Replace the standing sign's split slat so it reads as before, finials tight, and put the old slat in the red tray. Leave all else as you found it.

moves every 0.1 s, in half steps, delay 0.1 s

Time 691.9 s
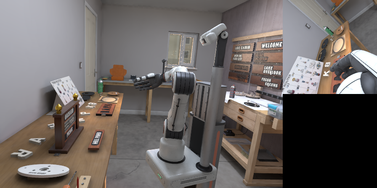C512 R494545586404523486492527596136t521485675i530648677m506649678r482650673l460647646e550526459

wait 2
Ri501500500m501500500r500485502l500497502
Ri503500500m502500500r501441491l502469509
Ri503500500m503500500r502417458l509424494
Rr503431425l510415454
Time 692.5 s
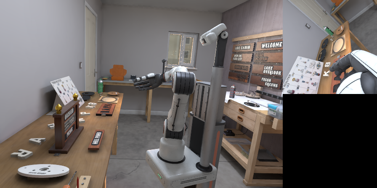C512 R494545586404523486492527596136t521485675i531648677m507649678r482625674l461637651e550526459

Rr502470435l506447436
Rr501495467l501487453
Rr501500492l500501479
Rr501500497
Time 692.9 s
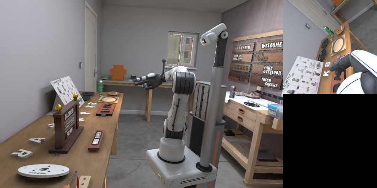C512 R494545586404523486492527596136t521484675i533648677m509649678r485557597l469554593e550526459

Rl501501496 B502504500
Rr500500499l501501498 B506516500
Ri501500500 B512531499
B517543499
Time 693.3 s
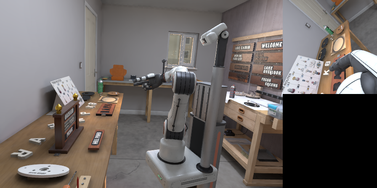C512 R494545582404523485492527596136t521484675i533648677m509649678r486557594l470556586e550526456

Rl500500499 B520549499
B520550499
B518546499
B514536499
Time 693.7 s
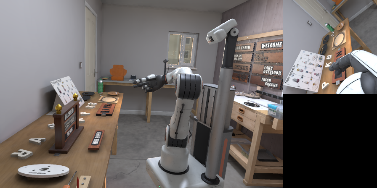C512 R494545558404523486492527596136t521484675i534648677m509649678r486557594l470556585e550526434

B509523499
hold
hold
hold
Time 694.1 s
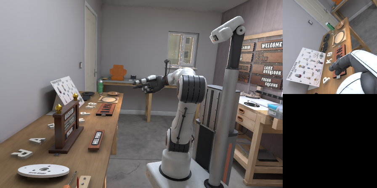C512 R494545549403523487493527596136t521484675i534648677m509649678r486557594l470556585e549526422

hold
hold
hold
hold
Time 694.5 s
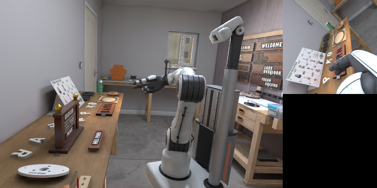C512 R494545550404523486493527596136t521484675i534648677m509649678r486557594l470556585e549526423

hold
R500494500e500494500
R500484500e500484500
R498474500e500472500
R498464500e500464500
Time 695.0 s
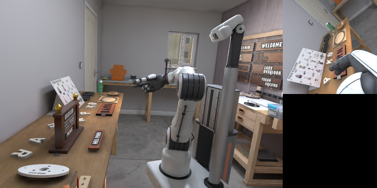C512 R494543550404523486493527596136t521484675i534648677m509649678r486557594l470556585e549524423

R500456500e500460500
R500448500e500458500
R498450500e500458500
R498456500e500458500
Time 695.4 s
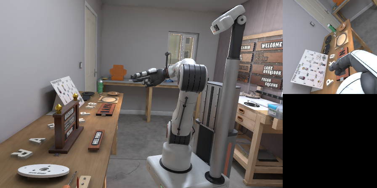C512 R494532550404523487493527596136t521484675i534648677m509649678r486557594l470556585e549516423

R500460500e500458500
R500458500e500458500
R498458500e500458500
R498460500e500460500
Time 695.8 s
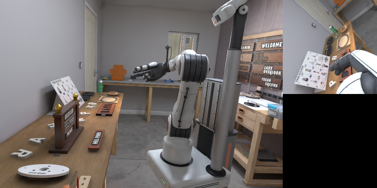C512 R494523550404523487493527596136t521484675i534648677m509649678r486557594l470556585e549507423

R500462498e500460500
R500460498e500460498
R498458500e500458500
R498458500e500458502
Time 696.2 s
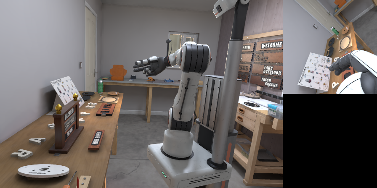C512 R494514550404523487493527596136t521484675i534648677m509649678r486557594l470556585e549498422

R500458500e500458500
R500458500e500458500
R498460500e500458500
R498460500e500458500
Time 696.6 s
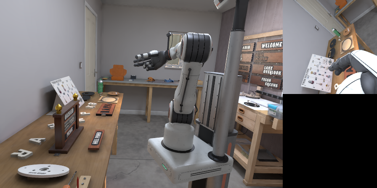C512 R494506550404523487493527596136t521484675i534648677m509649678r486557594l470556585e549489423

R500458500e500458500
R500460500e500460500
R498460500e500460500
R498464500e500460500
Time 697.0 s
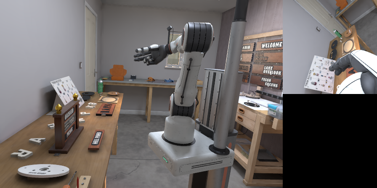C512 R494496550404523487493527596136t521484675i534648677m509649678r486557594l470556585e549480423

R500470500e500460500
R500482500e500472500
Re500488500
hold
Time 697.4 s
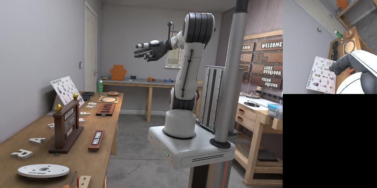C512 R494491550404523486493527596136t521484675i534648677m509649678r486557594l470556585e549472423

hold
hold
hold
R491498498495496497500t500502501i500495501m500498500
R481500497488492495500t500507501i500489501m500492500
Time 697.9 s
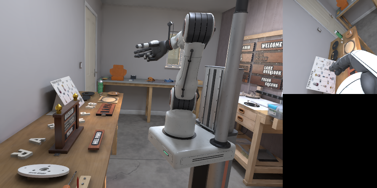C512 R494491550404523486493527596136t521484675i534648677m509649678r486557594l470556585e549472423

R464504495478484493500t500511501i500486501m500488500
R448508490468478487500t500513501i500489500m500488500
R432516490457472478500t500512500i500489500m500488500
R419522489449470467500t500512500i500489500m500488500
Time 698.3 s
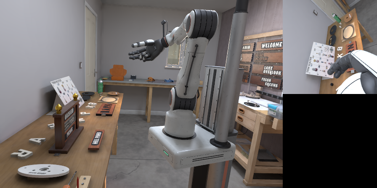C512 R487492547407525472485542589118t521496677i534633678m509637678r486557594l470556585e554467431

R418534492449476459500t500511500i500489500m500488500
R420540493455482453500t500512500i500489500m500488500
R420544495459486452500t500511500i500489500m500488500
R417550498467492449500t500510500i500489500m500488500
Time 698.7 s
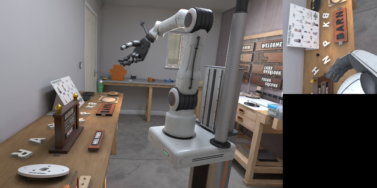C512 R471499544423534446489576564088t521511677i534619678m509622678r486557594l470556585e558459456

R415556498474498445500t500510500i500488500m500488500
R412560495482502443500t500510500i500488500m500488500
R408564496492508444500t500509500i500494500m500495500
R405566493499512445500t500509500i500497500m500495500
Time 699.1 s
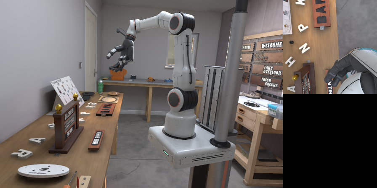C512 R451514543444553436528585545056t521525677i534602678m509604678r486557594l470556585e546459481

R402564487507516447500t500503499i500496499m500497499r500500499
R401564483515520451500t500499500i500499500m500498500r499500500
R399562474524522457500t500502500i500498500m500499500r500501500
R397562466530524462500t501517497i499493498m500493498r500501497l501500498
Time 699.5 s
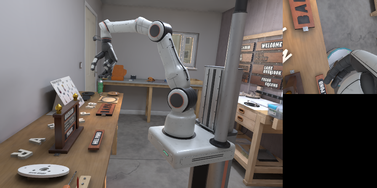C512 R433527542460573445561566544049t521530676i534599678m509601677r486557594l470556585e523467495

R398558455535526469500t500503500i500501500m500499500r501500500l501500500
R405554449537526476500r500500501
R421548449533522485500l500500501
R442544459529518493500
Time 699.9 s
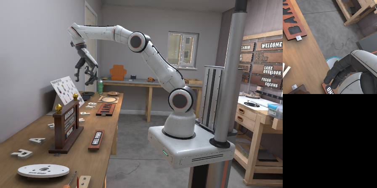C512 R409543533475594477584533543044t521534676i534600678m509600678r486557594l470556584e498482493

R469534477518510498500
R490526492
R502516501
hold
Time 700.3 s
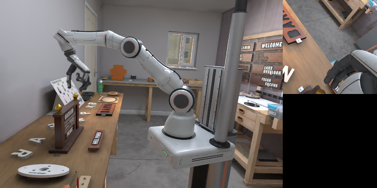C512 R402551529477597490588525541046t521533677i534600678m509600678r486557594l470556585e489489489

hold
R502496500500500500500
hold
hold
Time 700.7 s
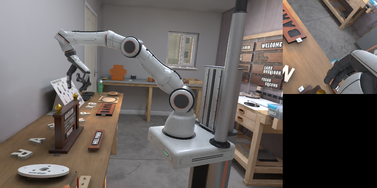C512 R403551529477597489588526541046t521533677i534600678m509600678r486557594l470556585e490488489

hold
hold
R504496501
R506494500
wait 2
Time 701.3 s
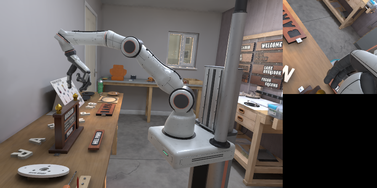C512 R403551529477597489588526541046t521533677i534600678m509600678r486557594l470556585e490488489

R504498499
hold
R504500499500506500500t500503500i500497500m500497500
R501508496500530500500t500506499m500498499r500500499
R496516493500556500500t501515497i499493498m500494498r500500496l500500497
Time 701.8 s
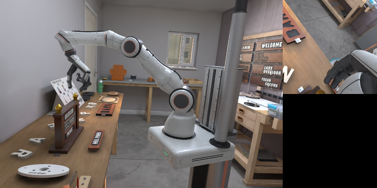C512 R403551529477597490588526539045t521533677i534600678m509600678r486557594l470556585e490488489

R498526490500580500500t500503500i500498500m500499500r500499500l501500500
R500532492498594500500t501507499i499496499m500496500r500500498l500500498
R502532493498590500500t499495502i500501501m500500502r500500502l500500502
R503528495498584500500t500502501i500495501m500495501
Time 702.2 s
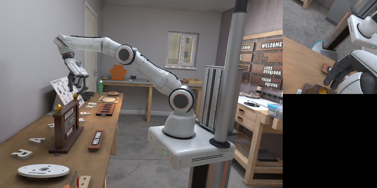C512 R402558528475597506594526478030t522543675i533594677m509595677r486557592l470556583e483498493

R501524496498574500500t499506501i501491501m500490501
R501524496498564500500t500504500i500495500m500495500
R501518496499542502500t500504499i499499499m500498499r500500499l501500498
R500510498499518502500t501509498i499497499m500496498r500501497l501500497
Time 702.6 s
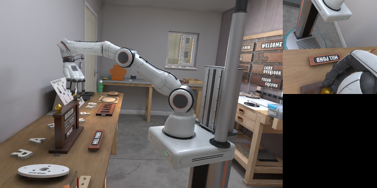C512 R402563528482597518571526434024t521544677i534589679m509589679r486557593l469556585e483502498

Rt501512498i500495499m500495499r500500496l501501497
Rt501512498i500494499m500495499r500501496l500501497
Rt501512497i499494498m500495498
Rt502513496i499494498m500494498r499501498l500500498
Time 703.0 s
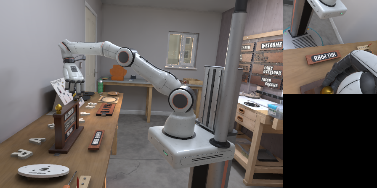C512 R402564528482597519568526431022t521546677i534589678m509589678r486558589l470557581e483501498

Rt502514496i499493498r499500498
R506500499500476500500t502515496m500494498
R508502500500438500500
R509502502500410500500t501517495i498492498m500493497r500501499l501501499
R509502504500396500500t501518495r500501498
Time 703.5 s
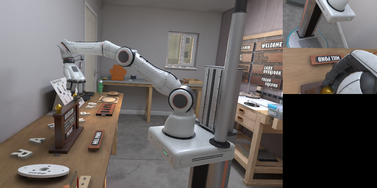C512 R402564528479597516576526440021t522546677i534588678m509588678r486558587l469556579e483500497

R507502504502388500500t501519494l501500498
R506502507502386500500t502521493i499492497m500493497l500500499
R504502507502384500500
R502502508504386499500t502523493i499491497m499492497r500501499l500500499
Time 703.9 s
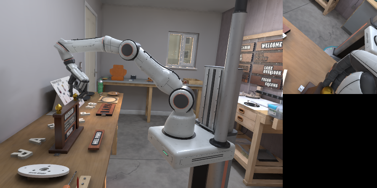C512 R402564528474596493593527523021t522545677i534588678m509588678r486558585l470557577e488490490

R500500506504384499500
R498500507504386499500t502525492i498491498m500492497r500501498
R497502505502386501500
R495502503503386503500t502527491i498490497m500491496l501501499
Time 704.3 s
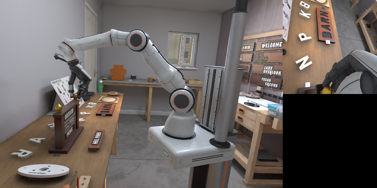C512 R402564528489596476543527586021t521546677i534588678m508587677r486559584l469557576e498479486

R495500503503390503500
R494500501503398503500t503529490i498489496m500490496r500501499l501501499
R496500501503406503500
R496500499501414504500t504531489m500489496r500500498l500500499
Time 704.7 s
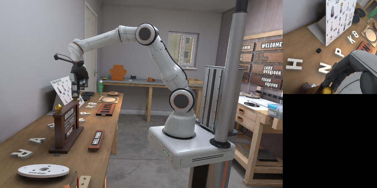C512 R402564528511596475466527590020t521545677i534587678m509587677r486560583l470558575e508472485

R496500499501422504500
R495500497501424504500t504533488i498488496m499488495r499500498l500500499
R495500497499424504500
R495500497499428504500t504534487i498487496m499487495r500501499l500501499
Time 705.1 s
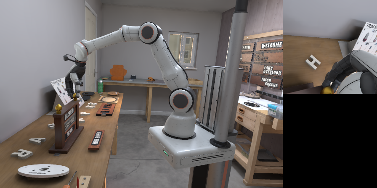C512 R402564528523596486421527554020t521546676i534587677m509587677r486560582l469558574e511471487

R497500497499430504500t504535487i497486496r500501499
R497500495499426504500t504536486
R497500495499426502500
R499500494499424502500
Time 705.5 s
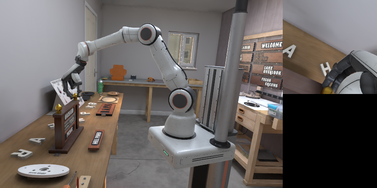C512 R402564528527596497404527512020t521546676i534587678m508587678r486561581l469559573e509473491

R498500492499420502500
R500500492499418502500
R500500492498416500500
R500500492498416500500
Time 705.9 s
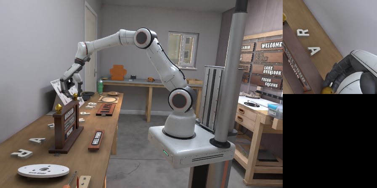C512 R402564528522596515417526450020t522546676i533587678m508587678r486561580l469559573e504477495

R502500491498414500500
R504500493498412499500
R504500493498412499500t502536486i498485495m500487494r500501499l501500499
R504500493498424499500t501524492i499490497m500491496
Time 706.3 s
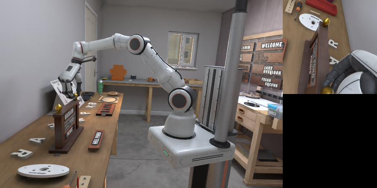C512 R402564528509596525464526410020t522546676i533588678m508587678r486561580l469559573e496486499

R502500493500458498500t500506498i499498499m500498499r500500499l500500501
R501500496500498498500t500499500i499501500m500501500r500499501l500500501
R500500498500542498500t500499500i499502500m500502500
R498498500498572499500t500499500i500502500m500502500
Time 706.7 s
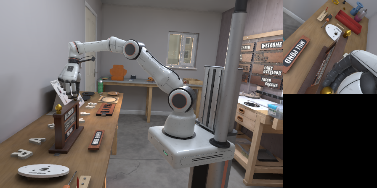C512 R402564528500596526497526404022t522544677i534588678m508587678r486561580l468559573e492491500

R498498500498586500500t501499500i500502500m500503500
R500496500500588502500t501495500i500506500m500506500r500499503l500499502
R500496500500586502500t500494500m501506500l501498505
R500496502501584504500r500498509l502497507
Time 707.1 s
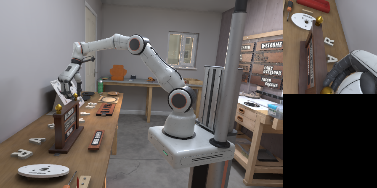C512 R402564528517596520442527423030t522541677i533592678m508591678r486560582l468559574e498483498

R500496502503582503500t500499500l501498506
R500494502503582503500r500500505l500500504
R500496502503578503500t500501500r500500503l500500502
R503496503502574501500r500500503l501500502
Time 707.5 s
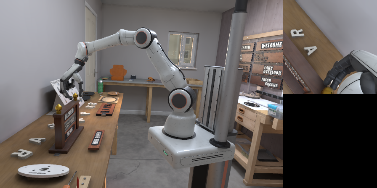C512 R402564528526596507408527473037t522537677i533596678m509595678r486558590l469556582e506476494

R503496503502572501500
R502496501502572501500r500499502l501499502
R504498501502572501500
R505498503502570501500
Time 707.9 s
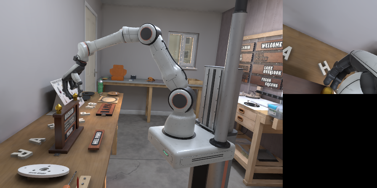C512 R402564528526596494406527520037t522537677i533596678m509595678r486558593l470556584e511472489

R505498503502572500500
R504496501502574500500
R504498501503580497500
R506498500503584497500
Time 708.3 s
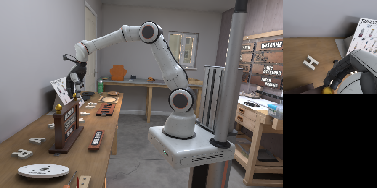C512 R402564528518596481430527566037t522537677i533596678m509595678r486557594l470555585e511470486

R506498500501590498500
R508496500501600498500
R508500498501610496500
R508500498501612496500
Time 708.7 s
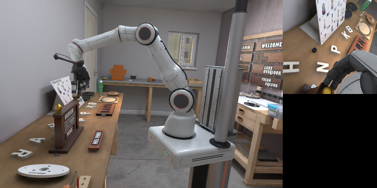C512 R402564528503596474486527595037t522537677i533596678m509595678r486557594l470555585e506473485

R507500496499612496500
R507498494500614498500
R505500495500612498500
R505500495497614497500
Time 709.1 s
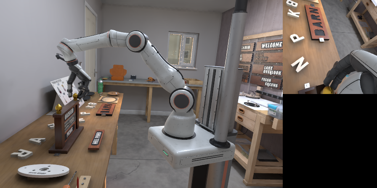C512 R402564528480596483571526565037t522537677i533596678m509595678r486557594l470555585e494483487

R505500495497614497500
R504500493498614499500
R502500493498610500500t500503500i500497500m500497500
R502498493496602501500t500509500i500491500m500491500
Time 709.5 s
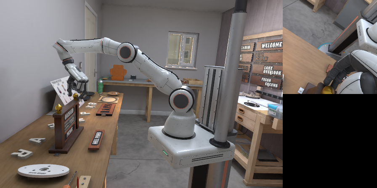C512 R402564528474597504596526488037t522537677i533596678m509595678r486557594l470555585e484496493

R502498493496590501500t500509500i500491500
R503498495498560500500t500511497i500495498m500496498r500500498l500501498
Rt502522493i499491497m500492496r500500496l501500496
R504496499499504502500t505534488i498486495m499487494r500500496l501501496
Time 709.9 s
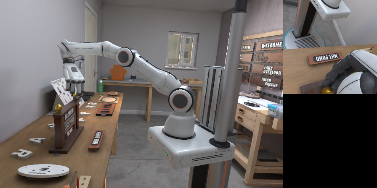C512 R402564528482597519569526433023t520543677i534588678m509588678r486557594l470555584e483501498

Rt505533488r500500496l501501496
Rt506534487i497485495m499486494r500500496l501501496
R505496497498498500500t506533488r500500496
R506496499498474500500t506529490i498487496m500489496r500501496l500501497
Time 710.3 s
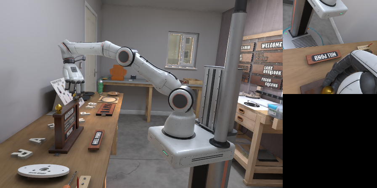C512 R402564528482597519568526431020t520546676i534587677m508587677r486557588l470556579e484500498

R508496500500438500500t505526491i498488496m500490496r499501496l500501497
R508496500500412502500t504524493i498489497m500491497r499501496l500501497
R509496504500398500500t504523493i498490497m500492497r499501496l500501497
R508496506502388500500t503522493
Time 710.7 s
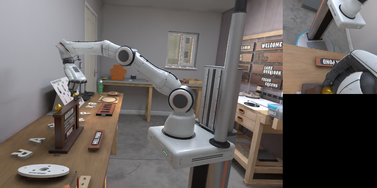C512 R402564528475596509589526463021t522545676i533588678m509586677r486558583l470558575e484498495

R504498507504386499500t503522493i499490497m500493497r500502498l500501498
R504496507504386499500t502521493r500502499l500501499
R500496508502386500500i499491497r500502499
R498496509502388501500m500494497r499502499
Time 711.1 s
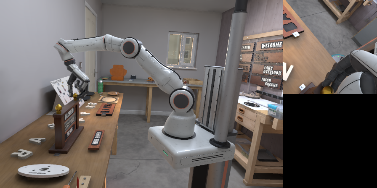C512 R402564528475596490590526534021t522545676i534588678m509586677r486559580l469559573e490488489

R498496507502388501500
R495496505503386503500t503521494
R493496506503386503500
R493496504503390503500
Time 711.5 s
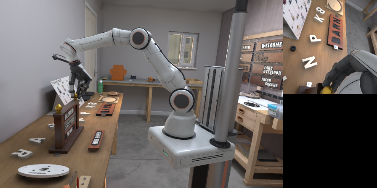C512 R402564528495596474524527593021t521545676i534587677m509586677r485561579l469559572e501477485

R492496502501400504500
R494496500501410506500
R494496500501416506500
R493496498499420504500
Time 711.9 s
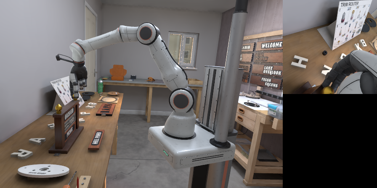C512 R402564528515596477451527583021t521545676i534587677m509586677r485561579l469559572e509472486

R493496498499426504500
R495494497499428504500
R495494495499430504500
R495496495499430504500
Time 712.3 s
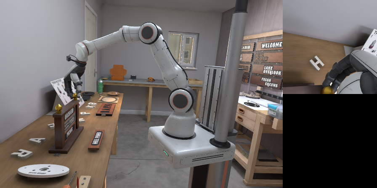C512 R402564528525596489414527542021t521545677i534587677m509586677r485561579l469559572e511471488

R496496493499430504500
R496494493497428503500
R498496492496424501500
R498496492497422503500
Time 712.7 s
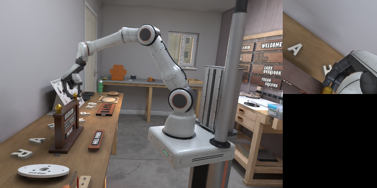C512 R402564529527596504404527491021t522545677i534587677m509586677r485561579l469559572e508473492

R500494490497420503500
R501494489496418501500
R501496489498416499500
R504496491498414499500
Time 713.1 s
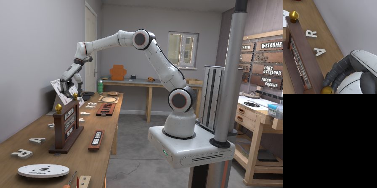C512 R402564529519596518427527437021t522545677i534588677m509586677r485561579l469559572e502479496

R506494490498414499500
R506496492496414499500
R506496492498426499500t502513497i499494499m500496499
R505494495497458497500t500503500i500499500m500499500
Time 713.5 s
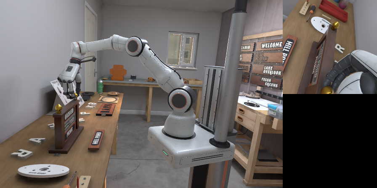C512 R402564528504596526480527406021t522545677i534588677m509586677r485561579l469559572e494488499

R503496495497500497500t500499500i500501500m500501500
R501496498498544499500t500499499m500501499
R500496498500574498500t500499499i500502499m500502499
R498496500500586498500t500499500i500503500m500503500
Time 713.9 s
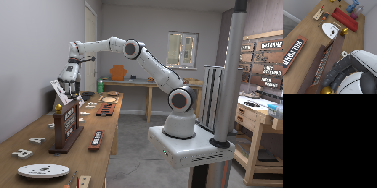C512 R402564528504597526485526405025t522542677i534589678m509588677r485561579l469559572e493490500

R498496500498590500500t500495500i500506500m500506500r500499502l500499502
R500496502499588504500t500494500m500506501r501495505l501496504
R500494502501586504500t500496500r500497508l501498506
R500494502500584502500t500499500r500499505l502497506
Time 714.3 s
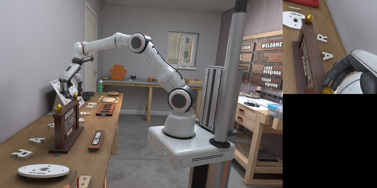C512 R402564528520596517430527434035t521538677i534594677m509594677r486559582l469558574e501481497

R500496500500582502500t500501500r500500503l501499507
R500496502503578503500i499500501r500500503
R502496501503576503500l500501504
R502496501502574501500r500500503
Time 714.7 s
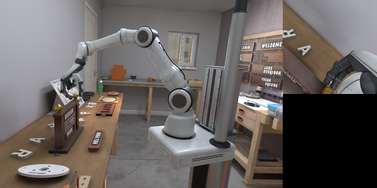C512 R402564528527596503405527486037t521537677i534596678m509595678r486557588l470555582e508474492

R502498501502572500500r500500503l501500501
R502498501502572500500m500501500r500500503l501500501
R504498501502572501500r500500503
R504496501502574501500
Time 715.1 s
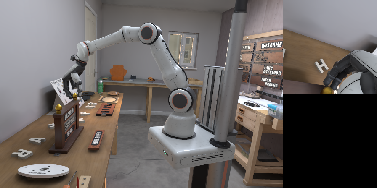C512 R402564528525596489412527538037t522537677i533595678m509595678r486557592l470556585e511471488

R504496501502578500500r500500501
R504498501501580498500
R504500501501586498500
R504498501501592498500
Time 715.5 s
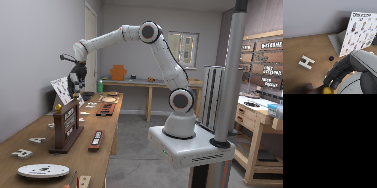C512 R402564528516596479440526576037t522537677i533595678m509596678r486557594l470556585e511471485

R506498500501600498500
R508500498500610498500
R508500498500614498500
R507498496499616496500
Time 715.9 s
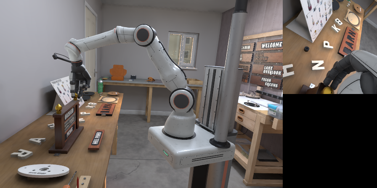C512 R402564528495596474516527595037t522537677i533595678m509596678r486557594l470556585e503475485

R505500495499614496500
R505500495499616496500
R505502495499616496500
R504502493498614499500
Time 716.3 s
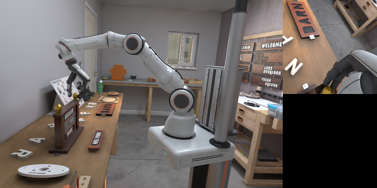C512 R402563528477597487583526549037t522537677i533595678m509596678r486557594l470556585e491486488

R504500493498612499500
R502498493498612499500t500503500i500496500m500498500
R502500493498602500500t500508500i500490500m500492500
R502500493498590500500t500512500i500492500m500488500
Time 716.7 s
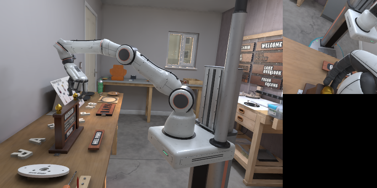C512 R402564528476597509592526470036t522538677i533594678m509596678r486557594l470556585e483499495

R503496495496562501500i500493499m500490500
R503496497497528503500t500500499i500497499m500499500
R503498497t501508497i499493498m500498498r500500498l500500498
Rt502515495i499491497m500495496r500500496l500500496
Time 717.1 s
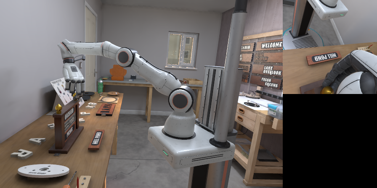C512 R402564528482597519568526432023t521543677i534588679m509587679r486557594l470556585e483501498

R502496500500500500500r500500496l501500496
Rt502516496r500500496l501501496
R504496499500492500500i498491498m499495498r500500496l501501496
R506496499500460500500t503516496m499494498r500501496
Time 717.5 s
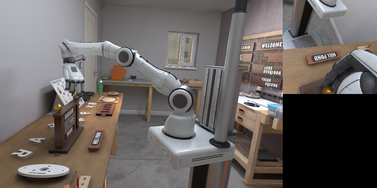C512 R402564528482597519568526431021t521544676i535587678m509587677r486557589l470556580e483501498

R506496500500428502500i498490497r500501496l500501497
R507498502500408502500t503518495i498489497m500493498r500501496l500501497
R507498504502394500500t502520494i498488496m500493497r500501496l500501497
R506496507502386500500r499501496l500501497
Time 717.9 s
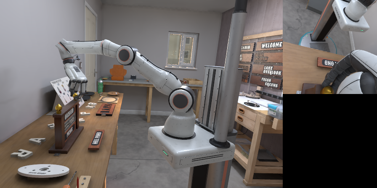C512 R402564528474596508591527469021t522545676i534587679m508587677r486558584l470558576e484498495

R502496508502384500500r499501497
R500496508502386500500r499502498l500501498
R500496508504386501500
R498496507504388501500
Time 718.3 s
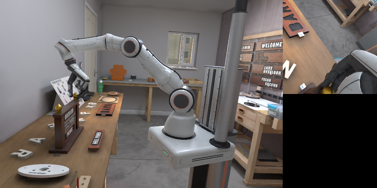C512 R402564528478596485582527550020t521545676i534586678m509586677r486559580l469559573e491487489

R495496505502388501500
R495496503502388501500
R495496503503388503500
R494496501501394504500
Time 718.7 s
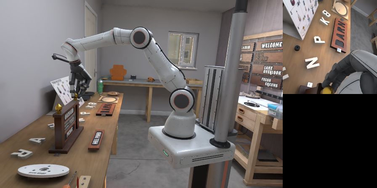C512 R402564528498596473515527595020t520544676i534586678m509586677r485560580l469559572e502476485

R494496501501404504500
R494496500501414506500
R496496499500420506500
R495496497499424504500
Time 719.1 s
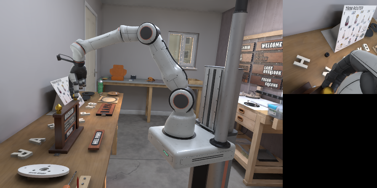C512 R402564528517596479446527579021t521544676i534586678m509586677r485560580l469559572e509471486

R495496497499428504500
R495496497499430504500
R497496495499430502500
R497496495499430502500
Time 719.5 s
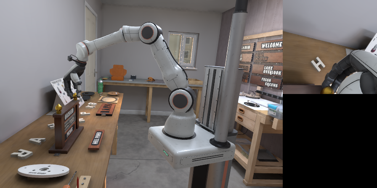C512 R402564528525596491411527537021t521544677i534586678m509586677r485560580l469559572e511471488

R497496495497430503500
R499494494497428503500t504521494r500501499
R498496492496424501500
R500496492496422501500
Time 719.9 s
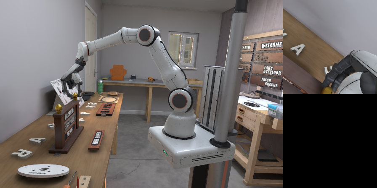C512 R402564528526596504404527492021t521544677i534586678m509586677r485560580l469559572e508474492

R502496491496420501500
R502496491496418501500t502521494m500495499
R504496491498414499500
R504496493498414499500
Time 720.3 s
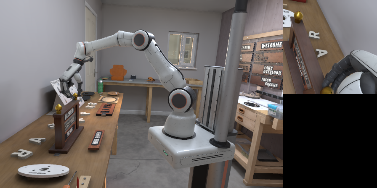C512 R402564528518596520430526433021t523544677i534586678m509586677r486561579l469559572e502480496

R504496493498414499500
R507496494497414497500t501520494
R505496495497438497500t500509498i499494499m500497499
Rt500499500i500499500m500499500
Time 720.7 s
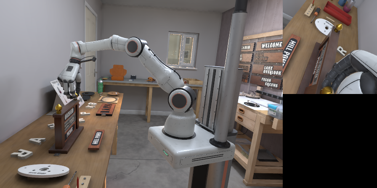C512 R402564528502596527487527405021t523545677i535587678m509586678r486561579l469559572e493489499

R501496498499518496500t500499500i500501500m500501500
R500496500499558496500t500498500m500502500
R500496500498582499500t500498500i499502500m500503500
R500496500498588500500t500497500i499503500m500503500
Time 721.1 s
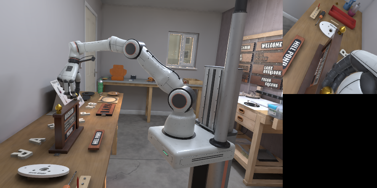C512 R401564528504596526486527405024t523542677i535588679m509587678r486561579l469559572e493489500

R500496500500588502500t499494500i499508499m500507500r500497504l500499502
R500496500500588502500t499496500i500506499r500497509l501497508
R502496500500584502500t499498500r500498507l501498505
R502496501501582504500l501498508
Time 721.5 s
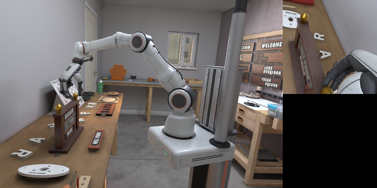C512 R402564528522596517426527439037t522537677i534595678m509594678r486558583l469558575e501480497

R502496501501580504500r500500503l501499506
R502496501500578502500i499500500
R502496501500574502500t500501500r500500503
R502498500502572501500r500500503
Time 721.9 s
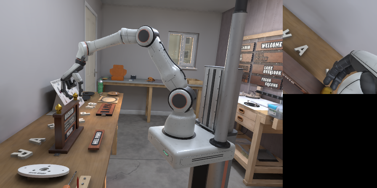C512 R402564529527596502404527492038t522537677i534596678m509595678r486557589l470555584e508474492

R504498499502572500500r500500503
R504498501502574500500r500500503
R505498503502572500500
R504498501502574500500
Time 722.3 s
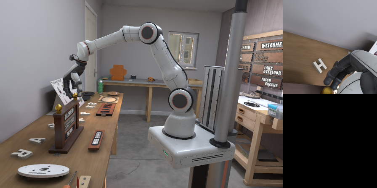C512 R402564528523596488414526543037t522537677i533596678m509595678r486557593l470556584e511471488

R506498500501576498500
R506500499501582498500
R506500500501588498500
R508500500500596498500
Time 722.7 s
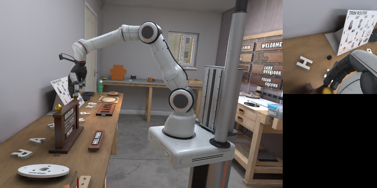C512 R402563528513597477452526584037t522537677i533596678m509595678r486557594l470556584e510471485

R508500500500606498500
R508500498501612496500
R507500496501614496500
R509500494499614496500
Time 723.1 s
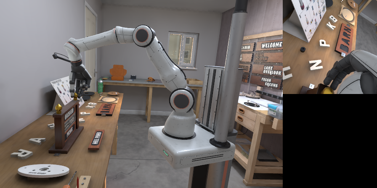C512 R402563529492596475524526593037t522537677i533596678m509595678r486557594l470556584e502476485

R509500494497616497500
R507502494497616497500
R504502493497616497500
R504502491498614499500
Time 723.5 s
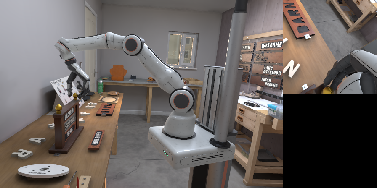C512 R402563529476596490587526541037t522537677i533596678m509595678r486557594l470556584e490488489

R504500491498616499500
R504500491496608499500t500506500i500495500m500495500
R502500493496594501500t499512500i500490500m500489500
R502500493498580500500i500488500m500489500
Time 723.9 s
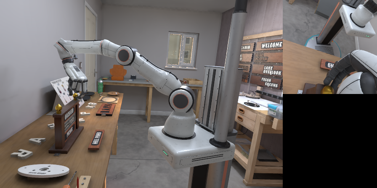C512 R401563528476596511589526462035t522539677i533595678m509594678r486557594l470556584e483500495

R503498495498548500500t500504499i500499500m500499499r500500499
R503498497496516501500t502510496i499498498m500497497r500500496l500500497
Rt503517494i499496497m500495496l501500496
Rt503513496m500495498r500500496l501501496
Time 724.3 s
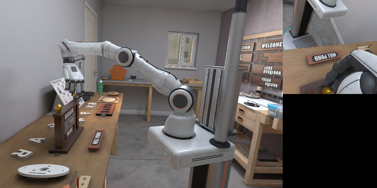C512 R402564528482597519568526431023t520545677i534589678m509589678r486557592l470556583e483501498

R505496497500494500500t503515495i499494498m500494497r500500496l501501496
R508496498500464500500t503517495i499493498m499493497r500500496
R508496500500432502500r500501496l500501497
R509496502500408500500t502518495i499492498m500493498r500501496l500501497
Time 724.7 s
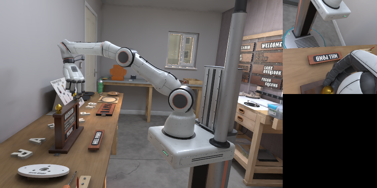C512 R402564528480597516576526440022t521546676i534589677m509588677r486557587l470557578e483501497

R509496504502396500500r500501496l500501497
R508496506502388500500
R506496507502386500500t502519494r499501497l500501497
R502496508504388499500
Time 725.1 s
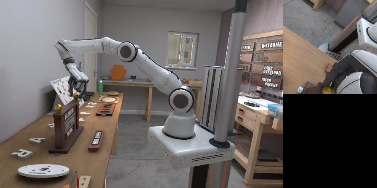C512 R402564528473596497596527509021t521545676i534588677m509587677r486558582l469558575e487493492

R500496508504388501500
R498496509502386501500r500502499l500501499
R496496507502388501500
R496496507503388503500
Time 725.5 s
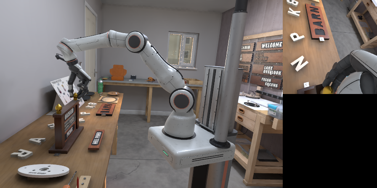C512 R402564528486596477555527579021t521545676i534588677m509587677r486559580l469559572e496481486

R493496506503388503500
R493496504503394503500
R492496502501404506500
R494496501501412506500
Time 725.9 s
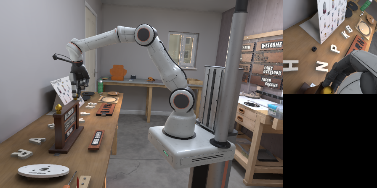C512 R402564528508596474477527594021t521545676i534588677m509587677r486560580l469560572e506473485

R494494500501420504500
R494494500499424504500
R493494498499428504500
R493494498499430504500
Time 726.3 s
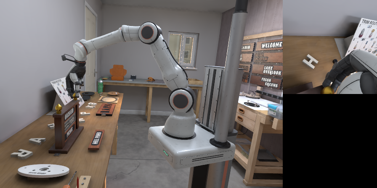C512 R402564528522596484425527561021t521545676i534588677m509587677r486560580l469560572e511471487

R493494498497430505500
R495494495497430505500
R495494495497428503500
R496494493497428503500
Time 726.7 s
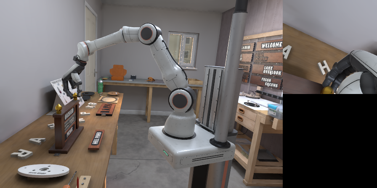C512 R402564528527596498405527514021t522545676i534588677m509587677r486560580l469560572e510472490

R496494493497426503500
R498494492499424502500
R498496492498420500500
R500494492496418501500
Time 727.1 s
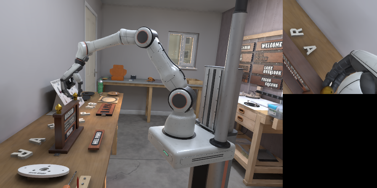C512 R402564529525596511410527466021t522545676i534588677m509587677r486560580l469560572e506476494

R502494491496416499500
R502494491498414499500
R504496491498414499500
R504496493498416499500
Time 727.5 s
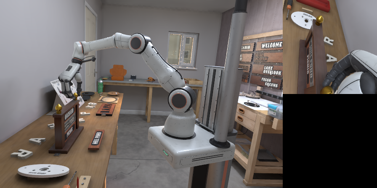C512 R402564529511596524455527415021t523545676i534588677m509587677r486560580l469560572e498484498

R504494493497434497500t501510498i499496499m500497499
R503494495497468497500t500499500i500499500m500499500
R501496496499514496500i500501500m500501500
R500496498500556498500t499499500i500501500m500502500
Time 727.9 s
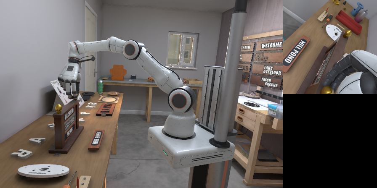C512 R402564528499597526499526403023t523544677i534589678m509587678r486560580l469560572e491491500

R498494500498580499500t500499500i500502500m500503500
R500494500498588500500t500498500i500503500m500503500
R500496500500590502500t500495500i500506500m500506500r500500504l501498504
R500496500500588502500r500498505
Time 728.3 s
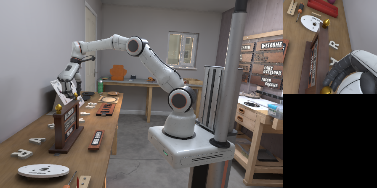C512 R402563528512596523459526413027t522542677i534591678m509590678r486560580l469560572e497485499

R500496500499586502500t499497500i500502500r500496506l501497508
R500496502501584504500r500498508l500499505
R500496502501582504500l500500505
R500496500500576502500r500501505l501500502
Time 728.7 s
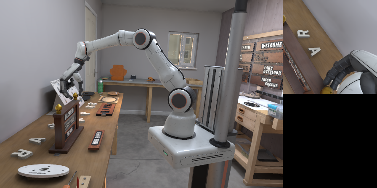C512 R402563528525596511414527456037t522538677i534596678m509595678r486557586l469556579e505477494

R502498501502574501500r500500503l501500502
R502498501502574501500r500500503l500500502
R502496501502572501500l500499502
R502496501502572500500
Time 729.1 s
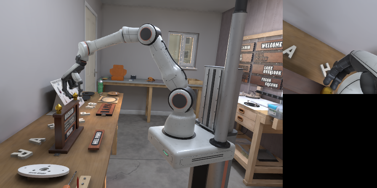C512 R402563528526596495405526517037t521537677i534595678m509595678r486557593l469557583e510472490

R502498501500572500500l501499501
R502498501500576500500
R504498501502578500500
R506498500501582498500
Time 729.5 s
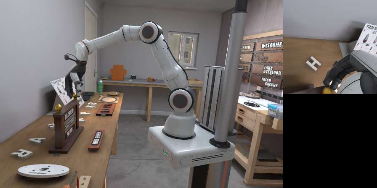C512 R402563528519596482428526564037t521537677i534595678m509595678r486557594l470555584e511470487

R506498500501588498500
R506500500501594498500
R506500499501604498500
R506500499500612498500
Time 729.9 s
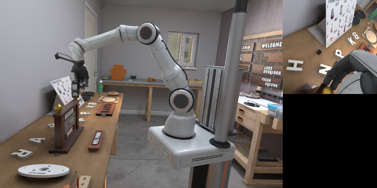C512 R402563528504596474482526595037t521537677i534595678m509595678r486557594l470555584e508472485

R508500498499616496500
R507500496499616496500
R504500493499616496500
R504500493497614497500
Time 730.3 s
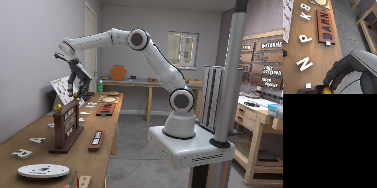C512 R402563529483596480560526576037t521537677i534595678m509595678r486557594l470555584e496481486

R505502495498616499500
R504502493498614499500
R504502491498614499500
R502500493496612499500t500505500i499496500m500496500
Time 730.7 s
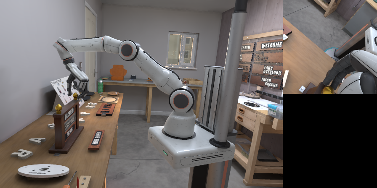C512 R401563528474596500596526504037t521537677i534595678m509595678r486557594l470555584e486494491

R502500493496598499500t500510500i499491500m500490500
R503500495498582500500t500511500i500489500m500489500
R503498495498552500500t500503499i500500499m500499499r500500499
Rt502509496i499499498m500499497r500500496l500501497
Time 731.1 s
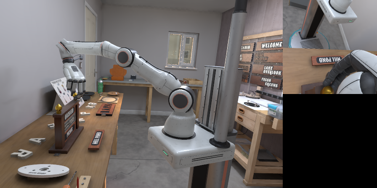C512 R402563528481597518574526438023t521544677i534589678m509588679r486557594l470555584e483501497

R501498498t503517494i498496498m499495496l501500496
Ri499494498m499494497r500500496l501501496
R503496497499498502500t503517495i499492498m500493498r500500496l501501496
R506496499500468502500m500493498r500500496
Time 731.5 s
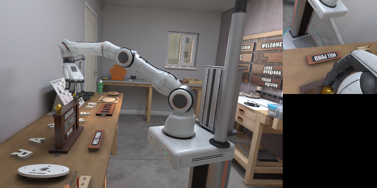C512 R402564528482597518569526432022t521546676i533589677m508588676r486557590l470556581e483501498

R508496500500434500500r500501496l500501497
R509496502500412500500r499501496l500501497
R507496504502398500500t502518495r499501496l500501497
R506498507502388500500r499501496l500501497
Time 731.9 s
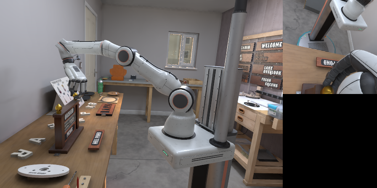C512 R402563528475597508590526466021t522545676i534589677m509587677r486558585l470558576e484499495

R504496507502388500500
R502496508502386501500r500502497l500501498
R500496508502386501500
R498496509502388501500
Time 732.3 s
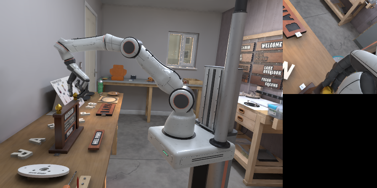C512 R402563528477596486584527547021t521545676i533589677m509587677r486559581l469559573e491487489

R496496507502388501500
R495496505503388503500
R493496506503388503500
R493496504503394503500
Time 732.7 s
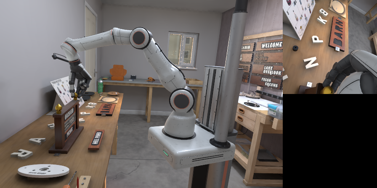C512 R402563528494596474529527592021t521545676i533588677m509587677r486560580l469559572e502476485

R492496502501402506500
R492496502500412506500
R494496500499418504500
R494496500499424504500
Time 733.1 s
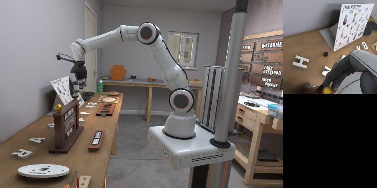C512 R402563528516596478448527581021t521545676i533588677m509587677r486560580l469559572e509471486

R493496498499426504500m500496498r500501499
R493496498499430504500
R495496495499430504500
R495496495497430505500
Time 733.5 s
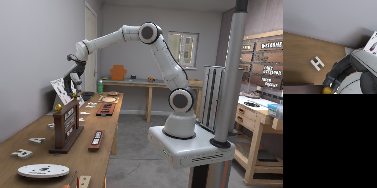C512 R402563528525596489415527546021t521544676i533588677m509587677r486560580l469559572e511471488

R495496495497430503500
R497496495497428503500
R496496493497426503500
R498496492496424501500
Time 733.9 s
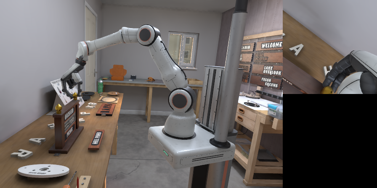C512 R402563529526596505404527488021t522545676i534588677m509587677r486561579l469559572e508474492

R500496492496420501500
R500496492496418501500
R502494491496416501500
R502494491498414499500
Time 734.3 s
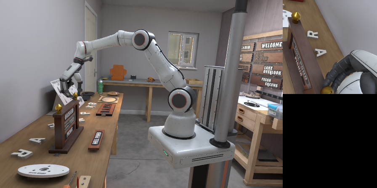C512 R402563529519596519428527436021t522545676i534588677m509587677r486561579l469559572e502479496

R504492491498414499500
R504492493497416497500
R505492495497432497500
R502494493497466497500
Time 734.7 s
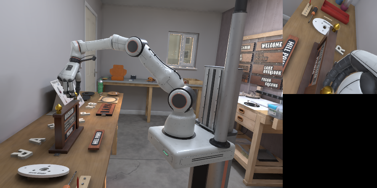C512 R402563528505596527475527407021t522546676i534589677m509588677r486561579l469559572e493488499

hold
R503496495498502499500
hold
hold
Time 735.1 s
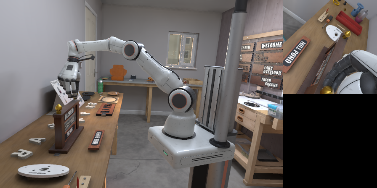C512 R401562528500596527498526404021t522546676i534589677m509588677r486561579l469559572e491492500

R507486496500504498500
R514474499500508500500
R526462506498518500500
R538460513498530500500
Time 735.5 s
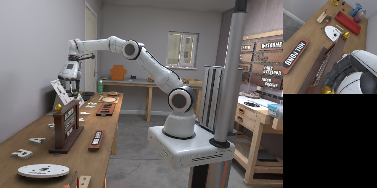C512 R403560528501596526496526404021t522546676i534589677m509588677r486561579l469559572e492490500

R553468522500546500500
R564478525500562500500
R578488532500576500500
R585498537500582500500t501517495i498491498
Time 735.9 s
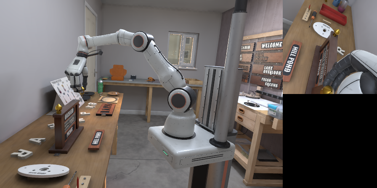C512 R413554533510596524464526411021t522546676i534590677m509588677r486561579l469559572e505478498

R588508538500586500500
R585518537500586502500
R583534535500588502500
R576546533500588500500
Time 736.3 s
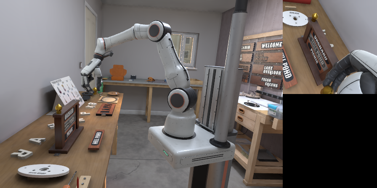C512 R430555540522596515422526443021t521547676i533590678m509589677r486561579l469559572e524466493

R560560526502582500500
R547570521502578500500
R531570515502572500500
R519568510504566499500
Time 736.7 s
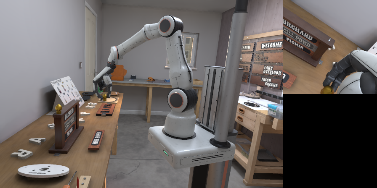C512 R445567545526597498403526503021t521547676i533590678m509589677r486561579l469559572e535461487

R512568505504560499500
R507564502504556499500
R503558503504552499500
R502556501504550499500
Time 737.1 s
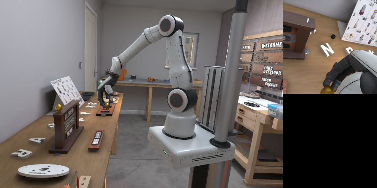C512 R449584547521597485420526553021t521547676i533590678m509589677r486561579l469559572e534462486

R502558500501550498500
R500558500501548498500
R500562502504546499500
R502564500504534499500
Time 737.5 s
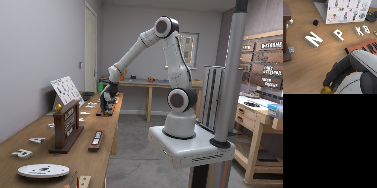C512 R449596547514596477446527580021t521547676i533590678m509589677r486561579l469559572e529463489

R502562500501520498500
R500550500501508498500
R500538500502502500500t502516495i498490497m500494499
R500528498
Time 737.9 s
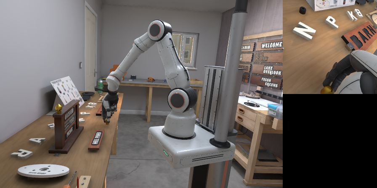C512 R449608547511596475461527588021t521547676i533590678m509589677r486561579l469559572e522467493

R501522498t501513496i499492497m500495498
Rt500505499i500497499m500498499
R502500500t500499500i500501500m500500499
Rt500499500m500502500
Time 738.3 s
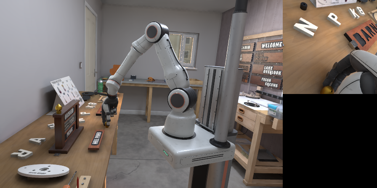C512 R449614547511596476461526588022t521546676i534590677m509589677r486561579l469559572e519469495

Rt500499500i500502500m500502500
Rt500498500i500503500m500503500
Rt500494500i500506500m500505500r500499501l500499501
Rt501490500i500508500m500509500r500500505l501498505
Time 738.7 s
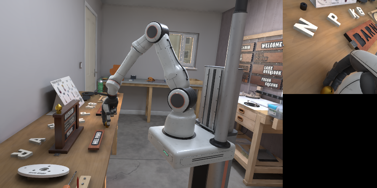C512 R449614547511597476461526588027t521544676i534592678m509591677r486561579l469559572e519469495

Rr500498505l500498504
Rt500495500r500497509l501498507
R500500498t500498500r500499506l500499505
Rr500500505l500500504
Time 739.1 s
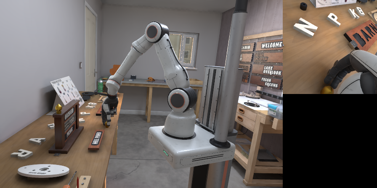C512 R449614547511597476461526588044t521535676i534600678m509600677r486559584l469557577e519469494

Rr500500503l501500502
Rr500500503l501500502
Rr500500503l501500502
R502494500r500499502l500500502
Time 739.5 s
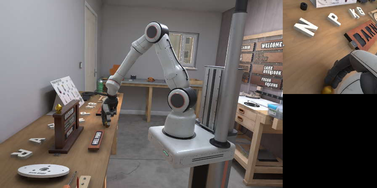C512 R449614547511597476461526588045t521534676i534600678m509600677r486558592l470556582e519469495

R501480498l500499502
R501458498
R500430498
R500404500500504500500l501500500
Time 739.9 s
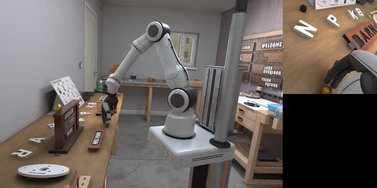C512 R449611547511597476461526588045t521534676i534600678m509600677r486557594l469556584e521467493

R502384500500510500500
R501370498500518500500
R501368498498524499500
R499366494498528499500
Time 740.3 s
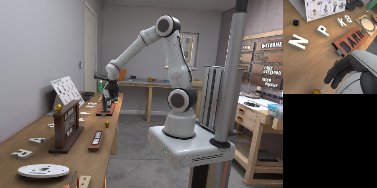C512 R449586547508597477468525591045t521533676i534600678m509600677r486557594l470556585e533462484

R495370487498528499500
R486378468498528499500
R471394443497528497500
R457418418499528496500
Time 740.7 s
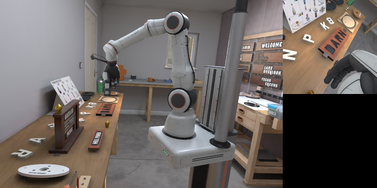C512 R448561545502597475486525596045t521533676i534600678m509600677r486557594l470556585e541459478

R448450398500528498500
R442476384498528499500
R440492383496528499500
R438498382496528499500
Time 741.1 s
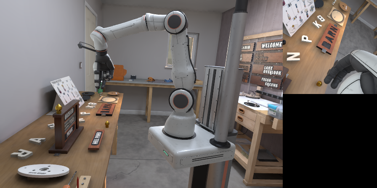C512 R437546524497597476510525596045t521533676i534600678m509600677r486557594l470556585e538459475

R440500381498528499500
R440502383498528499500
R440502383496528499500
R440504381496528501500
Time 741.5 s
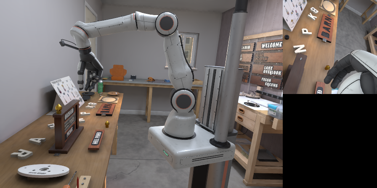C512 R423545499492597477531524592045t521533676i534600678m509600677r486557594l470556585e526462473

R442506383498528500500
R446510390498528500500
R453520409496524501500
R465526433496518501500
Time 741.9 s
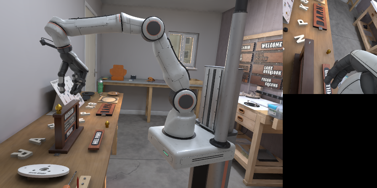C512 R410546474487597480550524583045t521533676i534600678m509600677r486557594l470556585e509470466

R479522458496512501500
R490514478
R498506492
hold
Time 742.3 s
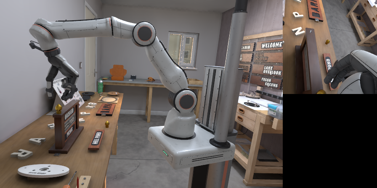C512 R405551463485597480558525577046t521533676i534600678m509600677r486557594l470556585e501475463

hold
R502498500500502500500
hold
hold
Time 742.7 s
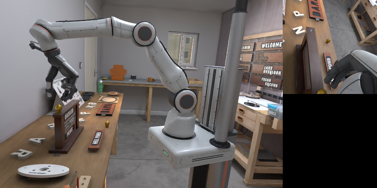C512 R405551463485597479558526577046t521533676i534600678m509600677r486557594l470556585e501475463

R506508499500526500500t500502500i500497500m500497500
R511518495500556500500t501507499r500500499l500500499
R511530493500580500500t500501500i500499500m500499500r499500500l500499500
R507534494498594500500t500503500i500499500m500499500l500500499
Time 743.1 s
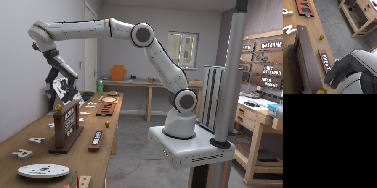C512 R405553462481597483573525563041t522536676i534598678m509598677r486557594l470556584e499477463

R505532495498596500500t501512498i499493499m500494499r500501497l500501497
R503530495498594499500t500502500i500496500m500496500r500501500l500501500
R503528495498580499500t499504501i500492501m500492501r500500501l500500501
R501526498498562500500t499505502i501491501m500490501
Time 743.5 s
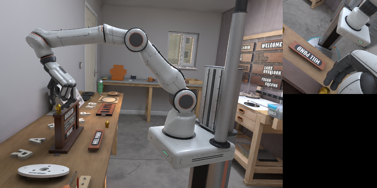C512 R406561462474597501597526500028t522544675i533593677m509593677r486557592l470556583e493482465

R504514499498536500500t500506500i500493500m500494500
R504504499t501512496i499495497m500496497r500500498l501500499
Rt504525491i498491496m500493495r500500496l501501496
Rt505534487i497487495m500489494r500500496
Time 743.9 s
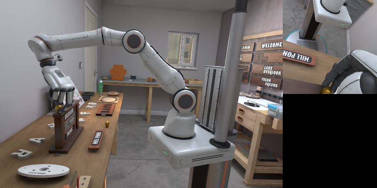C512 R406564462476597509592526471023t520543677i534587679m509587678r486557594l469556584e492483467

Rt505532488r500500496l501501496
Rt505533488i497484495m499488496r500500496l501501497
R506498500498494500500r500501496l501501497
R507498502498462500500i498484495r500501496l500501497
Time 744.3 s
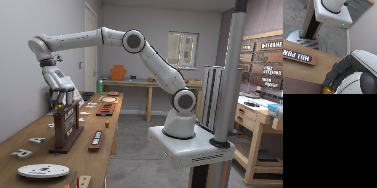C512 R405565462476597508592526471020t520545676i533588677m509586676r486557588l470557579e492483467

R508500506500422500500r500501496l500501497
R506500509500398502500
R504500509502388501500r500501496l500501497
R500500510502386500500
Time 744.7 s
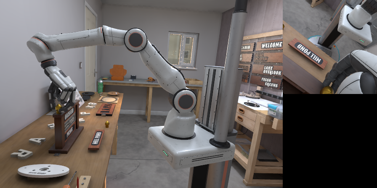C512 R406564462474596497596526508020t521545676i534587677m508585677r486558583l469558575e494481465

R498500509502384500500
R496500509502384501500t505534487r499502499l500500499
R496498507502384501500
R493498506502384501500
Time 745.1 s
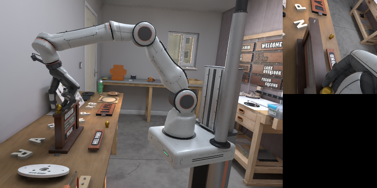C512 R406564462487596476548527583020t521545676i534587677m508584676r486559580l469559573e503474463

R493498504503386503500
R492498502501388504500
R492498500501390504500
R493498498499398504500
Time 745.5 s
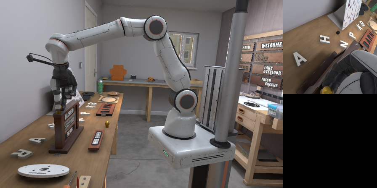C512 R406564462510596475468527591020t521545676i534587677m508585677r486560580l469559572e514468464

R495498497499410504500
R495498495499416504500
R495498495499422502500
R497498495499428502500
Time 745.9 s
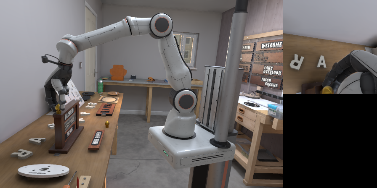C512 R406564463523596486419527553020t521545676i534587677m508585677r486560580l469559572e520465467

R497498495497430503500
R499498494497432503500
R498498492499432502500
R500498492498432500500
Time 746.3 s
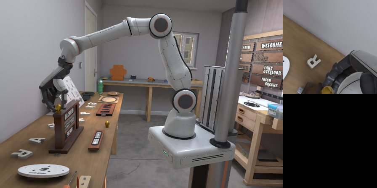C512 R405564463527596500404527502020t521545676i534587677m508584676r486560580l469559572e519465470

R502498491496432501500t506534487m500491496r500501499
R502498491496430501500
R504498491498426499500
R504498491498424499500
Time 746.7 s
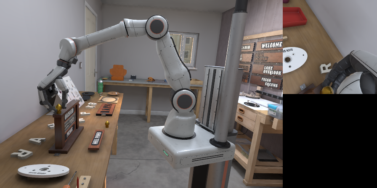C512 R405564463521597516419526447020t521545676i534587678m508585677r486561579l469559572e515467471

R506498490496420499500
R508498492498416499500
R508498492498414499500
R511498493499412496500
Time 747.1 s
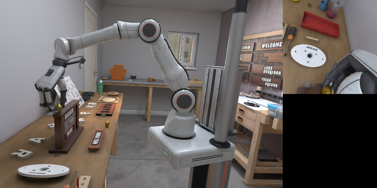C512 R405564463508596525464526410020t521545676i534587678m508585677r486561579l469559572e508471473

R511498495499410496500
R511498495499412496500
R512498497499428496500t503519494i498491497m500495498
R508498498501464496500t500502500i500499500m500499500
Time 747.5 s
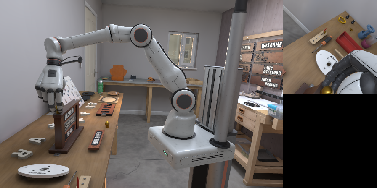C512 R405564462490596525529526408020t521545676i534587678m508585677r486561579l469559572e499477472

R506498499501508496500t500499500i500501500m500501500
R502498500501556496500t500499500i500501500m500502500
R500498500500586498500t501499500i500502500m500502500
R500498500500596500500t501499500i500503500m500502500
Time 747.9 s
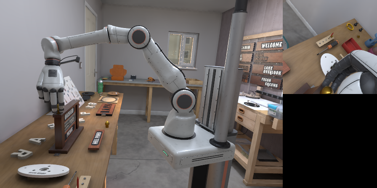C512 R405564462490597524535526410024t520542677i534589678m508586677r486561579l469559572e498477472

R500496500498594500500t501494500i500506500m500507500r500498503l500499502
R498496500498590500500t500495500m500508500r500497509l501497507
R498496500499586502500t500497500r500499507l501498505
R500496500500584502500r500499504l502497505
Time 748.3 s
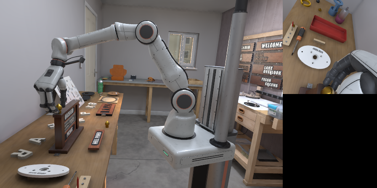C512 R405564462511596524462527411035t521538677i534594678m508594677r486558583l469558575e507471473

R502496501500582502500r500500503l501498504
R500496502500578502500m501500500l501498504
R500496502500574502500r500500503
R502498501500572502500r500500503l501500502
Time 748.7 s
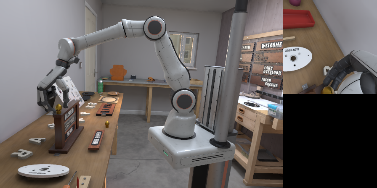C512 R405564462523596514418527449037t521537677i534595678m509596677r486558589l470554581e515467472

R502498501500570502500r500500503
R502496501502570501500r500500503l500501502
R503498503502568500500r500499502
R503498503502570500500
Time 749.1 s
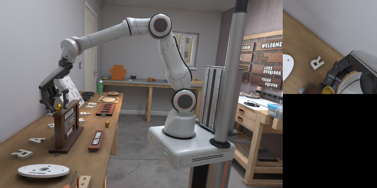C512 R405564462526596502404526492037t521537677i534595678m509596677r486558592l470554583e520465470

R503498503502574500500
R505498503502578500500
R505498503502580500500
R505498503502586500500
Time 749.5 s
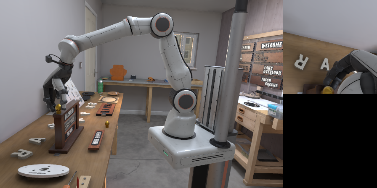C512 R405564462523596488413526543037t521537677i534595678m509596677r486557594l470555585e520464468

R505498503502598500500
R507498502501608498500
R507500502501614498500
R506500500501614498500
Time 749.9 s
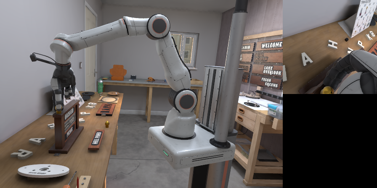C512 R406564462507596475470526592037t521537677i534595678m509596677r486557594l470555585e515467464

R508500498501616496500
R508500498499616496500
R507500496499616496500
R507498496500614498500
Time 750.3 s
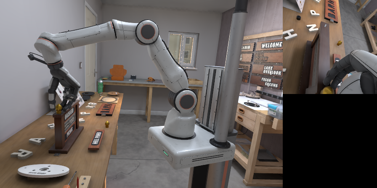C512 R405564462486596478550526582037t521537677i534595678m509596677r486557594l470555585e503474462

R505500497500616498500
R505500497498614499500t500504500i500496500m500497500
R505498495498608499500t500509500i500491500m500492500
R505496495498598499500t500512500i499489500m500489500
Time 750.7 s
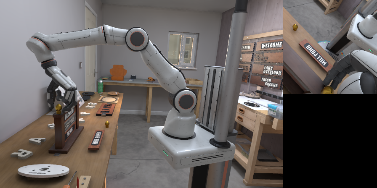C512 R405564462474596496595527516036t521538677i534595678m509596677r486557594l470555585e494482464

R505498497498558499500t500505500i499495500m500490500
R504498499498522499500t501498500i499500500m500500501
Rt503514496i499493498m499496498r500500498l500501498
Rt504525492i498488496m499492495r500500496l501501496
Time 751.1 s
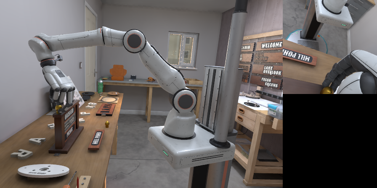C512 R406564462475597508592526472024t520542677i534588679m510587678r486557594l470555585e492483467

Rt503527491i498487496m499490495r500500496
R504498501t504529490i498486495m499490495r500500496l501501496
R507498502500478500500t504529490i498485495r500500496l501501496
R507498504500438502500t504528491i498486495m500491496r500500496
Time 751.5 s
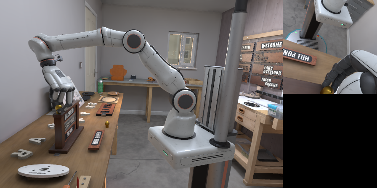C512 R405564462475597507592526472021t520545676i534587678m509586677r486557590l470556581e492483467

R506498507500408502500t504525492i498488496m500492497r500501496l500501497
R504498509502392500500t504524493m500493498r500501496l500501497
R502498510502388500500t503523493i498489497m500494498r500501496l500501497
R500498508502388500500t503522493r499501496l500501497
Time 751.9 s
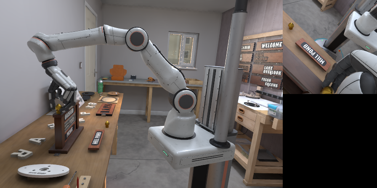C512 R406564462475596491591527531020t520544676i534586678m508586677r486558584l470558576e495480464

R498498509504388501500i498490497
R496498507502386501500r499502498l500501498
R495498505502386501500t503521494m500495498
R495498503503386503500r500502499
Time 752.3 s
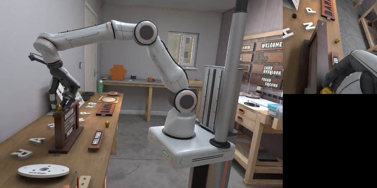C512 R406564462491596475536527589021t520544676i534586678m509586677r486559580l469559573e505473463

R494498501501388504500r500502499
R494498500501390504500
R494498500501394504500
R495498497499406504500
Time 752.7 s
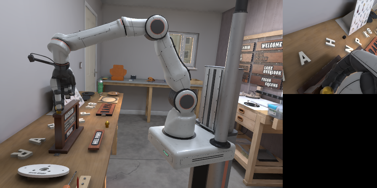C512 R406564463514596477455527585021t520544677i534586678m509586677r486561579l469559572e515467465

R495498497499414504500
R497498497499422504500
R497498497499426502500
R499498496497430503500
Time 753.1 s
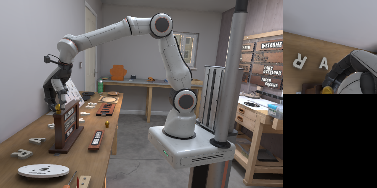C512 R405564463524596489415527545021t520544677i534586678m509586677r486561579l469559572e520465468

R499498494497432503500
R500498494499432502500
R500498494498434500500
R500498494496432501500
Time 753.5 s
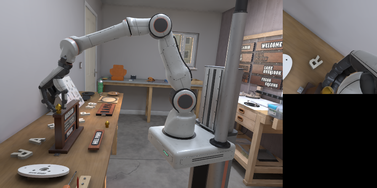C512 R405564463526596505404526488021t520544677i534586678m509586677r486561579l469559572e519465470

R502498493496430501500
R504498493498428500500
R504498493498424500500
R506498492498420499500
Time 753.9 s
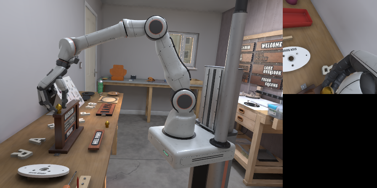C512 R405564462520596517424526441021t520544677i534586678m509586677r486561579l469559572e515467472

R507498494498416499500
R507498494497416497500
R509498496497412497500
R509498496500412498500
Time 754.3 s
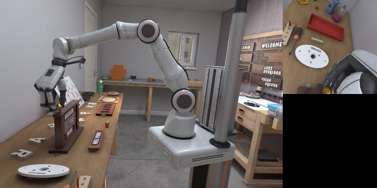C512 R405564462506596526473526407021t520544677i534587678m509586677r486561579l469559572e506472473

R512498497500410498500
R510498498499416496500t502516496i498492498m500496499
R508498498501448496500t501505499i499497500m500499500
R506498499501488496500t500499500i500501500m500501500
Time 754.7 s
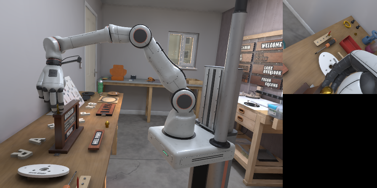C512 R405564462490596524530526408021t520544677i534587678m509586677r486561579l469559572e498478472

R502498500501538496500t500499500
R498498500501576498500t500499500i500502500m500502500
R499498502500590498500t501499500i500503500m500503500
R500496502498592500500t501495500i500507500m500506500r500499502l500499502
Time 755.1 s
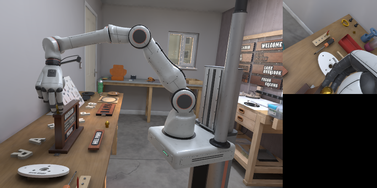C512 R405564462495596526518527405025t519542677i534588678m509588678r486561579l469559572e499477472

R500496502499590502500t501494499m500507500
R498496500500588502500t501497499r500497508l501497507
R499496502500586502500t501500500r500498506l501498504
R500498502500584502500l501498508
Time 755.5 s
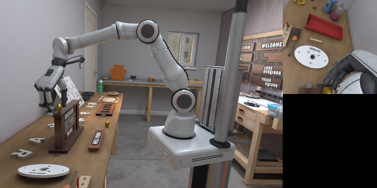C512 R405564462513596523455527415037t521536676i534595678m509595678r486559583l469558575e508471473

R500496502500580502500r500500503
R500498502500576502500l501499506
R501498504500572502500r500500503l501500503
R503496503500570502500r500500503
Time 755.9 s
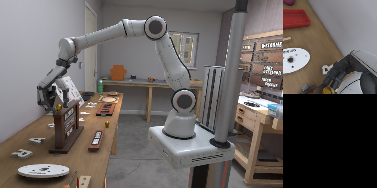C512 R405564462524596512415527455037t521537677i534595678m509595678r486558589l469555583e516466471

R503496503502570501500r500500503
R501498504502570501500r500500503
R503498503502570501500r500499502
R503498503502572500500
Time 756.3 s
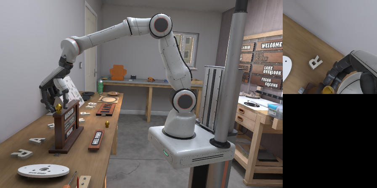C512 R406564462526596498404526504037t521537677i534595678m509595678r486558593l470556585e520464470

R503498503502574500500
R503498503502578500500
R505498503504582499500
R505498505503592497500
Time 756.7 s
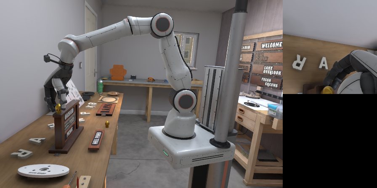C512 R406564462521596484421526555037t521537677i534595678m509595678r486557594l470556585e520464467

R505498503501602498500
R507500502501608498500
R507500502501614498500
R507500502501614498500
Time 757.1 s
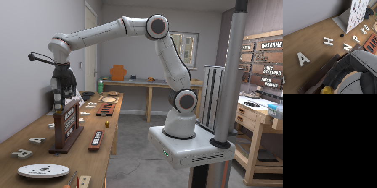C512 R406564462505596474480527594037t521537677i534595678m509595678r486557594l470556585e514468464

R508500498501614498500
R508500498501614496500
R506498499499614496500
R505500497500614498500
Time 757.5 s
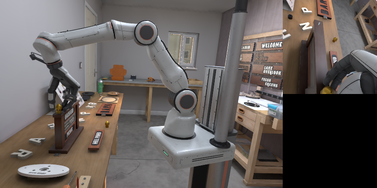C512 R406564462483596480559526577037t521537677i534595678m509595678r486557594l470556585e502475462

R505500497500616498500t500501500i499497499
R505500495498610499500t500507500i499491499m500494500
R503498497498604499500t500512500i500488500m500489500
R503498497498578499500i500496500m500489500
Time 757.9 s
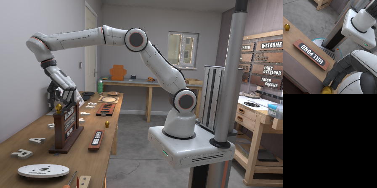C512 R405564462474596499596526506032t521539677i534592678m509594678r486557594l470556585e493482465

R504498501498538499500t501499500i500502500m500495500
R504498501t502506498i499496499m500499499
Rt503514496i499491498m500497498r500501497l500500497
Rt503522494i498489497m500494497r500500496l501500496
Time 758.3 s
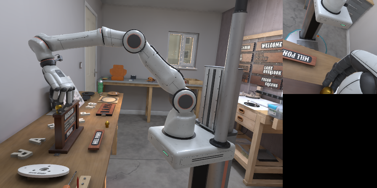C512 R406564462476597507592525472024t520542677i534588678m509586678r486557594l470556585e492483467

R505498503500478502500t503524493i498489497m500492497r500500496
R506498507500438502500r500500496l501501496
R506498509500408502500r500500496
R504498509502394500500m499494497r500500496l501501497
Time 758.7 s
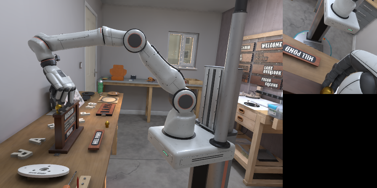C512 R406564462474597501596526492021t519543677i534586678m509585677r486557589l470556580e493482466

R500498510502388500500r500501496l500501497
R498498509502388501500
R498498509502386501500t504522493r499501496l500501497
R496498507502386501500
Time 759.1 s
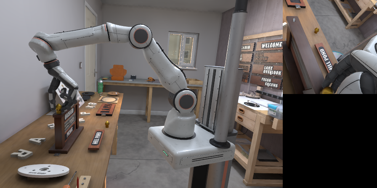C512 R406564462479596483577527557021t519543677i534586678m508585677r487558584l470557576e499477463

R495498505502386501500r499501497l500501497
R495498503502386501500
R494498501501390504500r500502498l500501498
R494498500499392504500
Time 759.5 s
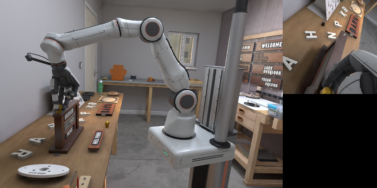C512 R406564463503596474495526596021t520543677i534586678m508585677r486558580l469559573e510469463

R494498500499396504500
R495498497499406504500i498489496r499502499
R497496497499414504500
R497496497499422504500
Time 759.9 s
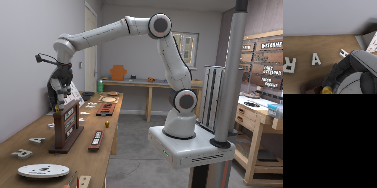C512 R405564463519596481433527570021t520544677i534586678m508585677r486560579l469559572e519465467

R497496497499426502500
R499496496497428503500
R499496496497432503500
R500496494497434503500
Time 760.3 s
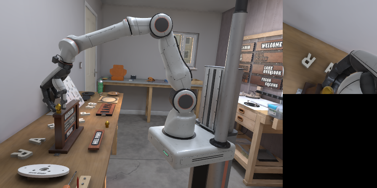C512 R405564463527596496406527520021t520544676i534587678m508585677r485561579l469559572e520465469

R500496494497434503500
R500496494496432501500
R502496493498428500500
R504496493498428500500
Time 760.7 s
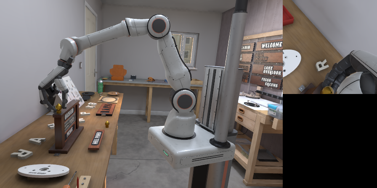C512 R405564463524596511411526464021t520544676i534587678m508585677r485561579l469559572e517466471

R504496493498424500500
R507496494498420499500
R507496494498418499500
R507496494498416499500
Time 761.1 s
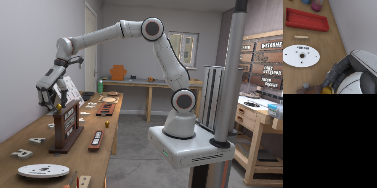C512 R405564462514596523445526421021t520544676i534587678m508585677r485561579l469559572e511469472

R509496496498412499500
R510496498500410498500
R510496498500410498500
R510496498501418496500t502516496i498491498m500496499
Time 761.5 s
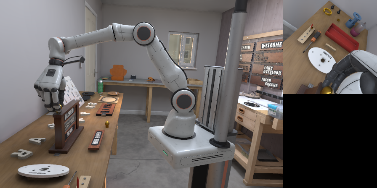C512 R405564462496597526506526404021t520544676i534587678m508585677r485561579l469559572e502475473

R508496500501448496500t501506499i500497499m500499500
R506496499501488496500t500499500i500501500m500501500
R502498500501536498500t500499500i500501500
R500498500501574498500t500499500i500502500m500502500
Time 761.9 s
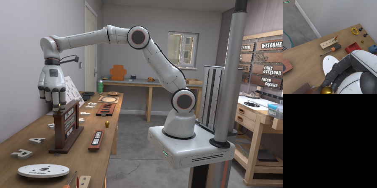C512 R405564462487597523543526414022t520543677i534587678m508586678r485561579l469559572e497478472

R499496502500590498500t501499500i500503500m500503500
R497496503500594500500t501496500i500507500m500506500r500499502l500499502
R499498502500592502500t502495500i500507500m500507500l501496504
R499498502499590502500t501497499r500497509l500499506
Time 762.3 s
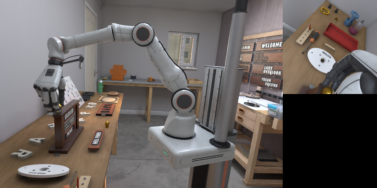C512 R405564462505596526486527405029t520540677i534591678m508590678r485561579l469559572e503474473

R499498502499586504500r500498506l502497506
R499498504501584504500m501501500r501496506l501499507
R501498504500578502500r501498505l501499506
R501498504500576502500
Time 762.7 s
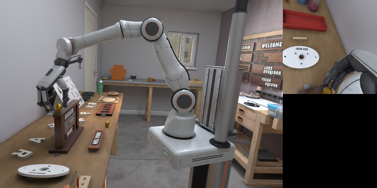C512 R406564462520596518431526433037t521537676i534596678m509595678r486557588l470555580e513468472

R501498504502574501500l501500502
R501496504502570501500r499501502
R501498504502570501500
R501498504502570501500r500501502
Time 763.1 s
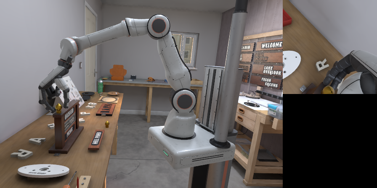C512 R406564462526596505406527479037t521537676i534596678m509596678r486556592l470555584e519465471

R503498503502570501500
R503496503502570501500
R503498503502574500500
R503500503502578500500
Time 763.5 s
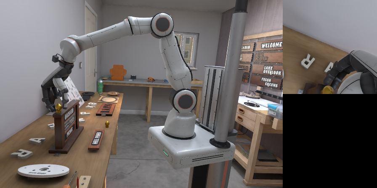C512 R406564462525596491408526529037t521537676i534596678m509596678r486557593l470555584e521464468

R503500505502582500500
R503498505502594500500
R505498503504604499500
R507500502503610497500
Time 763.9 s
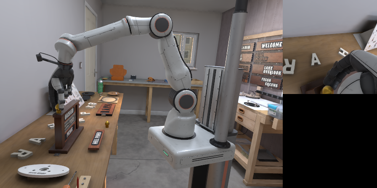C512 R406563462515596478443527578037t521537676i534596678m509596678r486557594l470555584e518465466

R507500502501614498500
R505500503501614498500
R506500499501614498500
R505500497500616498500
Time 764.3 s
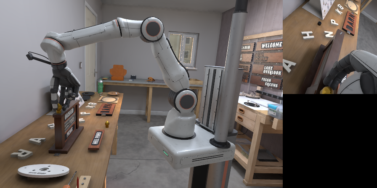C512 R406563462493596474521526594037t521537676i534596678m509596678r486557594l470555584e508471463

R506500499500614498500
R506500499499614496500
R505500497497614497500i500497499m500499500
R503500497498610499500t500505500i500492499m500494500
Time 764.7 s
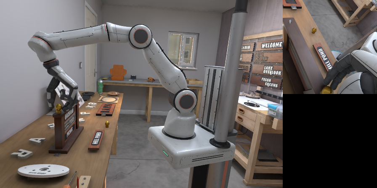C512 R406563462477597488586526545037t521537676i534596678m509596678r486557594l470555584e496479463

R504500499500606498500t500510501i500488500m500488500
R504500499500578498500t500510500
R504498499498538500500t500501500m500495500
Rt502505499i499498499
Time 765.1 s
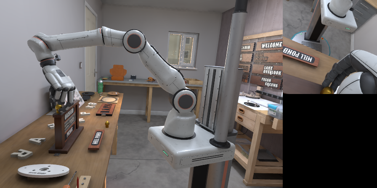C512 R406564462476597507594525476023t520542677i534586679m509587678r486557594l470555584e492483467

Rt503513497i498495498m499496498r499500497l500501498
Rt504521494i498492497m499493496r499500496l501500496
R502498501t504522494i498491497m499492496r500500496l501501496
R502498501500494500500t503522494i498489497m500491496r500500496l501501496
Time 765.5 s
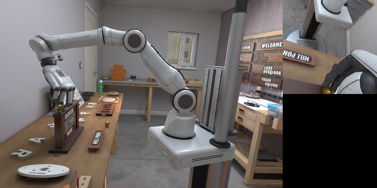C512 R406564462475597507592526472022t520543677i534586678m509586678r486557591l470556582e492483467

R505498505500458500500r500501496l501501496
R506498507500420502500r500501496
R504500507502400501500r500501496l500501497
R502500508502390500500
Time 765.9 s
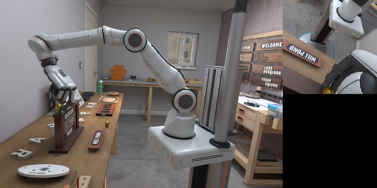C512 R406564462474597501596526492021t520543677i534585678m509585678r486557586l470557578e494482466

R500498508502386500500r499501496l500501497
R498498507502388501500
R498500507502388501500r500501497l500501497
R495498505502388501500r500502498
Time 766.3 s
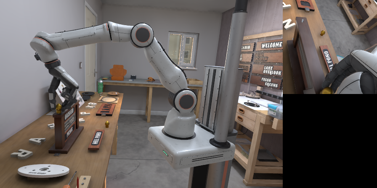C512 R406564463483596479562527573021t520543677i534585678m509585677r486558582l470558574e501476463

R495498503502386501500
R494498501502386501500
R494498500500390502500r499502499
R496498499499392504500
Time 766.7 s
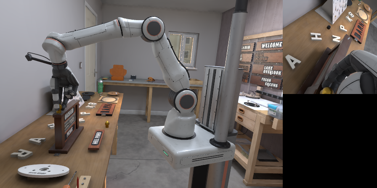C512 R405564463506596474484526595021t520543677i534585678m509585677r486560580l469559572e512469464

R498498499499402504500
R499498496499410504500
R499498496499418504500
R499498496499426502500
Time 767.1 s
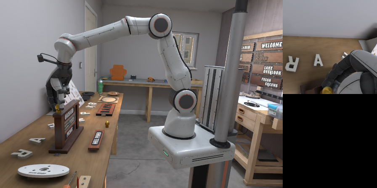C512 R405564463522596485423527557021t521543677i534585678m509585677r485561579l469559572e519465467

R501498496499430502500
R501498496497432503500
R501498496497432503500
R503498495496432501500
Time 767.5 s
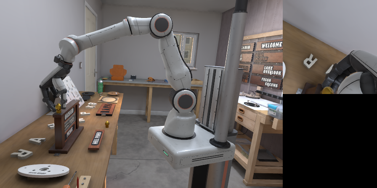C512 R405564462527596499404527507021t520543677i534586679m509585678r485561579l469559572e520464469

R503498495496432501500
R503498495496432501500
R505498495498430500500
R505498495498426500500
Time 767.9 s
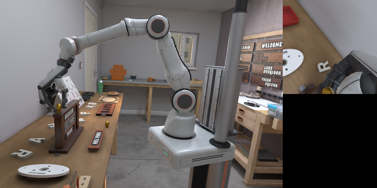C512 R405564462523596512413526458021t520543677i534586679m509585678r485561579l469559572e517466471

R507498496498422500500
R507498496498420499500
R507498496498416499500
R510498498498414499500
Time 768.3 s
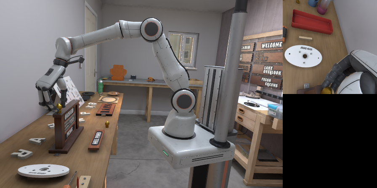C512 R405564462512596523452526417021t520543677i534585679m509586678r485561579l469559572e510470473

R510498500500410498500
R510498500500410498500
R510498500500410498500
R508498500501432498500t502511497i499494498m500496498
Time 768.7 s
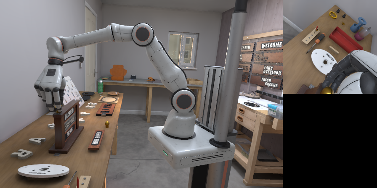C512 R405564462497597526506526404021t520544677i534585679m509586678r485561579l469559572e501475473

R504498501501468498500t500501500i500501500m500499500
R502498501501514498500t500499500m500501500
R499498502500558498500t500499500i500502500m500502500
R497498503500584498500t501499500i500502500m500502500
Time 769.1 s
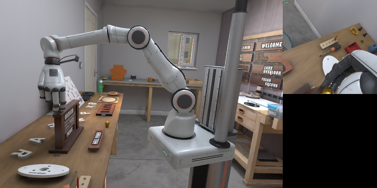C512 R406564462488597523542526413023t520542677i534586679m509586678r485561579l469559572e497478472

R497498503500592500500t501498500i500503500m500502500
R497498503500592502500t501494500i500509500m500508500r500498505l501498505
R499496502501590504500t501496499i500507499m500509499l500498505
R499496502499586504500m500506499r500497509l501498508
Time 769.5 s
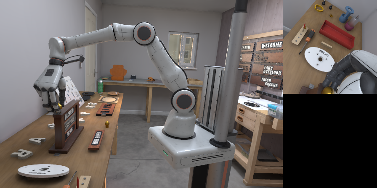C512 R406564462508596526478527406031t520539677i534591679m509591678r485560580l469559573e504473473

R499496502499584504500i500501500m500501500r500499506l501499506
R499498504500582502500t501501500m500498500r500500505l500500504
R499496504500578502500r500500503l500500502
R499496504501574504500m500499500r500500503l501500502
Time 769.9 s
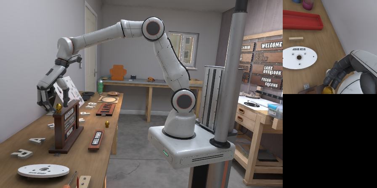C512 R406564462522596516426527438038t521537676i534596678m509597678r486558589l469556581e513468472

R499496504503572503500
R501498504503570503500r500499502l501500502
R501498504502570501500l501499501
R501498504502568501500r500499501
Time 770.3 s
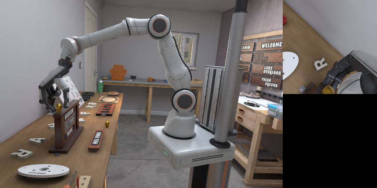C512 R406564462527596503405527486037t521538676i534596678m509596678r486558593l470556584e519465470

R501496504502570501500
R503496503502572501500
R503498503502576501500
R503498503502580500500
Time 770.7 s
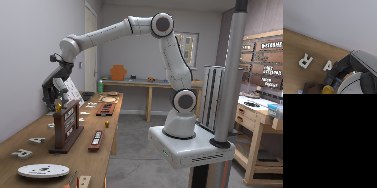C512 R406563462525596491408527530037t521538676i534596678m509596678r486557593l470555584e521464468

R503500503502586500500
R503500505502596500500
R505498503501606498500
R506498500501610498500
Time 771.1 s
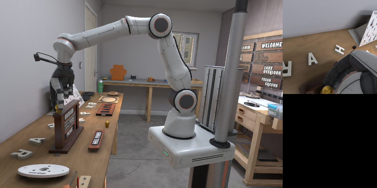C512 R406563463512596477452526584037t521538676i534596678m509596678r486557593l470555584e517466465

R506500500501614498500
R506500500501614498500
R506500499500616498500
R505500497500614498500
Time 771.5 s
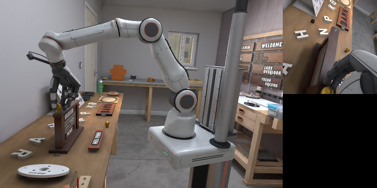C512 R406563462491596475532526591037t521538676i534596678m509596678r486557593l470555584e506472463

R505500497499614496500
R503500497500614498500
R503500497498612499500t500503500i500495500m500496500
R505500497498606499500t500508500i500489500m500491500
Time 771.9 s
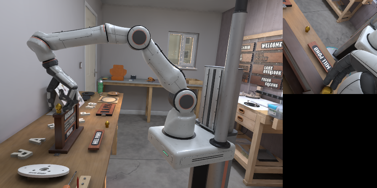C512 R406563462477597489586526544037t521538676i534596678m509596678r486557593l470555584e495480463

R504498499498594500500t500511500i500488499m500488500
R502498500498558500500t500506500i500493499m500495500
R502498501498520500500t501501500i499498500
R502498501498504500500t502508497i499496498m500498498r500500499l500500499
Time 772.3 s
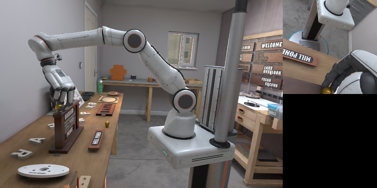C512 R406563462475597508593526473023t520542677i534586678m509586678r486557593l470555584e492483467

Rt503516495i498492497m499494497r500500496l500500496
R503498503500492500500t504521493i498490496m499491496l501501496
R505498505500458502500t504520494i498490497r500500496l501501496
R506498507500420502500r500500496l501501496
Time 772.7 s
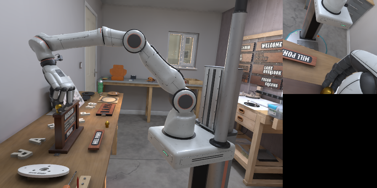C512 R406564462476597507593526472022t520543676i534586678m509586677r486557591l470555582e492483467

R504498509500398500500m500493497r500501496
R502498508502390500500t502520494r500501496l500501497
R500498508502388501500r500501496l500501497
R498498509502386501500
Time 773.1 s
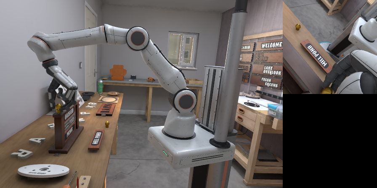C512 R406564463476596488588526540021t521543676i534585678m509585677r486557585l470557577e496479464

R498498507502388501500r500501497l500501497
R495496505502386501500
R495496503502386501500r499502498l500501498
R495496503500388502500
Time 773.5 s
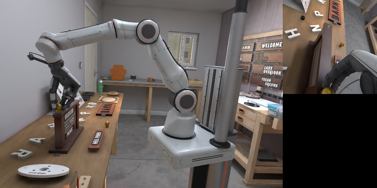C512 R406564463494596474525527593021t521543676i534585678m509585677r486558581l469558573e506472463

R496496501501390504500
R496496499501392504500r500502498
R498496499499400504500
R498496499499412504500
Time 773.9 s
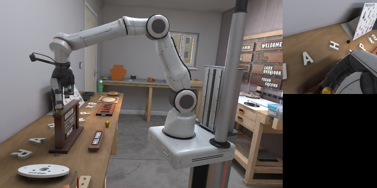C512 R405564463516596479447527580021t522543676i534585678m509585677r486560580l469559572e517466465

R500496498499420504500
R499496496499424502500
R499496496497428503500
R501496498497432503500t500519495
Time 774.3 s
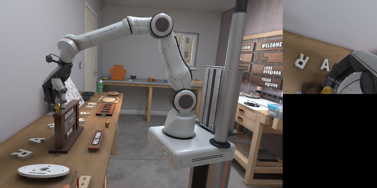C512 R405564463525596491412526539021t522543676i534586678m509585677r486561579l469559572e520464468

R501496498497432503500
R501496496498432500500
R503496495498434500500
R503496495496432501500
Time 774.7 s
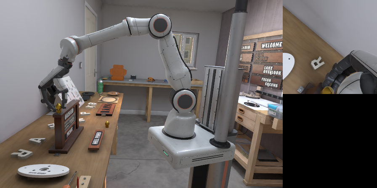C512 R405563462526596506405527482021t521544676i534586678m509586677r486561579l469559572e519465470

R503498497496430501500
R503498497496426501500
R505498497498424499500
R505496497498420499500
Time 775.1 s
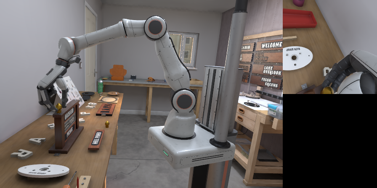C512 R405564462518597519429526435021t520544676i534586678m509586677r486561579l469559572e514467472

R507498496498416499500
R508496498498414499500
R508496498500412498500
R508494500500410498500
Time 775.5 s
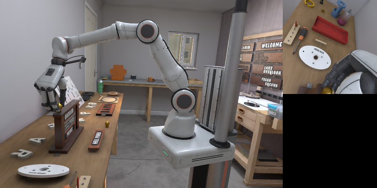C512 R406563462504596526481526405021t520544676i534586678m509586677r486561579l469559572e506472473

R508492500499412496500
R506494500499432496500
R504496499499468496500
hold
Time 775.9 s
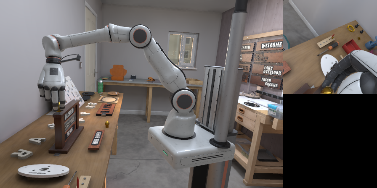C512 R406562462487596523541526413021t520544676i534586678m509586677r486561579l469559572e498477472

hold
hold
R507488496502504500500
R513478493500508500500
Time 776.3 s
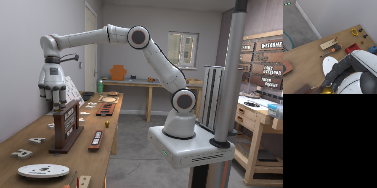C512 R406562462488597523544526414021t520544676i534586678m509586677r486561579l469559572e497478472

R523464486500516500500
R533460484500528500500
R549466473500544500500
R561480464500558498500
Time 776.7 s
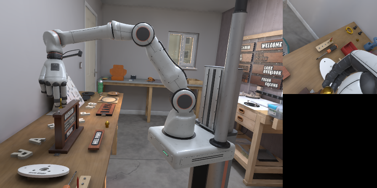C512 R410556460491596525532526409021t520544676i534586678m509586677r486561579l469559572e503474471

R572494457500568500500
R578506456498576500500
R578518458498578500500
R571532462498574500500
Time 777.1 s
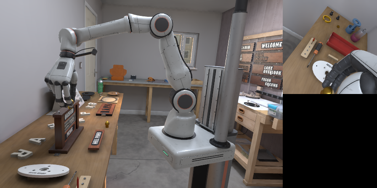C512 R425555451505596526485527405021t520544676i534586678m509586677r486561579l469559572e524463469

R558544467499568502500
R546556476500568502500
R537564483500566500500
R524566490498562500500
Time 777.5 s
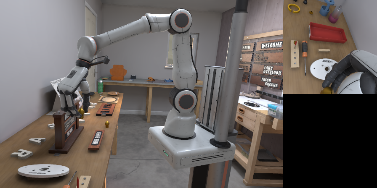C512 R439564444517596520437527427021t520544676i534586678m509586677r486561579l469559572e541459469

R514566497499558502500
R510566498500554502500
R506562499502550501500
R502560501502548501500t503519495i498489497
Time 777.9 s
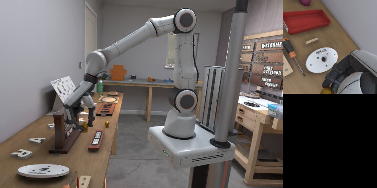C512 R443577441524596511414526457021t520544676i534586678m509586677r486561579l469559572e544458468

R501558504500546502500
R501556504500546502500
R499556504502546501500
R501558504502544501500
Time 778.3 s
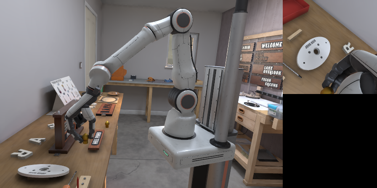C512 R444592441526596500404526495021t520544676i534586678m509586677r486561579l469559572e539459467

R501560504502538501500
R501560504502526501500
R499558504502514501500
R499544502502506500500
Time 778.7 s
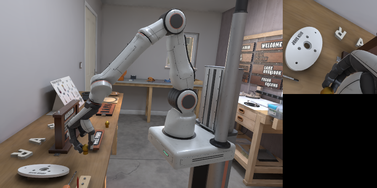C512 R444603441525596494406526521021t520544676i534586678m509586677r486561579l469559572e530461463

R500532502
R500522502500500502500
R502518501t502512497i499493498m500496499
Rt500502500i500499500m500499500
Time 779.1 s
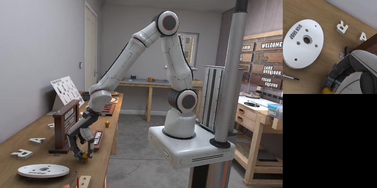C512 R444613441526596493407527525021t520544676i534586678m509586677r486561579l469559572e524464461

R500498502t500499500i500501500m500501500
R500498502t500499500i500502500m500502500
Rt500499500i500502500m500502500
Rt500498500i500503500m500503500
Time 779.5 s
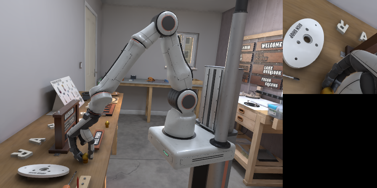C512 R444614441525597493407526525025t520542677i534587679m509588678r486561579l469559572e523464461

Rt501493500i499509500m500508500r500498503l501498503
Rt501490500i499512500m500511500r500498505l500498505
Rt501494500r500495507l501496506
Rr500498508l501499507
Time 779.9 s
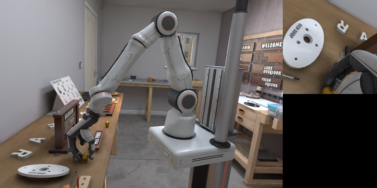C512 R444614441525597493407526525040t520535677i533596679m509596678r486559582l469557575e523464461

R500498502r500500506
Ri500500499r500501505l500501504
Rr500500503
Rr500500503l501500502
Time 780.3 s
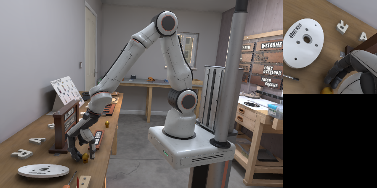C512 R443614441525597493407526525046t521533677i533600678m509600678r486558591l469556582e523464461

R502498501t501498500i500501500m500502500r500500502
R502490501t501494500i500505500m500506500l501499501
R502476501
R500448502
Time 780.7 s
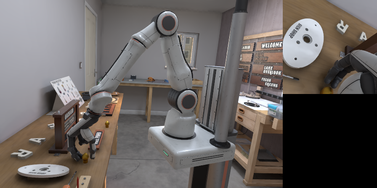C512 R444614441525597493407526525048t521532677i533601678m509601678r486557593l470556584e524463461

R502424500500498502500t500499500
R502398500501494504500
R504380499501490506500
R502372500502488508500
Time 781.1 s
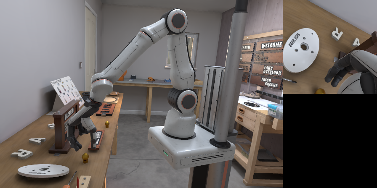C512 R443598441523597494406524524057t521527677i533605678m509606678r486557594l470555584e536460465

R500370502502486510500
R494374516502486510500
R482382533502486508500
R461404557500486508500
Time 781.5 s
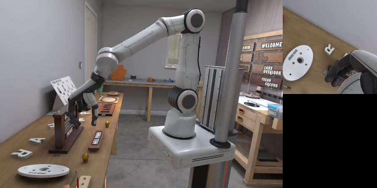C512 R443570443515599498402515515057t521527677i533605678m509606678r486557594l470555584e556458470

R443430578500486510500
R431462595500486510500
R429486602500486510500
R427502605501488512500
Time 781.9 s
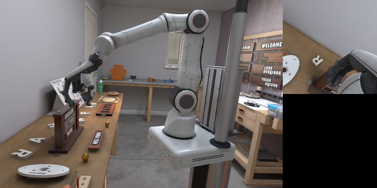C512 R431555458508600499400508504057t521527677i533605678m509606678r486557594l470555584e558458470

R426506607501490512500
R427514605502492510500
R429522602
R441536585501500504500
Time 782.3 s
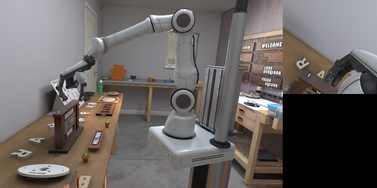C512 R415556481502600500400502495057t521527677i533605678m509606678r486557594l470555584e543458472

R456550563
R476552537
R489546515t500503500m500499500
R499538504t500508500i500494500m500493500
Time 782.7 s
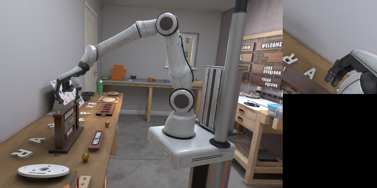C512 R404565495501600499400501495057t521527677i533605678m509606678r486557594l470555584e529462477

R502530500t500513500i500489500m500488500
R504516499t500512500i500489500m500488500
Rt500499500i500498501m500501500
R504500499t500504498i500502500m500500499r500500499l500501499
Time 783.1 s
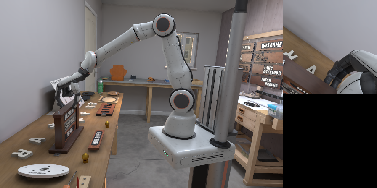C512 R404572496501600500400501495040t522536677i533597678m509597678r486557594l470555584e526463478

Rt501512496i499498498m500496497r500500496l501501497
Rt501517495i499494497m500492497l501501496
Ri499493498r500500496l501501496
Rt501515497i499492499m500491498r500500496l501501496
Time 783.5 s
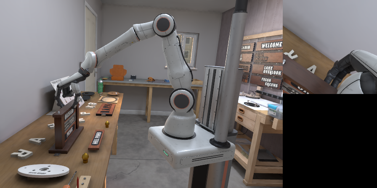C512 R404572496500600500400500495037t521539676i533597677m509597677r486557590l470556581e526463478

R501496498r500500496
Rr500501496l500501497
Rr499501496l500500497
Rt502516496m499492497r499501496l500501497
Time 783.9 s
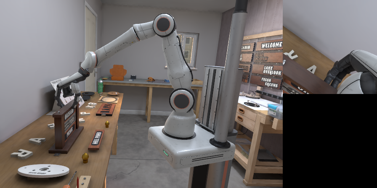C512 R404572496500600500400500495037t521538676i533596678m509597678r486557586l470557577e526462478

hold
R502494500r500501497l500501498
R502484500
R502468500r500502498l500501498
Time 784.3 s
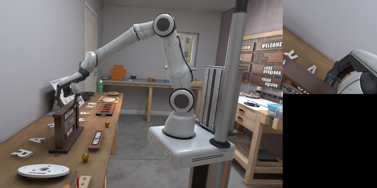C512 R404572495500600500400500495037t521538676i533596678m509597677r486558582l470558574e527462478

R502450500
R505444513
R516456548i500493498r499502499
R527476582
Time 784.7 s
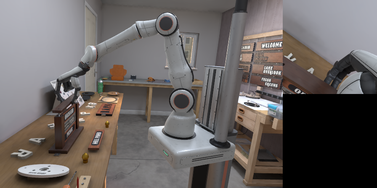C512 R404563496500600500400500495037t522538676i533596678m509596677r486560580l469559572e530461477

R532492605
R534502611
R534508613500500500500
R534508613
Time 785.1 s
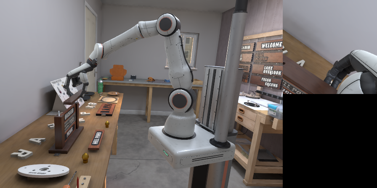C512 R410560517500600500400500495037t522538676i533596677m509596677r485561579l469559572e531462481

R534506613
R536510613
R536520611
R531540599
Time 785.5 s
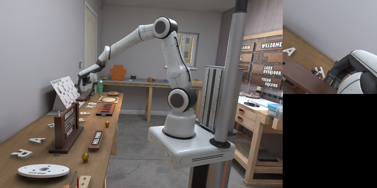C512 R416562539500600499400500495037t522538676i533596677m509596677r485561579l469559572e528464490

R523570577
R516594550
R508610523
R503618503t500516496
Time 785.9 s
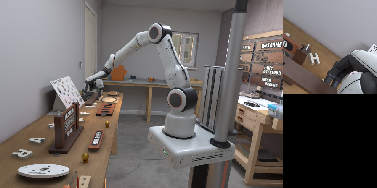C512 R423576560500600499400500495037t522538676i533596677m509596677r485561579l469559572e523470501

R501620496
R501612496
R501600496
R501582496
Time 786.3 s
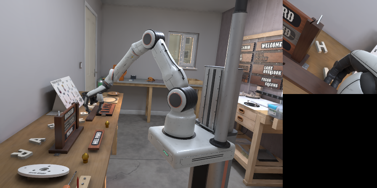C512 R423602561501600499400501495037t521538676i533596677m509596677r485561579l469559572e515477509

R500556494
R500536494
R501524496
R501518498t500510498i500496499m500495498
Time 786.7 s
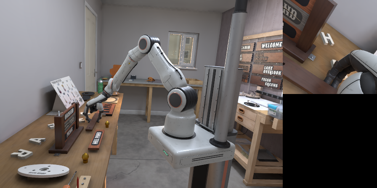C512 R423616561500600499400500495037t521538676i533596677m509596677r485561579l469559572e511483514

Rt500502500i500499500m500499500
Rt500499500i500501500m500501500
Rt499498500i500501500m500501500
Rt499497500i500502500m500502500
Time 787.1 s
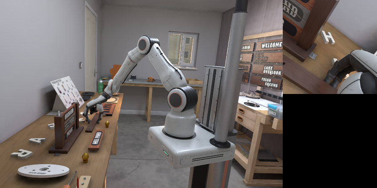C512 R423617561501600500400501495039t522538676i534598678m509598678r485561579l469559572e510483514

R503506495t499497500i500503500m500503500
Rt499491500i500508500m500507500r500498503l501498503
Rt499488501i500509500m500508500r500499505l500498505
Rt500487502i500509501m500508501r500497510l501497508
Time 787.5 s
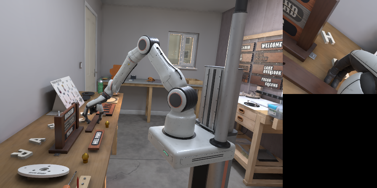C512 R423617561500600500400500495047t521535675i534603677m509603677r486560581l469558574e510483514

R503504497t500498502i500500501m500499501r500497512l501498510
R503494497t500507501i500490501m500490501
R503478497t500511500i500488500m500488500
R501450498t500506500i500487500m500488500
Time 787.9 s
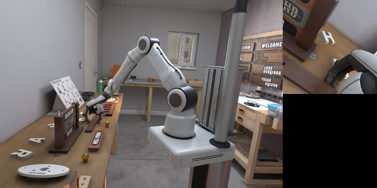C512 R423616561501600500400501495045t521535677i534601679m509600678r486557594l469556584e510483514

R501426498500500502500t500504500i500493500m500501500
R503404497t500502499i500497499m500498499r500500499
R501386498500498502500t501513497i499495498m500493498r500501496l501500497
R502372500t500501499i500498499m500498499r500500499l501500500
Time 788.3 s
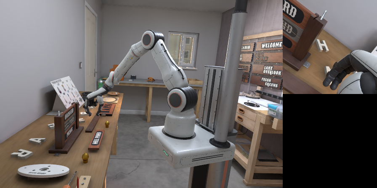C512 R423599561499600500400499495030t522541676i534592678m509595678r486557594l469556585e515477509

R501372496499500502500t500507498i499495499m500498499r500500498l501500498
R497374478t499495502i500502501m500501501r500500502l500500502
R489384457498498500500t500502500i500501500m500497500r500501500l500500501
R481416431t501509497i500497499m500494498r500501497l500501497
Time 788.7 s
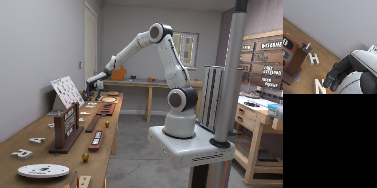C512 R423575559497600500400497495022t522547675i533588677m509591677r486557592l470556583e524468500

R475450409t500497501i501501501m500501501r500500501l500500501
R472478394
R471492390l500500502
R471498390i500501500m500501500l501500500
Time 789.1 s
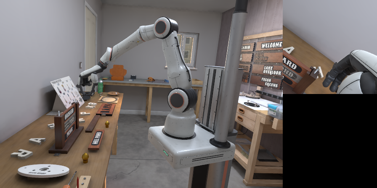C512 R417563541497600500400497494024t522545676i534590678m509590678r486557593l469556584e529464489

R471496392t500499500l501500500
R471496392
R471498392
R470498396
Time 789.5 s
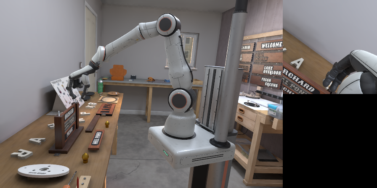C512 R410562515497600500400497494028t521542677i534591678m509591678r486557594l470556585e531461481

R473506401
R483532430
R490560461
R496568484
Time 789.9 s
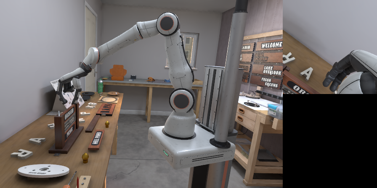C512 R405567497497600501400497494028t521542677i534591678m509591678r486557594l470556585e530461477

R501560496t500503500i500497500m500497500
R504546501t500506500i500495500m500495500
R503530503i500495500m500495500
R502516501t500505500i500495500m500495500
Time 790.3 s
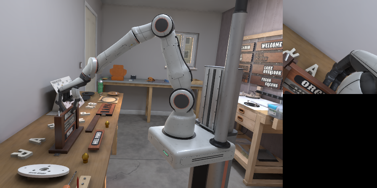C512 R404579495497600500400497494023t521545677i534588678m509589678r486557594l470556585e525463478

Rt500505500i500495500m500495500
Rt500505500i500494500m500495500
Rt500505500i500494500m500495500
Rt500500499i500499500m500498500
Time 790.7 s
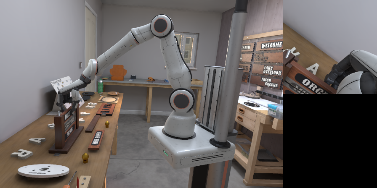C512 R404581495497600500400497494010t521551677i534582679m509582678r486557594l470556585e524464479

Rt501508497i499495498m500497498r500500498l500500499
Rt501517494i498492496m500493496r500500496l500500496
Rt502523492i497489495m499490495r500500496l501501496
Rr500500496l501501496
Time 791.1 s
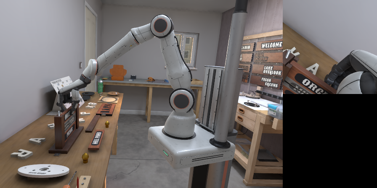C512 R404581495497600500400497494007t521552676i534581678m509581678r486557591l470556582e524464479

Rr500500496l501501496
R502496500r500500496
R502486500r500501496l500501497
R502472500t503520493r500501496l500501497
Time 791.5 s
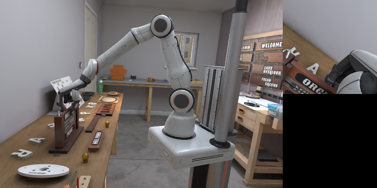C512 R404581495497600500400497494006t521553676i533581678m508581678r486557586l470557578e524463479

R502448500
R502428501r500501496l500501497
R503414505
R506416517
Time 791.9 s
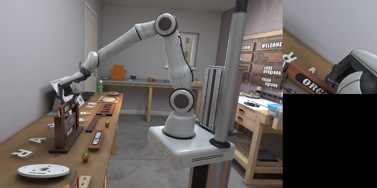C512 R404568496496600500400496494006t521553676i533581678m508581678r486558581l469559574e528462477

R517448551r499502499l500501499
R528482588
R533506609
R535512615r500502499
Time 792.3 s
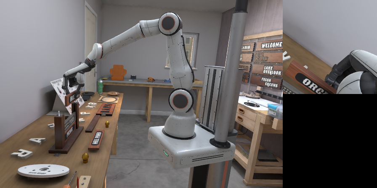C512 R408559509496600500400496494006t521553676i533581678m508581678r486560580l469560573e533461478

R534514613
R534512613
R534512613
R534516613
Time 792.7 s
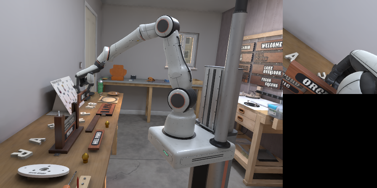C512 R414562531497600499400496494006t521553676i533581678m508581678r486561579l469560572e530462486

R533530607
R530548596
R524576572
R515598544
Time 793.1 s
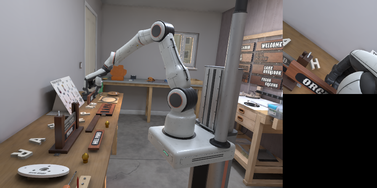C512 R422571557497600499400497494006t521553676i533581678m508581678r486561579l469560572e526467497

R506612517
R502614501502502501500
R501604496
R503586495
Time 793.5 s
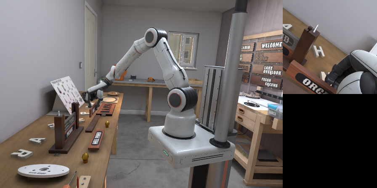C512 R423595561497600499400497494006t521553676i533581678m508581678r486561579l469560572e519474506

R501560496
R501538498
R501524498
R501518498t501515495i499492497m500492496
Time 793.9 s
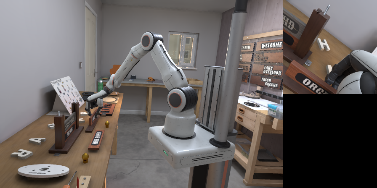C512 R423607561497600499400497494006t521553676i533581678m508581678r486561579l469560572e515478511

R501508498t500505499i500497499m500497499
R501498498t500499500i500501500m500501500
R501496498t500499500i500501500
Rt500499500i499502500m500502500
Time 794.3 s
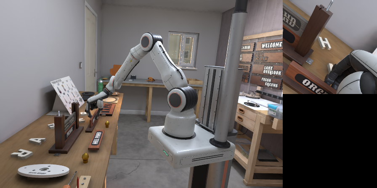C512 R423609561497600500400497494010t521551676i534582678m509582678r486561579l469560572e514479512

Rt500498500i500503500m500502500
Rt500495500i500506500m500506500r500499502l500499502
Rt500491500i500508500m500508500r500500505l500500504
Rm500507500r500499506l500498505
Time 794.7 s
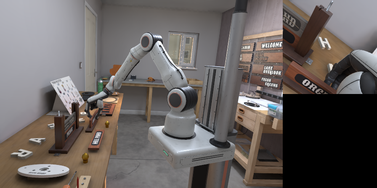C512 R423609561497600500400497494015t521549676i533585678m509585678r486561580l469560573e514479512

Rr500495506l501497508
Rt501499500m500501500r500496506
R501488498r499501505l501500503
R501474498r500501505l501500502
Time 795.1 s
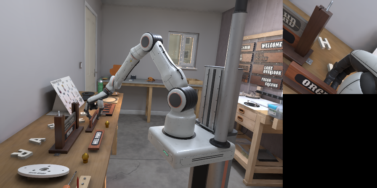C512 R423609561497600500400497494029t521541676i533591678m509592678r486557589l469556582e514479512

R502452500i501500500r500500503l501500502
R501434498r500499502
R501414485r500499501l500499501
R500404465
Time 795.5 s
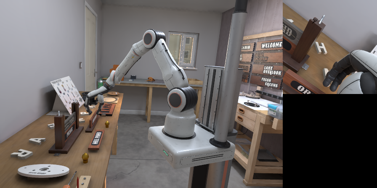C512 R423598560496600500400496494029t521541676i534591678m509592678r486557593l470556584e517476508

R498416433r500500501
R496440400
R495460382
R494470378
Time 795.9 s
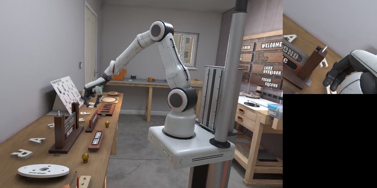C512 R422582544496600500400496494029t521542676i534591678m509592678r486557594l469555584e525467496

R488474377
R481478383
R467484393
R450492399
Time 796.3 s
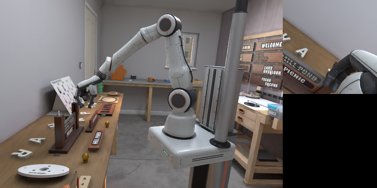C512 R420577521496600501400496495027t521542676i534591678m508588677r486557594l469555584e532461483

R439498406498498499500
R439502412
R453526435
R474556461
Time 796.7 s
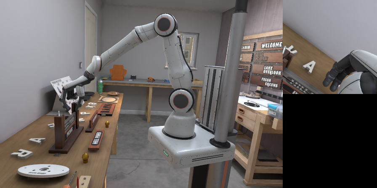C512 R408576501497600500400497494029t521542676i534591678m509591678r486557594l469555584e528462479

R488568486
R497562497t500501500i500499500m500499500
R502548501t500504500i500496500m500495500
R502534501t500504500
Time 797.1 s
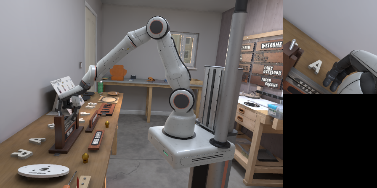C512 R404591495497600500400497494028t522542676i534591678m509591678r486557594l469555584e519465480

R500518502t500504500i500496500m500495500
R502506501t500504500i500496500m500495500
Ri500496500m500495500
Rt500504500i500495500m500495500
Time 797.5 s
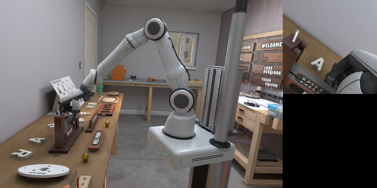C512 R404595495497600500400497494017t522547676i534586678m509585678r486557594l469555584e517467481

Rt499504500i500495500m500495500
Rt499504500i500495500m501500500
Rt500499500i499497500
Rt501506498i499497499m500496498r500500499
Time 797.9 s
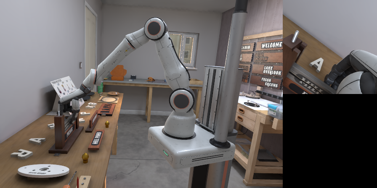C512 R404594495497600500400497494010t521550677i534581678m509582678r486557594l469555584e517467481

Rt501515495i498493497m499491496r500500496l501501497
Rt502522492i498490496m499488495l501501496
Rr500500496
R502488500i498490496r500500496l501501496
R502474500r500500496
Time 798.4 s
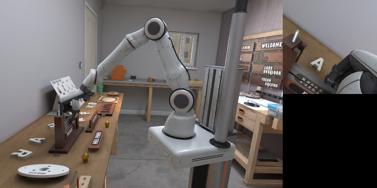C512 R404594495497600500400497494006t522552676i534580678m509580678r486557590l470556581e517467481

R502448500r500501496l501501497
R504424499r500501496l500501497
R504410499
R502404500r500501496l500501497
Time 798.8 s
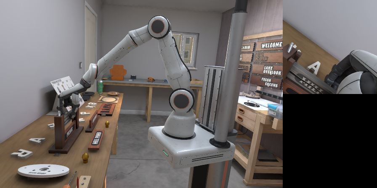C512 R404584495496600500400496494006t522552676i534580678m509580678r486558585l470558576e522464479

R501398498
R502396491t502520493r499501497l500501497
R501400463
R499408430r499502499
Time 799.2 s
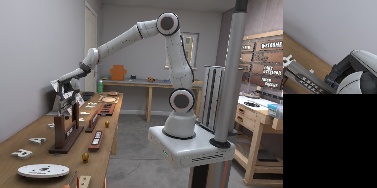C512 R404563495496600500400496494006t522552676i534580678m509580678r486559581l469559573e532461476

R496434402499494496500
R496464384499484496500
R493490374497472495500
R493500372494460493500
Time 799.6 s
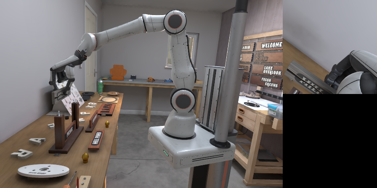C512 R403548475498600500401498489006t522552676i534580678m509580678r485560580l469559572e537459472

R493506372492452494500
R493508372488450495500
R493506374485450498500
R493506374484450500500
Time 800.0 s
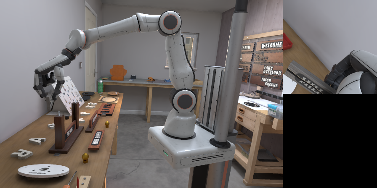C512 R402549447503600497409502458006t522552676i534580678m509580678r485560580l469559572e528462470

R495506373482450502500
R496506375481450505500
R496506375479450505500
R494506376477450508500
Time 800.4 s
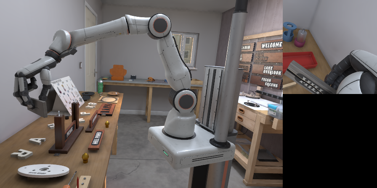C512 R401551419506599489431496427006t522552676i534580678m509580678r485560580l469559572e516466466

R494506376474452513500
R496506377471454515500
R496506377467456516500
R495508380467458516500
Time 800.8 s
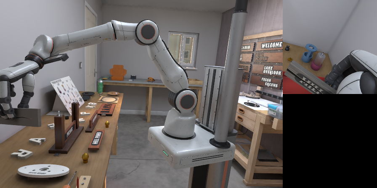C512 R400552391505597476463479409006t522552676i534580678m509580678r485560580l469559572e503475460

R493514380466460519500
R493524380464464521500
R495544390469474516500
R496568400478484510500
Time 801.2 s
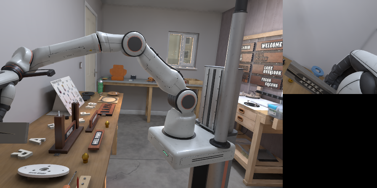C512 R398555364504590456496456410006t522552676i534580678m509580678r485560580l469559572e489489451

R494594427487494505500
R497612453
R497610478
R498596492
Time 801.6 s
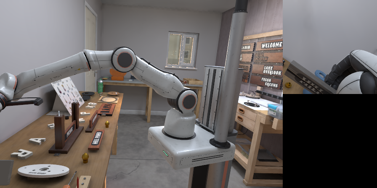C512 R398574346504586449505449414006t522552676i534580678m509580678r485560580l469559572e481504443

R499572502497502503500
R499546504
R499518504
hold
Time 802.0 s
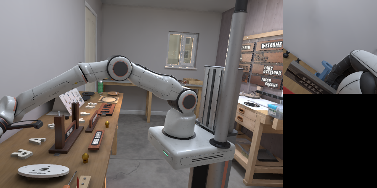C512 R397590345503585447505447415006t522552676i534580678m509580678r485560580l469559572e477512441

hold
R502498501
hold
R500500502
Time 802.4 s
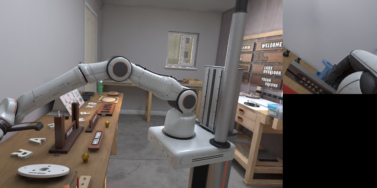C512 R397591345503585447505447415006t522552676i534580678m509580678r485560580l469559572e477512441

R499508502504500501500
R499522502508500500500
R499538502515502501500
R499550502517502502500
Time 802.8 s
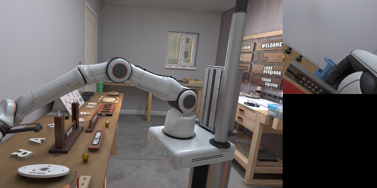C512 R397595345503587451505451413006t522552676i534580678m509580678r485560580l469559572e477514441

R500554500517502502500
R500550500513502501500
R500538500509500502500
R500530502
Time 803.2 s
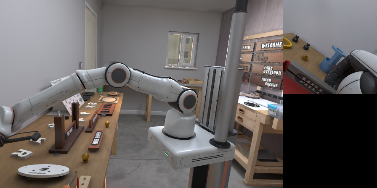C512 R396607346502592461504461408006t522552676i534580678m509580678r485560580l469559572e476518438

R502520501
R502512501t501512496i499494498m499493497
R500502502t500502500i500499500m500499500
Rt500499500i500501500m500501500
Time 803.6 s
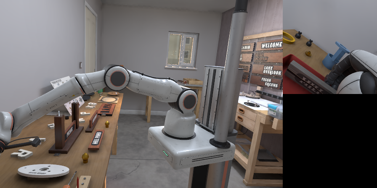C512 R396611346502593462504462407007t522552676i534580678m509580678r485560580l469559572e475521437

Rt500499500i500502500m500502500
Rt500499499m500502499
Rt500498500i500503500m500502500
Rt500492500i500508500m500508500r500499502l501498503
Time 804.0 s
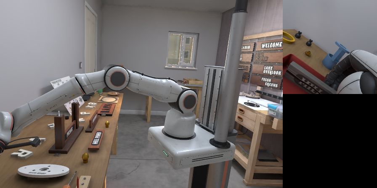C512 R396611346501593462504462408011t521550676i534582678m509582678r485560580l469559572e475521437

Rt500488500i500512500m500512500r501496505l500498505
Rt500491500r501498508l501496506
Rl500498507
Rr500500504l501500505
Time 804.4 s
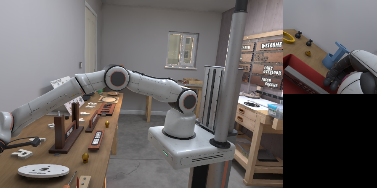C512 R396611346501593462504462407034t521538676i534594678m509594678r487557587l469556578e475521438

R503498503r499500503l500501504
R503498505r499500503
Rr500500503l500500502
Rr500500503
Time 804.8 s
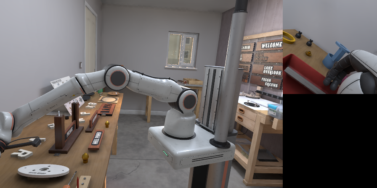C512 R396611346501593462504462408036t521538676i534595678m509595678r486557591l469556583e475521438

Rl501499501
R500496502l501499501
R500486502r500500501
R501474504
R503462503
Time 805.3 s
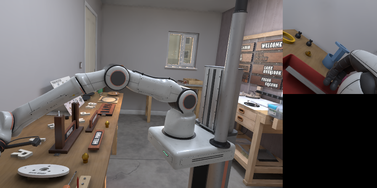C512 R396610346501593462504462407036t521538676i534595678m509595678r486557594l470555585e475520438

R503454505
R501450506
R501448506t500498500i500503500m500503500
R502440508t500492500i500508500m500508500
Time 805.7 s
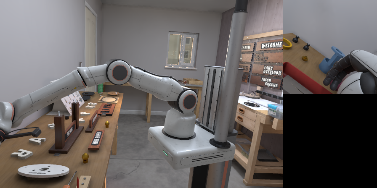C512 R396601347501593462504462408036t521538676i534595678m509595678r486557594l470555585e477515439

R504426509502500500500t500487500i500513500m500513500
R511410528501502498500t500486500i500514500m500514500
R519400551503506497500
R527414576507514494500
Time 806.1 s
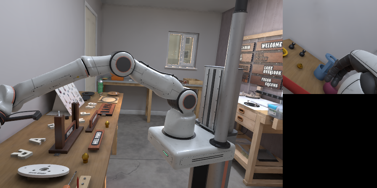C512 R397589348501593463504463407056t521528676i534605678m509605678r486557594l470555585e481505441

R534440597512522491500
R538468610514528488500
R540484618515530486500
R543496621515530486500
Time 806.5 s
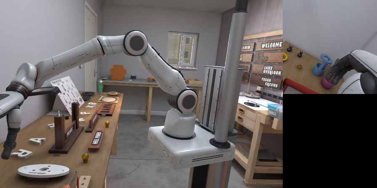C512 R404572369500595469487469406069t521521676i534612678m509612678r486557594l470555585e494484451

R543500621516530488500
R543500623514532490500
R543498621514534490500
R543500621512534491500
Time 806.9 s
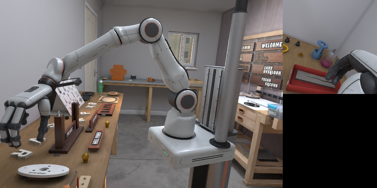C512 R412572396502597477462479410069t521521676i534612678m509612678r486557594l470555585e510470461

R543500621513534493500
R543500623513536495500
R543500621512536497500
R545502623512538497500
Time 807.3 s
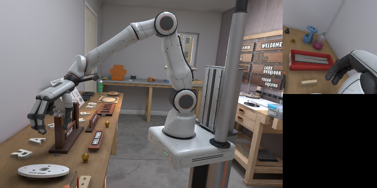C512 R421572422501599483438487422069t521521676i534612678m509612678r486557594l470555585e527462468

R545502623512540499500
R543500621512540499500
R543500621510540500500
R543502621511542501500
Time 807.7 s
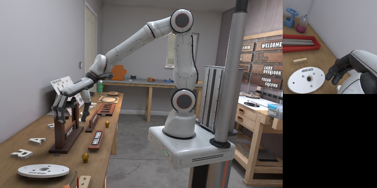C512 R429572445497599488420491441069t521521676i534612678m509612678r486557594l470555585e545458471

R543504621511542501500
R543516621510542500500
R539532616509542496500
R531562601508536490500
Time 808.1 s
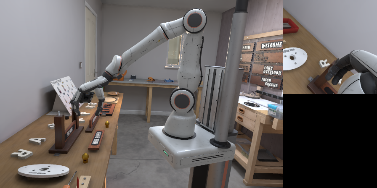C512 R438572472493600495406491468069t521521676i534612678m509612678r486557594l470555585e559458469

R524590581505526488500
R515598554504514491500
R509588527
R505570511506502499500
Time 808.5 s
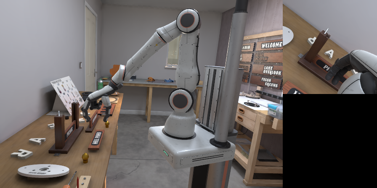C512 R445589492498600498400498491069t521521676i534612678m509612678r486557594l470555585e550458471

R503552505
R503532503
hold
R500502500
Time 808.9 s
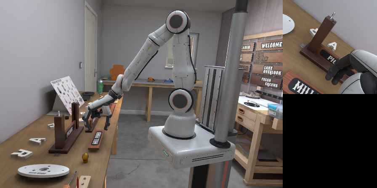C512 R445601494499600500400499492069t521521676i534612678m509612678r486557594l470555585e541459476

hold
hold
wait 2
R500500498
hold
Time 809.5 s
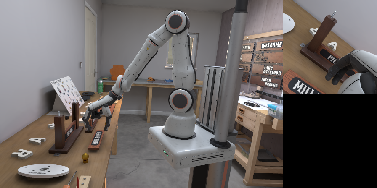C512 R445601494499600500400499492069t521521676i534612678m509612678r486557594l470555585e541459476

hold
hold
R501508498
R501522498
R501538498
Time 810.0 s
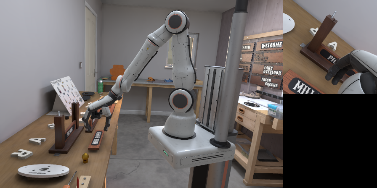C512 R445602494499600500400499492069t521521676i534612678m509612678r486557594l470555585e540459476

R501548498t500501500i500499500m500499500
R501544498
R500534500t500504500i500497500m500498500
R500524500t500509500i500492500m500492500
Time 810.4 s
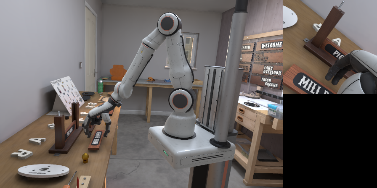C512 R445611493499600500400499492068t521522676i534611678m509611678r486557594l470555585e531461479

R502518501t500511500i500488500m500488500
R502510500t500499500i499500500m499500500
Rt500503500i499499500m499500500r500500499l500500499
Rt501511498i499497499m500497498r500500496l501501496
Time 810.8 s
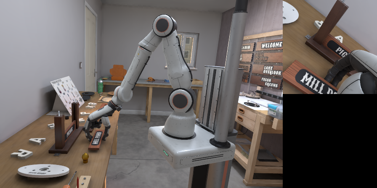C512 R445616493499600500400499492053t521529676i534603678m509603678r486557594l470555585e527463481

Rt502519497i500490499m500491498r500500496
Rt501515497r500500496l501501496
Rt501515497i499491498m500492498r500500496l501501496
R500496500i499491498m500492498r500500496
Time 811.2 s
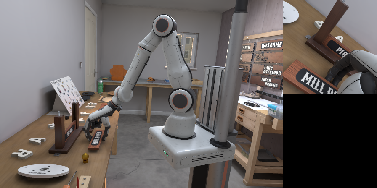C512 R445616493499600500400499492050t521532676i534603678m509604677r486557590l470556581e527463481

R500486500t501516497r500501496l500501497
R500474500r500501496l500501497
R501452504
R503436512r499501496l500501497
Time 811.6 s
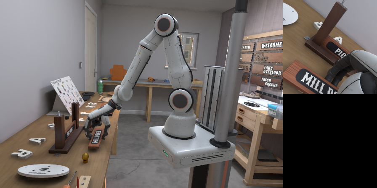C512 R445613493499600500400499492050t521532676i534603678m509603677r486558584l470558576e530462480

R504432534498500500500
R505436552
R503444571498504500500r500502498l500501499
R503464596495510503500
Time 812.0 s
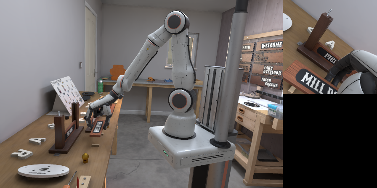C512 R446601498498600500400498492050t521532676i534603678m509603677r486558581l469559573e541459477

R504480616493512506500
R507494626491512506500
R507498626493510506500
R507500626496508507500
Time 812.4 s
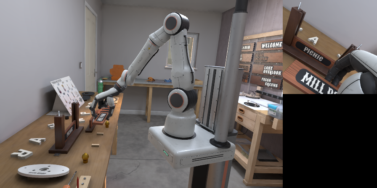C512 R446594519494600496400494499050t521532676i534603678m509603677r486560580l469560573e539460483

R506498622496506509500
R506500622497506511500
R508500622499504511500
R508498622501502512500
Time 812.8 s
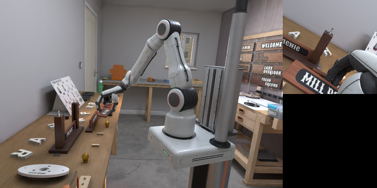C512 R447594550487599490401487505050t521532676i534603678m509603677r486560580l469560573e533465499

R508498622503500514500
R507500620505498513500
R508500622506498515500
R507498620508496515500
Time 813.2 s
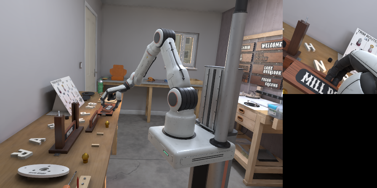C512 R448594577478597490403478504050t521532676i534603678m509603677r486560580l469560573e531474516

R507498618510494514500
R506498616512494516500t503516497r499501499
R507502618512496516500
R507508618509496510500
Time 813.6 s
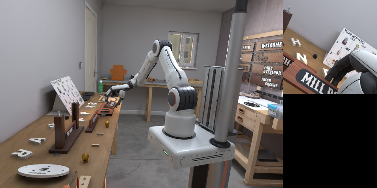C512 R449594604468594494405467498050t521532676i534603678m509603677r486560579l469560573e531488532

R504520608508498506500
R502538584
R500546558
R498538533
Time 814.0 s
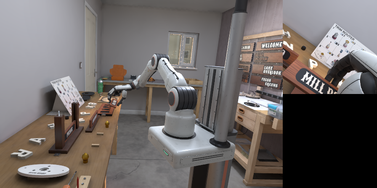C512 R450599627463593497407463494050t523531676i534603678m509603677r485561579l469560572e531508547

R498522515
R499508502
hold
Rt500517497r500501500
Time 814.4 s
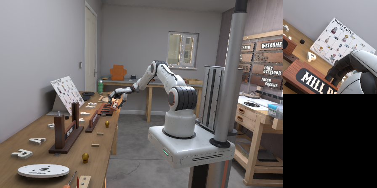C512 R450605632463593497407463494050t523531676i534603678m509603677r485561579l469560572e531516550

hold
hold
hold
R499498496
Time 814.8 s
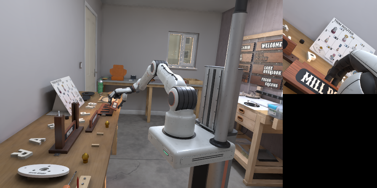C512 R450605632463593498407463495050t522532676i534603678m509603677r486561579l469560573e531516550

R499498494
hold
hold
hold
R500506500
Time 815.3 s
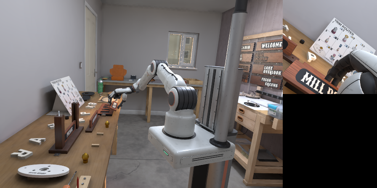C512 R450605632463593498407463495050t522532676i534603678m509603677r486561579l469560573e531515550

R500516500
R501530498
R501536498
R501534498
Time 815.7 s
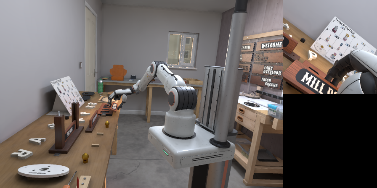C512 R449608632463593498407463494050t522532676i534603678m509603677r486561579l469560573e531517551

R500524500
R501518498
R501514498
R500516498
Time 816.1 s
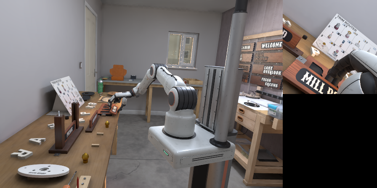C512 R450614632463593498407462495050t522532676i534603678m509603677r486561579l469560573e531521552

hold
hold
Rt499514497i499489498m499491498
R499512494t499516497i499488498m499490498
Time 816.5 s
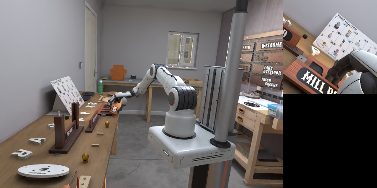C512 R450614633463593498407463495049t523533676i534604678m509604678r486561579l469560573e531521552

R499504494500500498500t499518496i499487498m499489497
R499496496500500494500t500514497i499490498m500491498
R499496496502498491500t501505499i500497499m500497499
R501496496501498489500t501500500i500501500m500501500
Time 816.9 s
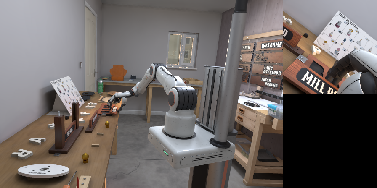C512 R450614632467594498406467495050t522532676i534604678m509604678r486561579l469560573e530520551

R501496498t501500500i500502500m500502500
Rt501499500i500502500m500502500
R500496498500500502500t500498500i500503500m500502500
R500494498499500504500t500498500i500503500m500503500
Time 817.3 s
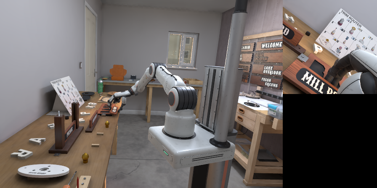C512 R450614632470596498405470494054t523531676i534606678m509606678r486561579l469560573e529520551

R500494498499500504500i500501500m500502500
R500496498501502504500
R497498497t500499500r500500501l500500501
Rt500498500r500500504l500500503
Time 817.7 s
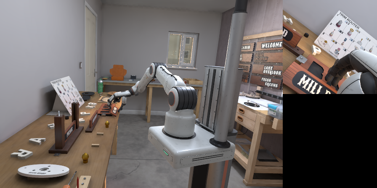C512 R450613632468595498406468495058t523529676i534608678m509609678r486561579l469560573e530519551

Rl500499502
Rt500498500r500499502l500499502
R500498498r500499502l501499501
R493498498l501499501
R487500497500498502500t499499500r500499503l501500502
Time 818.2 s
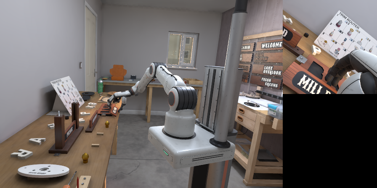C512 R450613632468595498406468495060t523527676i534608678m509609678r486560584l468559576e530519551

R483500496l500500502
R483500496r500500503l500500502
R481498497500502500500r500500503l500500502
R481500497500502498500r500499502
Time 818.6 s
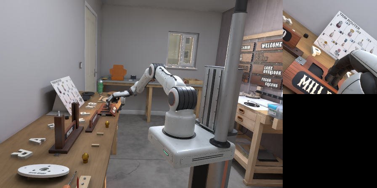C512 R446614632467594498406467494062t522525676i534608678m509609678r486559587l468558578e528521551

R481500497t500500501r500499502l501499501
R484500496501500498500r500499501l501499501
R487500497501500496500r500499501
R489500497t500502500l501499501
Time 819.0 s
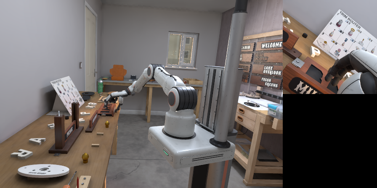C512 R443614632469595498405469495063t522524677i534608678m509609678r486558589l469557580e526522551

hold
R495502497t500505499l501499501
Rt500506499
Rt500507499
R499500496t499508499
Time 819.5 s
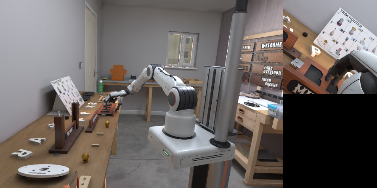C512 R442614632471596498405471495065t522522677i534608678m509609678r486557590l470556581e525522550

R510500498
R520498497500500500500t500508499
R520492497501498485500t500507500
R514486497501498471500t500501500l500500501
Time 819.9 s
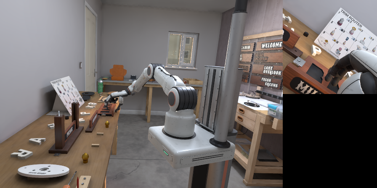C512 R444614632471596498405471495059t521528676i534608678m509609678r486557590l470556581e526521550

R510482498503500464500t500496501r500500502l500500502
R510484498504500466500t500500501i500498500m500497500r500500504l500499503
R506488499503500479500t500503500i500496500m500495500
R501492498t500505500i500496500m500495500
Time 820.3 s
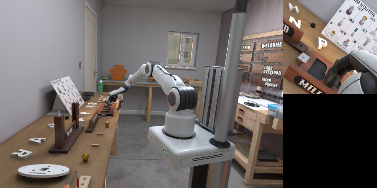C512 R448611632495600500400495494057t522529677i534607678m509607678r486557593l470555584e523518548

Rt500505500i500496500m500495500
Ri500496500m500495500
Rt500504500i500496500m500495500
Rt500504500i500496500m500495500
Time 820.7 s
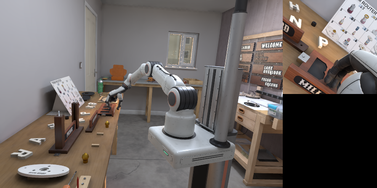C512 R448611632497600500400497494045t522534677i534601678m509600678r486557594l469555584e522518548

Rt500504500i500496500m500495500
Rt500504500i500496500m500495500
Rt499504500i500496500m500495500
Rt499505500i500496500m500495500
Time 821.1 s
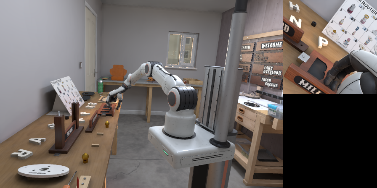C512 R448611632496600500400496494035t522539677i534596678m509594678r486557594l469555584e522518548

Rt500505500i500496500m500495500
Rt500504500i500496500m500495500
Rt500505500i500496500m500495500
Rt500505500i500496500m500495500
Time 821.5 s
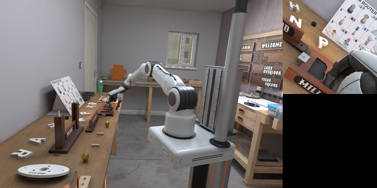C512 R448611632496600500400496494023t521545677i534591678m509587678r486557594l469555584e522518548

Rt500505500i500496500m500495500
Rt500505500i500496500m500495500
Rt500505500i500496500m500495500
Rt500500499i500495500m500498500
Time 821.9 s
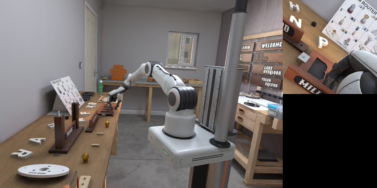C512 R448611632496600500400496494013t522550677i534587678m509582678r486557594l469555584e522518548

Ri500495500m500500499
Rt500500499i500495500
Rt499500500i500495500
Ri499500500
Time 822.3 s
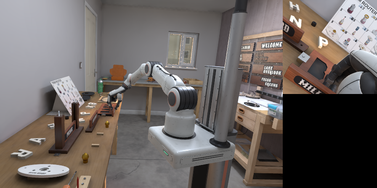C512 R448611632496600500400496494011t521549676i534581678m509581678r486557594l469555584e522518548

Rt501508498i499497499m500496499r500500498l501501499
Rt502517495i498494497m499492497r500500496l501501496
R500496498t503522492i498490496m499490495r500500496
R500486498r500500496l501501496
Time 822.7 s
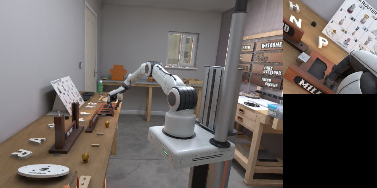C512 R448611632496600500400496494007t521551676i533580678m509580677r486557591l470556582e522518548

R501470498i498489496m500490496r500500496l501501497
R501444498r500500496l501501497
R501422498m499490496r500501496l500501497
R500398498r500501496l500501497
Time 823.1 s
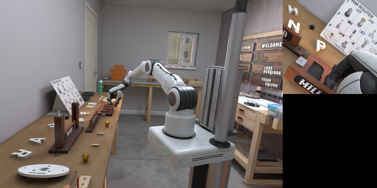C512 R448602632496600500400496494006t522552676i533579678m509579677r486557586l470557578e522515547

R501382498
R501374498t502520493r499501496l500501497
R501372496
R496374484
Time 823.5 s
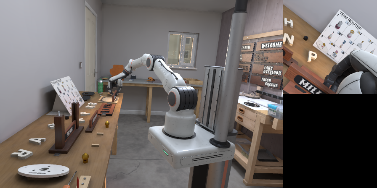C512 R448580632496600501400496494006t521552676i533579678m509579677r486558583l470558575e524507544

R490382469r500502498l500501499
R482404445
R477428423
R471454406
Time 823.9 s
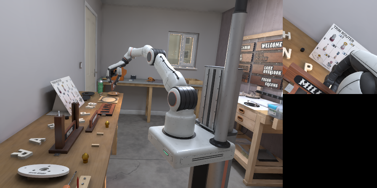C512 R445554624496600500400496494006t521552676i533579678m509579677r486560580l469560572e524498538

R469478399
R465494393
R463498385
R462500380
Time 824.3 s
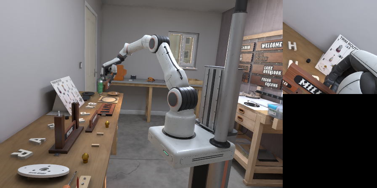C512 R439550605496600501400496494006t521552676i533579678m509579677r486560580l469560572e525480522

R462502380
R462500382
R462500382
R464500379
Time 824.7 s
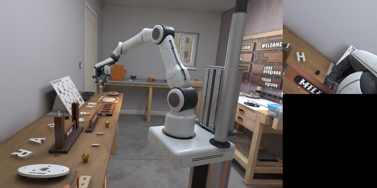C512 R430551576496600501400497494006t521552676i533579678m509579677r486560580l469560572e528469505

R464502379498500500500
R462500382
R462500382
R464500379
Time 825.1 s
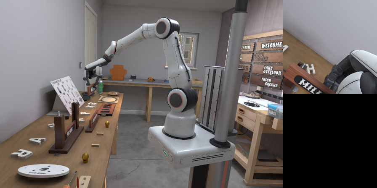C512 R421552550497600501400497494006t521552676i533579678m509579677r486560580l469560572e531464492

R464502379
R462502380
R462500382
R465500383
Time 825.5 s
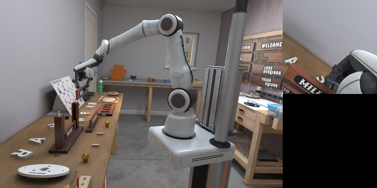C512 R413553524497600501400497494006t521552676i533579678m509579677r486560580l469560572e534461482

R466500387498500500500
R469502401
R476506421
R485512448
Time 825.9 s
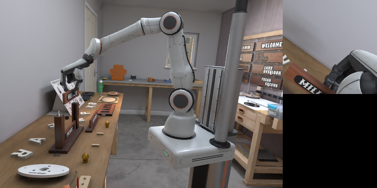C512 R405553501497600501400497494006t521552676i533579678m509579677r486560580l469560572e534460477

R494518475
R500518492
R502510500t501520494i498490497r499501499
hold
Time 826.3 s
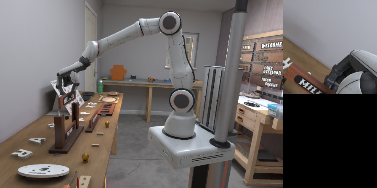C512 R403557495497600500400497494006t521552676i533579678m509579677r486560580l469560572e533460476

hold
R502498500
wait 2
R502498501
R505498503
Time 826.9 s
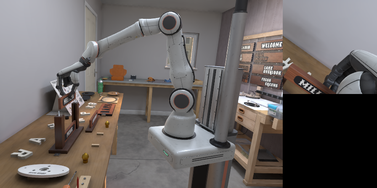C512 R403557495496600500400496494006t521552676i533579678m509579678r485561579l469560572e533461476

hold
R502498500
hold
R502500500
R502508500
R501520498
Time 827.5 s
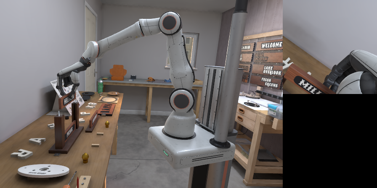C512 R404557496496600500400496494006t521552676i533579678m509579678r485561579l469560572e533460476

R501528496500498502500
R501528496
R500526500
R502524500
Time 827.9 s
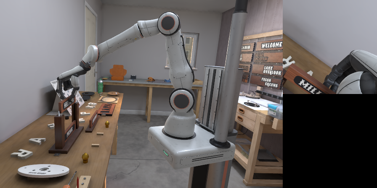C512 R403563495496600500400496493006t521552676i533579678m509579678r485561579l469560572e531461477

R502520500
R502516500
hold
hold
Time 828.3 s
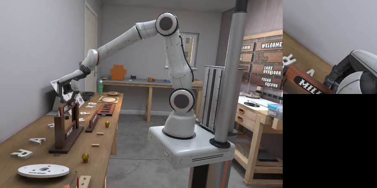C512 R403567495496600500400496493006t521552676i533579678m509579678r485561579l469560572e529462477

R502498500
hold
hold
R502506500
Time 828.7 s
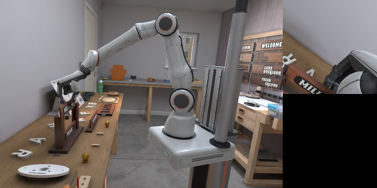C512 R403568495496600500400496493006t521552676i533579678m509579678r485561579l469560572e529462477

R502518500
R502538500
R502556500
R502570500
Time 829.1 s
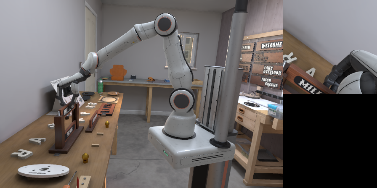C512 R403571495496600500400496493006t521552676i533579678m508579678r485561579l469560572e527462478

R500568500
R502556501
R502542501
R502528500
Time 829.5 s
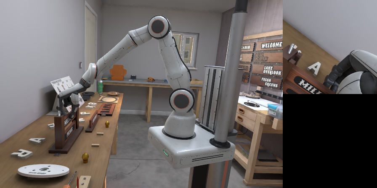C512 R403586495496600500400496493006t521551676i533579678m508579677r485561579l469560572e520465480

R502518500t501517494i499493497m500492496
R502506500t500506498i500497499m500497499
Rt500499500i500501500m500501500
Rt500499500
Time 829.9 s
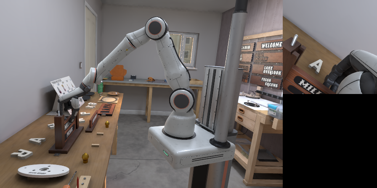C512 R403592495496600500400496493007t521551676i533579678m509579677r485561579l469560572e518466480

Rt500499500i499502500m500502500
Rt500498500i500502500m500502500
Rt500495500i500506500m500506500r500499501l500499501
Rt500491500i500511500m500510500r500498506l501497504
Rt500494500i500509500m500509500r500498505l502495506
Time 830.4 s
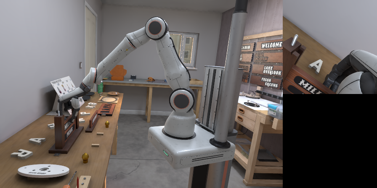C512 R403592495496600500400496493015t521547677i533583678m509583678r485561579l468560572e518466480

Rr500498509l501498505
R502490500
R502476500r500500505l501500502
R502454500r500500503l501500502
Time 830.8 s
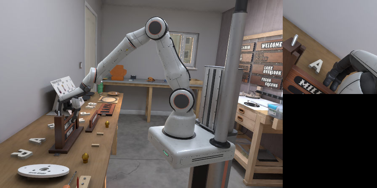C512 R404592495496600500400496493029t521541677i533592678m509592678r486558588l469556578e518466480

R502434500r500500503l501500502
R520436522r500500503l500500502
R545454557l500500502
R565476587l500500503
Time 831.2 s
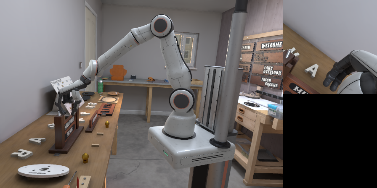C512 R405580497495600500400495493030t521541677i533592678m509592678r486557593l469556581e525463479

R572494600l501500502
R564504610l501500502
R547508616
R528510623
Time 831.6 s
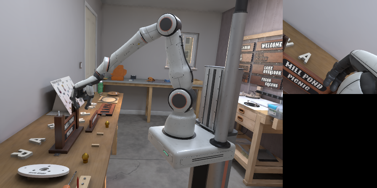C512 R417577514495600500400495493030t521541677i533592678m509592678r486557594l469556584e532461482

R514512632
R510518630
R508520622501502498500
R506536598
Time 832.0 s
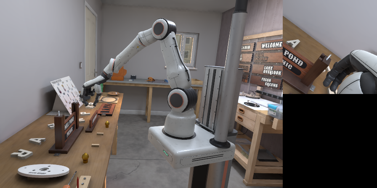C512 R422580544496600499400496493030t521541677i533592678m509592678r486557594l470556585e526466494

R505558569
R503562536
R501546512
R502522500
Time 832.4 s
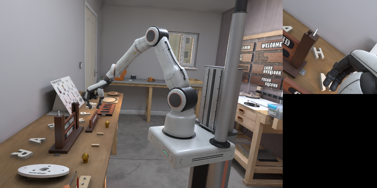C512 R423591560497600499400497494030t521541677i533592678m509592678r486557594l470556585e520473506

hold
hold
hold
hold
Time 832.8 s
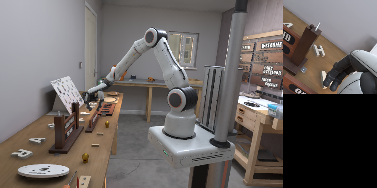C512 R423594561497600500400497494030t521541677i533592678m509592678r486557594l470556585e519474506

R500508498
R500520498
R500536498
R500544498
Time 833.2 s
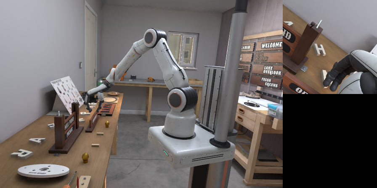C512 R423597561497600500400497494030t521541677i533592678m509592678r486557594l470556585e518474507

R500546498
R500538498t501503500i500497500m500498500
R501528498t501505500i500495500m500496500
R501520498i500495500m500496500
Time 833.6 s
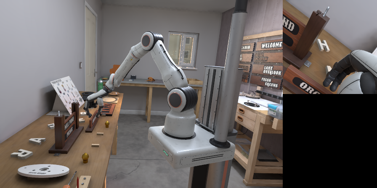C512 R423606561497600500400497494029t521542677i533591678m509592678r486557594l470556585e515478511

R502510500t500504500i500495500m500496500
Rt500504500i500495500m500496500
Rt500504500i500494500m500496500
Rt500504500i500494500m500496500
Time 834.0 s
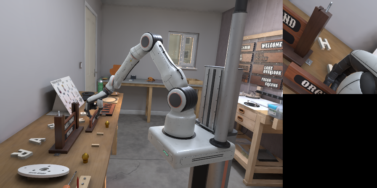C512 R423609561497600500400497494015t522548677i533584678m509585678r486557594l470556585e514479512

Rt500504500i500494500m500495500
Rt500499500i500499500m500495500
Rm500495500
Rt500502499i500497499m501500500
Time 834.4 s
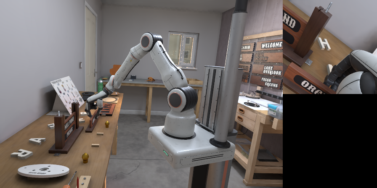C512 R423608561497600500400497494010t522549677i534580679m509581678r486557594l470556585e514479512

Rt500512497i499493498m500498498r500500498l500500499
Rt501520495i498490497m499495497r500500496l501500496
R501496498t502525492i498488496m499491496r500500496
R501486498t503523492i498488495m499490495r500500496l501501496
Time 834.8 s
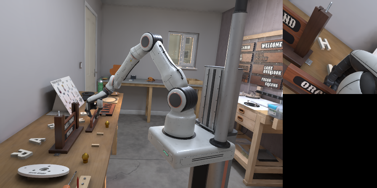C512 R423609561497600500400497494007t521551677i534579678m509580678r486557592l470556583e514479512

R501472498i497487495m499489495r500500496l501501496
R501450498r500501496
R501428498r500501496l500501497
R502404500r500501496l500501497
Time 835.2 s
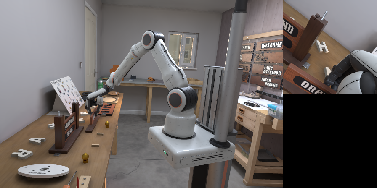C512 R423601561496600500400496494006t521552676i533579678m508580678r486558586l470557578e516477509

R502388500
R501380498r500501496l500501497
R500380494
R495382479
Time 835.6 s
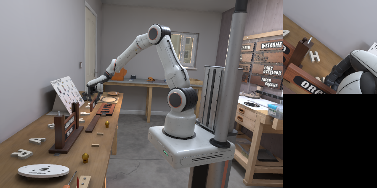C512 R423577560496600500400496494006t521552676i533579678m508580677r486559582l469558574e523470502

R487392458r499502498l500501499
R480414429
R474440403
R469470390
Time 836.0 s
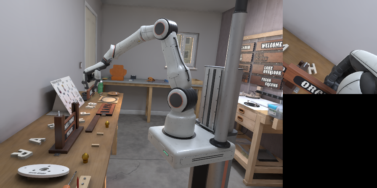C512 R419556549496600500400496494006t521552676i533579678m508580677r486560580l469560573e529464493

R468490386
R467500383
R467502385498500500500
R467502385
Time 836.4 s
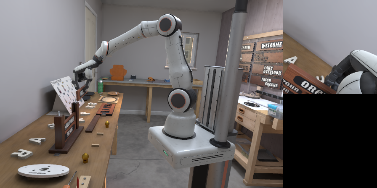C512 R412554524497600501400497494006t521552676i533579678m508580677r486560580l469560572e533461483

R470502388
R473500401
R478502419
R486516446
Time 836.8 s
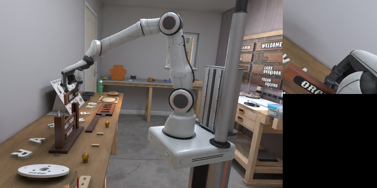C512 R406555504497600501400497494006t521552676i533579678m508580677r486560580l469560572e534460477

R492528467
R497532486
R501526496
R504514501
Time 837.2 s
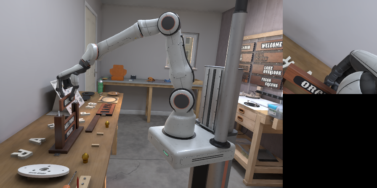C512 R403561495497600500400497494006t521552676i533579678m508580677r486560580l469560572e532461476

R502502501
hold
hold
R502508500500502500500
R502516501500506500500
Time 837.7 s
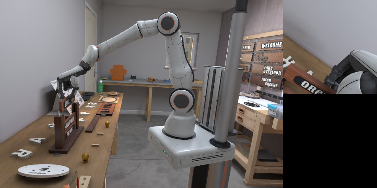C512 R403562495496600500400496494006t521552676i533579678m508580677r486560580l469560572e531461477

R502522501
R502522500t504522493i498486495r500501499
R502522500
R502516500
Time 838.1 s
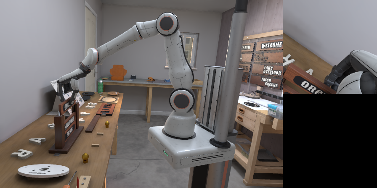C512 R403567495497600500400497497006t521552677i534578678m508580677r486560579l469560572e530461477

R502508500
hold
hold
hold
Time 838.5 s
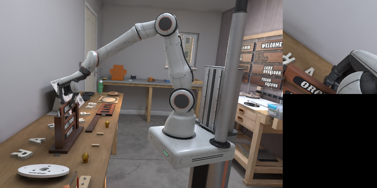C512 R403570495496600500400496497006t522551677i534578678m508579677r486561579l469560572e529462477

R502510500
R502522501
R502536500
R502538500
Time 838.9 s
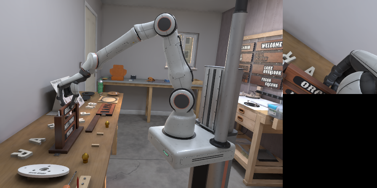C512 R403573496496600500400496497006t522551677i534578678m508579677r486561579l469560572e528462477

R502532500
R502520501t503518494i497490496m500493497
R502510500t501506498i499496499m500498499
R502500500t500499500i500501500m500501500
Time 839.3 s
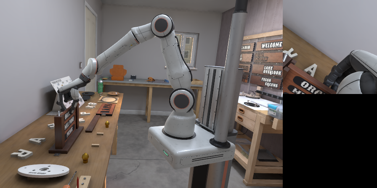C512 R403580496497600500400497497007t522551677i534578678m508579678r486561579l469560572e524463478

Rt500499500
Rt500499500i500502500m500502500
Rt500498500i500502500m500502500
Rt500495500i500507500m500506500r500499502l500499502
Rt500491499i500512499m500511500l500500504
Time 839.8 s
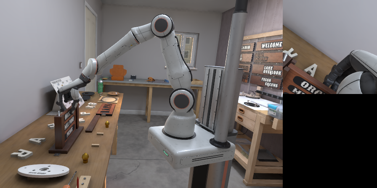C512 R403580495496600500400496497011t521548677i534580679m508581678r486561579l469560572e524463478

Rt500494499m500509500r500497509l500498505
Rt500497500r500498506l501497508
R502492500t500499500i499502500
R502480500t500494500i499506500m500507500r500500503l501500502
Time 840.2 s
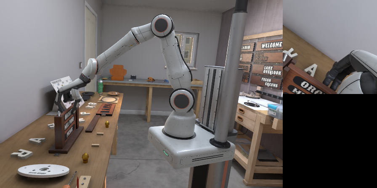C512 R403580495496600500400496497030t521541676i534592678m508592678r486558587l469557579e524463478

R502462500t500488500i500512500m501512500l501500502
R502446500t500488500i500512500m501512500r500500503l501500502
R512440514t500492500r500500503
R532444537m500503500r500500503l500499502
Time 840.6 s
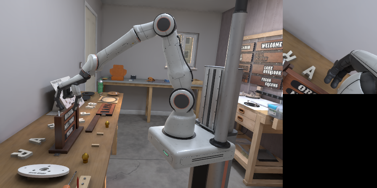C512 R403572495496600500400496497052t521530676i534603678m509603678r486558590l469556583e528462477

R551462564r500500503
R564484585r500499502l501499501
R566500599l501500500
R557508605
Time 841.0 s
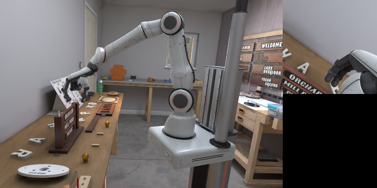C512 R411564505496600500400496497058t521527676i534606678m509606678r486558593l469555585e536460478

R540512612499498496500
R521516618
R509520619501498496500
R507526618503498495500
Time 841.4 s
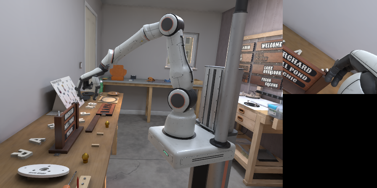C512 R422566532497600499400497496058t521527676i534606678m509606678r486557594l470555585e534461485

R507542610
R505564594501500498500
R504588565
R502606533502500500500
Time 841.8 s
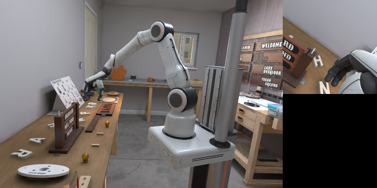C512 R423574553499600499400499494058t521527676i534606678m509606678r486557594l470555585e524468499

R502610510
R502598500
R501574498
R501546496
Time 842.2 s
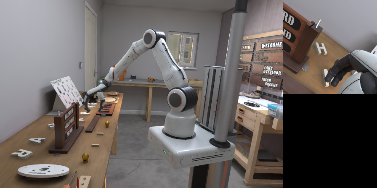C512 R423599561501600499400501494058t521527676i534606678m509606678r486557594l470555585e516476508

R501524496
R501510496
hold
hold
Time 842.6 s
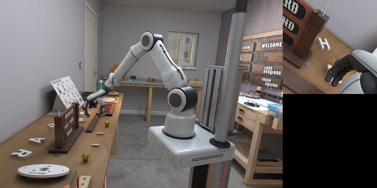C512 R423606561500600499400500494058t521527676i534606678m509606678r486557594l470555585e514478510

hold
R501508498
R501520498
R501532498
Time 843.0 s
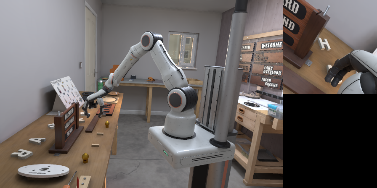C512 R423606560500600500400500494058t521527676i534606678m509606678r486557594l470555585e514478511

R500536498502502500500t500502500i500498500m500498500
R500534498t501504500i500499500r500500499
R501526498t500502500i500499500r500501500
R501518498500500502500t500505500i500498500m500498500r500500499
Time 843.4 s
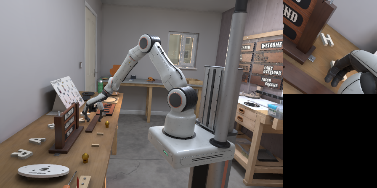C512 R423614560501600500400501495055t521528676i533605678m509605678r486557594l470555585e511482513

R501516498t500499500i500499500m499500500r500500501
R502510500m500501500
Ri500501500m500501500
hold
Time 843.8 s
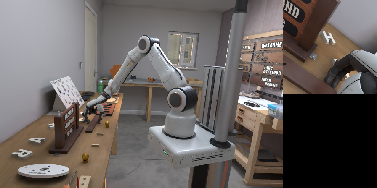C512 R423617560500600500400500495052t522531676i533603678m509604678r486557594l470555585e510483514

Rt499497500
Rt499500500i500498500m500498500
Rt499506500i500493500m500492500
Rt499510500i500489500m500489500
R501506498i500489500m500489500
Rt499511500i500496500m500502500
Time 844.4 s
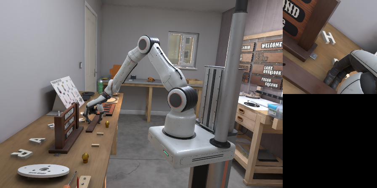C512 R423617560501600500400501495041t522533677i534595678m509595678r486557594l470555585e510483514

Rt500503500i500501500m500500499
Rt500510498i499498499m500496499r500501497l500500498
Rt501516496i499492498m500491498r500500496l501500496
Rt501519495i499491498m500492498r500500496
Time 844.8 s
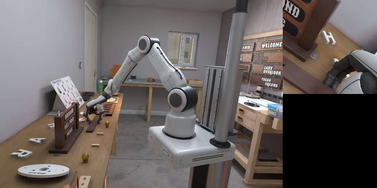C512 R423617560501600500400501495039t522534677i533594678m509594677r486557592l470556583e510483514

Rt501520495i499491498m500491497r500500496l501501496
Rr500500496l501501496
Rr500500496
Rr499501496l500501497
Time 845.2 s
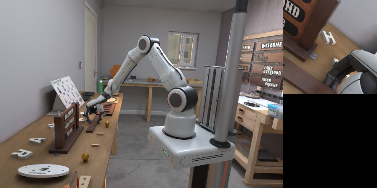C512 R423617560501600500400501495037t522534676i533592678m509592677r486557587l470556578e510483514

Rr499501496l500501497
hold
R500504498r500501496l500501497
R500494498
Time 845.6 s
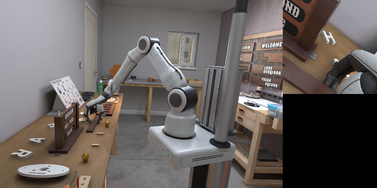C512 R423617560501600500400501495037t522534676i533592678m509592677r486558583l470558575e510483514

R500478498
R501448498t501520496r499502499l500501499
R502420500
R502396500
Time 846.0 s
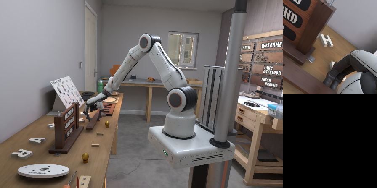C512 R423612560500600500400500495037t522535676i533593678m509593677r486559580l469559573e512481512

R502380500r500502499
R501370498
R501372498
R500372494
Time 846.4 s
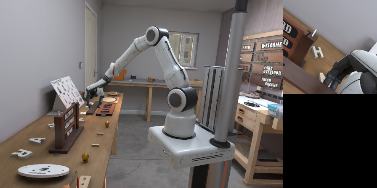C512 R423585560499600501400499495037t522535677i533593678m509593677r486561579l469559572e520472504

R496374484
R489394457
R480416429
R472454406
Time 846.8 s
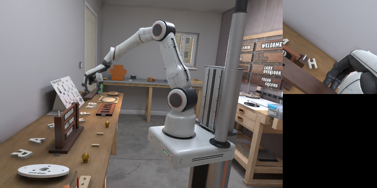C512 R422562556499600501400499495037t522535677i533593678m509593677r486561579l469559572e527466496

R468482395
R469500390
R469502390498498500500
R469504392
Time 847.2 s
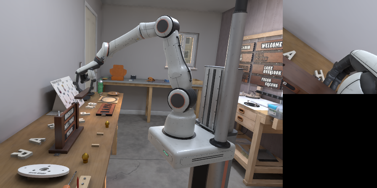C512 R415557535500600501400500495037t522535677i533593678m509593677r486561579l469559572e530463486

R469504392
R469504392
R470504396
R476506413
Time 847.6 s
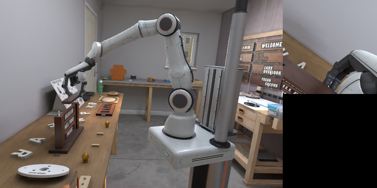C512 R407558508500600501400500494037t522535677i533593678m509593677r486561579l469559572e531461480

R481506433
R490514459
R498520482
R501514496
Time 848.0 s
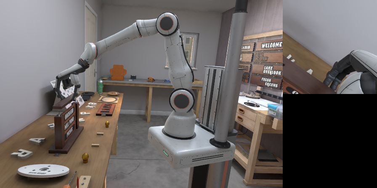C512 R403561496500600501400500494037t522535677i533593678m509593677r486561579l469559572e530461477

R502502500
hold
hold
hold
R500504500502500500500
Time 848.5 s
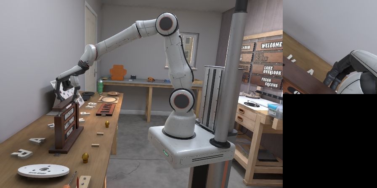C512 R403563495500600500400500494037t522535677i533593678m509593677r486561579l469559572e529462477

R500510498
R500512498502500500500
R502512500
R502510501
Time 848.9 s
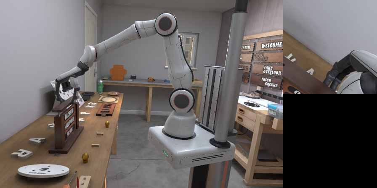C512 R403564495500600501400500494037t522535677i533593678m509593677r486561579l469559572e528462477

R502514500
hold
hold
hold
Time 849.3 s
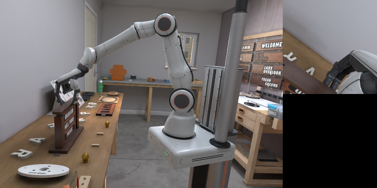C512 R403567495500600501400500494037t522535677i533593678m509593677r486561579l469559572e528462477

R502508500
R502516500
R502520500
R500518502t501515497i500494499m499493498
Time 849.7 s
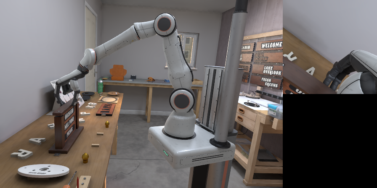C512 R403568495500600501400500494037t522535677i533593678m509593677r486561579l469559572e527462477

Rt500505499i500498499m500498499
R502500500t500499500i500501500m500501500
Rt500499500i500502500m500502500
Rt500499500i500502500m500502500
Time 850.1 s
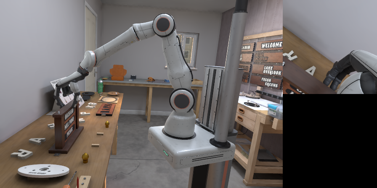C512 R403571495500600501400500494039t522533677i534593678m509593677r486561579l469559572e526463478

Rt500498500i500503500m500502500
Rt500495500i500507500m500507500r500499502l500499502
Rt500493500i500509500m500510500
Rt500496500i500507500r500497508l501497507
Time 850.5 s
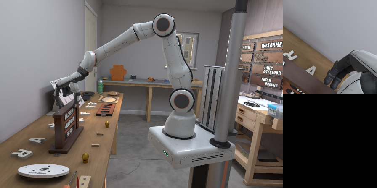C512 R403571495500600501400500494046t522530677i534598678m509597678r486561580l469559573e526463478

Rt500499500i500504500r500498505l501499504
R502494500t500504500i500501500m499500500r500498511l501498509
R504482499t500510499i500497500m500497500r500499506l501499506
R507464494t500505500r500499506l501499505
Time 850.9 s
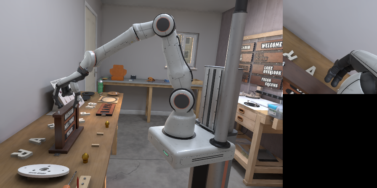C512 R403570495500600501400500494055t522529677i534605678m509605678r486557590l469556582e526463478

R513442484498500500500i500499500m500499500r500500502
R525430469498502499500t500507499i499497500m500496500r500500499l501500499
R546428443499504494500t500499500i500501500m500501500r500500501l500500501
R563440421500508492500t500506499i500497500m500497500r500500499l500500499
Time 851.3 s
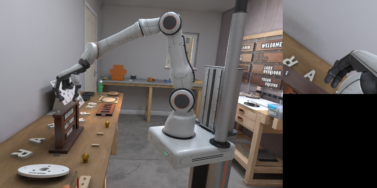C512 R405560492500600500400500495046t521534676i534602678m509602678r486557593l470556584e533460475

R572460410500510490500t500496500i500499500m500499500r500500501l500500501
R575478403499512488500i500499500m500499500
R576490401499512488500
R577498403499512488500
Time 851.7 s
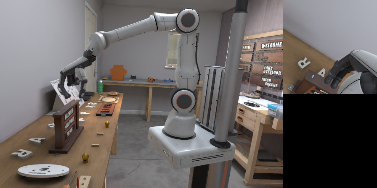C512 R422550470507600500400507504045t521533676i533600678m509600678r486557594l470555585e549458470

R577510403499510488500
R572530408499510486500
R562560419497512486500
R548588437497512486500
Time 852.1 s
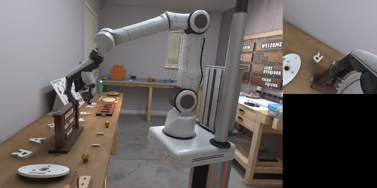C512 R438554450514599499402514513046t521533676i533600678m509600678r486557594l470555585e560458471

R533608457497512488500
R517620477497512488500
R506622492495510489500
R502618500496510493500
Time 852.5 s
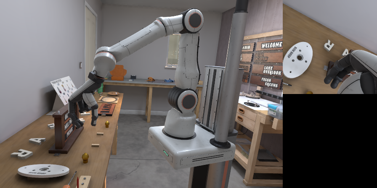C512 R444574442521598497404521520046t521533676i533600678m509600678r486557594l470555585e552458469

R500604502497508497500
R500580502498504499500
R500552502
R502528501
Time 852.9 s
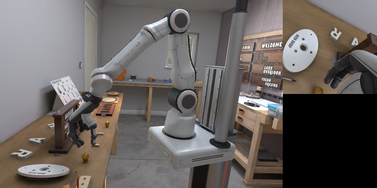C512 R445597442526596493407527525046t521533676i533600678m509600678r486557594l470555585e537460465

R502510501500500502500
hold
hold
hold
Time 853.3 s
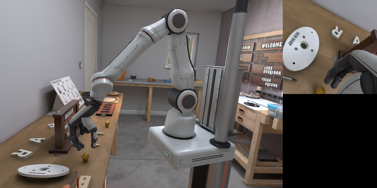C512 R445601442525597493407526525046t521533676i533600678m509600678r486557594l470555585e534460464

hold
R500500502
R499500502
hold
R500498502
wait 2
R500506500t500502500i500498500m500498500
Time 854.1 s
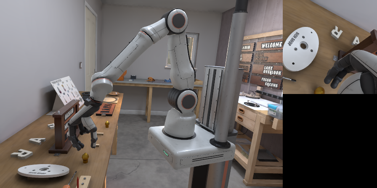C512 R444601442525597493407526525046t521533676i533600678m509600678r486557594l470555585e534460464

R498518500t500503500r500500499l501500499
R496532499t500501500i500499500r499500500l501500500
R496540499t500502500i500499500m500499500r500500499
R496538499t500507499i500496499m500496499r500501497l500500498
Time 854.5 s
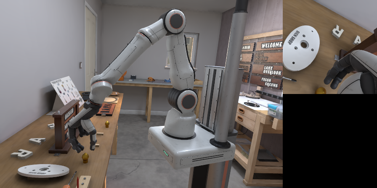C512 R444605442525597493407526525042t522535676i533598678m509599678r486557593l470555584e530461463

R498530500t500503500i500496500m500496500r500500501l500500501
R500522500t500506501i500492501m500491501l500500501
R502516501t500508501i500491501m500490501r500500502
R502510501t500509500i500489500m500490500
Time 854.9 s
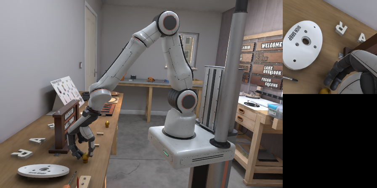C512 R443612442525596493407526525033t522539676i533594678m509593678r486557594l470555585e524463462

Rt500498500i500493500
Rt500506498i499497498m500498498r500500499l501500499
Rt501515495i499495497m500496497r500500496l501500496
R502496500t502522494i499494497m499494497
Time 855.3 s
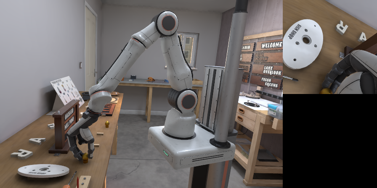C512 R443613442525597493407526525024t521540677i534586679m509585678r486557594l470555585e523464461

R500486500t502519495i499492498r500500496l501501496
R500472500500498500500i498491497r500500496l501501496
R500450502500492500500i498490497r500500496
R502432501500484500500m500492497r500501496l500501497
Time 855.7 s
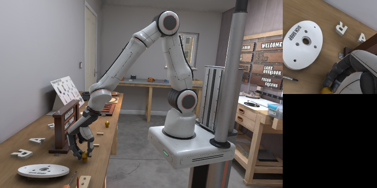C512 R443610441525597493407526524021t521545676i534588678m508587678r486557588l470556579e526463462

R502426500500472500500r500501496l500501497
R501432498500462500500
R501436498500456498500r499501496l500501497
R501438498500454498500
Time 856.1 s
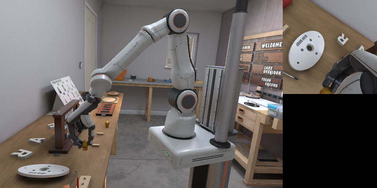C512 R443596442525597499403525506021t521545676i534588678m509587678r486558584l470558576e537460466

R500436498498452499500
R501438498498452499500r500502498l500501498
R500434498498450499500
R500430498500446498500
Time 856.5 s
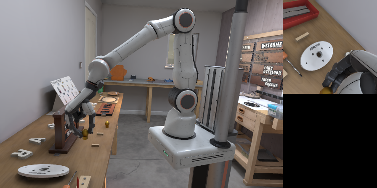C512 R443583441524597508407525472021t521545676i534588678m509587678r486559581l469559573e544458468

R498424500498442500500
R497422503498438499500
R489420507500434498500
R480420511500432498500
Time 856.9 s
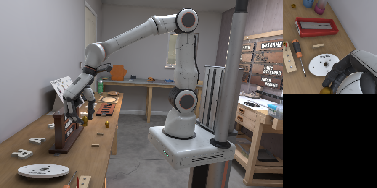C512 R442567442518597518428525436021t521545676i534588678m509587678r486560579l469559572e546458469

R467424518499430496500
R453432528499428496500
R439452538500426498500
R429470545500424498500
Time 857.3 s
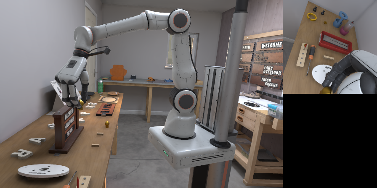C512 R437552445508597524464526410021t521545676i534588678m509587678r486560579l469559572e537459469

R425488547501426498500
R423500548501428498500
R431510544501440498500
R440516540501456498500
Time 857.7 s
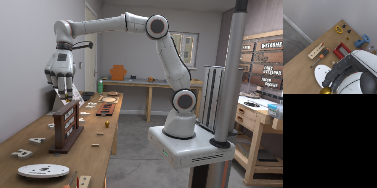C512 R420546454494597525518525405021t521545676i534588678m509587678r486560579l469559572e513468470

R452516532502470500500
R468514522502484500500
R484508512502492500500
hold
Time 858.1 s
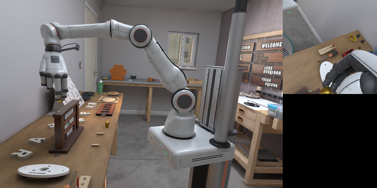C512 R407549462487597521547525415021t521545676i534588678m509587678r486560579l469559572e498477472

hold
R502498500
hold
R500506500
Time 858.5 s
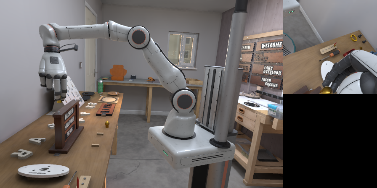C512 R406550462487597522548525416021t521545676i534588678m509587678r486560579l469559572e497478472

R500516500
R498528499
R496536499
R498536500
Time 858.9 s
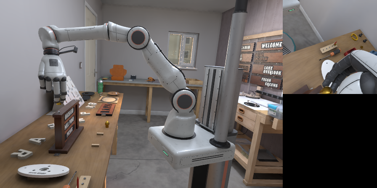C512 R406553462487597522548525416021t521545676i534588678m509587678r486560579l469559572e496479471

R502528501
R502518501500500502500
R502514501
R502508500
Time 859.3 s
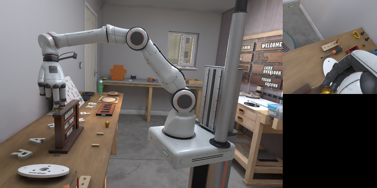C512 R405560462487597522548526416021t521545676i534588678m509587678r486560579l469559572e496480471

R502506500500500500500
hold
hold
R502502500
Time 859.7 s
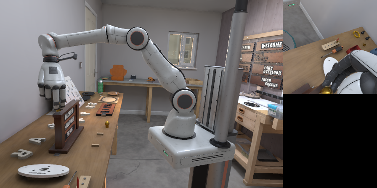C512 R405561462487597523548526416021t521544676i534587678m509586677r486560579l469559572e496480471

R500502500
R501502498
hold
R506502499
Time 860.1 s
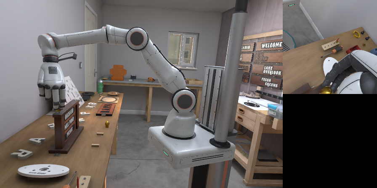C512 R405561462487597523548526416021t521544676i534587678m509586678r486560579l469559572e495480471

R506502500
R507502502
hold
R501496504
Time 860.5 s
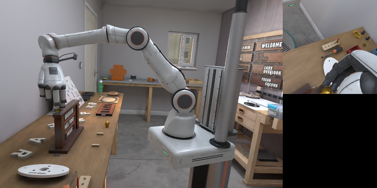C512 R405562462487597523548526416021t521544676i534588678m509586678r486560579l469559572e496479471

hold
R499498502
R498498500
hold
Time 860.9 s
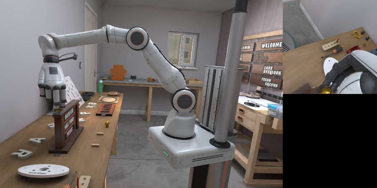C512 R405561462487597522548526416021t521544676i534588678m509586678r486560579l469559572e496480471

R500498498
R502498500
Rt503517495i498490497r499501500
R502500501
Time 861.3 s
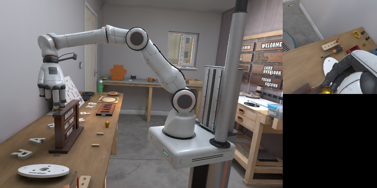C512 R405561462487597523548526416021t521544676i534588678m509586678r486560579l469559572e495480471

hold
hold
hold
R504504501
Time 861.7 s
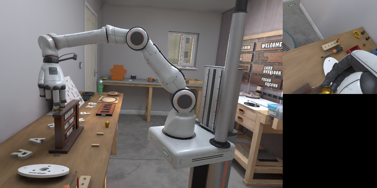C512 R405562462487597523548526416021t522544676i534588678m509586678r485561580l469559572e495480471

R506508500500506500500
R504504499500538500500
R500498500500574500500
R498498500500590500500
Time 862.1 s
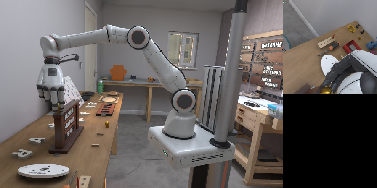C512 R405563462492596525531526409021t522544676i533588678m509586678r485561580l469559572e497478472

R496498501498592500500
R497498503499592502500
R499498502499590502500
R499498502501586504500
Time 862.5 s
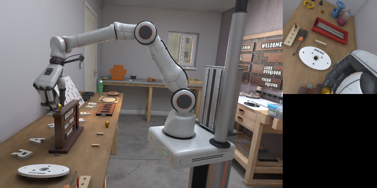C512 R405563462511596524466527410021t522544676i533588678m509586678r485561580l469559572e505473473

R499498502501582504500
R499498502500578502500
R499498504500576502500
R499498504501572504500
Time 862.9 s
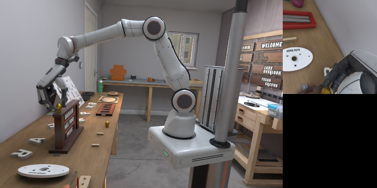C512 R405563462523596514420527447021t522544676i533587678m509586678r485561580l469559572e513468472

R501498504501570504500
R501498504502568501500
R501498504502570500500
R501498504502570500500t501517495m500494497
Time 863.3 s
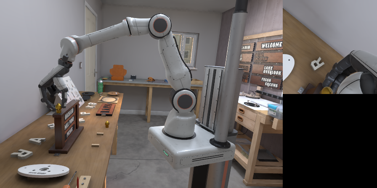C512 R405563463526596502404526488021t522544676i533587678m509586678r485561580l469559572e519465470

R501498504502570501500
R501498506502576501500
R503498505502578500500
R503498505502584500500
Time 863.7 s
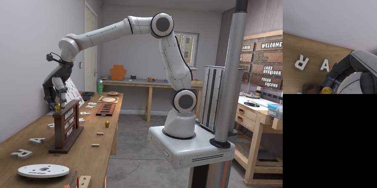C512 R405563463523597488412526540021t521544676i533587678m509586677r485561580l469559572e521464468

R503498505503592497500
R505498505503600497500
R507498504501606498500
R507498504501608498500
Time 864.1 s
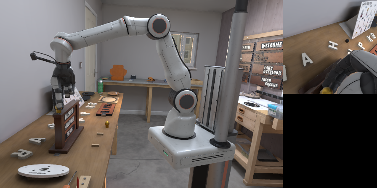C512 R405563463508596475468526591022t521544676i533587678m509586677r485561580l469559572e516466465

R507498502501608498500
R506498500501610496500
R508500500499610496500
R506500499500610498500
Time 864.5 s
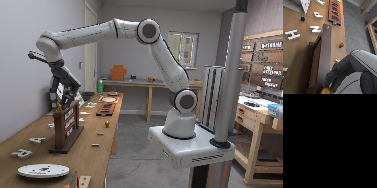C512 R406563463490596476535526590022t520544676i533587678m509586677r485561580l469559572e506472463

R506498499500610498500t505518495
R505498497497608497500
R503498497497610497500
R503498497498606499500
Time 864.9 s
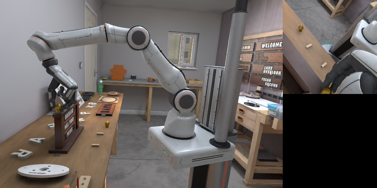C512 R406563462474596494593526525022t520544676i533587678m509586677r485561580l469559572e496480464

R501498498498600499500t504516496i499492498m500494498
R502498500498568499500t502507498i499496499m500497499
R500498502498528500500t500499500i499500500m500501500
R501498506498476500500t500499500i500501500
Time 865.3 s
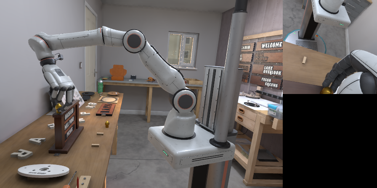C512 R406563462476597510591526467022t520543676i533587678m509587678r485561580l469559572e492483467

R500496508498430500500t500498500i500502500m500502500
R500498506499404502500t500498500i500502500m500502500
R500498506500394502500t500496500i500504499m500503499
R501498506502390500500t501496500i500506499m500506499r500500504l501498505
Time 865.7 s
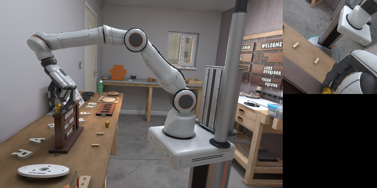C512 R405563463474596494595527517028t520541676i533590678m509590678r485561580l469559572e493482465

R500498506502388500500i500505500m500506500r500498506
R499498504502390500500m500504501r501497510l500497508
R499496502502392501500m500500501l500499505
R498496500502392501500r500499507l500500504
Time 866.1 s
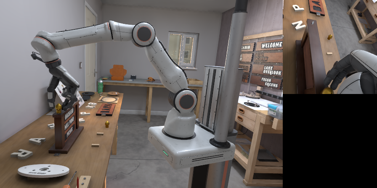C512 R405563463487596477551526582037t521538676i533596678m509597678r486558588l469556579e501476463

R496496501502390501500r500500503l501500502
R496498501500390502500r500500503l501500502
R498496500500390502500l501500502
R500496498501396504500l501500502
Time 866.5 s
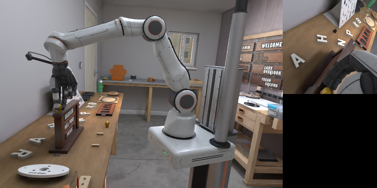C512 R405563463509596475474527593037t521537676i533596678m509595678r486557593l469556583e512469464

R497496497501400504500
R499496496499408504500l500499501
R500496498499416504500
R502496500499422502500
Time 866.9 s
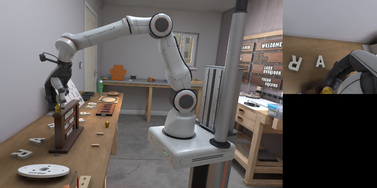C512 R405563462522596485423527557037t521537676i533596678m509595678r486557594l470556584e519465467

R502496500499426502500
R501496498499428502500
R501496498499430502500
R501498498499430502500
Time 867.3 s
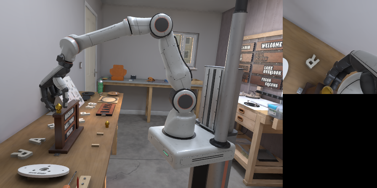C512 R405563463527596501404527500037t521537676i533596678m509595678r486557594l469555585e520464469

R503498497499430502500
R503498497496430501500
R503498497498428499500
R503498497498424500500
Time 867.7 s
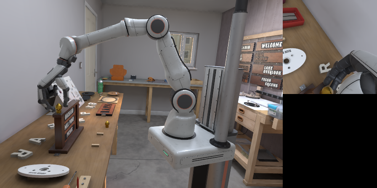C512 R405563463522596514417526451037t521537676i533596678m509595678r486557594l469555585e517466471

R505498497498420500500
R506498499498418499500
R506498499498414499500
R506498500498412499500
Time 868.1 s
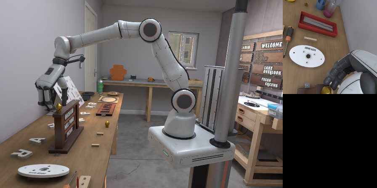C512 R405563463510596524460526412037t521537676i533596678m509595678r486557594l469555585e509470473

R508498500500408498500
R508500500500408498500t500503501i500495500m500494500
R508500498500408498500t500509501i500490500m500489500
R506500499500426498500t500511500i500488500m500489500
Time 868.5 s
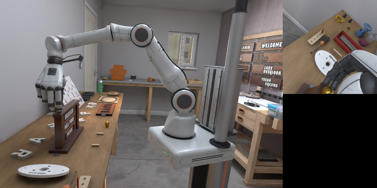C512 R405563463492597525525526407033t521539677i533593678m509592678r486557594l469555585e501476473

R504500499501462498500t500501499i500500499m500499499
Rt501503498i499500499m500499498r500500499l501500499
Rt501510497i499496498m500496497r500500496l501501496
Rt502517495i499492497m500492496
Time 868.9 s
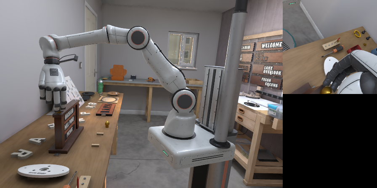C512 R405563462486596522548526416024t521544676i533590678m509588678r486557593l470555584e496479471

R502496501500500498500r500500496l501501496
R502496501500504498500t501516496i499491498m500491497r500500496l501501497
R502496500500534500500r500500496l501501497
R500498498500570500500r499501496l500501497
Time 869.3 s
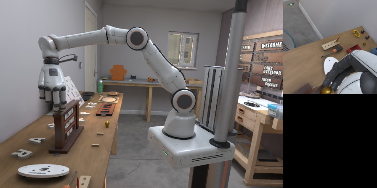C512 R405563462489597523544526414022t521545676i534589678m509588677r486557588l470557579e496480472

R498498499500590500500r499501496l500500497
R498498499499592502500t503516495r500501496l500501497
R496498501499590502500
R496498501499590502500r500501497l500501497
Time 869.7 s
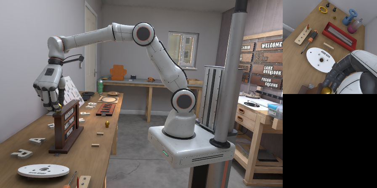C512 R405563462506596526483527405021t521545676i534588678m509587678r486558583l470558575e502474473

R497498503500586502500
R499498502501582504500r499502498l500501498
R499498502501580504500
R499498504501576504500
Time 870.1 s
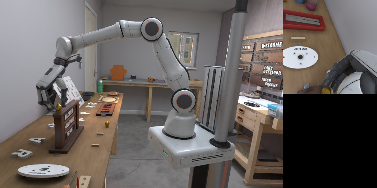C512 R405563462520596518429527434021t521545676i534588678m509587677r486560580l469559572e511469472

R499498504500574502500r500502499
R499498504500570502500
R499498504502568501500
R499498504502566501500
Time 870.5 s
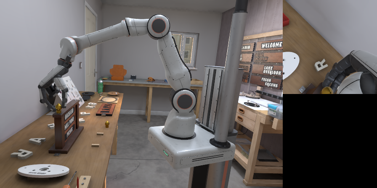C512 R405563463526596505407527476022t521544676i534587678m509587677r486561580l469560572e518465471

R501498506502568501500
R501498506502570501500
R501498506504574499500
R501498506504576499500
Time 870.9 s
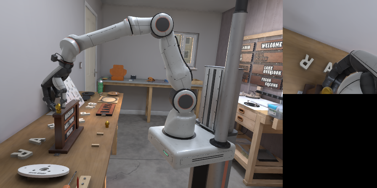C512 R405563463524596490409526533022t521544676i534587678m509586677r486561579l469560572e521464469

R503498505502582500500
R504498507502588500500
R505498505501594498500
R505498505501602498500t502518495i499494498m499494498
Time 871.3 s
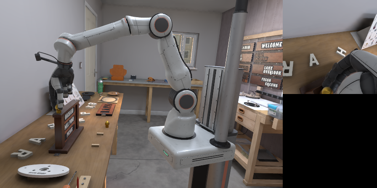C512 R405563463513596477447526581022t521544676i534587678m509586677r486561579l469560572e519465466

R507498504501608498500
R507498504501608496500
R507498502501608496500
R508498500499608496500
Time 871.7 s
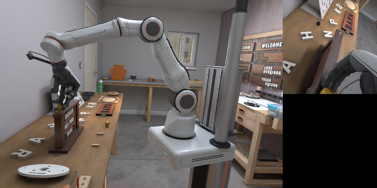C512 R405563463493596475523526594021t520544676i534587678m508586678r486561579l469560572e509470463

R508498500499608496500
R508498498499610496500
R505498497497608497500
R505498497498608499500
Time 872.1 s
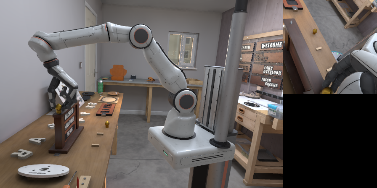C512 R406563463478597486579526555021t520544676i534587678m508587678r486561579l469560572e498478463

R503498497498606499500
R503498497498600499500
R501498498496576499500t502509498i499497499m500496499
R502496500496536501500t501500500i500499500m500499500
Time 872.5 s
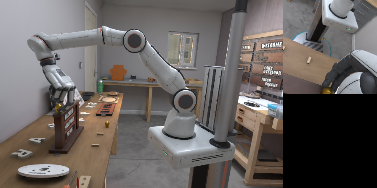C512 R406563462475597508593526475021t520544676i534587678m508587678r486561579l469560572e492483466

R501496504496486501500t500499500i500501500m500501500
R501496506498438500500t500498500i500502500m500502500
R500498508499408502500t500498500i500502500
R500498506500394502500t500497500i500502500m500502500
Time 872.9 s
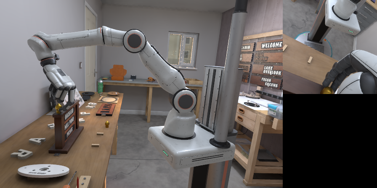C512 R405563463474597501596526495026t520542676i534589678m508590679r486561579l469560572e492483466

R501498506502392500500t501496500i500505500m500506499r500497504l501498505
R499498504502390500500m501507499r500498504l500498505
R499498504502390500500i500504500m501505499r500497509l501497508
R499498502502390500500m501501500r500499506l500499505
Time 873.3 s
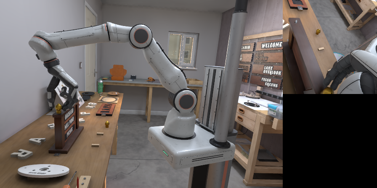C512 R405563463481596481569527567036t521538676i534594678m509596678r486559584l469557576e498478463

R498498500502390501500m500499500l500500504
R498498500500392502500r500500503l500500502
R498496500500392502500r500500503l501500502
R498496499500390502500r500500503l501500502
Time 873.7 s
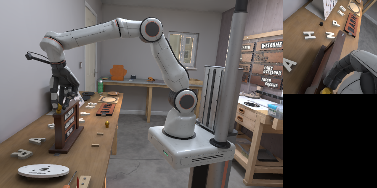C512 R405563463499596474508526596037t521538676i534595678m509596678r486558589l469557581e509470463

R497498497500392502500r500500503l501500502
R498498499501400504500r500499502l500499502
R500496498499404504500
R501496498499414502500
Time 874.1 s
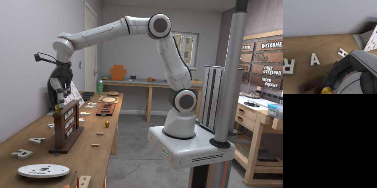C512 R405563463520596483430527566037t521538676i534596678m509596678r486557593l469556584e518466466

R501496496499422502500l501500500
R501498496499426502500
R501496498497428505500
R501498498497430503500
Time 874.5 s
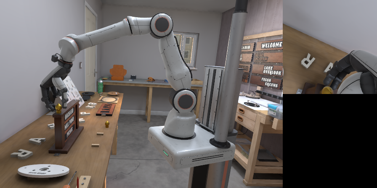C512 R405563462527596496406527521037t521538676i534596678m509596678r486557594l470556585e520464468

R501498498499432502500
R501498498498432500500
R503498497496430501500
R503498497496428501500
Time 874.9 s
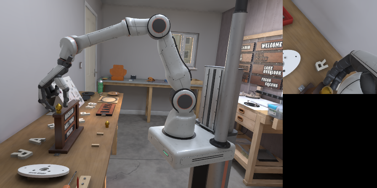C512 R405563463525596509408527471037t521538676i534596678m509596678r486557594l470556585e518465471

R505498497498424500500
R505498497498422500500
R505498497498420499500
R506498499498414499500
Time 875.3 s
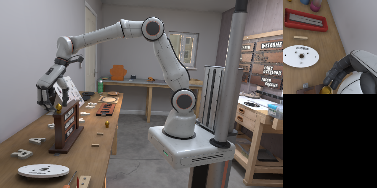C512 R405563463514596522444526421037t521538676i534596678m509596678r486557594l470556585e512468472

R506500499498412499500
R508500498500410498500
R508500498500408498500t501503500i500497500m500497500
R508498498500408498500t501508500i500491500m500491500
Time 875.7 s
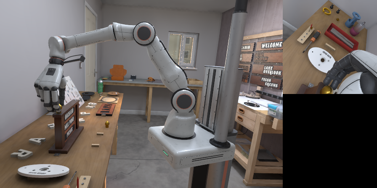C512 R405563463497596526505526404036t521538676i534595678m509596678r486557594l470556585e503474473

R506500500500420498500t500511500i500488500m500489500
R504500499499456496500t500499500i499500500m500501500
R502500500501486496500t500501499i499500499m500501499r500500499l500500499
R502500501t501509497i498497498m500498498r500500496l500500496
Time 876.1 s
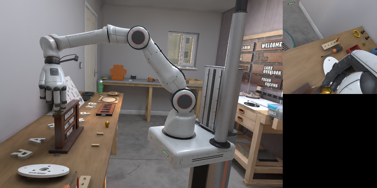C512 R405563462486597522548526416026t521543677i534590678m509591678r486557594l470556584e497479472

Rt501513496i499494498m500494497r500500496l501500496
Rt501508498i499496499m500496499r500500496l501501496
Rt501509498i499494499m500494499r500500496l501501496
R504496499r500500496
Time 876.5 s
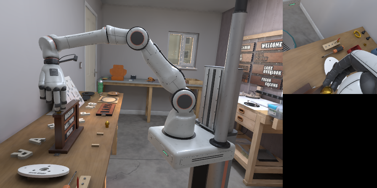C512 R405563463487597522548526416023t521546675i533589678m509590677r486557589l470556580e496479472

R506496499r500501496l500501497
Rt501510497r499501496l500501497
Rt502512497i500494498m500495498r499501496l500501497
Rt502515496m499494497r499501496l500501497
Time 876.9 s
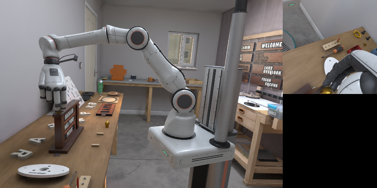C512 R406563462487597522548526416023t521545676i533588678m509589678r486558583l470558575e496479471

Rt502517496i499493498m499493497
R501498498500528500500r500502498l500501498
R499498496500566500500t502517495i499492498m500492497r500502499
R499498496500586500500r500502499
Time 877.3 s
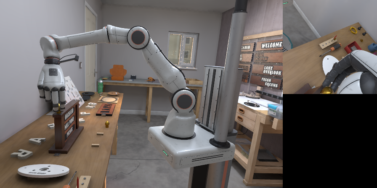C512 R406563462489597524541526413022t521546676i534588678m508589677r486559580l469559573e497479472

R498498499498592500500
R498498499499592502500
R498498500499590502500
R498498500499586502500
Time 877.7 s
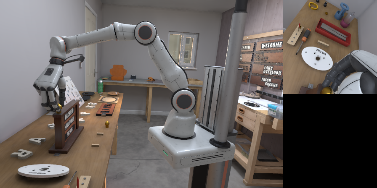C512 R406563462509596525470527408021t521545676i534587678m509589677r486560580l469559572e504473473

R497498503501584504500
R499498502501580504500
R499498504501576504500
R499498504500574502500
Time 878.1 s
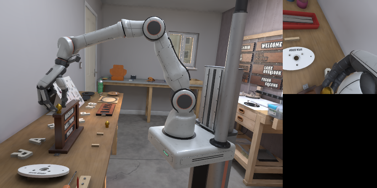C512 R405563462522596515422527443021t521545676i534588678m509589677r486560580l469559572e513468472

R499498504500572502500
R499498504502570501500
R500498506502568501500
R501498506502568501500
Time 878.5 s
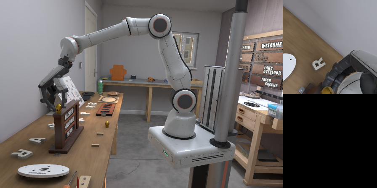C512 R405563462526596502404527492021t521545676i534587678m509588677r486560580l469559572e519465470

R501498506502570501500
R502498508502572500500
R504498507501576498500
R504498507501580498500
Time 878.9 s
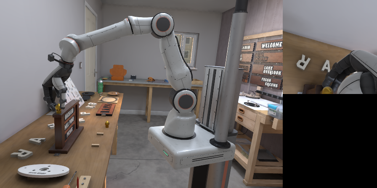C512 R405563462523596487414526543021t521545676i534588678m509588677r486560580l469559572e521464468

R506498507504586499500
R506498507503594497500
R508498506501602498500
R510498506501606498500
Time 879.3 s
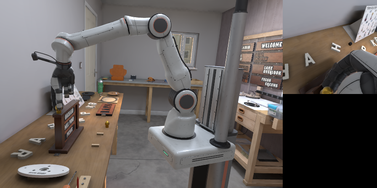C512 R405563462510597476460526588021t521545676i534587678m509588677r486560580l469559572e517466465

R510500506501610496500
R511500503499610496500
R511498501499610496500t503518495m500494498r499501499
R510498500499610494500
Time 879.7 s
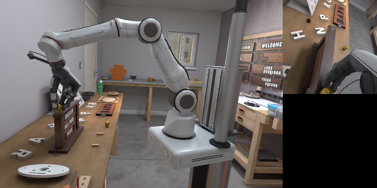C512 R406563463488596476537527589021t521545676i534587678m509588677r486560580l469559572e508471463

R510498498499608494500
R510500498497610497500
R507500496498608499500
R507498496498606499500
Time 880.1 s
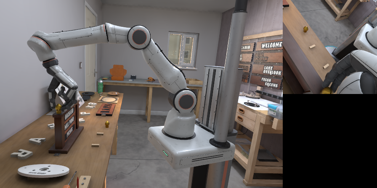C512 R406563463475596492591527532021t521544676i534587678m509588677r485561579l469559572e497479463

R505498495495602497500
R505498497496584499500t502511497i499496498m500496498
R504498499496544499500t500502500i500499500m500499500
R504496501496496499500t501499500i500501500m500501500
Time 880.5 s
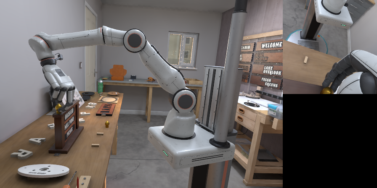C512 R406563462475596509592526472022t520544676i534587678m509588677r485561579l469559572e493482467

R503496505498448500500t501499500i500502500m500501500
R501498506498414500500t501499500i500502500m500502500
R501498504500398500500t500498500i500503500m500502500
R501500504500390500500t500494499i500506500m500505499r500498503l501498503
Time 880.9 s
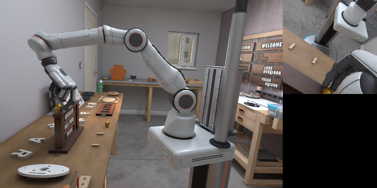C512 R406563463474596497596526510027t521542677i534589678m509590678r485561579l469559572e493482466

R501498504502390500500t500495500m500505500r500498505l500498505
R499498504502390500500t500497500i500504500r501496507l501496506
R497498503502390500500r500499508l501498507
R498498500500390502500r500499506l501500505
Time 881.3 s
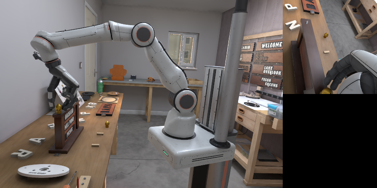C512 R406563463483596480565526571037t521537676i534595678m509595678r486558584l469556577e500476463

R498498500500390502500r500501505l501501504
R498498500500392502500r500500503l501500503
R496498499500392502500r500500503
R497496497500392502500l500500502
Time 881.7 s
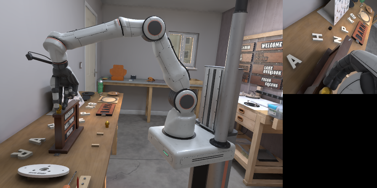C512 R406563463506596474482527595037t521537676i534595678m509596678r486557592l470556583e511469464

R499496496501398504500
R499496496499404504500
R500498498499412502500
R500498498499420502500
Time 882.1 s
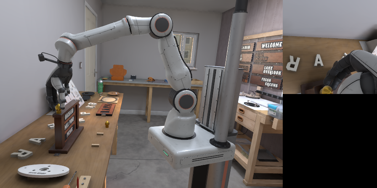C512 R406563462523596486421527556037t521537676i534595678m509596678r486557594l469556585e519465467

R501498498499426504500
R501496498497428505500
R501496498497430503500
R501498498498430500500
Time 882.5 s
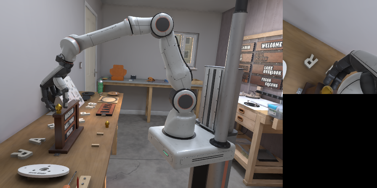C512 R406563463526597500404526505037t521537676i534595678m509596678r486557594l469556585e521464469

R501498498498432500500
R503498495496430501500
R503498497496428501500
R503498497498426500500
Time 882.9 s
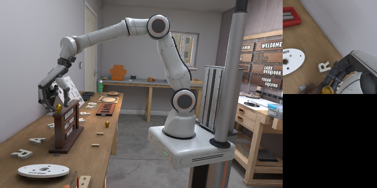C512 R406563463523596513415526455037t521537676i534595678m509596678r486557594l469556585e518465471

R503498497498424499500
R505500497498420499500
R506500499498416499500
R506498499498412499500
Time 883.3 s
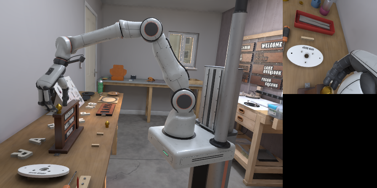C512 R406563463511596524455527415037t521537676i534595678m509596678r486557594l469556585e511469473

R506498499498410499500
R506500499500410498500t500502500i499498500m500497500
R508500498500408498500t500508500i499493500m500492500
R508500498499416496500t500511500i500489500m500488500
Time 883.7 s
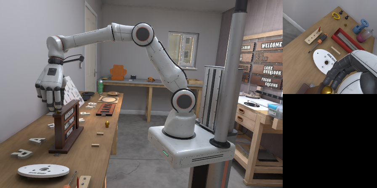C512 R406563463493596526519527405035t521538676i534594678m509594678r486557594l469556585e502475473

R504498499499448496500t500507500i500493500m500499500
R502500500t501500499i500502499m500500498r500500499l501500499
Rt501507497i499500498m500497497r500500496l501500496
R502500500500500498500t501511496i499497498m500493497
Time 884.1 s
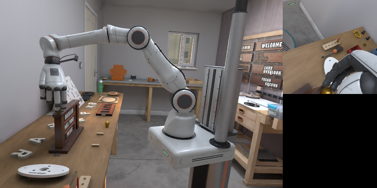C512 R406563462486597522548526416025t521544677i534589678m509591678r486557593l470556585e497479472

Rt500508498i499497500m500496499r500500496l501501496
Rt500509498i499496500m500494499r500500496l501501496
R501498498500506500500r500500496
R501498498500538500500t500510498i500496499m500493498r500501496l500501497
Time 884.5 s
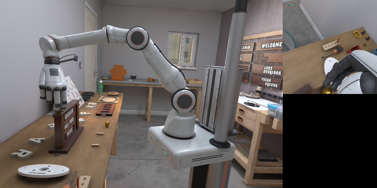C512 R406563462487597522548525416023t522545676i533588678m509589678r486557587l470557579e496479472

R499498496500574500500i500496499r500501496l500501497
R498498499500590500500t501513497i499495499m500493498r500501496l500501497
R496498499500592502500t501515495i499495498m500492497r499501496l500501497
R496498501500590502500t502517495i499494498m499491497l500501497
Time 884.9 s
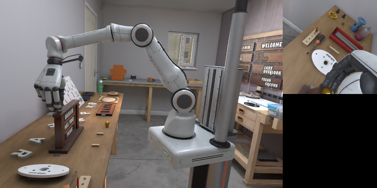C512 R406563462502596526498526404022t521545676i533588678m509589678r486558582l470558575e501475473

R497498503499588502500r499502498l500501498
R497498503499586504500
R497498505501584504500r500502499
R497498505501578504500
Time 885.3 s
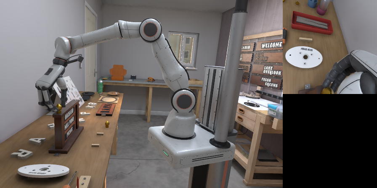C512 R406563462518596520439527426022t522545676i533587677m508588678r485560580l469559572e510470473

R498498507500574502500
R500498506500572502500
R500498506502570501500
R501498506502568501500
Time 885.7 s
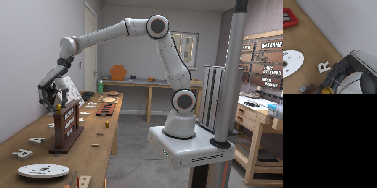C512 R405563462525596507408526470022t522545676i534588677m508588678r486560580l469559572e517466471

R502498508502568501500
R502498508502570500500t499516495m500492497
R502500508502572500500
R504500507502574500500
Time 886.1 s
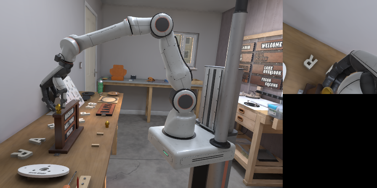C512 R405563462526596494406526521022t522545676i534588677m508588678r486560580l469559572e521464469

R504500507502576500500
R506500509501582498500
R506500509501590498500
R508500508501598498500
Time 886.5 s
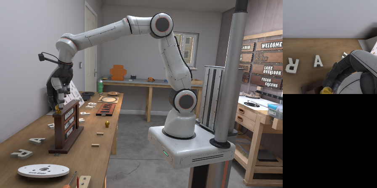C512 R405563462518597482428526565022t522545676i534588677m509588678r486560580l469559572e520465467

R510500508501604496500
R512500505501608496500
R511500503501608496500
R513500501499608496500
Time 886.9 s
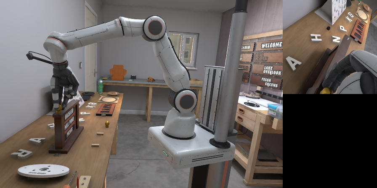C512 R405563463497597474504526596022t522544676i534587677m509587678r486560580l469559572e512469464

R512500499499610496500
R512500497497610495500
R510500498497608497500
R509500496497608497500
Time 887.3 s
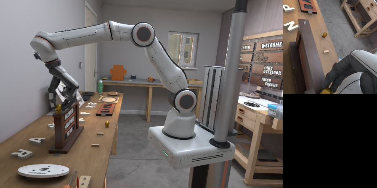C512 R406563463481596482567526569022t521544676i534586677m509588678r486560580l469559572e501476463

R509498494497610497500
R506498492495606497500
R504498493496600499500i499496499m500493497
R503498495496572499500t501508498i500498500m500497499
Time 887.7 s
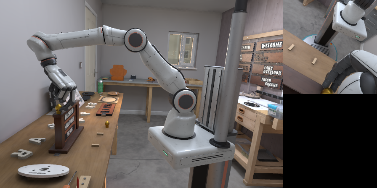C512 R406563463474596505596526489022t519544676i533586677m508588678r486560580l469559572e493482465

R503498497496532499500t501500500i500500499m500499500
R502496500496482501500t501499500i500501500m500501500
R501498504496434501500t501498500i500502500
R501498504498404500500t500498500i500502500m500502499
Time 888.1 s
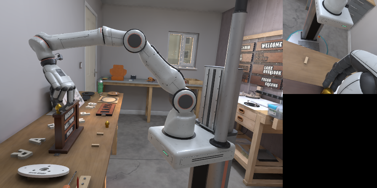C512 R406563463475597506594526480025t520542676i534588677m508590678r486560580l469559572e492483467

R501498504500396500500t500497500i500503500m500503500
R500498502500392500500t501496500i500505500m500506499r500497504l500499502
R499498502500390500500i500505501m500505500r500497509l501497507
R499498502500390500500i500504501m500502500r500497509l501498505
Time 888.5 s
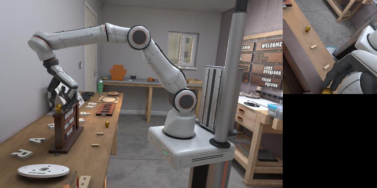C512 R406563463478596485581526553034t520538676i534592677m508595677r486558582l469558574e497479464

R499498502502390500500t501499501r500499504l502497505
R498498500502392501500r500500503l501498504
R498498499500392502500i500501500r500501505l501498504
R497498497500392502500r500500503
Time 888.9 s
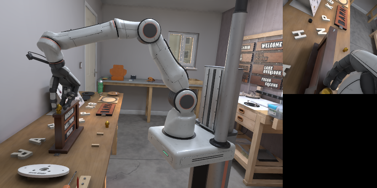C512 R406563463496597474515526595037t521537677i534595678m508595678r486557590l470555581e507472463

R497498497500390502500r500500503l500500502
R499498496499394502500l500501502
R499498496499400502500
R499496496499406504500
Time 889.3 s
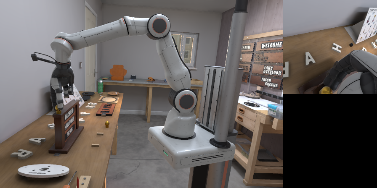C512 R406563463517596480442527577037t521537677i534596678m508595678r486557594l470555584e517466465

R499496496499414504500
R501498496499420502500
R501498496497426503500
R501496496497430503500
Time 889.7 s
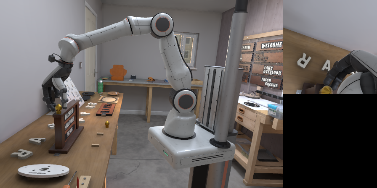C512 R406563463526596495407527526037t521537677i534596678m508595678r486557594l470555584e521464468

R501496498497432503500
R501498496496432501500
R501498496498432500500
R503498495498430500500
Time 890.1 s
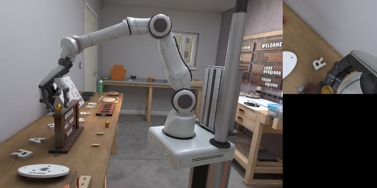C512 R406563463525596508407526475037t521537677i534596678m508595678r486557594l470555584e519465470

R505498497496428501500
R505498497496426499500
R503498495496422499500
R503498495498418499500
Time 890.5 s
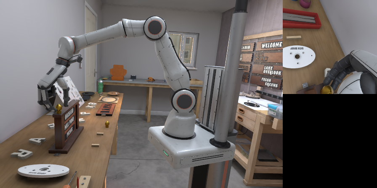C512 R406563463517596520434527430037t521537677i534596678m508595678r486557594l470555584e514467472

R505498497498416499500
R507498496498412499500
R507500496498410499500
R505500497498410499500t500506500i500495500m500496500
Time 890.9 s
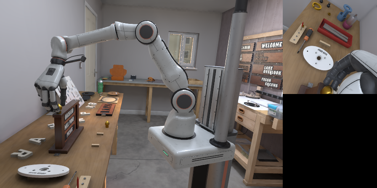C512 R406563463501596527490527404037t521537677i534596678m508595678r486557594l470555584e506472473

R506500499499408496500t500512500i500490500m500490500
R506498499499424496500t500508500i500492500m500492500
R505500497499458496500t501503498i500500499m500500499r500500499l500500499
Rt501507496i499499498m500499497r500500496l500501497
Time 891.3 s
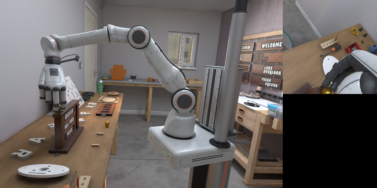C512 R406563462486596523546526415024t521544677i534589679m508590679r486557594l470555584e498478472

Rt501515495i499496498m500496497l501501496
Rt501513496r500500496l501501496
R501496498500516500500t502517495i499493498m500492497r500500496l501501496
R501498496500550500500t503524492i498489497m500489496r500500496
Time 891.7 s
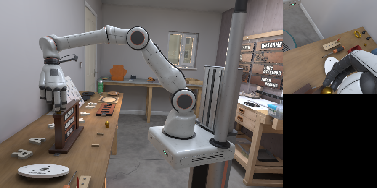C512 R406563463487597523547526416022t521546675i534589677m508591677r486557589l470556580e496479472

R499498494500580500500i498489496r500501496l501501497
R497498497498590500500t503526491i498488496m500487495r500501496l500501497
R495496497499592502500r500501496l500501497
R496496499499590502500m499488496r499501496l500501497
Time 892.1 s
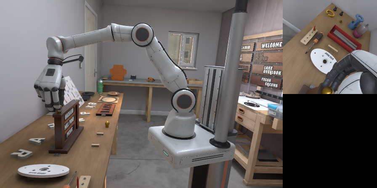C512 R406563462503596526493527404021t522547675i533588677m509590677r486558584l470558576e501475473

R496496501499588502500
R497496503499586504500t502527491r499502498l500501498
R497496503501582504500
R497496503501576504500
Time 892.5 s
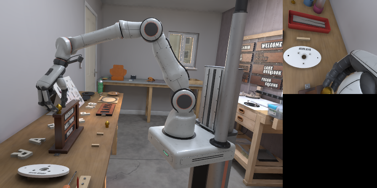C512 R406563462519596519435527429021t522547675i533588677m508589677r486559580l469559573e511469473

R497498505500574502500r500502499
R498498507500572502500
R498498507502570501500
R498498507502568501500
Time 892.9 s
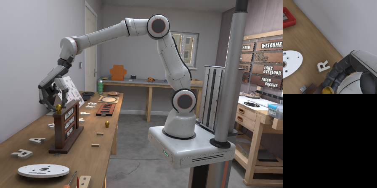C512 R406563462526596506407526474021t522547676i533588677m508589677r486561580l469559572e518466471

R500498508502568501500
R500498508502570500500
R500498510502572500500
R502498510502576500500
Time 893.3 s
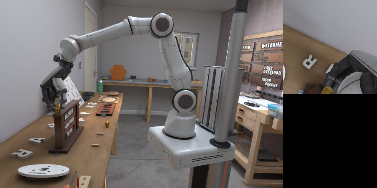C512 R405563462525596492407526525021t522546676i533588677m508589677r486561580l469559572e521464469

R502498510504578499500
R505498511503584497500
R507498511501590498500t500527491
R509498510501600498500
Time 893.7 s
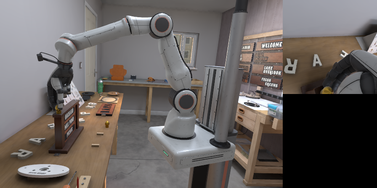C512 R405563462516596479438526574021t522546676i533588677m508589677r486561580l469559572e519465466

R511498510501606496500
R510498508503608495500
R512498507501608496500
R514498505501608496500
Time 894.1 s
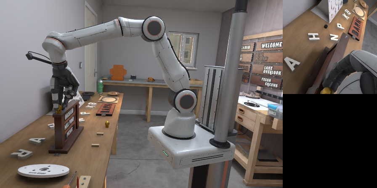C512 R405563462496596474510526596021t520546676i533587677m508589677r486561580l469559572e511469463

R515498502499610494500
R514498499499610494500
R514498497499612496500t507528490m500489496
R513498495497610497500
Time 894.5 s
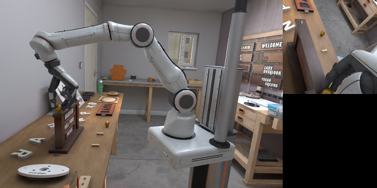C512 R405563463478596485577526558020t514546676i533586676m508589677r486561580l469559572e500476463

R511498493497610497500t512528490
R508498492495608497500
R507498494496598499500t517527491
R505496497496564499500t519526492i498490497
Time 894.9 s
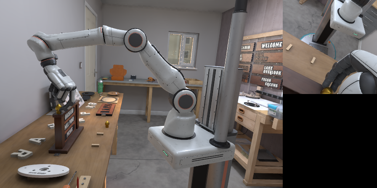C512 R406563463474596503596527494018t510548674i534586676m509588677r486561580l469559572e493482466

hold
Rt519527491
R506498500498502500500
Rt520527491i497488496
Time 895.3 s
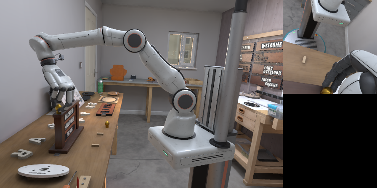C512 R406563462475596509591526468019t512547675i534587677m509588677r486561580l469559572e493482467

hold
R507498502498498499500t516523493i497490497m500492497
R505496505498476499500t506509498i499496499m500497499
R504496507500456500500t499500500i501500500m500501500
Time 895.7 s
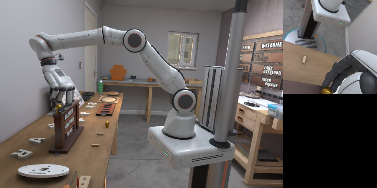C512 R406563462475597508592526470020t514546675i534587677m509587677r486561580l469559572e493482467

R503498505500464500500t498499500i500501500m500502500
Rt498499500i500501500m500502500
Rt499499499i500502499m500502499
R502498500t501495500i500505500m500505500r500499501l500499501
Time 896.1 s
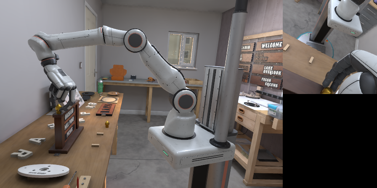C512 R406563463474597503596526489024t513544676i534589677m508590678r486561580l469559572e493482466

Rt505488500i500511501m500511500r500496504l500498505
Rt507490501i499509501m500509501r500497509
Rm500504501l501498508
R502496501500498500500t503499500r500500505l501500505
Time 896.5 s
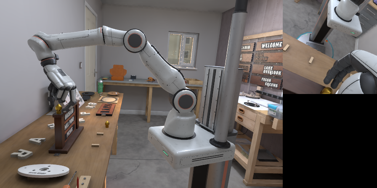C512 R406563463474597503596526489045t518533676i534599678m508601678r486557586l469557577e492483466

R504486501500494500500t502500500r500500503l500501504
R505474505500490500500r500500503l500500502
R508454515500480500500r500500503l500500502
R515438529500468500500r500500503l501499501
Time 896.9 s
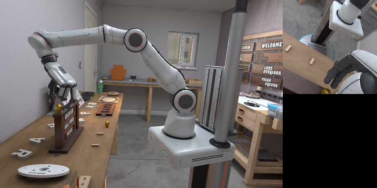C512 R406559463474597501597526495046t521533676i534600678m508600678r486557591l469557582e493482466

R530434556500458500500l501499501
R544444584500450500500l501499501
R553464606502446500500
R557484614502446500500
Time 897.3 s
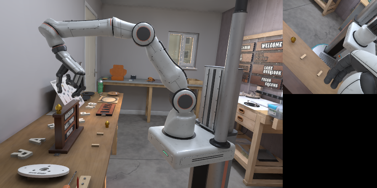C512 R412547474474596493594527523046t521533676i534600678m508600678r486557593l470556584e502475469

R560496619502446500500l500500501
R560502619504446499500
R560504619504444499500
R560504617504446499500
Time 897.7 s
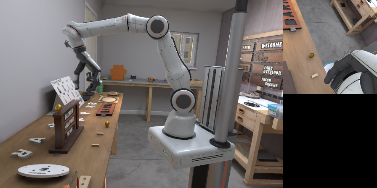C512 R425546502480596482573527563046t521533676i534600678m508600678r486557594l470556585e518466474

R560504617504446499500
R560508617504444499500
R560518615504444499500
R556532608504446501500
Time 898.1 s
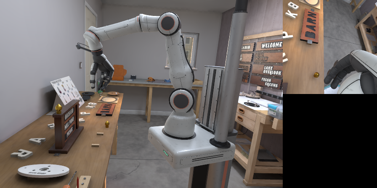C512 R438548527489596475540527587046t521533676i534600678m508600678r486557594l470556585e532461477

R546558596504446501500
R538584579504446501500
R528608555504446501500
R516618531505446503500
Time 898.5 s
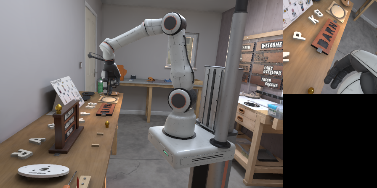C512 R448562546501596472501528596046t521533676i534600678m508600678r486557594l470556585e537460480

R507622513505448503500
R503620503503454503500
R500606500503470503500
R502588500503484503500
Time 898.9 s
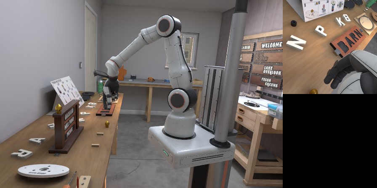C512 R450588549510596475465527590046t521533676i534600678m508600678r486557594l470556585e532462486

R501562498
R501536498502500501500
R501516498
hold
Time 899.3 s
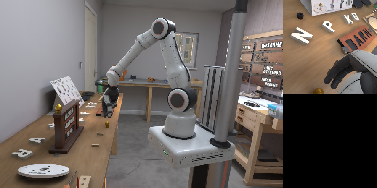C512 R450600549511596476461527588046t521533676i534600678m508600678r486557594l470556585e526465490

R502500500
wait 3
R500498498
hold
R500500498
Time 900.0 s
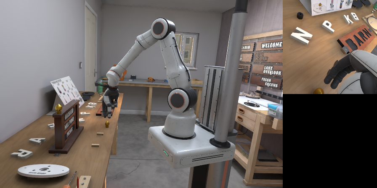C512 R449600549511597476461526588046t521533676i534600678m508600678r486557594l470556585e526465490

hold
hold
Ri500501500m500499499
R502506500t501501500m500498499
R500516498t501507499i500497500m500496499r500500498l501500498
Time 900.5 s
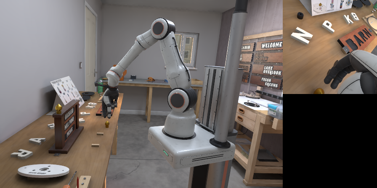C512 R449601549511597476461526588046t521533676i534600678m508599678r486557594l470556585e526465490

R500532498t500501500i500501500m501500500r500499500l501500500
R498540499t500505500i500498500m500498500r500500498l500500498
R498538499t500499501m500499501r500500501l500500501
R500530498t500505500i500492500m500493500
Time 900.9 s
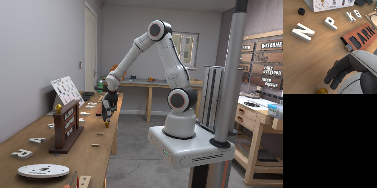C512 R449607548511596476461526588041t521536676i534600678m509597677r486557593l470556584e522467493

R502524500t500509500i500489500m500489500
R502518500t500511500i500489500m500488500
Rt500509500i500491500m500495500
R501502498t500501499i499500500m500500499
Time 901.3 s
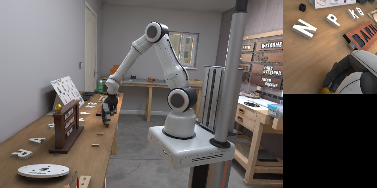C512 R449613548511597476461526588023t521543677i534589678m509587678r486557594l470556585e519469495

Rt501509497i499498499m500497498r500500497l500500497
Rt502516494i498494497m500493496r500500496l501500496
R502498500t502517495i499492497m500492497r500500496l501501496
R502488500t501517495i499491497m500491497r500500496l501501496
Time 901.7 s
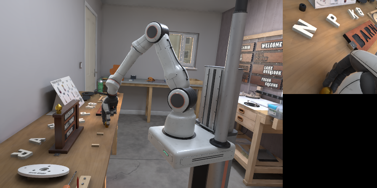C512 R449613548511597476461526588022t522544676i533589678m509587677r486557591l470556582e519469495

R502472500500498500500r500500496
R501446498500492500500m499491497r500501496l501501497
R500426498500482500500r500501496l500501497
R498424499500468500500
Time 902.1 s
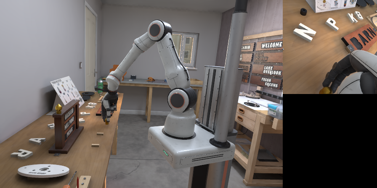C512 R449605548512597477457526587022t522545676i534588678m509586678r486558586l470557577e522467493

R497430497500458500500r499501496l500501497
R497432497498452500500
R499436496498450500500r499501497l500501497
R500438498498448500500
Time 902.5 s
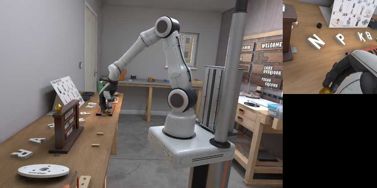C512 R449592548518597481436526572021t522545676i534588678m508586678r486558582l470559574e531463488

R499438496498448500500r500502498
R499436496498446500500
R497430495498442500500
R495426495498436500500
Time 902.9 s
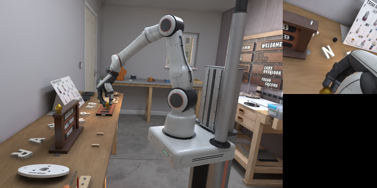C512 R449579548524597490413526542021t522545676i534588678m508586678r486560580l469559572e535461486

R489420490498430500500
R482416486498426500500
R468416481498420500500
R454422474498416499500
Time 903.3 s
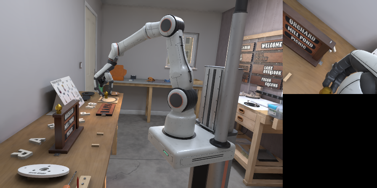C512 R445559547525597506404526486021t522545676i534588678m508586678r486560579l469559572e536461487

R438438466498414499500
R426456461498414499500
R418474459497414497500
R415490457497414497500
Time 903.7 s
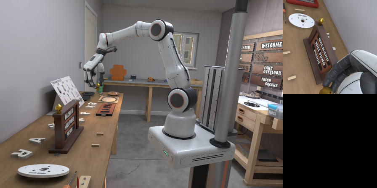C512 R433548541518597519428526436021t522545676i534588678m508586678r486560579l469559572e524466493

R416502459498418499500
R422506462498424500500
R431510464500438500500
R438514468500454498500
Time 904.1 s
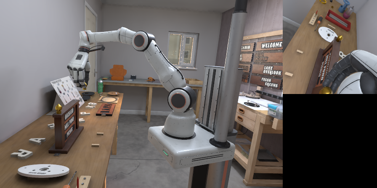C512 R414547534505597526479526406021t522545676i534588678m508586678r486560579l469559572e503480499

R453514477500472498500
R469512485500486500500
R485506491500494500500
hold
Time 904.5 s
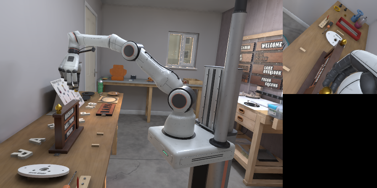C512 R402550528499597526503526404021t522545676i534588678m508586678r486560579l469559572e490493500

hold
hold
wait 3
R506496499
hold
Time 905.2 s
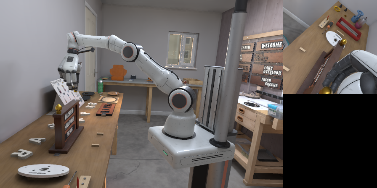C512 R402550528499597526503526403021t522545676i534588678m508586678r486560579l469559572e489494501

hold
hold
R501510498
R501522498
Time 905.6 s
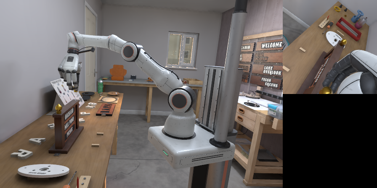C512 R402550528499597526503526403021t522545676i534588678m508586678r486560579l469559572e489494501

R501534498
R502536500
R502530500
R504520499
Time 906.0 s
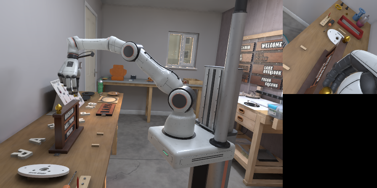C512 R402558528500597526503526404021t522545676i534588678m508586678r486560579l469559572e490493500

R504514499
R504510499
R504506499
hold
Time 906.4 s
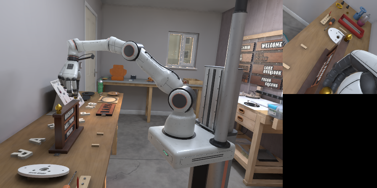C512 R402561528499597526503526404021t522544676i534588677m508586677r486560579l469559572e490493500

hold
R500504498
R500502498
R501502498
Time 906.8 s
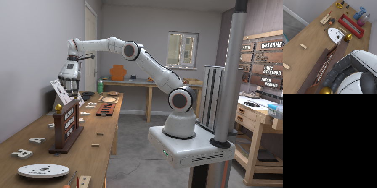C512 R402561528499597526503526404021t522544676i534588677m508586677r486560579l469559572e490493500

R503502497
R505502497
R506502499
Rt500517496r499501500
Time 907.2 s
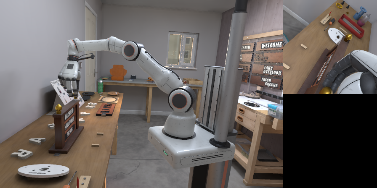C512 R402561528499596526503526404021t522544676i534588677m508586677r486560579l469559572e490492500

R504502501
R503502503
R500502502
hold
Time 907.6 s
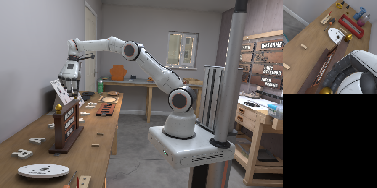C512 R402561528499597526503526403021t521544676i534588677m508586677r485561580l469559572e490492500

R500502500
R500502498
hold
R503504497
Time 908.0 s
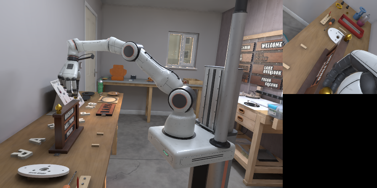C512 R402561528499597526503526403021t521544676i534588677m508586677r485561580l469559572e490493500

hold
R504504499
R504506499
hold
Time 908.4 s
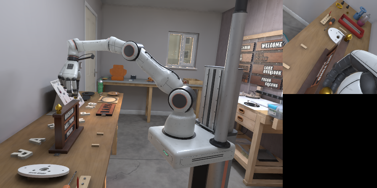C512 R402561528499597526503526404021t521544676i534588677m508586677r485561580l469559572e490493500

hold
hold
R500504498
R497502497
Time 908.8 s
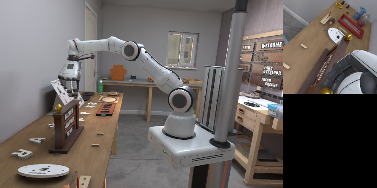C512 R402561528499597526503526404021t521544677i534587677m508586677r485561580l469559572e490492500

R501502496
R505498495
R509496496
R510496498
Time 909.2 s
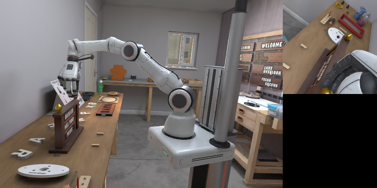C512 R402561528499597526503526404021t521544677i534588677m508586678r485561580l469559572e490493500

R506496500
R505496503
R503498503
R501498504
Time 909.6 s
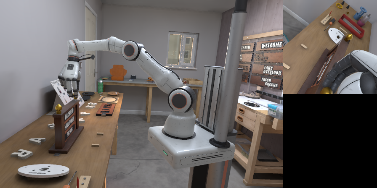C512 R402561528499597526503526403021t521544677i534588677m508586678r485561580l469559572e491492500

R499498502
R498498500
R499498496
R501498496
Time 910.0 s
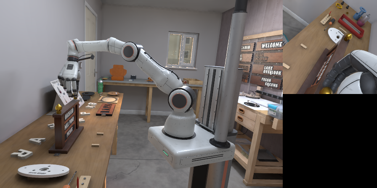C512 R402561528499597526503526403021t521544676i534588677m508586678r485561580l469559572e490494501

R503498497
R506498499t502518494
R506498499
R506498499
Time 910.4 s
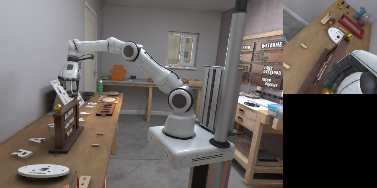C512 R402562528499597526503526404021t521544676i534588677m508586678r485561580l469559572e490493500

hold
hold
R503502497
R503506497500506500500
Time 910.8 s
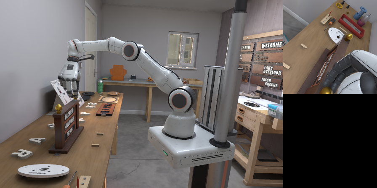C512 R402562528499597526503526403021t521545676i534588677m508586678r485561580l469559572e490493500

R501504498500536500500
R500500500500568500500
R498500500500584500500
R498500500500588502500
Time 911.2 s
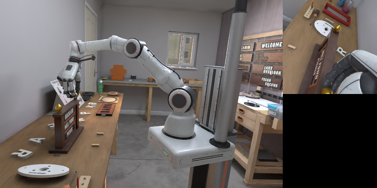C512 R402563528509596525471527408021t520544676i534588677m508586678r485561580l469559572e493489500

R499500502500588502500
R499498502499586504500
R501498504501584504500
R501500504500582502500
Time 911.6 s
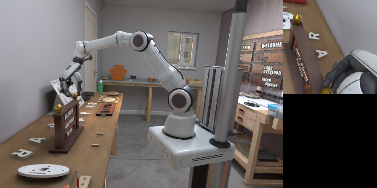C512 R402563528523596514421527445021t521544676i534588677m508586678r485561580l469559572e501480497

R501500504500580502500
R501498504502578501500
R503500503502574501500
R503500503502572501500t503518495
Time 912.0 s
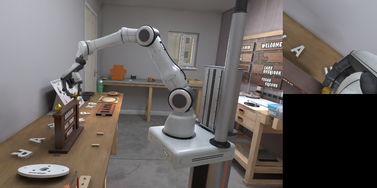C512 R402563528527596499404527500021t521544676i534587677m508586678r485561580l469559572e508474492

R503500503502572501500
R503500503504574499500
R503500503502574500500
R503500503502576500500
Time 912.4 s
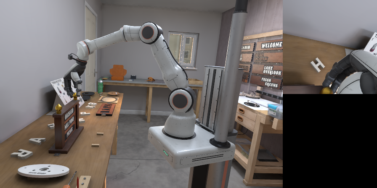C512 R402563529522596486418526550021t521544676i534587677m508586677r485561580l469559572e511471488

R505500503501580498500
R505500503501586498500
R507500502503592497500
R506500500503598497500
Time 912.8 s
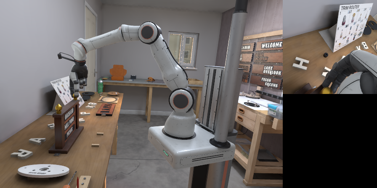C512 R402563529509596475463527589021t521544676i534587677m508586677r485561580l469559572e510471485

R506500500501602498500
R508500500500606498500
R508500498499608496500
R508500498499610496500
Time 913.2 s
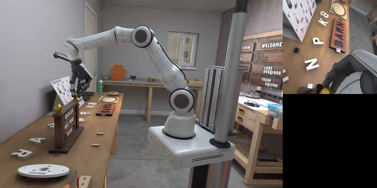C512 R402562529491596475527527593021t521544676i534587677m508586677r485561580l469559572e503476485

R507500496499612496500
R505500497499612496500
R505500495498608499500
R505500495498610499500
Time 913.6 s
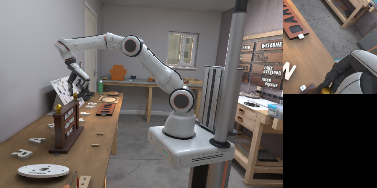C512 R402563528475597492591526533021t520544676i534587677m508586678r485561580l469559572e491487488

R503500495498608499500
R501500496498604499500
R501500496498596500500
R501500498498588500500t504518495
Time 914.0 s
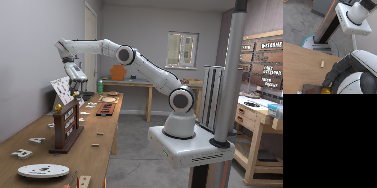C512 R402563528477597512587526457021t521544676i534587677m508586678r485561580l469559572e483498495

R501500498496564501500t502509498i499496499m500496498
R502498501496530501500t500501500i500501500m500500501
R503498503499488502500t500499500m500501500
R503498505500448502500t500499500i500502500m500501500
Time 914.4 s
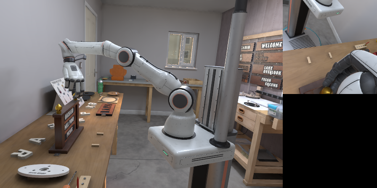C512 R402563528483597519566525429023t520543676i534589677m508587678r485561580l469559572e483501498

R505498505500422502500t500498500i500502500m500502499
R505500505500408500500t500497500i500502500m500502500
R506498507502398500500t500495500i500505500m500508499r500499502l501498504
R503498505502394500500t501496500m501508499r500497509l500498504
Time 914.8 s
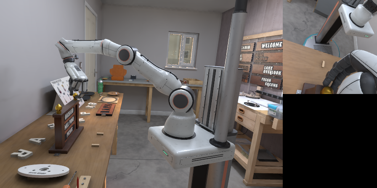C512 R402563528475596507592526470028t520541676i534591678m508590678r485561580l469559572e484498495

R503496503502390500500i500503500m501506500r501499507l500498508
R501498504502390500500m501501500r501499504l500499506
R501496504502392501500m500499500r500500503l501500504
R499496502502390501500m500498500l501500502
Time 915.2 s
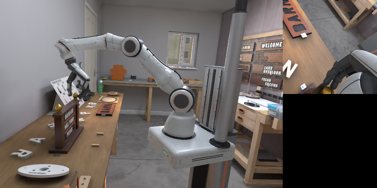C512 R402563529479596484579527555037t521538676i534595678m509597678r486558587l469556581e490488489

R498496500504390501500r500500503l501500502
R498496500502390501500r500500503l501500502
R498496500503392503500r500500503
R498496500503394503500l500499502
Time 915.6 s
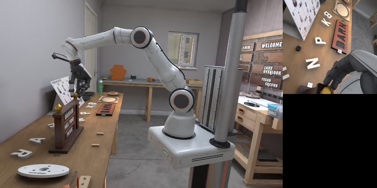C512 R402563528498596473513527595037t521537676i534595678m509596678r486558591l470556583e501477485

R499496496501400504500r500499502l500499501
R500496498501408504500
R500496498501414504500
R500496498501420504500
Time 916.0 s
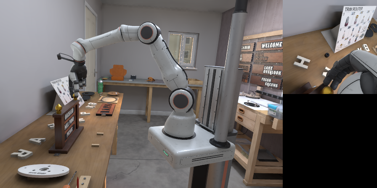C512 R402563528516596479445527579037t521537676i534595678m509596678r486557594l469555584e510471485

R500496498499424504500
R500496498499426504500
R501496498499428502500
R501496498499428502500
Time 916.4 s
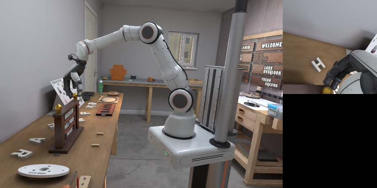C512 R402563528525596491411527536037t521537676i534595678m509596678r486557594l469555584e511471488

R501496496499428502500
R503498495499428502500
R503498495499424502500
R503498495498420500500
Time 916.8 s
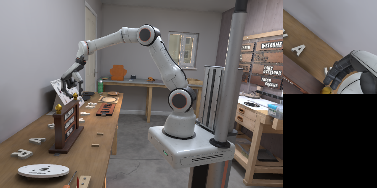C512 R402563528526596505405526484037t521537676i534595678m509596678r486557594l469555584e509473491

R503498497498420500500
R505498497498418500500
R505498497498414500500
R505500497498414499500
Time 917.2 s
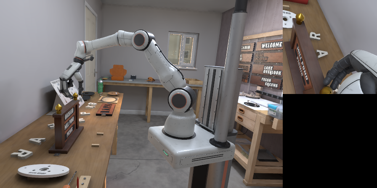C512 R402562528517597519432526432037t521537676i534595678m509596678r486557594l469555584e503479496

R507500496500414498500t500501500i500499500m500498500
R507500496500414498500t500507500i500494500m500493500
R507498496500418498500t500511500i500489500m500489500
R505500497499448496500t500511500i500489500m500490500
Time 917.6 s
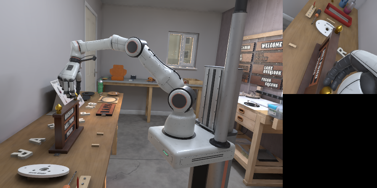C512 R402563528501596526488526404029t521541676i534592678m509591678r486557594l469555584e494488499

R503500497499482496500t500500499i499501499m500500499
Rt501507497i498500498m499499497r500501497l501501497
R504500501t501514495i498496498m499496497r500500496l501501496
Rt501515495i499494498m500494497r500500496
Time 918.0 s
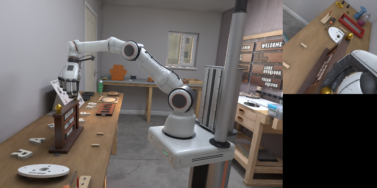C512 R402563528499597526503526403023t522545676i533590677m509589677r486558592l470556583e490492500

Rt501515496i499492498m500493498r500500496l501501496
Rr500500496
R505496497m500493498r500501496l501501497
Rr500501496l500501497
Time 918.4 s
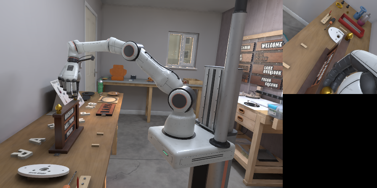C512 R402563528499597526503526403022t521546675i533589677m509588677r486557587l470557578e490493500

Rr499501496l500501497
hold
Rr499501497l500501497
R503496497500516500500
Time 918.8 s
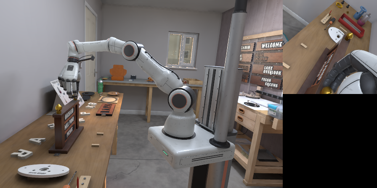C512 R402563528499597526503526403022t521545676i533589677m509588677r486558583l469559575e490492500

R501498496500550500500
R499498496500576500500r500502498l500500499
R498498499500586500500
R498498500499588502500
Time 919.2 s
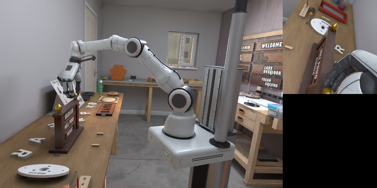C512 R402563528511596525465527410022t520545676i533588677m509588677r486560580l469559573e494488499

R498496500499588504500
R499496502501586504500
R499498502500584502500
R500498502500582502500
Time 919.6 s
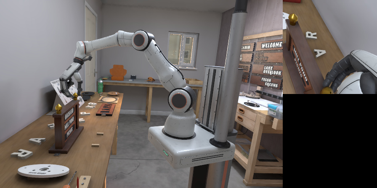C512 R402563528524596513418527450022t520545676i533588677m509588677r486560579l469559572e502479496

R500498502503580503500
R500498502503576503500
R501498504502574501500
R501498504502572501500
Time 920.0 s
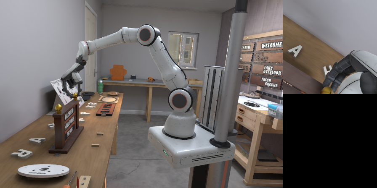C512 R402563528526596498404527505022t520545676i533588677m509588677r486560579l469559572e509473491

R503498503502572501500
R503498503502574500500t503516496r500501500
R503498503502574500500
R505498503502576500500
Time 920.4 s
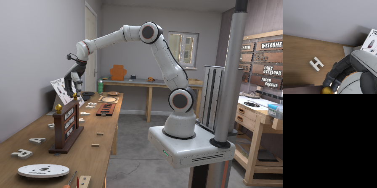C512 R402563528522596486417527549022t520545676i533588677m509588677r486561579l469559572e512471488

R505498503502582500500
R505498505501588498500
R507498502501594498500
R507498502501602498500
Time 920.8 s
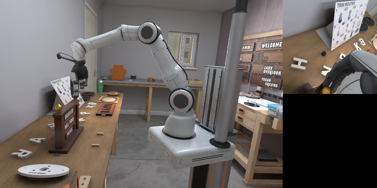C512 R402563528508596474469527591022t521545676i534588677m509588677r486561580l469559572e510471485

R509498502501606498500
R508498500501610496500
R508498500501610496500
R508498498499608496500
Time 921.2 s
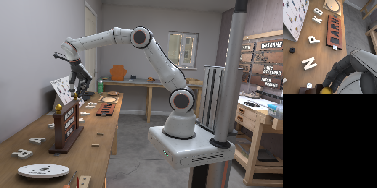C512 R402563528487596477544526586022t521545676i534588677m509588677r486561580l469559572e501477485

R510500498500610498500
R507500496500610498500
R507498496497610497500
R505498495498608499500
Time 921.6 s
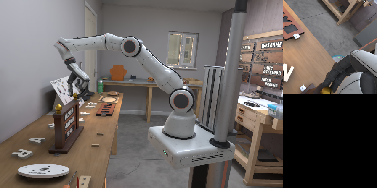C512 R402563528474597494593526525022t521545676i534588677m509587677r486561580l469559572e490488489

R505500495498606499500
R505498495498602500500
R503498495498594500500
R503498495496582501500t503513496i499496499m500495498
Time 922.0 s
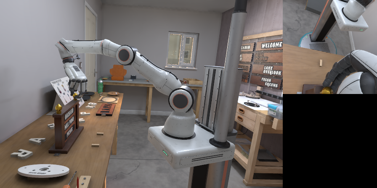C512 R402563528478596514584527452022t520545676i533588677m509588677r486561580l469559572e484498495

R503498497496552501500t501505499i500498500m500498500
R504496499498516500500t501500500i500501500m500501500
R504496501498472500500t501499500i500502500m500501500
R505498505499436502500t501499500i500502500m500502500
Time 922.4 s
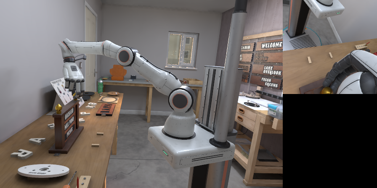C512 R402563528483597520565526429024t520543676i534588677m509588678r486561580l469559572e484500498

R505498505500414502500t500498500i500503500m500502500
R505496505502402500500t500496500i500504500m500505500r500499501l500499501
R503498505502396500500t500496500i500504500m500506500r500496504l501498505
R503498503502394500500r500497509l501498504
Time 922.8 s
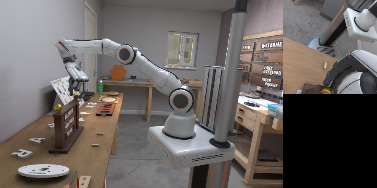C512 R402563528474596505594526477030t521541676i534592677m509592678r486561580l469559572e484497494

R503498503502390500500t501498500m500502500r500498508l501498507
R500496502502390500500
R499496504502390501500r500500503l500500504
R499496502502392501500r500500503l501500502
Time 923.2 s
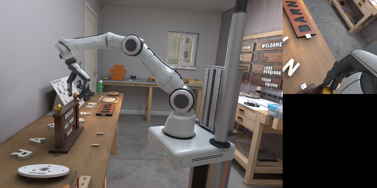C512 R402563528481596482575526561037t521538676i534595677m509596678r486557589l469556580e491486488

R498496500503392503500r500500503l501500502
R496496501503390503500i500501500r500500503l501500502
R498494500503392503500l500500502
R498494499501398504500l500499502
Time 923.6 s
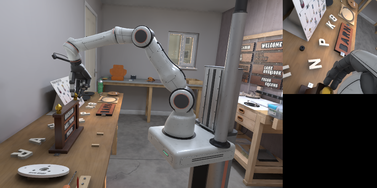C512 R402563528500596473505527596037t521537676i534595677m509596678r486557593l470556583e503476485

R498496499501402504500
R498496499501408504500
R499496496501416504500
R500496498499422504500
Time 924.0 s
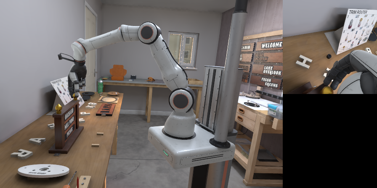C512 R402563528518596480440527575037t521537676i534596677m509596678r486557594l470555585e510471486

R500496498499428504500
R500496498499430504500
R501496496499428504500
R501496496499430504500
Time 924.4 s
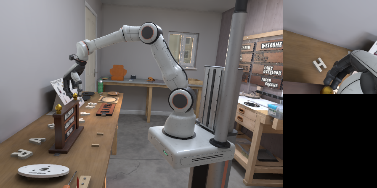C512 R402563528526596492409527531037t521537676i534596677m509596678r486557594l470555585e511471488

R501496496499428502500
R501498498498426500500
R503498497496424501500
R503498495496422501500
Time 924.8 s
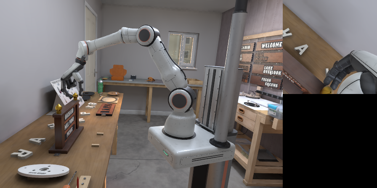C512 R402563528526596507406527478037t521537676i534596677m509596678r486557594l470555585e508474492

R503496495498418500500
R505498495498416500500
R505498497498414500500
R506498499498414500500
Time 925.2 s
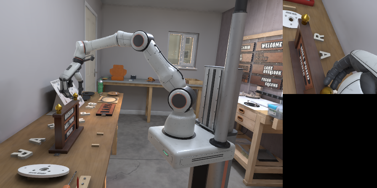C512 R402563528516596521437526427037t521537676i534596677m509596678r486557594l470555585e502480496

R505498497498414499500t500504500i500498500m500496500
R507500496500416498500t500509500i500492500m500490500
R507500496500430498500t500511500i500490500m500488500
R505498497499462496500t500509500i500490500m500495500
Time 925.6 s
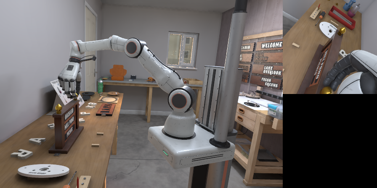C512 R402563528502597526486526404030t522541676i534593678m509592678r486557594l470555585e493489500

Rt500502499i499502500m500499499r500500499l501500499
R502500500500500498500t501510496i499500498m500497497r500500496l501501497
Rt501512496i499498498m500495497l501501496
R503498497t500509497r500500496l501501496
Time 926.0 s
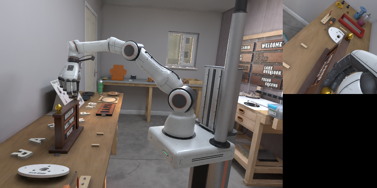C512 R402563528499597526503526403024t522545676i533590678m509589678r486557592l470555583e490492500

R503498497500514500500t500510497i499495499m500493498r500500496l501501496
R501498496500546500500r500500496
R498498499500574500500t501513497i499495499m499492498r500501496l500501497
R498498499500586500500t502515496i499495499m499492497r499501496l500501497
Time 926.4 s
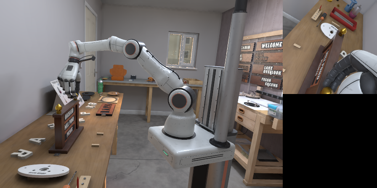C512 R402563528506597526482526405023t521544676i533589677m509588678r486557586l470557578e492490500

R498498500500588502500t502518495i499494499r499501496l500501497
R499498502501588504500m500492497r499501496l500501497
R499498502501586504500l500501497
R499498502501584504500r500502498l500501498
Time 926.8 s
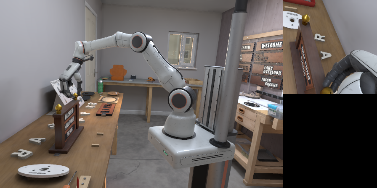C512 R402563528521596517427527437022t521545676i533588677m509588677r486558581l469559574e500481497

R499498504500582502500
R501498504500578502500
R501498504502576501500r499502499
R501498504504574501500
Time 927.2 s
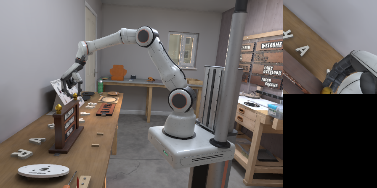C512 R402563528527596501404527489022t521545676i533588678m509588678r486560580l469559573e507475493

R501498504504574501500
R503498505502572501500
R503498505502572501500
R503498505502574500500
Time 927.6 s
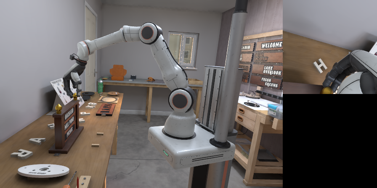C512 R402563528524596489411527536022t521545676i533588678m509588678r485561580l469559572e511471489

R505498505502576500500
R505498505504580499500
R507498504503586497500
R507498504501592498500
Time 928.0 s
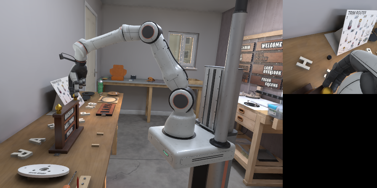C512 R402563528512597477452526584022t521545676i533588678m509588678r485561580l469559572e511470485

R509500504501600498500
R509500502501606496500
R510500500499608496500
R510500500499608496500
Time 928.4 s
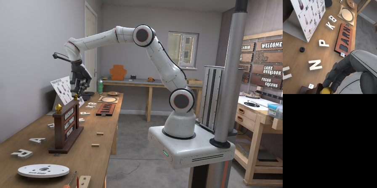C512 R402563529495597474515526595022t521544676i533588678m509587678r485561580l469559572e504475485

R510500498499608496500
R509500496497608497500
R507500496498610499500
R507500494498610499500
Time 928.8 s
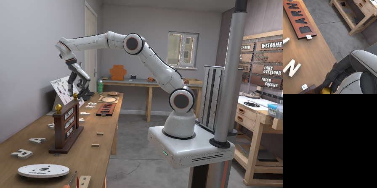C512 R402563528476596489585526546022t521544676i533588678m509588678r485561580l469559572e493485487

R507500494496608499500
R505500495496606499500
R502498493496604499500
R502498493496594499500
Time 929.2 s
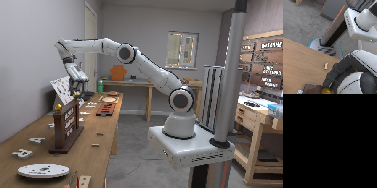C512 R402563528476596510591526469022t520545676i533588678m509588678r485561580l469559572e485496494

R501498496496582501500t503515496m500494498
R501498498498552500500t501506498i500498499m500497499
Rt500499500i500501500m500501500
R502496501499476502500
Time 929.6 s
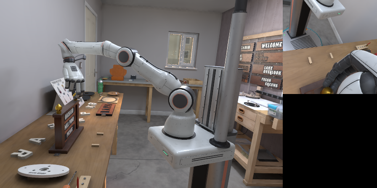C512 R402563528484597520565526428023t520544676i533588677m509588678r485561580l469559572e483501498

R503496503499438502500t501499500i500502500m500502500
R503498503499416502500t500498500i500502500m500502500
R505498505500404502500t500496500i500504500m500504500r500500501l500500501
R505496505502398500500t501495500i500506500m500506499r500500504l500500504
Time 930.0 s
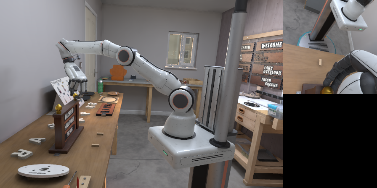C512 R402563529475596509590526466028t520542676i533591678m509591678r485561580l469559572e483500496

R503496503502392500500i500504500r500499506l501497507
R500498502502390500500m500502500r500498505l501498504
R500498502502390500500r501495506l501497506
R500496502502390500500r501497506l501499505
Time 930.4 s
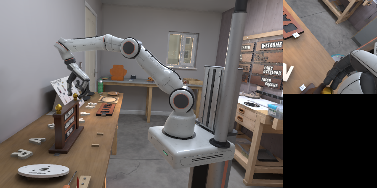C512 R402563529477596488587526542037t521538676i533596678m509596678r486559586l469557578e489489490

R499496502502390501500r500498505l501499505
R498496500502390501500r500500503
R498496499502390501500r500501502
R498494499501392504500r500501502
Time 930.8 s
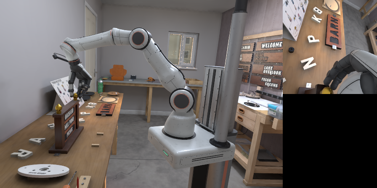C512 R402563529491596475537526589037t521537676i533596678m509596678r486556592l470556584e499478486

R498494499501396504500l500500501
R498496499501400504500
R498496499501406504500
R499496496501416504500
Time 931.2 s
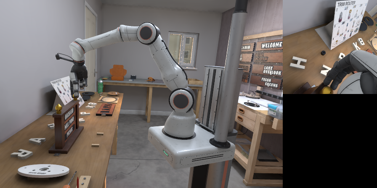C512 R402563528514596477454527585037t521537676i533596678m509596678r486557594l469556585e509472485

R499496496499422504500
R499496496499426504500
R500496498499428504500
R501496496499430502500
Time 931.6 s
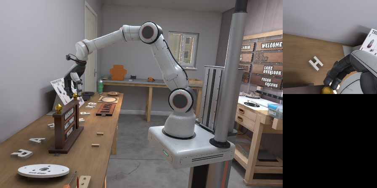C512 R402563528523596487418527550037t521537676i533596678m509596678r486557594l469556585e511471487

R501496498499428502500
R501496496499428502500
R501498496499426502500
R503496495499424502500
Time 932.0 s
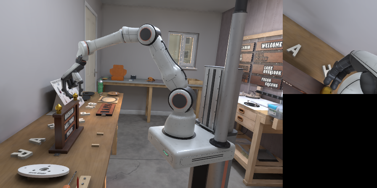C512 R402563528527596503404527494037t521537676i533596678m509596678r486557594l469556585e510472491

R503498495496420501500
R503498497496418501500
R503498497498416500500
R505496495498414500500
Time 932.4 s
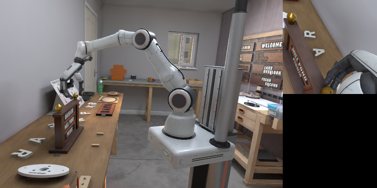C512 R402563529520596517425526440037t521537676i533596678m509596678r486557594l469556585e504478495

R507498494498414499500
R505500497498414499500t500502500i500497500m500496500
R505498497500414498500t500508500i500492500m500491500
R505498497500426498500t500510500i500489500m500488500
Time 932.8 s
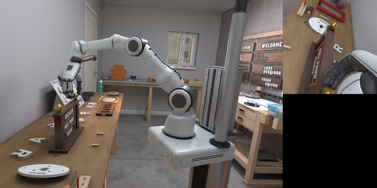C512 R402563528507597525470526408036t521538676i533595678m509595678r486557594l469556585e496486499

R505498495500458498500t500510500i500491500m500499500
R504500499t500499500i500501500m500500499r500500499l501500499
Rt501506497i499499498m500498497r500500496l501500497
Rt502513495i498495497m500493497l501501496
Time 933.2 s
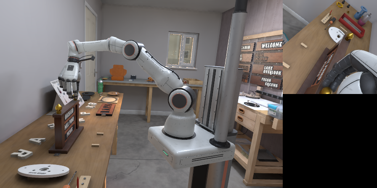C512 R402563528498596526503526404025t521544677i534590679m509590678r486557593l470556584e491492500

Rt502514495i499493497m500493497r500500496l501501496
Rt502514496i499492498m500491497r500500496l501501496
R501496498500526500500r500500496
R500498498500560500500m499492498r500501496l500501497
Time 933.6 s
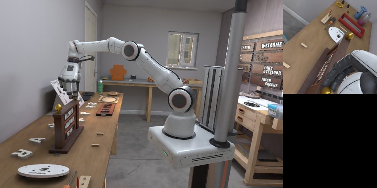C512 R402563528499597526503526404022t521545675i534589677m509589677r486557588l470557580e490492500

R498498499500580500500r499501496l500501497
R498498500499588502500
R498498500499588502500t502515496r499501496l500501497
R499496502500588502500
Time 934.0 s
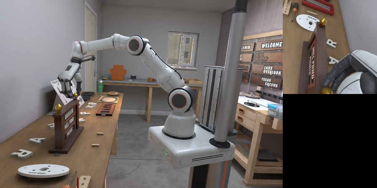C512 R402563528514596523454527416022t521545675i534588677m508587677r486558584l470558576e496485499

R499498502501584504500m500494498l500501497
R500498502503582503500r500502498
R500496502503582503500
R501498504502578501500
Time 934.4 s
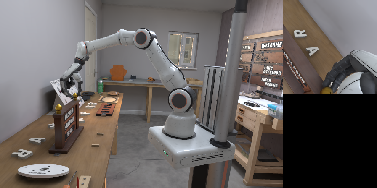C512 R402563528525596510412527461022t521545675i534588677m508587677r486559580l469559573e505477495

R501498504500576502500
R501498504502574501500
R503498503502572501500
R503498503502572501500
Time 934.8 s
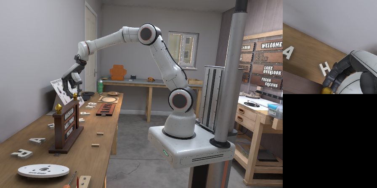C512 R402563528526596493406527522022t521545676i534588677m508587677r486560580l469559572e510472490

R503498503502572500500
R503498503504574499500
R503498505504580499500
R505498505502582500500
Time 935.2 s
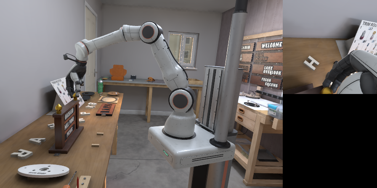C512 R402563529518596481432526569022t521544676i534588677m508587677r486560580l469559572e512470487

R507498504501590498500
R507498502501596498500
R507498502501602498500
R509498502501608496500
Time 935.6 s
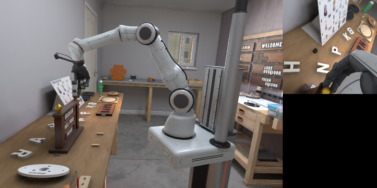C512 R402563529501596474492526596022t521544676i534588677m508587677r486560580l469559572e508472485

R508498500499608496500
R508498498499608496500
R508498498499610496500
R507498496500610498500
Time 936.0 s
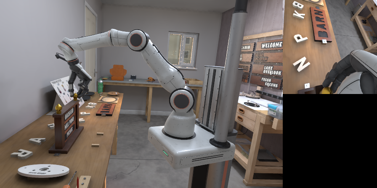C512 R402563528484596479558526577022t521544676i534588677m508587677r486560580l469559572e497480486

R507498496498608499500
R505498495498610499500
R505498495498608499500
R503498495498606499500
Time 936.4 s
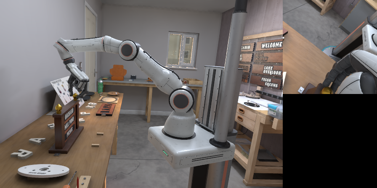C512 R402563528474596498596526509022t520544676i534588677m508587677r486560580l469559572e487492491

R503498495496600501500
R501498496496590501500
R501498496498574500500t501510498i499496499m500496499
R502496500498542500500t500503500i500499500m500499500
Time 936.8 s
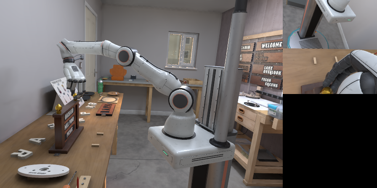C512 R402563528481597518572526436022t520544676i534588677m508587677r486560580l469559572e483500497

R502496501499502502500t500499500i500501500m500501500
R503498503499460502500t501499500i500502500m500501500
R505498505499428502500t501498500i500502500m500502500
R505498505500410500500t500497500i500502500
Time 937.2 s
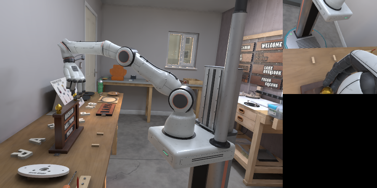C512 R402563528479597515578526442026t520543676i534590678m508590678r486560580l469559572e483500498

R505496505502400500500i500503500m500503499
R503498503502394500500m500503499
R503496503502390500500
R502496501502390500500t501499500i500501500m500502500r500499502l500499502
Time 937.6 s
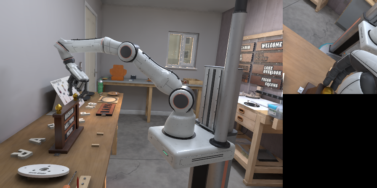C512 R402563529474596499596526502031t520540676i534593678m508593677r486560580l469559572e486494492

R500496502502390500500t501498500i500501500r500496505l501496504
R499496502502390501500i500501500m501501500r500498508l500499506
R498496500502390501500t501498500i500501500r500499506l501499504
R498496500502392501500i500501500r500500504l500501505
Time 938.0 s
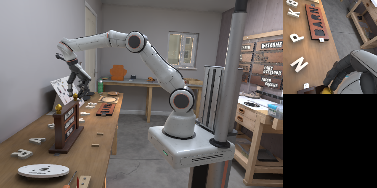C512 R402563529486596478555527579035t521539676i534594678m509595677r486557586l469557577e495482487

R496496499500392502500r500500503
R498496499501394504500r500500503l500500502
R498494499501398504500r500500503l501500502
R500494498501404504500r500500503
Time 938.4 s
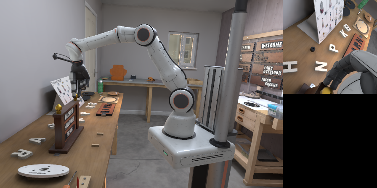C512 R402563528507596474481527594036t522538676i534595678m509595677r486557590l469557581e505474485

R499496496501410504500r500500503l501500502
R499496496501418504500l500499501
R499496496501422504500l500499501
R500496498499428504500t500499501l500499501
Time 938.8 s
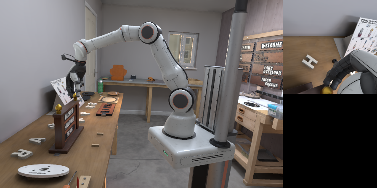C512 R402563528520596482431527567036t522538676i534595678m509595677r486557594l470557583e511471486

R501496498499428504500l501499501
R501496496499428504500
R501496496499428502500
R501498496498428500500
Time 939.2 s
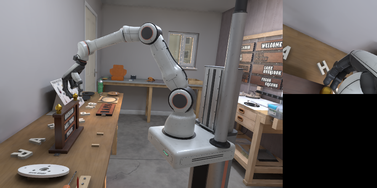C512 R402563528526596497405526515037t521537677i534595678m509595677r486557594l470555585e511471489

R501498496496426501500
R503496495497422503500
R505496497499420502500
R505498497498418500500
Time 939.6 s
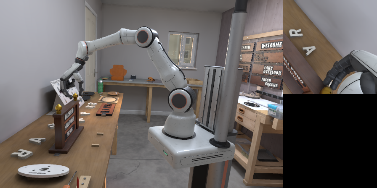C512 R402563528524596510409526467037t521537677i534595678m509595677r486557594l470555585e507475493

R505498495498414499500
R505498495498414499500
R505498497498412500500t500501500
R505500497500414498500t500507500i500495501m500495501
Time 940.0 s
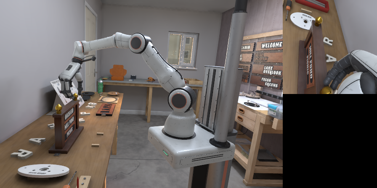C512 R402563529512597524454526415037t521537677i534595678m509595677r486557594l470555585e499483498

R507500494500416498500t500512500i500489501m500489501
R505500495500438498500t500508500i500492500m500493500
R504498499500472498500t500504498i499498498m500499498r500500499l500500499
R504498499499494496500t500510496i499497497m499498497r500500496l500501497
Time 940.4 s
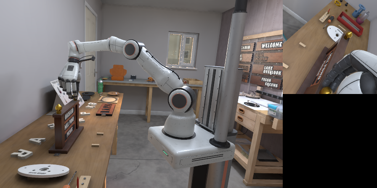C512 R402563528498596526502526404024t522544677i534589679m509589679r486557594l470555584e492491500

Rt501516494i498493496m499494496l501500496
Rt501512496i499494498m500495498r500500496l501501496
Rt501509498i499494499r500500496l501501496
R501496496500522500500t501516496i499491498m500493498r500500496
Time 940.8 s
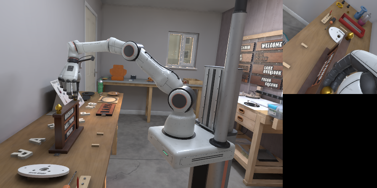C512 R402563528499597526503526403022t522546675i534590677m509589677r486557589l470556580e490493500

R499496496500558500500t502521494i498489497m500490497r500501496l500501497
R498496499500580500500t502523492m499490496r500501496l500501497
R498496499499586502500t503526491i498488496m499489495r500501496l500501497
R498496500499586504500t503528490i498487496m499489495r499501496l500501497
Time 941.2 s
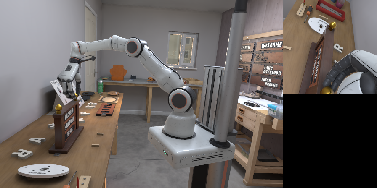C512 R402563528510596525469527409021t521546676i533589677m509588677r486557585l470558576e494488500

R496496501501586504500l500501497
R496496501500586502500r499502498
R497496503501584504500
R497496503503582503500
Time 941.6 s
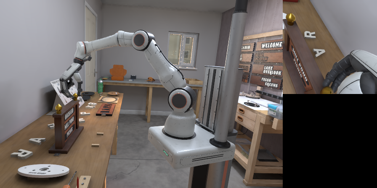C512 R402563528525596512416527453021t521546676i534589677m508588677r486559580l469559573e502479496

R499496502503576503500r500502499
R499496504503576503500
R499496504502574501500
R499496504502572501500
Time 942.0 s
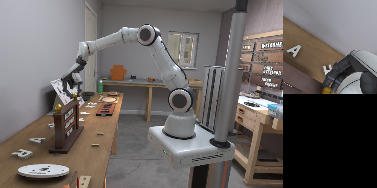C512 R402563528527596497404527508021t521546676i534588677m508588677r486561580l469559572e509473491

R500496506502572501500
R501496506504572501500
R501496506504574499500
R501496506502578500500
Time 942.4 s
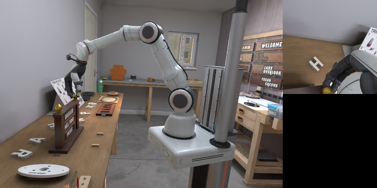C512 R402563528521596484422527557021t521546676i534588677m508588677r486561580l469559572e512470487

R504496507502582500500
R506496507503588497500
R506496507503596497500
R508498506501602498500
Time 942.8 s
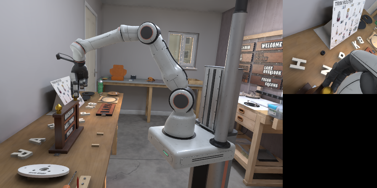C512 R402563528509596475464527589021t521546676i534588677m508588677r486561580l469559572e509471485

R509496504501606498500
R509496504501610496500
R509498502499608496500
R510496500499608496500
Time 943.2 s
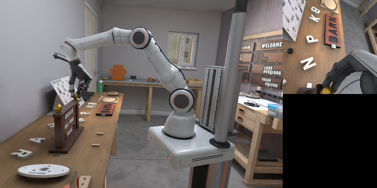C512 R402563528488596476540526588021t521546676i534588677m508588677r486561580l469559572e500478485

R510496500499608496500
R508498498500610498500
R507496496498610499500
R507496494498608499500
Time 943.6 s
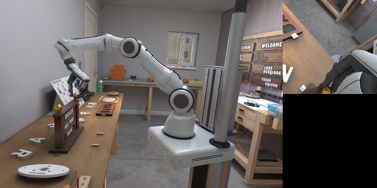C512 R402563528474596495594526521021t519546676i534588677m508588677r486561580l469559572e489489489

R505496495498606499500
R504496493498602499500
R504496493496592501500
R502496493496578501500t513527490
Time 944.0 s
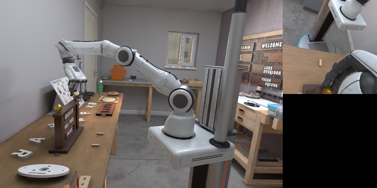C512 R402564529479597515582526449019t513547675i534586677m508589677r486561580l469559572e483500496

R502496493496546501500
R503494495499516502500t517527491
hold
Rt518527491
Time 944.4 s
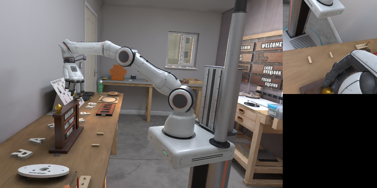C512 R402564528483597520565526429018t511548674i534587677m508588677r486561580l469559572e484500498

R504494499498494500500t513519494i498492497m500492497
R504494501498472500500t504506499i499498499m500498499
R504494501500456502500t499499500i500501500m500501500
R504494501500468502500t498499500m500501500
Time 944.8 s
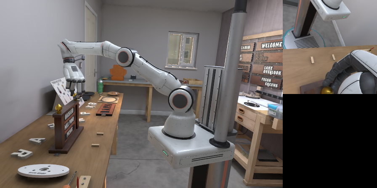C512 R402563528481597517572525435020t513547675i534588677m508588677r486561580l469559572e483501498

R504496501t498499500i500500499m500502500
Rt499498500i500501500m500502500
Rt502492500i500505500m500507500r500499502l500499502
Rt506488501i499511500m501512500l500498505
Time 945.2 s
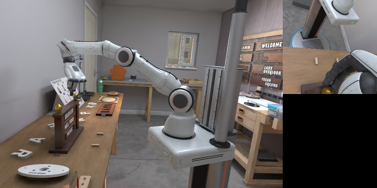C512 R402563529478597514580526446025t511545675i535591677m508592677r486561580l469559572e483500497

Rt507490501i499509500m501510500r500497509
Rt506495501i499505500m501503500r500498506l501498508
R502498500t504498501i500500501m500498501l501500505
Rm500498501r500500503l500501504
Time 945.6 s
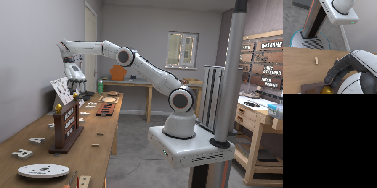C512 R402563529478597514580526446046t519534676i534600677m509602677r486558588l469556580e483500497

Rl500500503
Rt501500500r500500503l501499503
Rr500500503l501499501
R503492497502498500500t501495500i500506500m500505500r500500503l501499501
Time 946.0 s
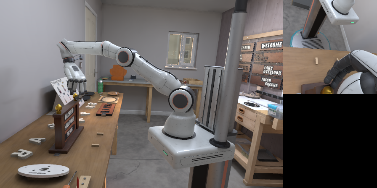C512 R402563529478597514580526446046t521533677i534600678m509600678r486558591l469556584e483501497

R503482497504496499500t500489500i500511500m500511500
R503468497508486498500t500489500i500511500m500511500
R503456497514472499500
R503452495522456497500
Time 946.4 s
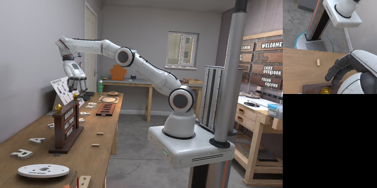C512 R402560529478596516583527451065t521524677i534610678m509610678r486557593l470555585e483501496

R505452495529440493500
R507458494534430489500
R507462494536426489500
R507464494536424487500
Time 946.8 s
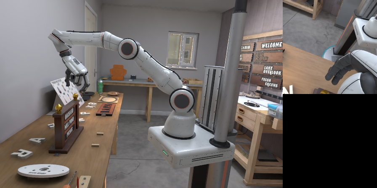C512 R402549529473593525596527503070t521521677i534612678m509612678r486557593l470555585e487491486

R507462494535424483500
R509462494534422481500
R509462494534424479500
R511462493534426477500
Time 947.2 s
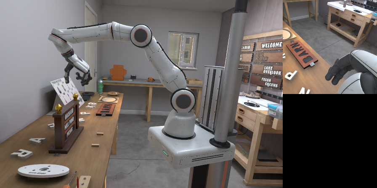C512 R403541528467589531579508561070t521521677i534612678m509612678r486558593l470555585e500476476

R511462493534426477500
R513462493534426477500
R514462490534426477500
R517464487533426475500
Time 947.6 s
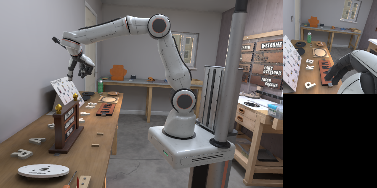C512 R404533527465587533533478592070t521521677i534612678m509612678r486558593l470555585e519465471

R521464485535426475500
R523466484537430476500
R524468482537432476500
R524472482534438479500
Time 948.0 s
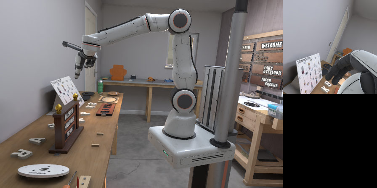C512 R408526524463585537477453585070t521521677i534612678m509612678r486558593l470555585e540459470

R523478484529448483500
R516486488521462486500
R510490491513478493500
R505494495505488497500
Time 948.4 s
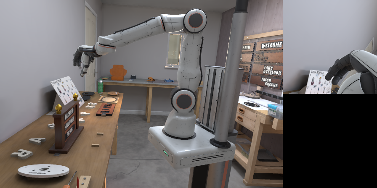C512 R412521521460582541444443560070t521521677i534612678m509612678r486558593l470555585e557458470

hold
hold
hold
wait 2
R499500502
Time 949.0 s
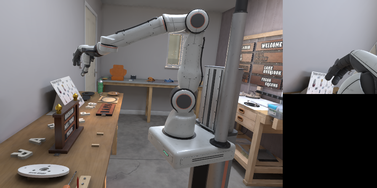C512 R412521521459582540442443558070t521521677i534612678m509612678r486558593l470555585e559458469

hold
hold
hold
hold
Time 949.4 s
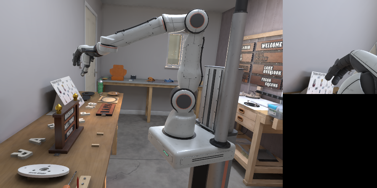C512 R411521521459582540442443558070t521521677i534612678m509612678r486558593l470555585e559458469

hold
hold
hold
hold
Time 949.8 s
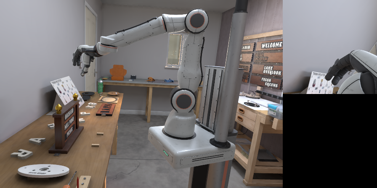C512 R411521521459582540442443558070t521521677i534612678m509612678r486558593l470555585e559458469

hold
hold
hold
hold
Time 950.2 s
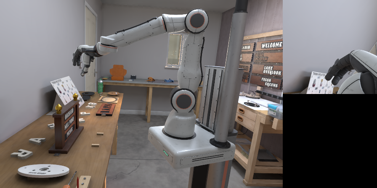C512 R411521521459582540442443558070t521521677i534612678m509612678r486558593l470555585e559458469

done
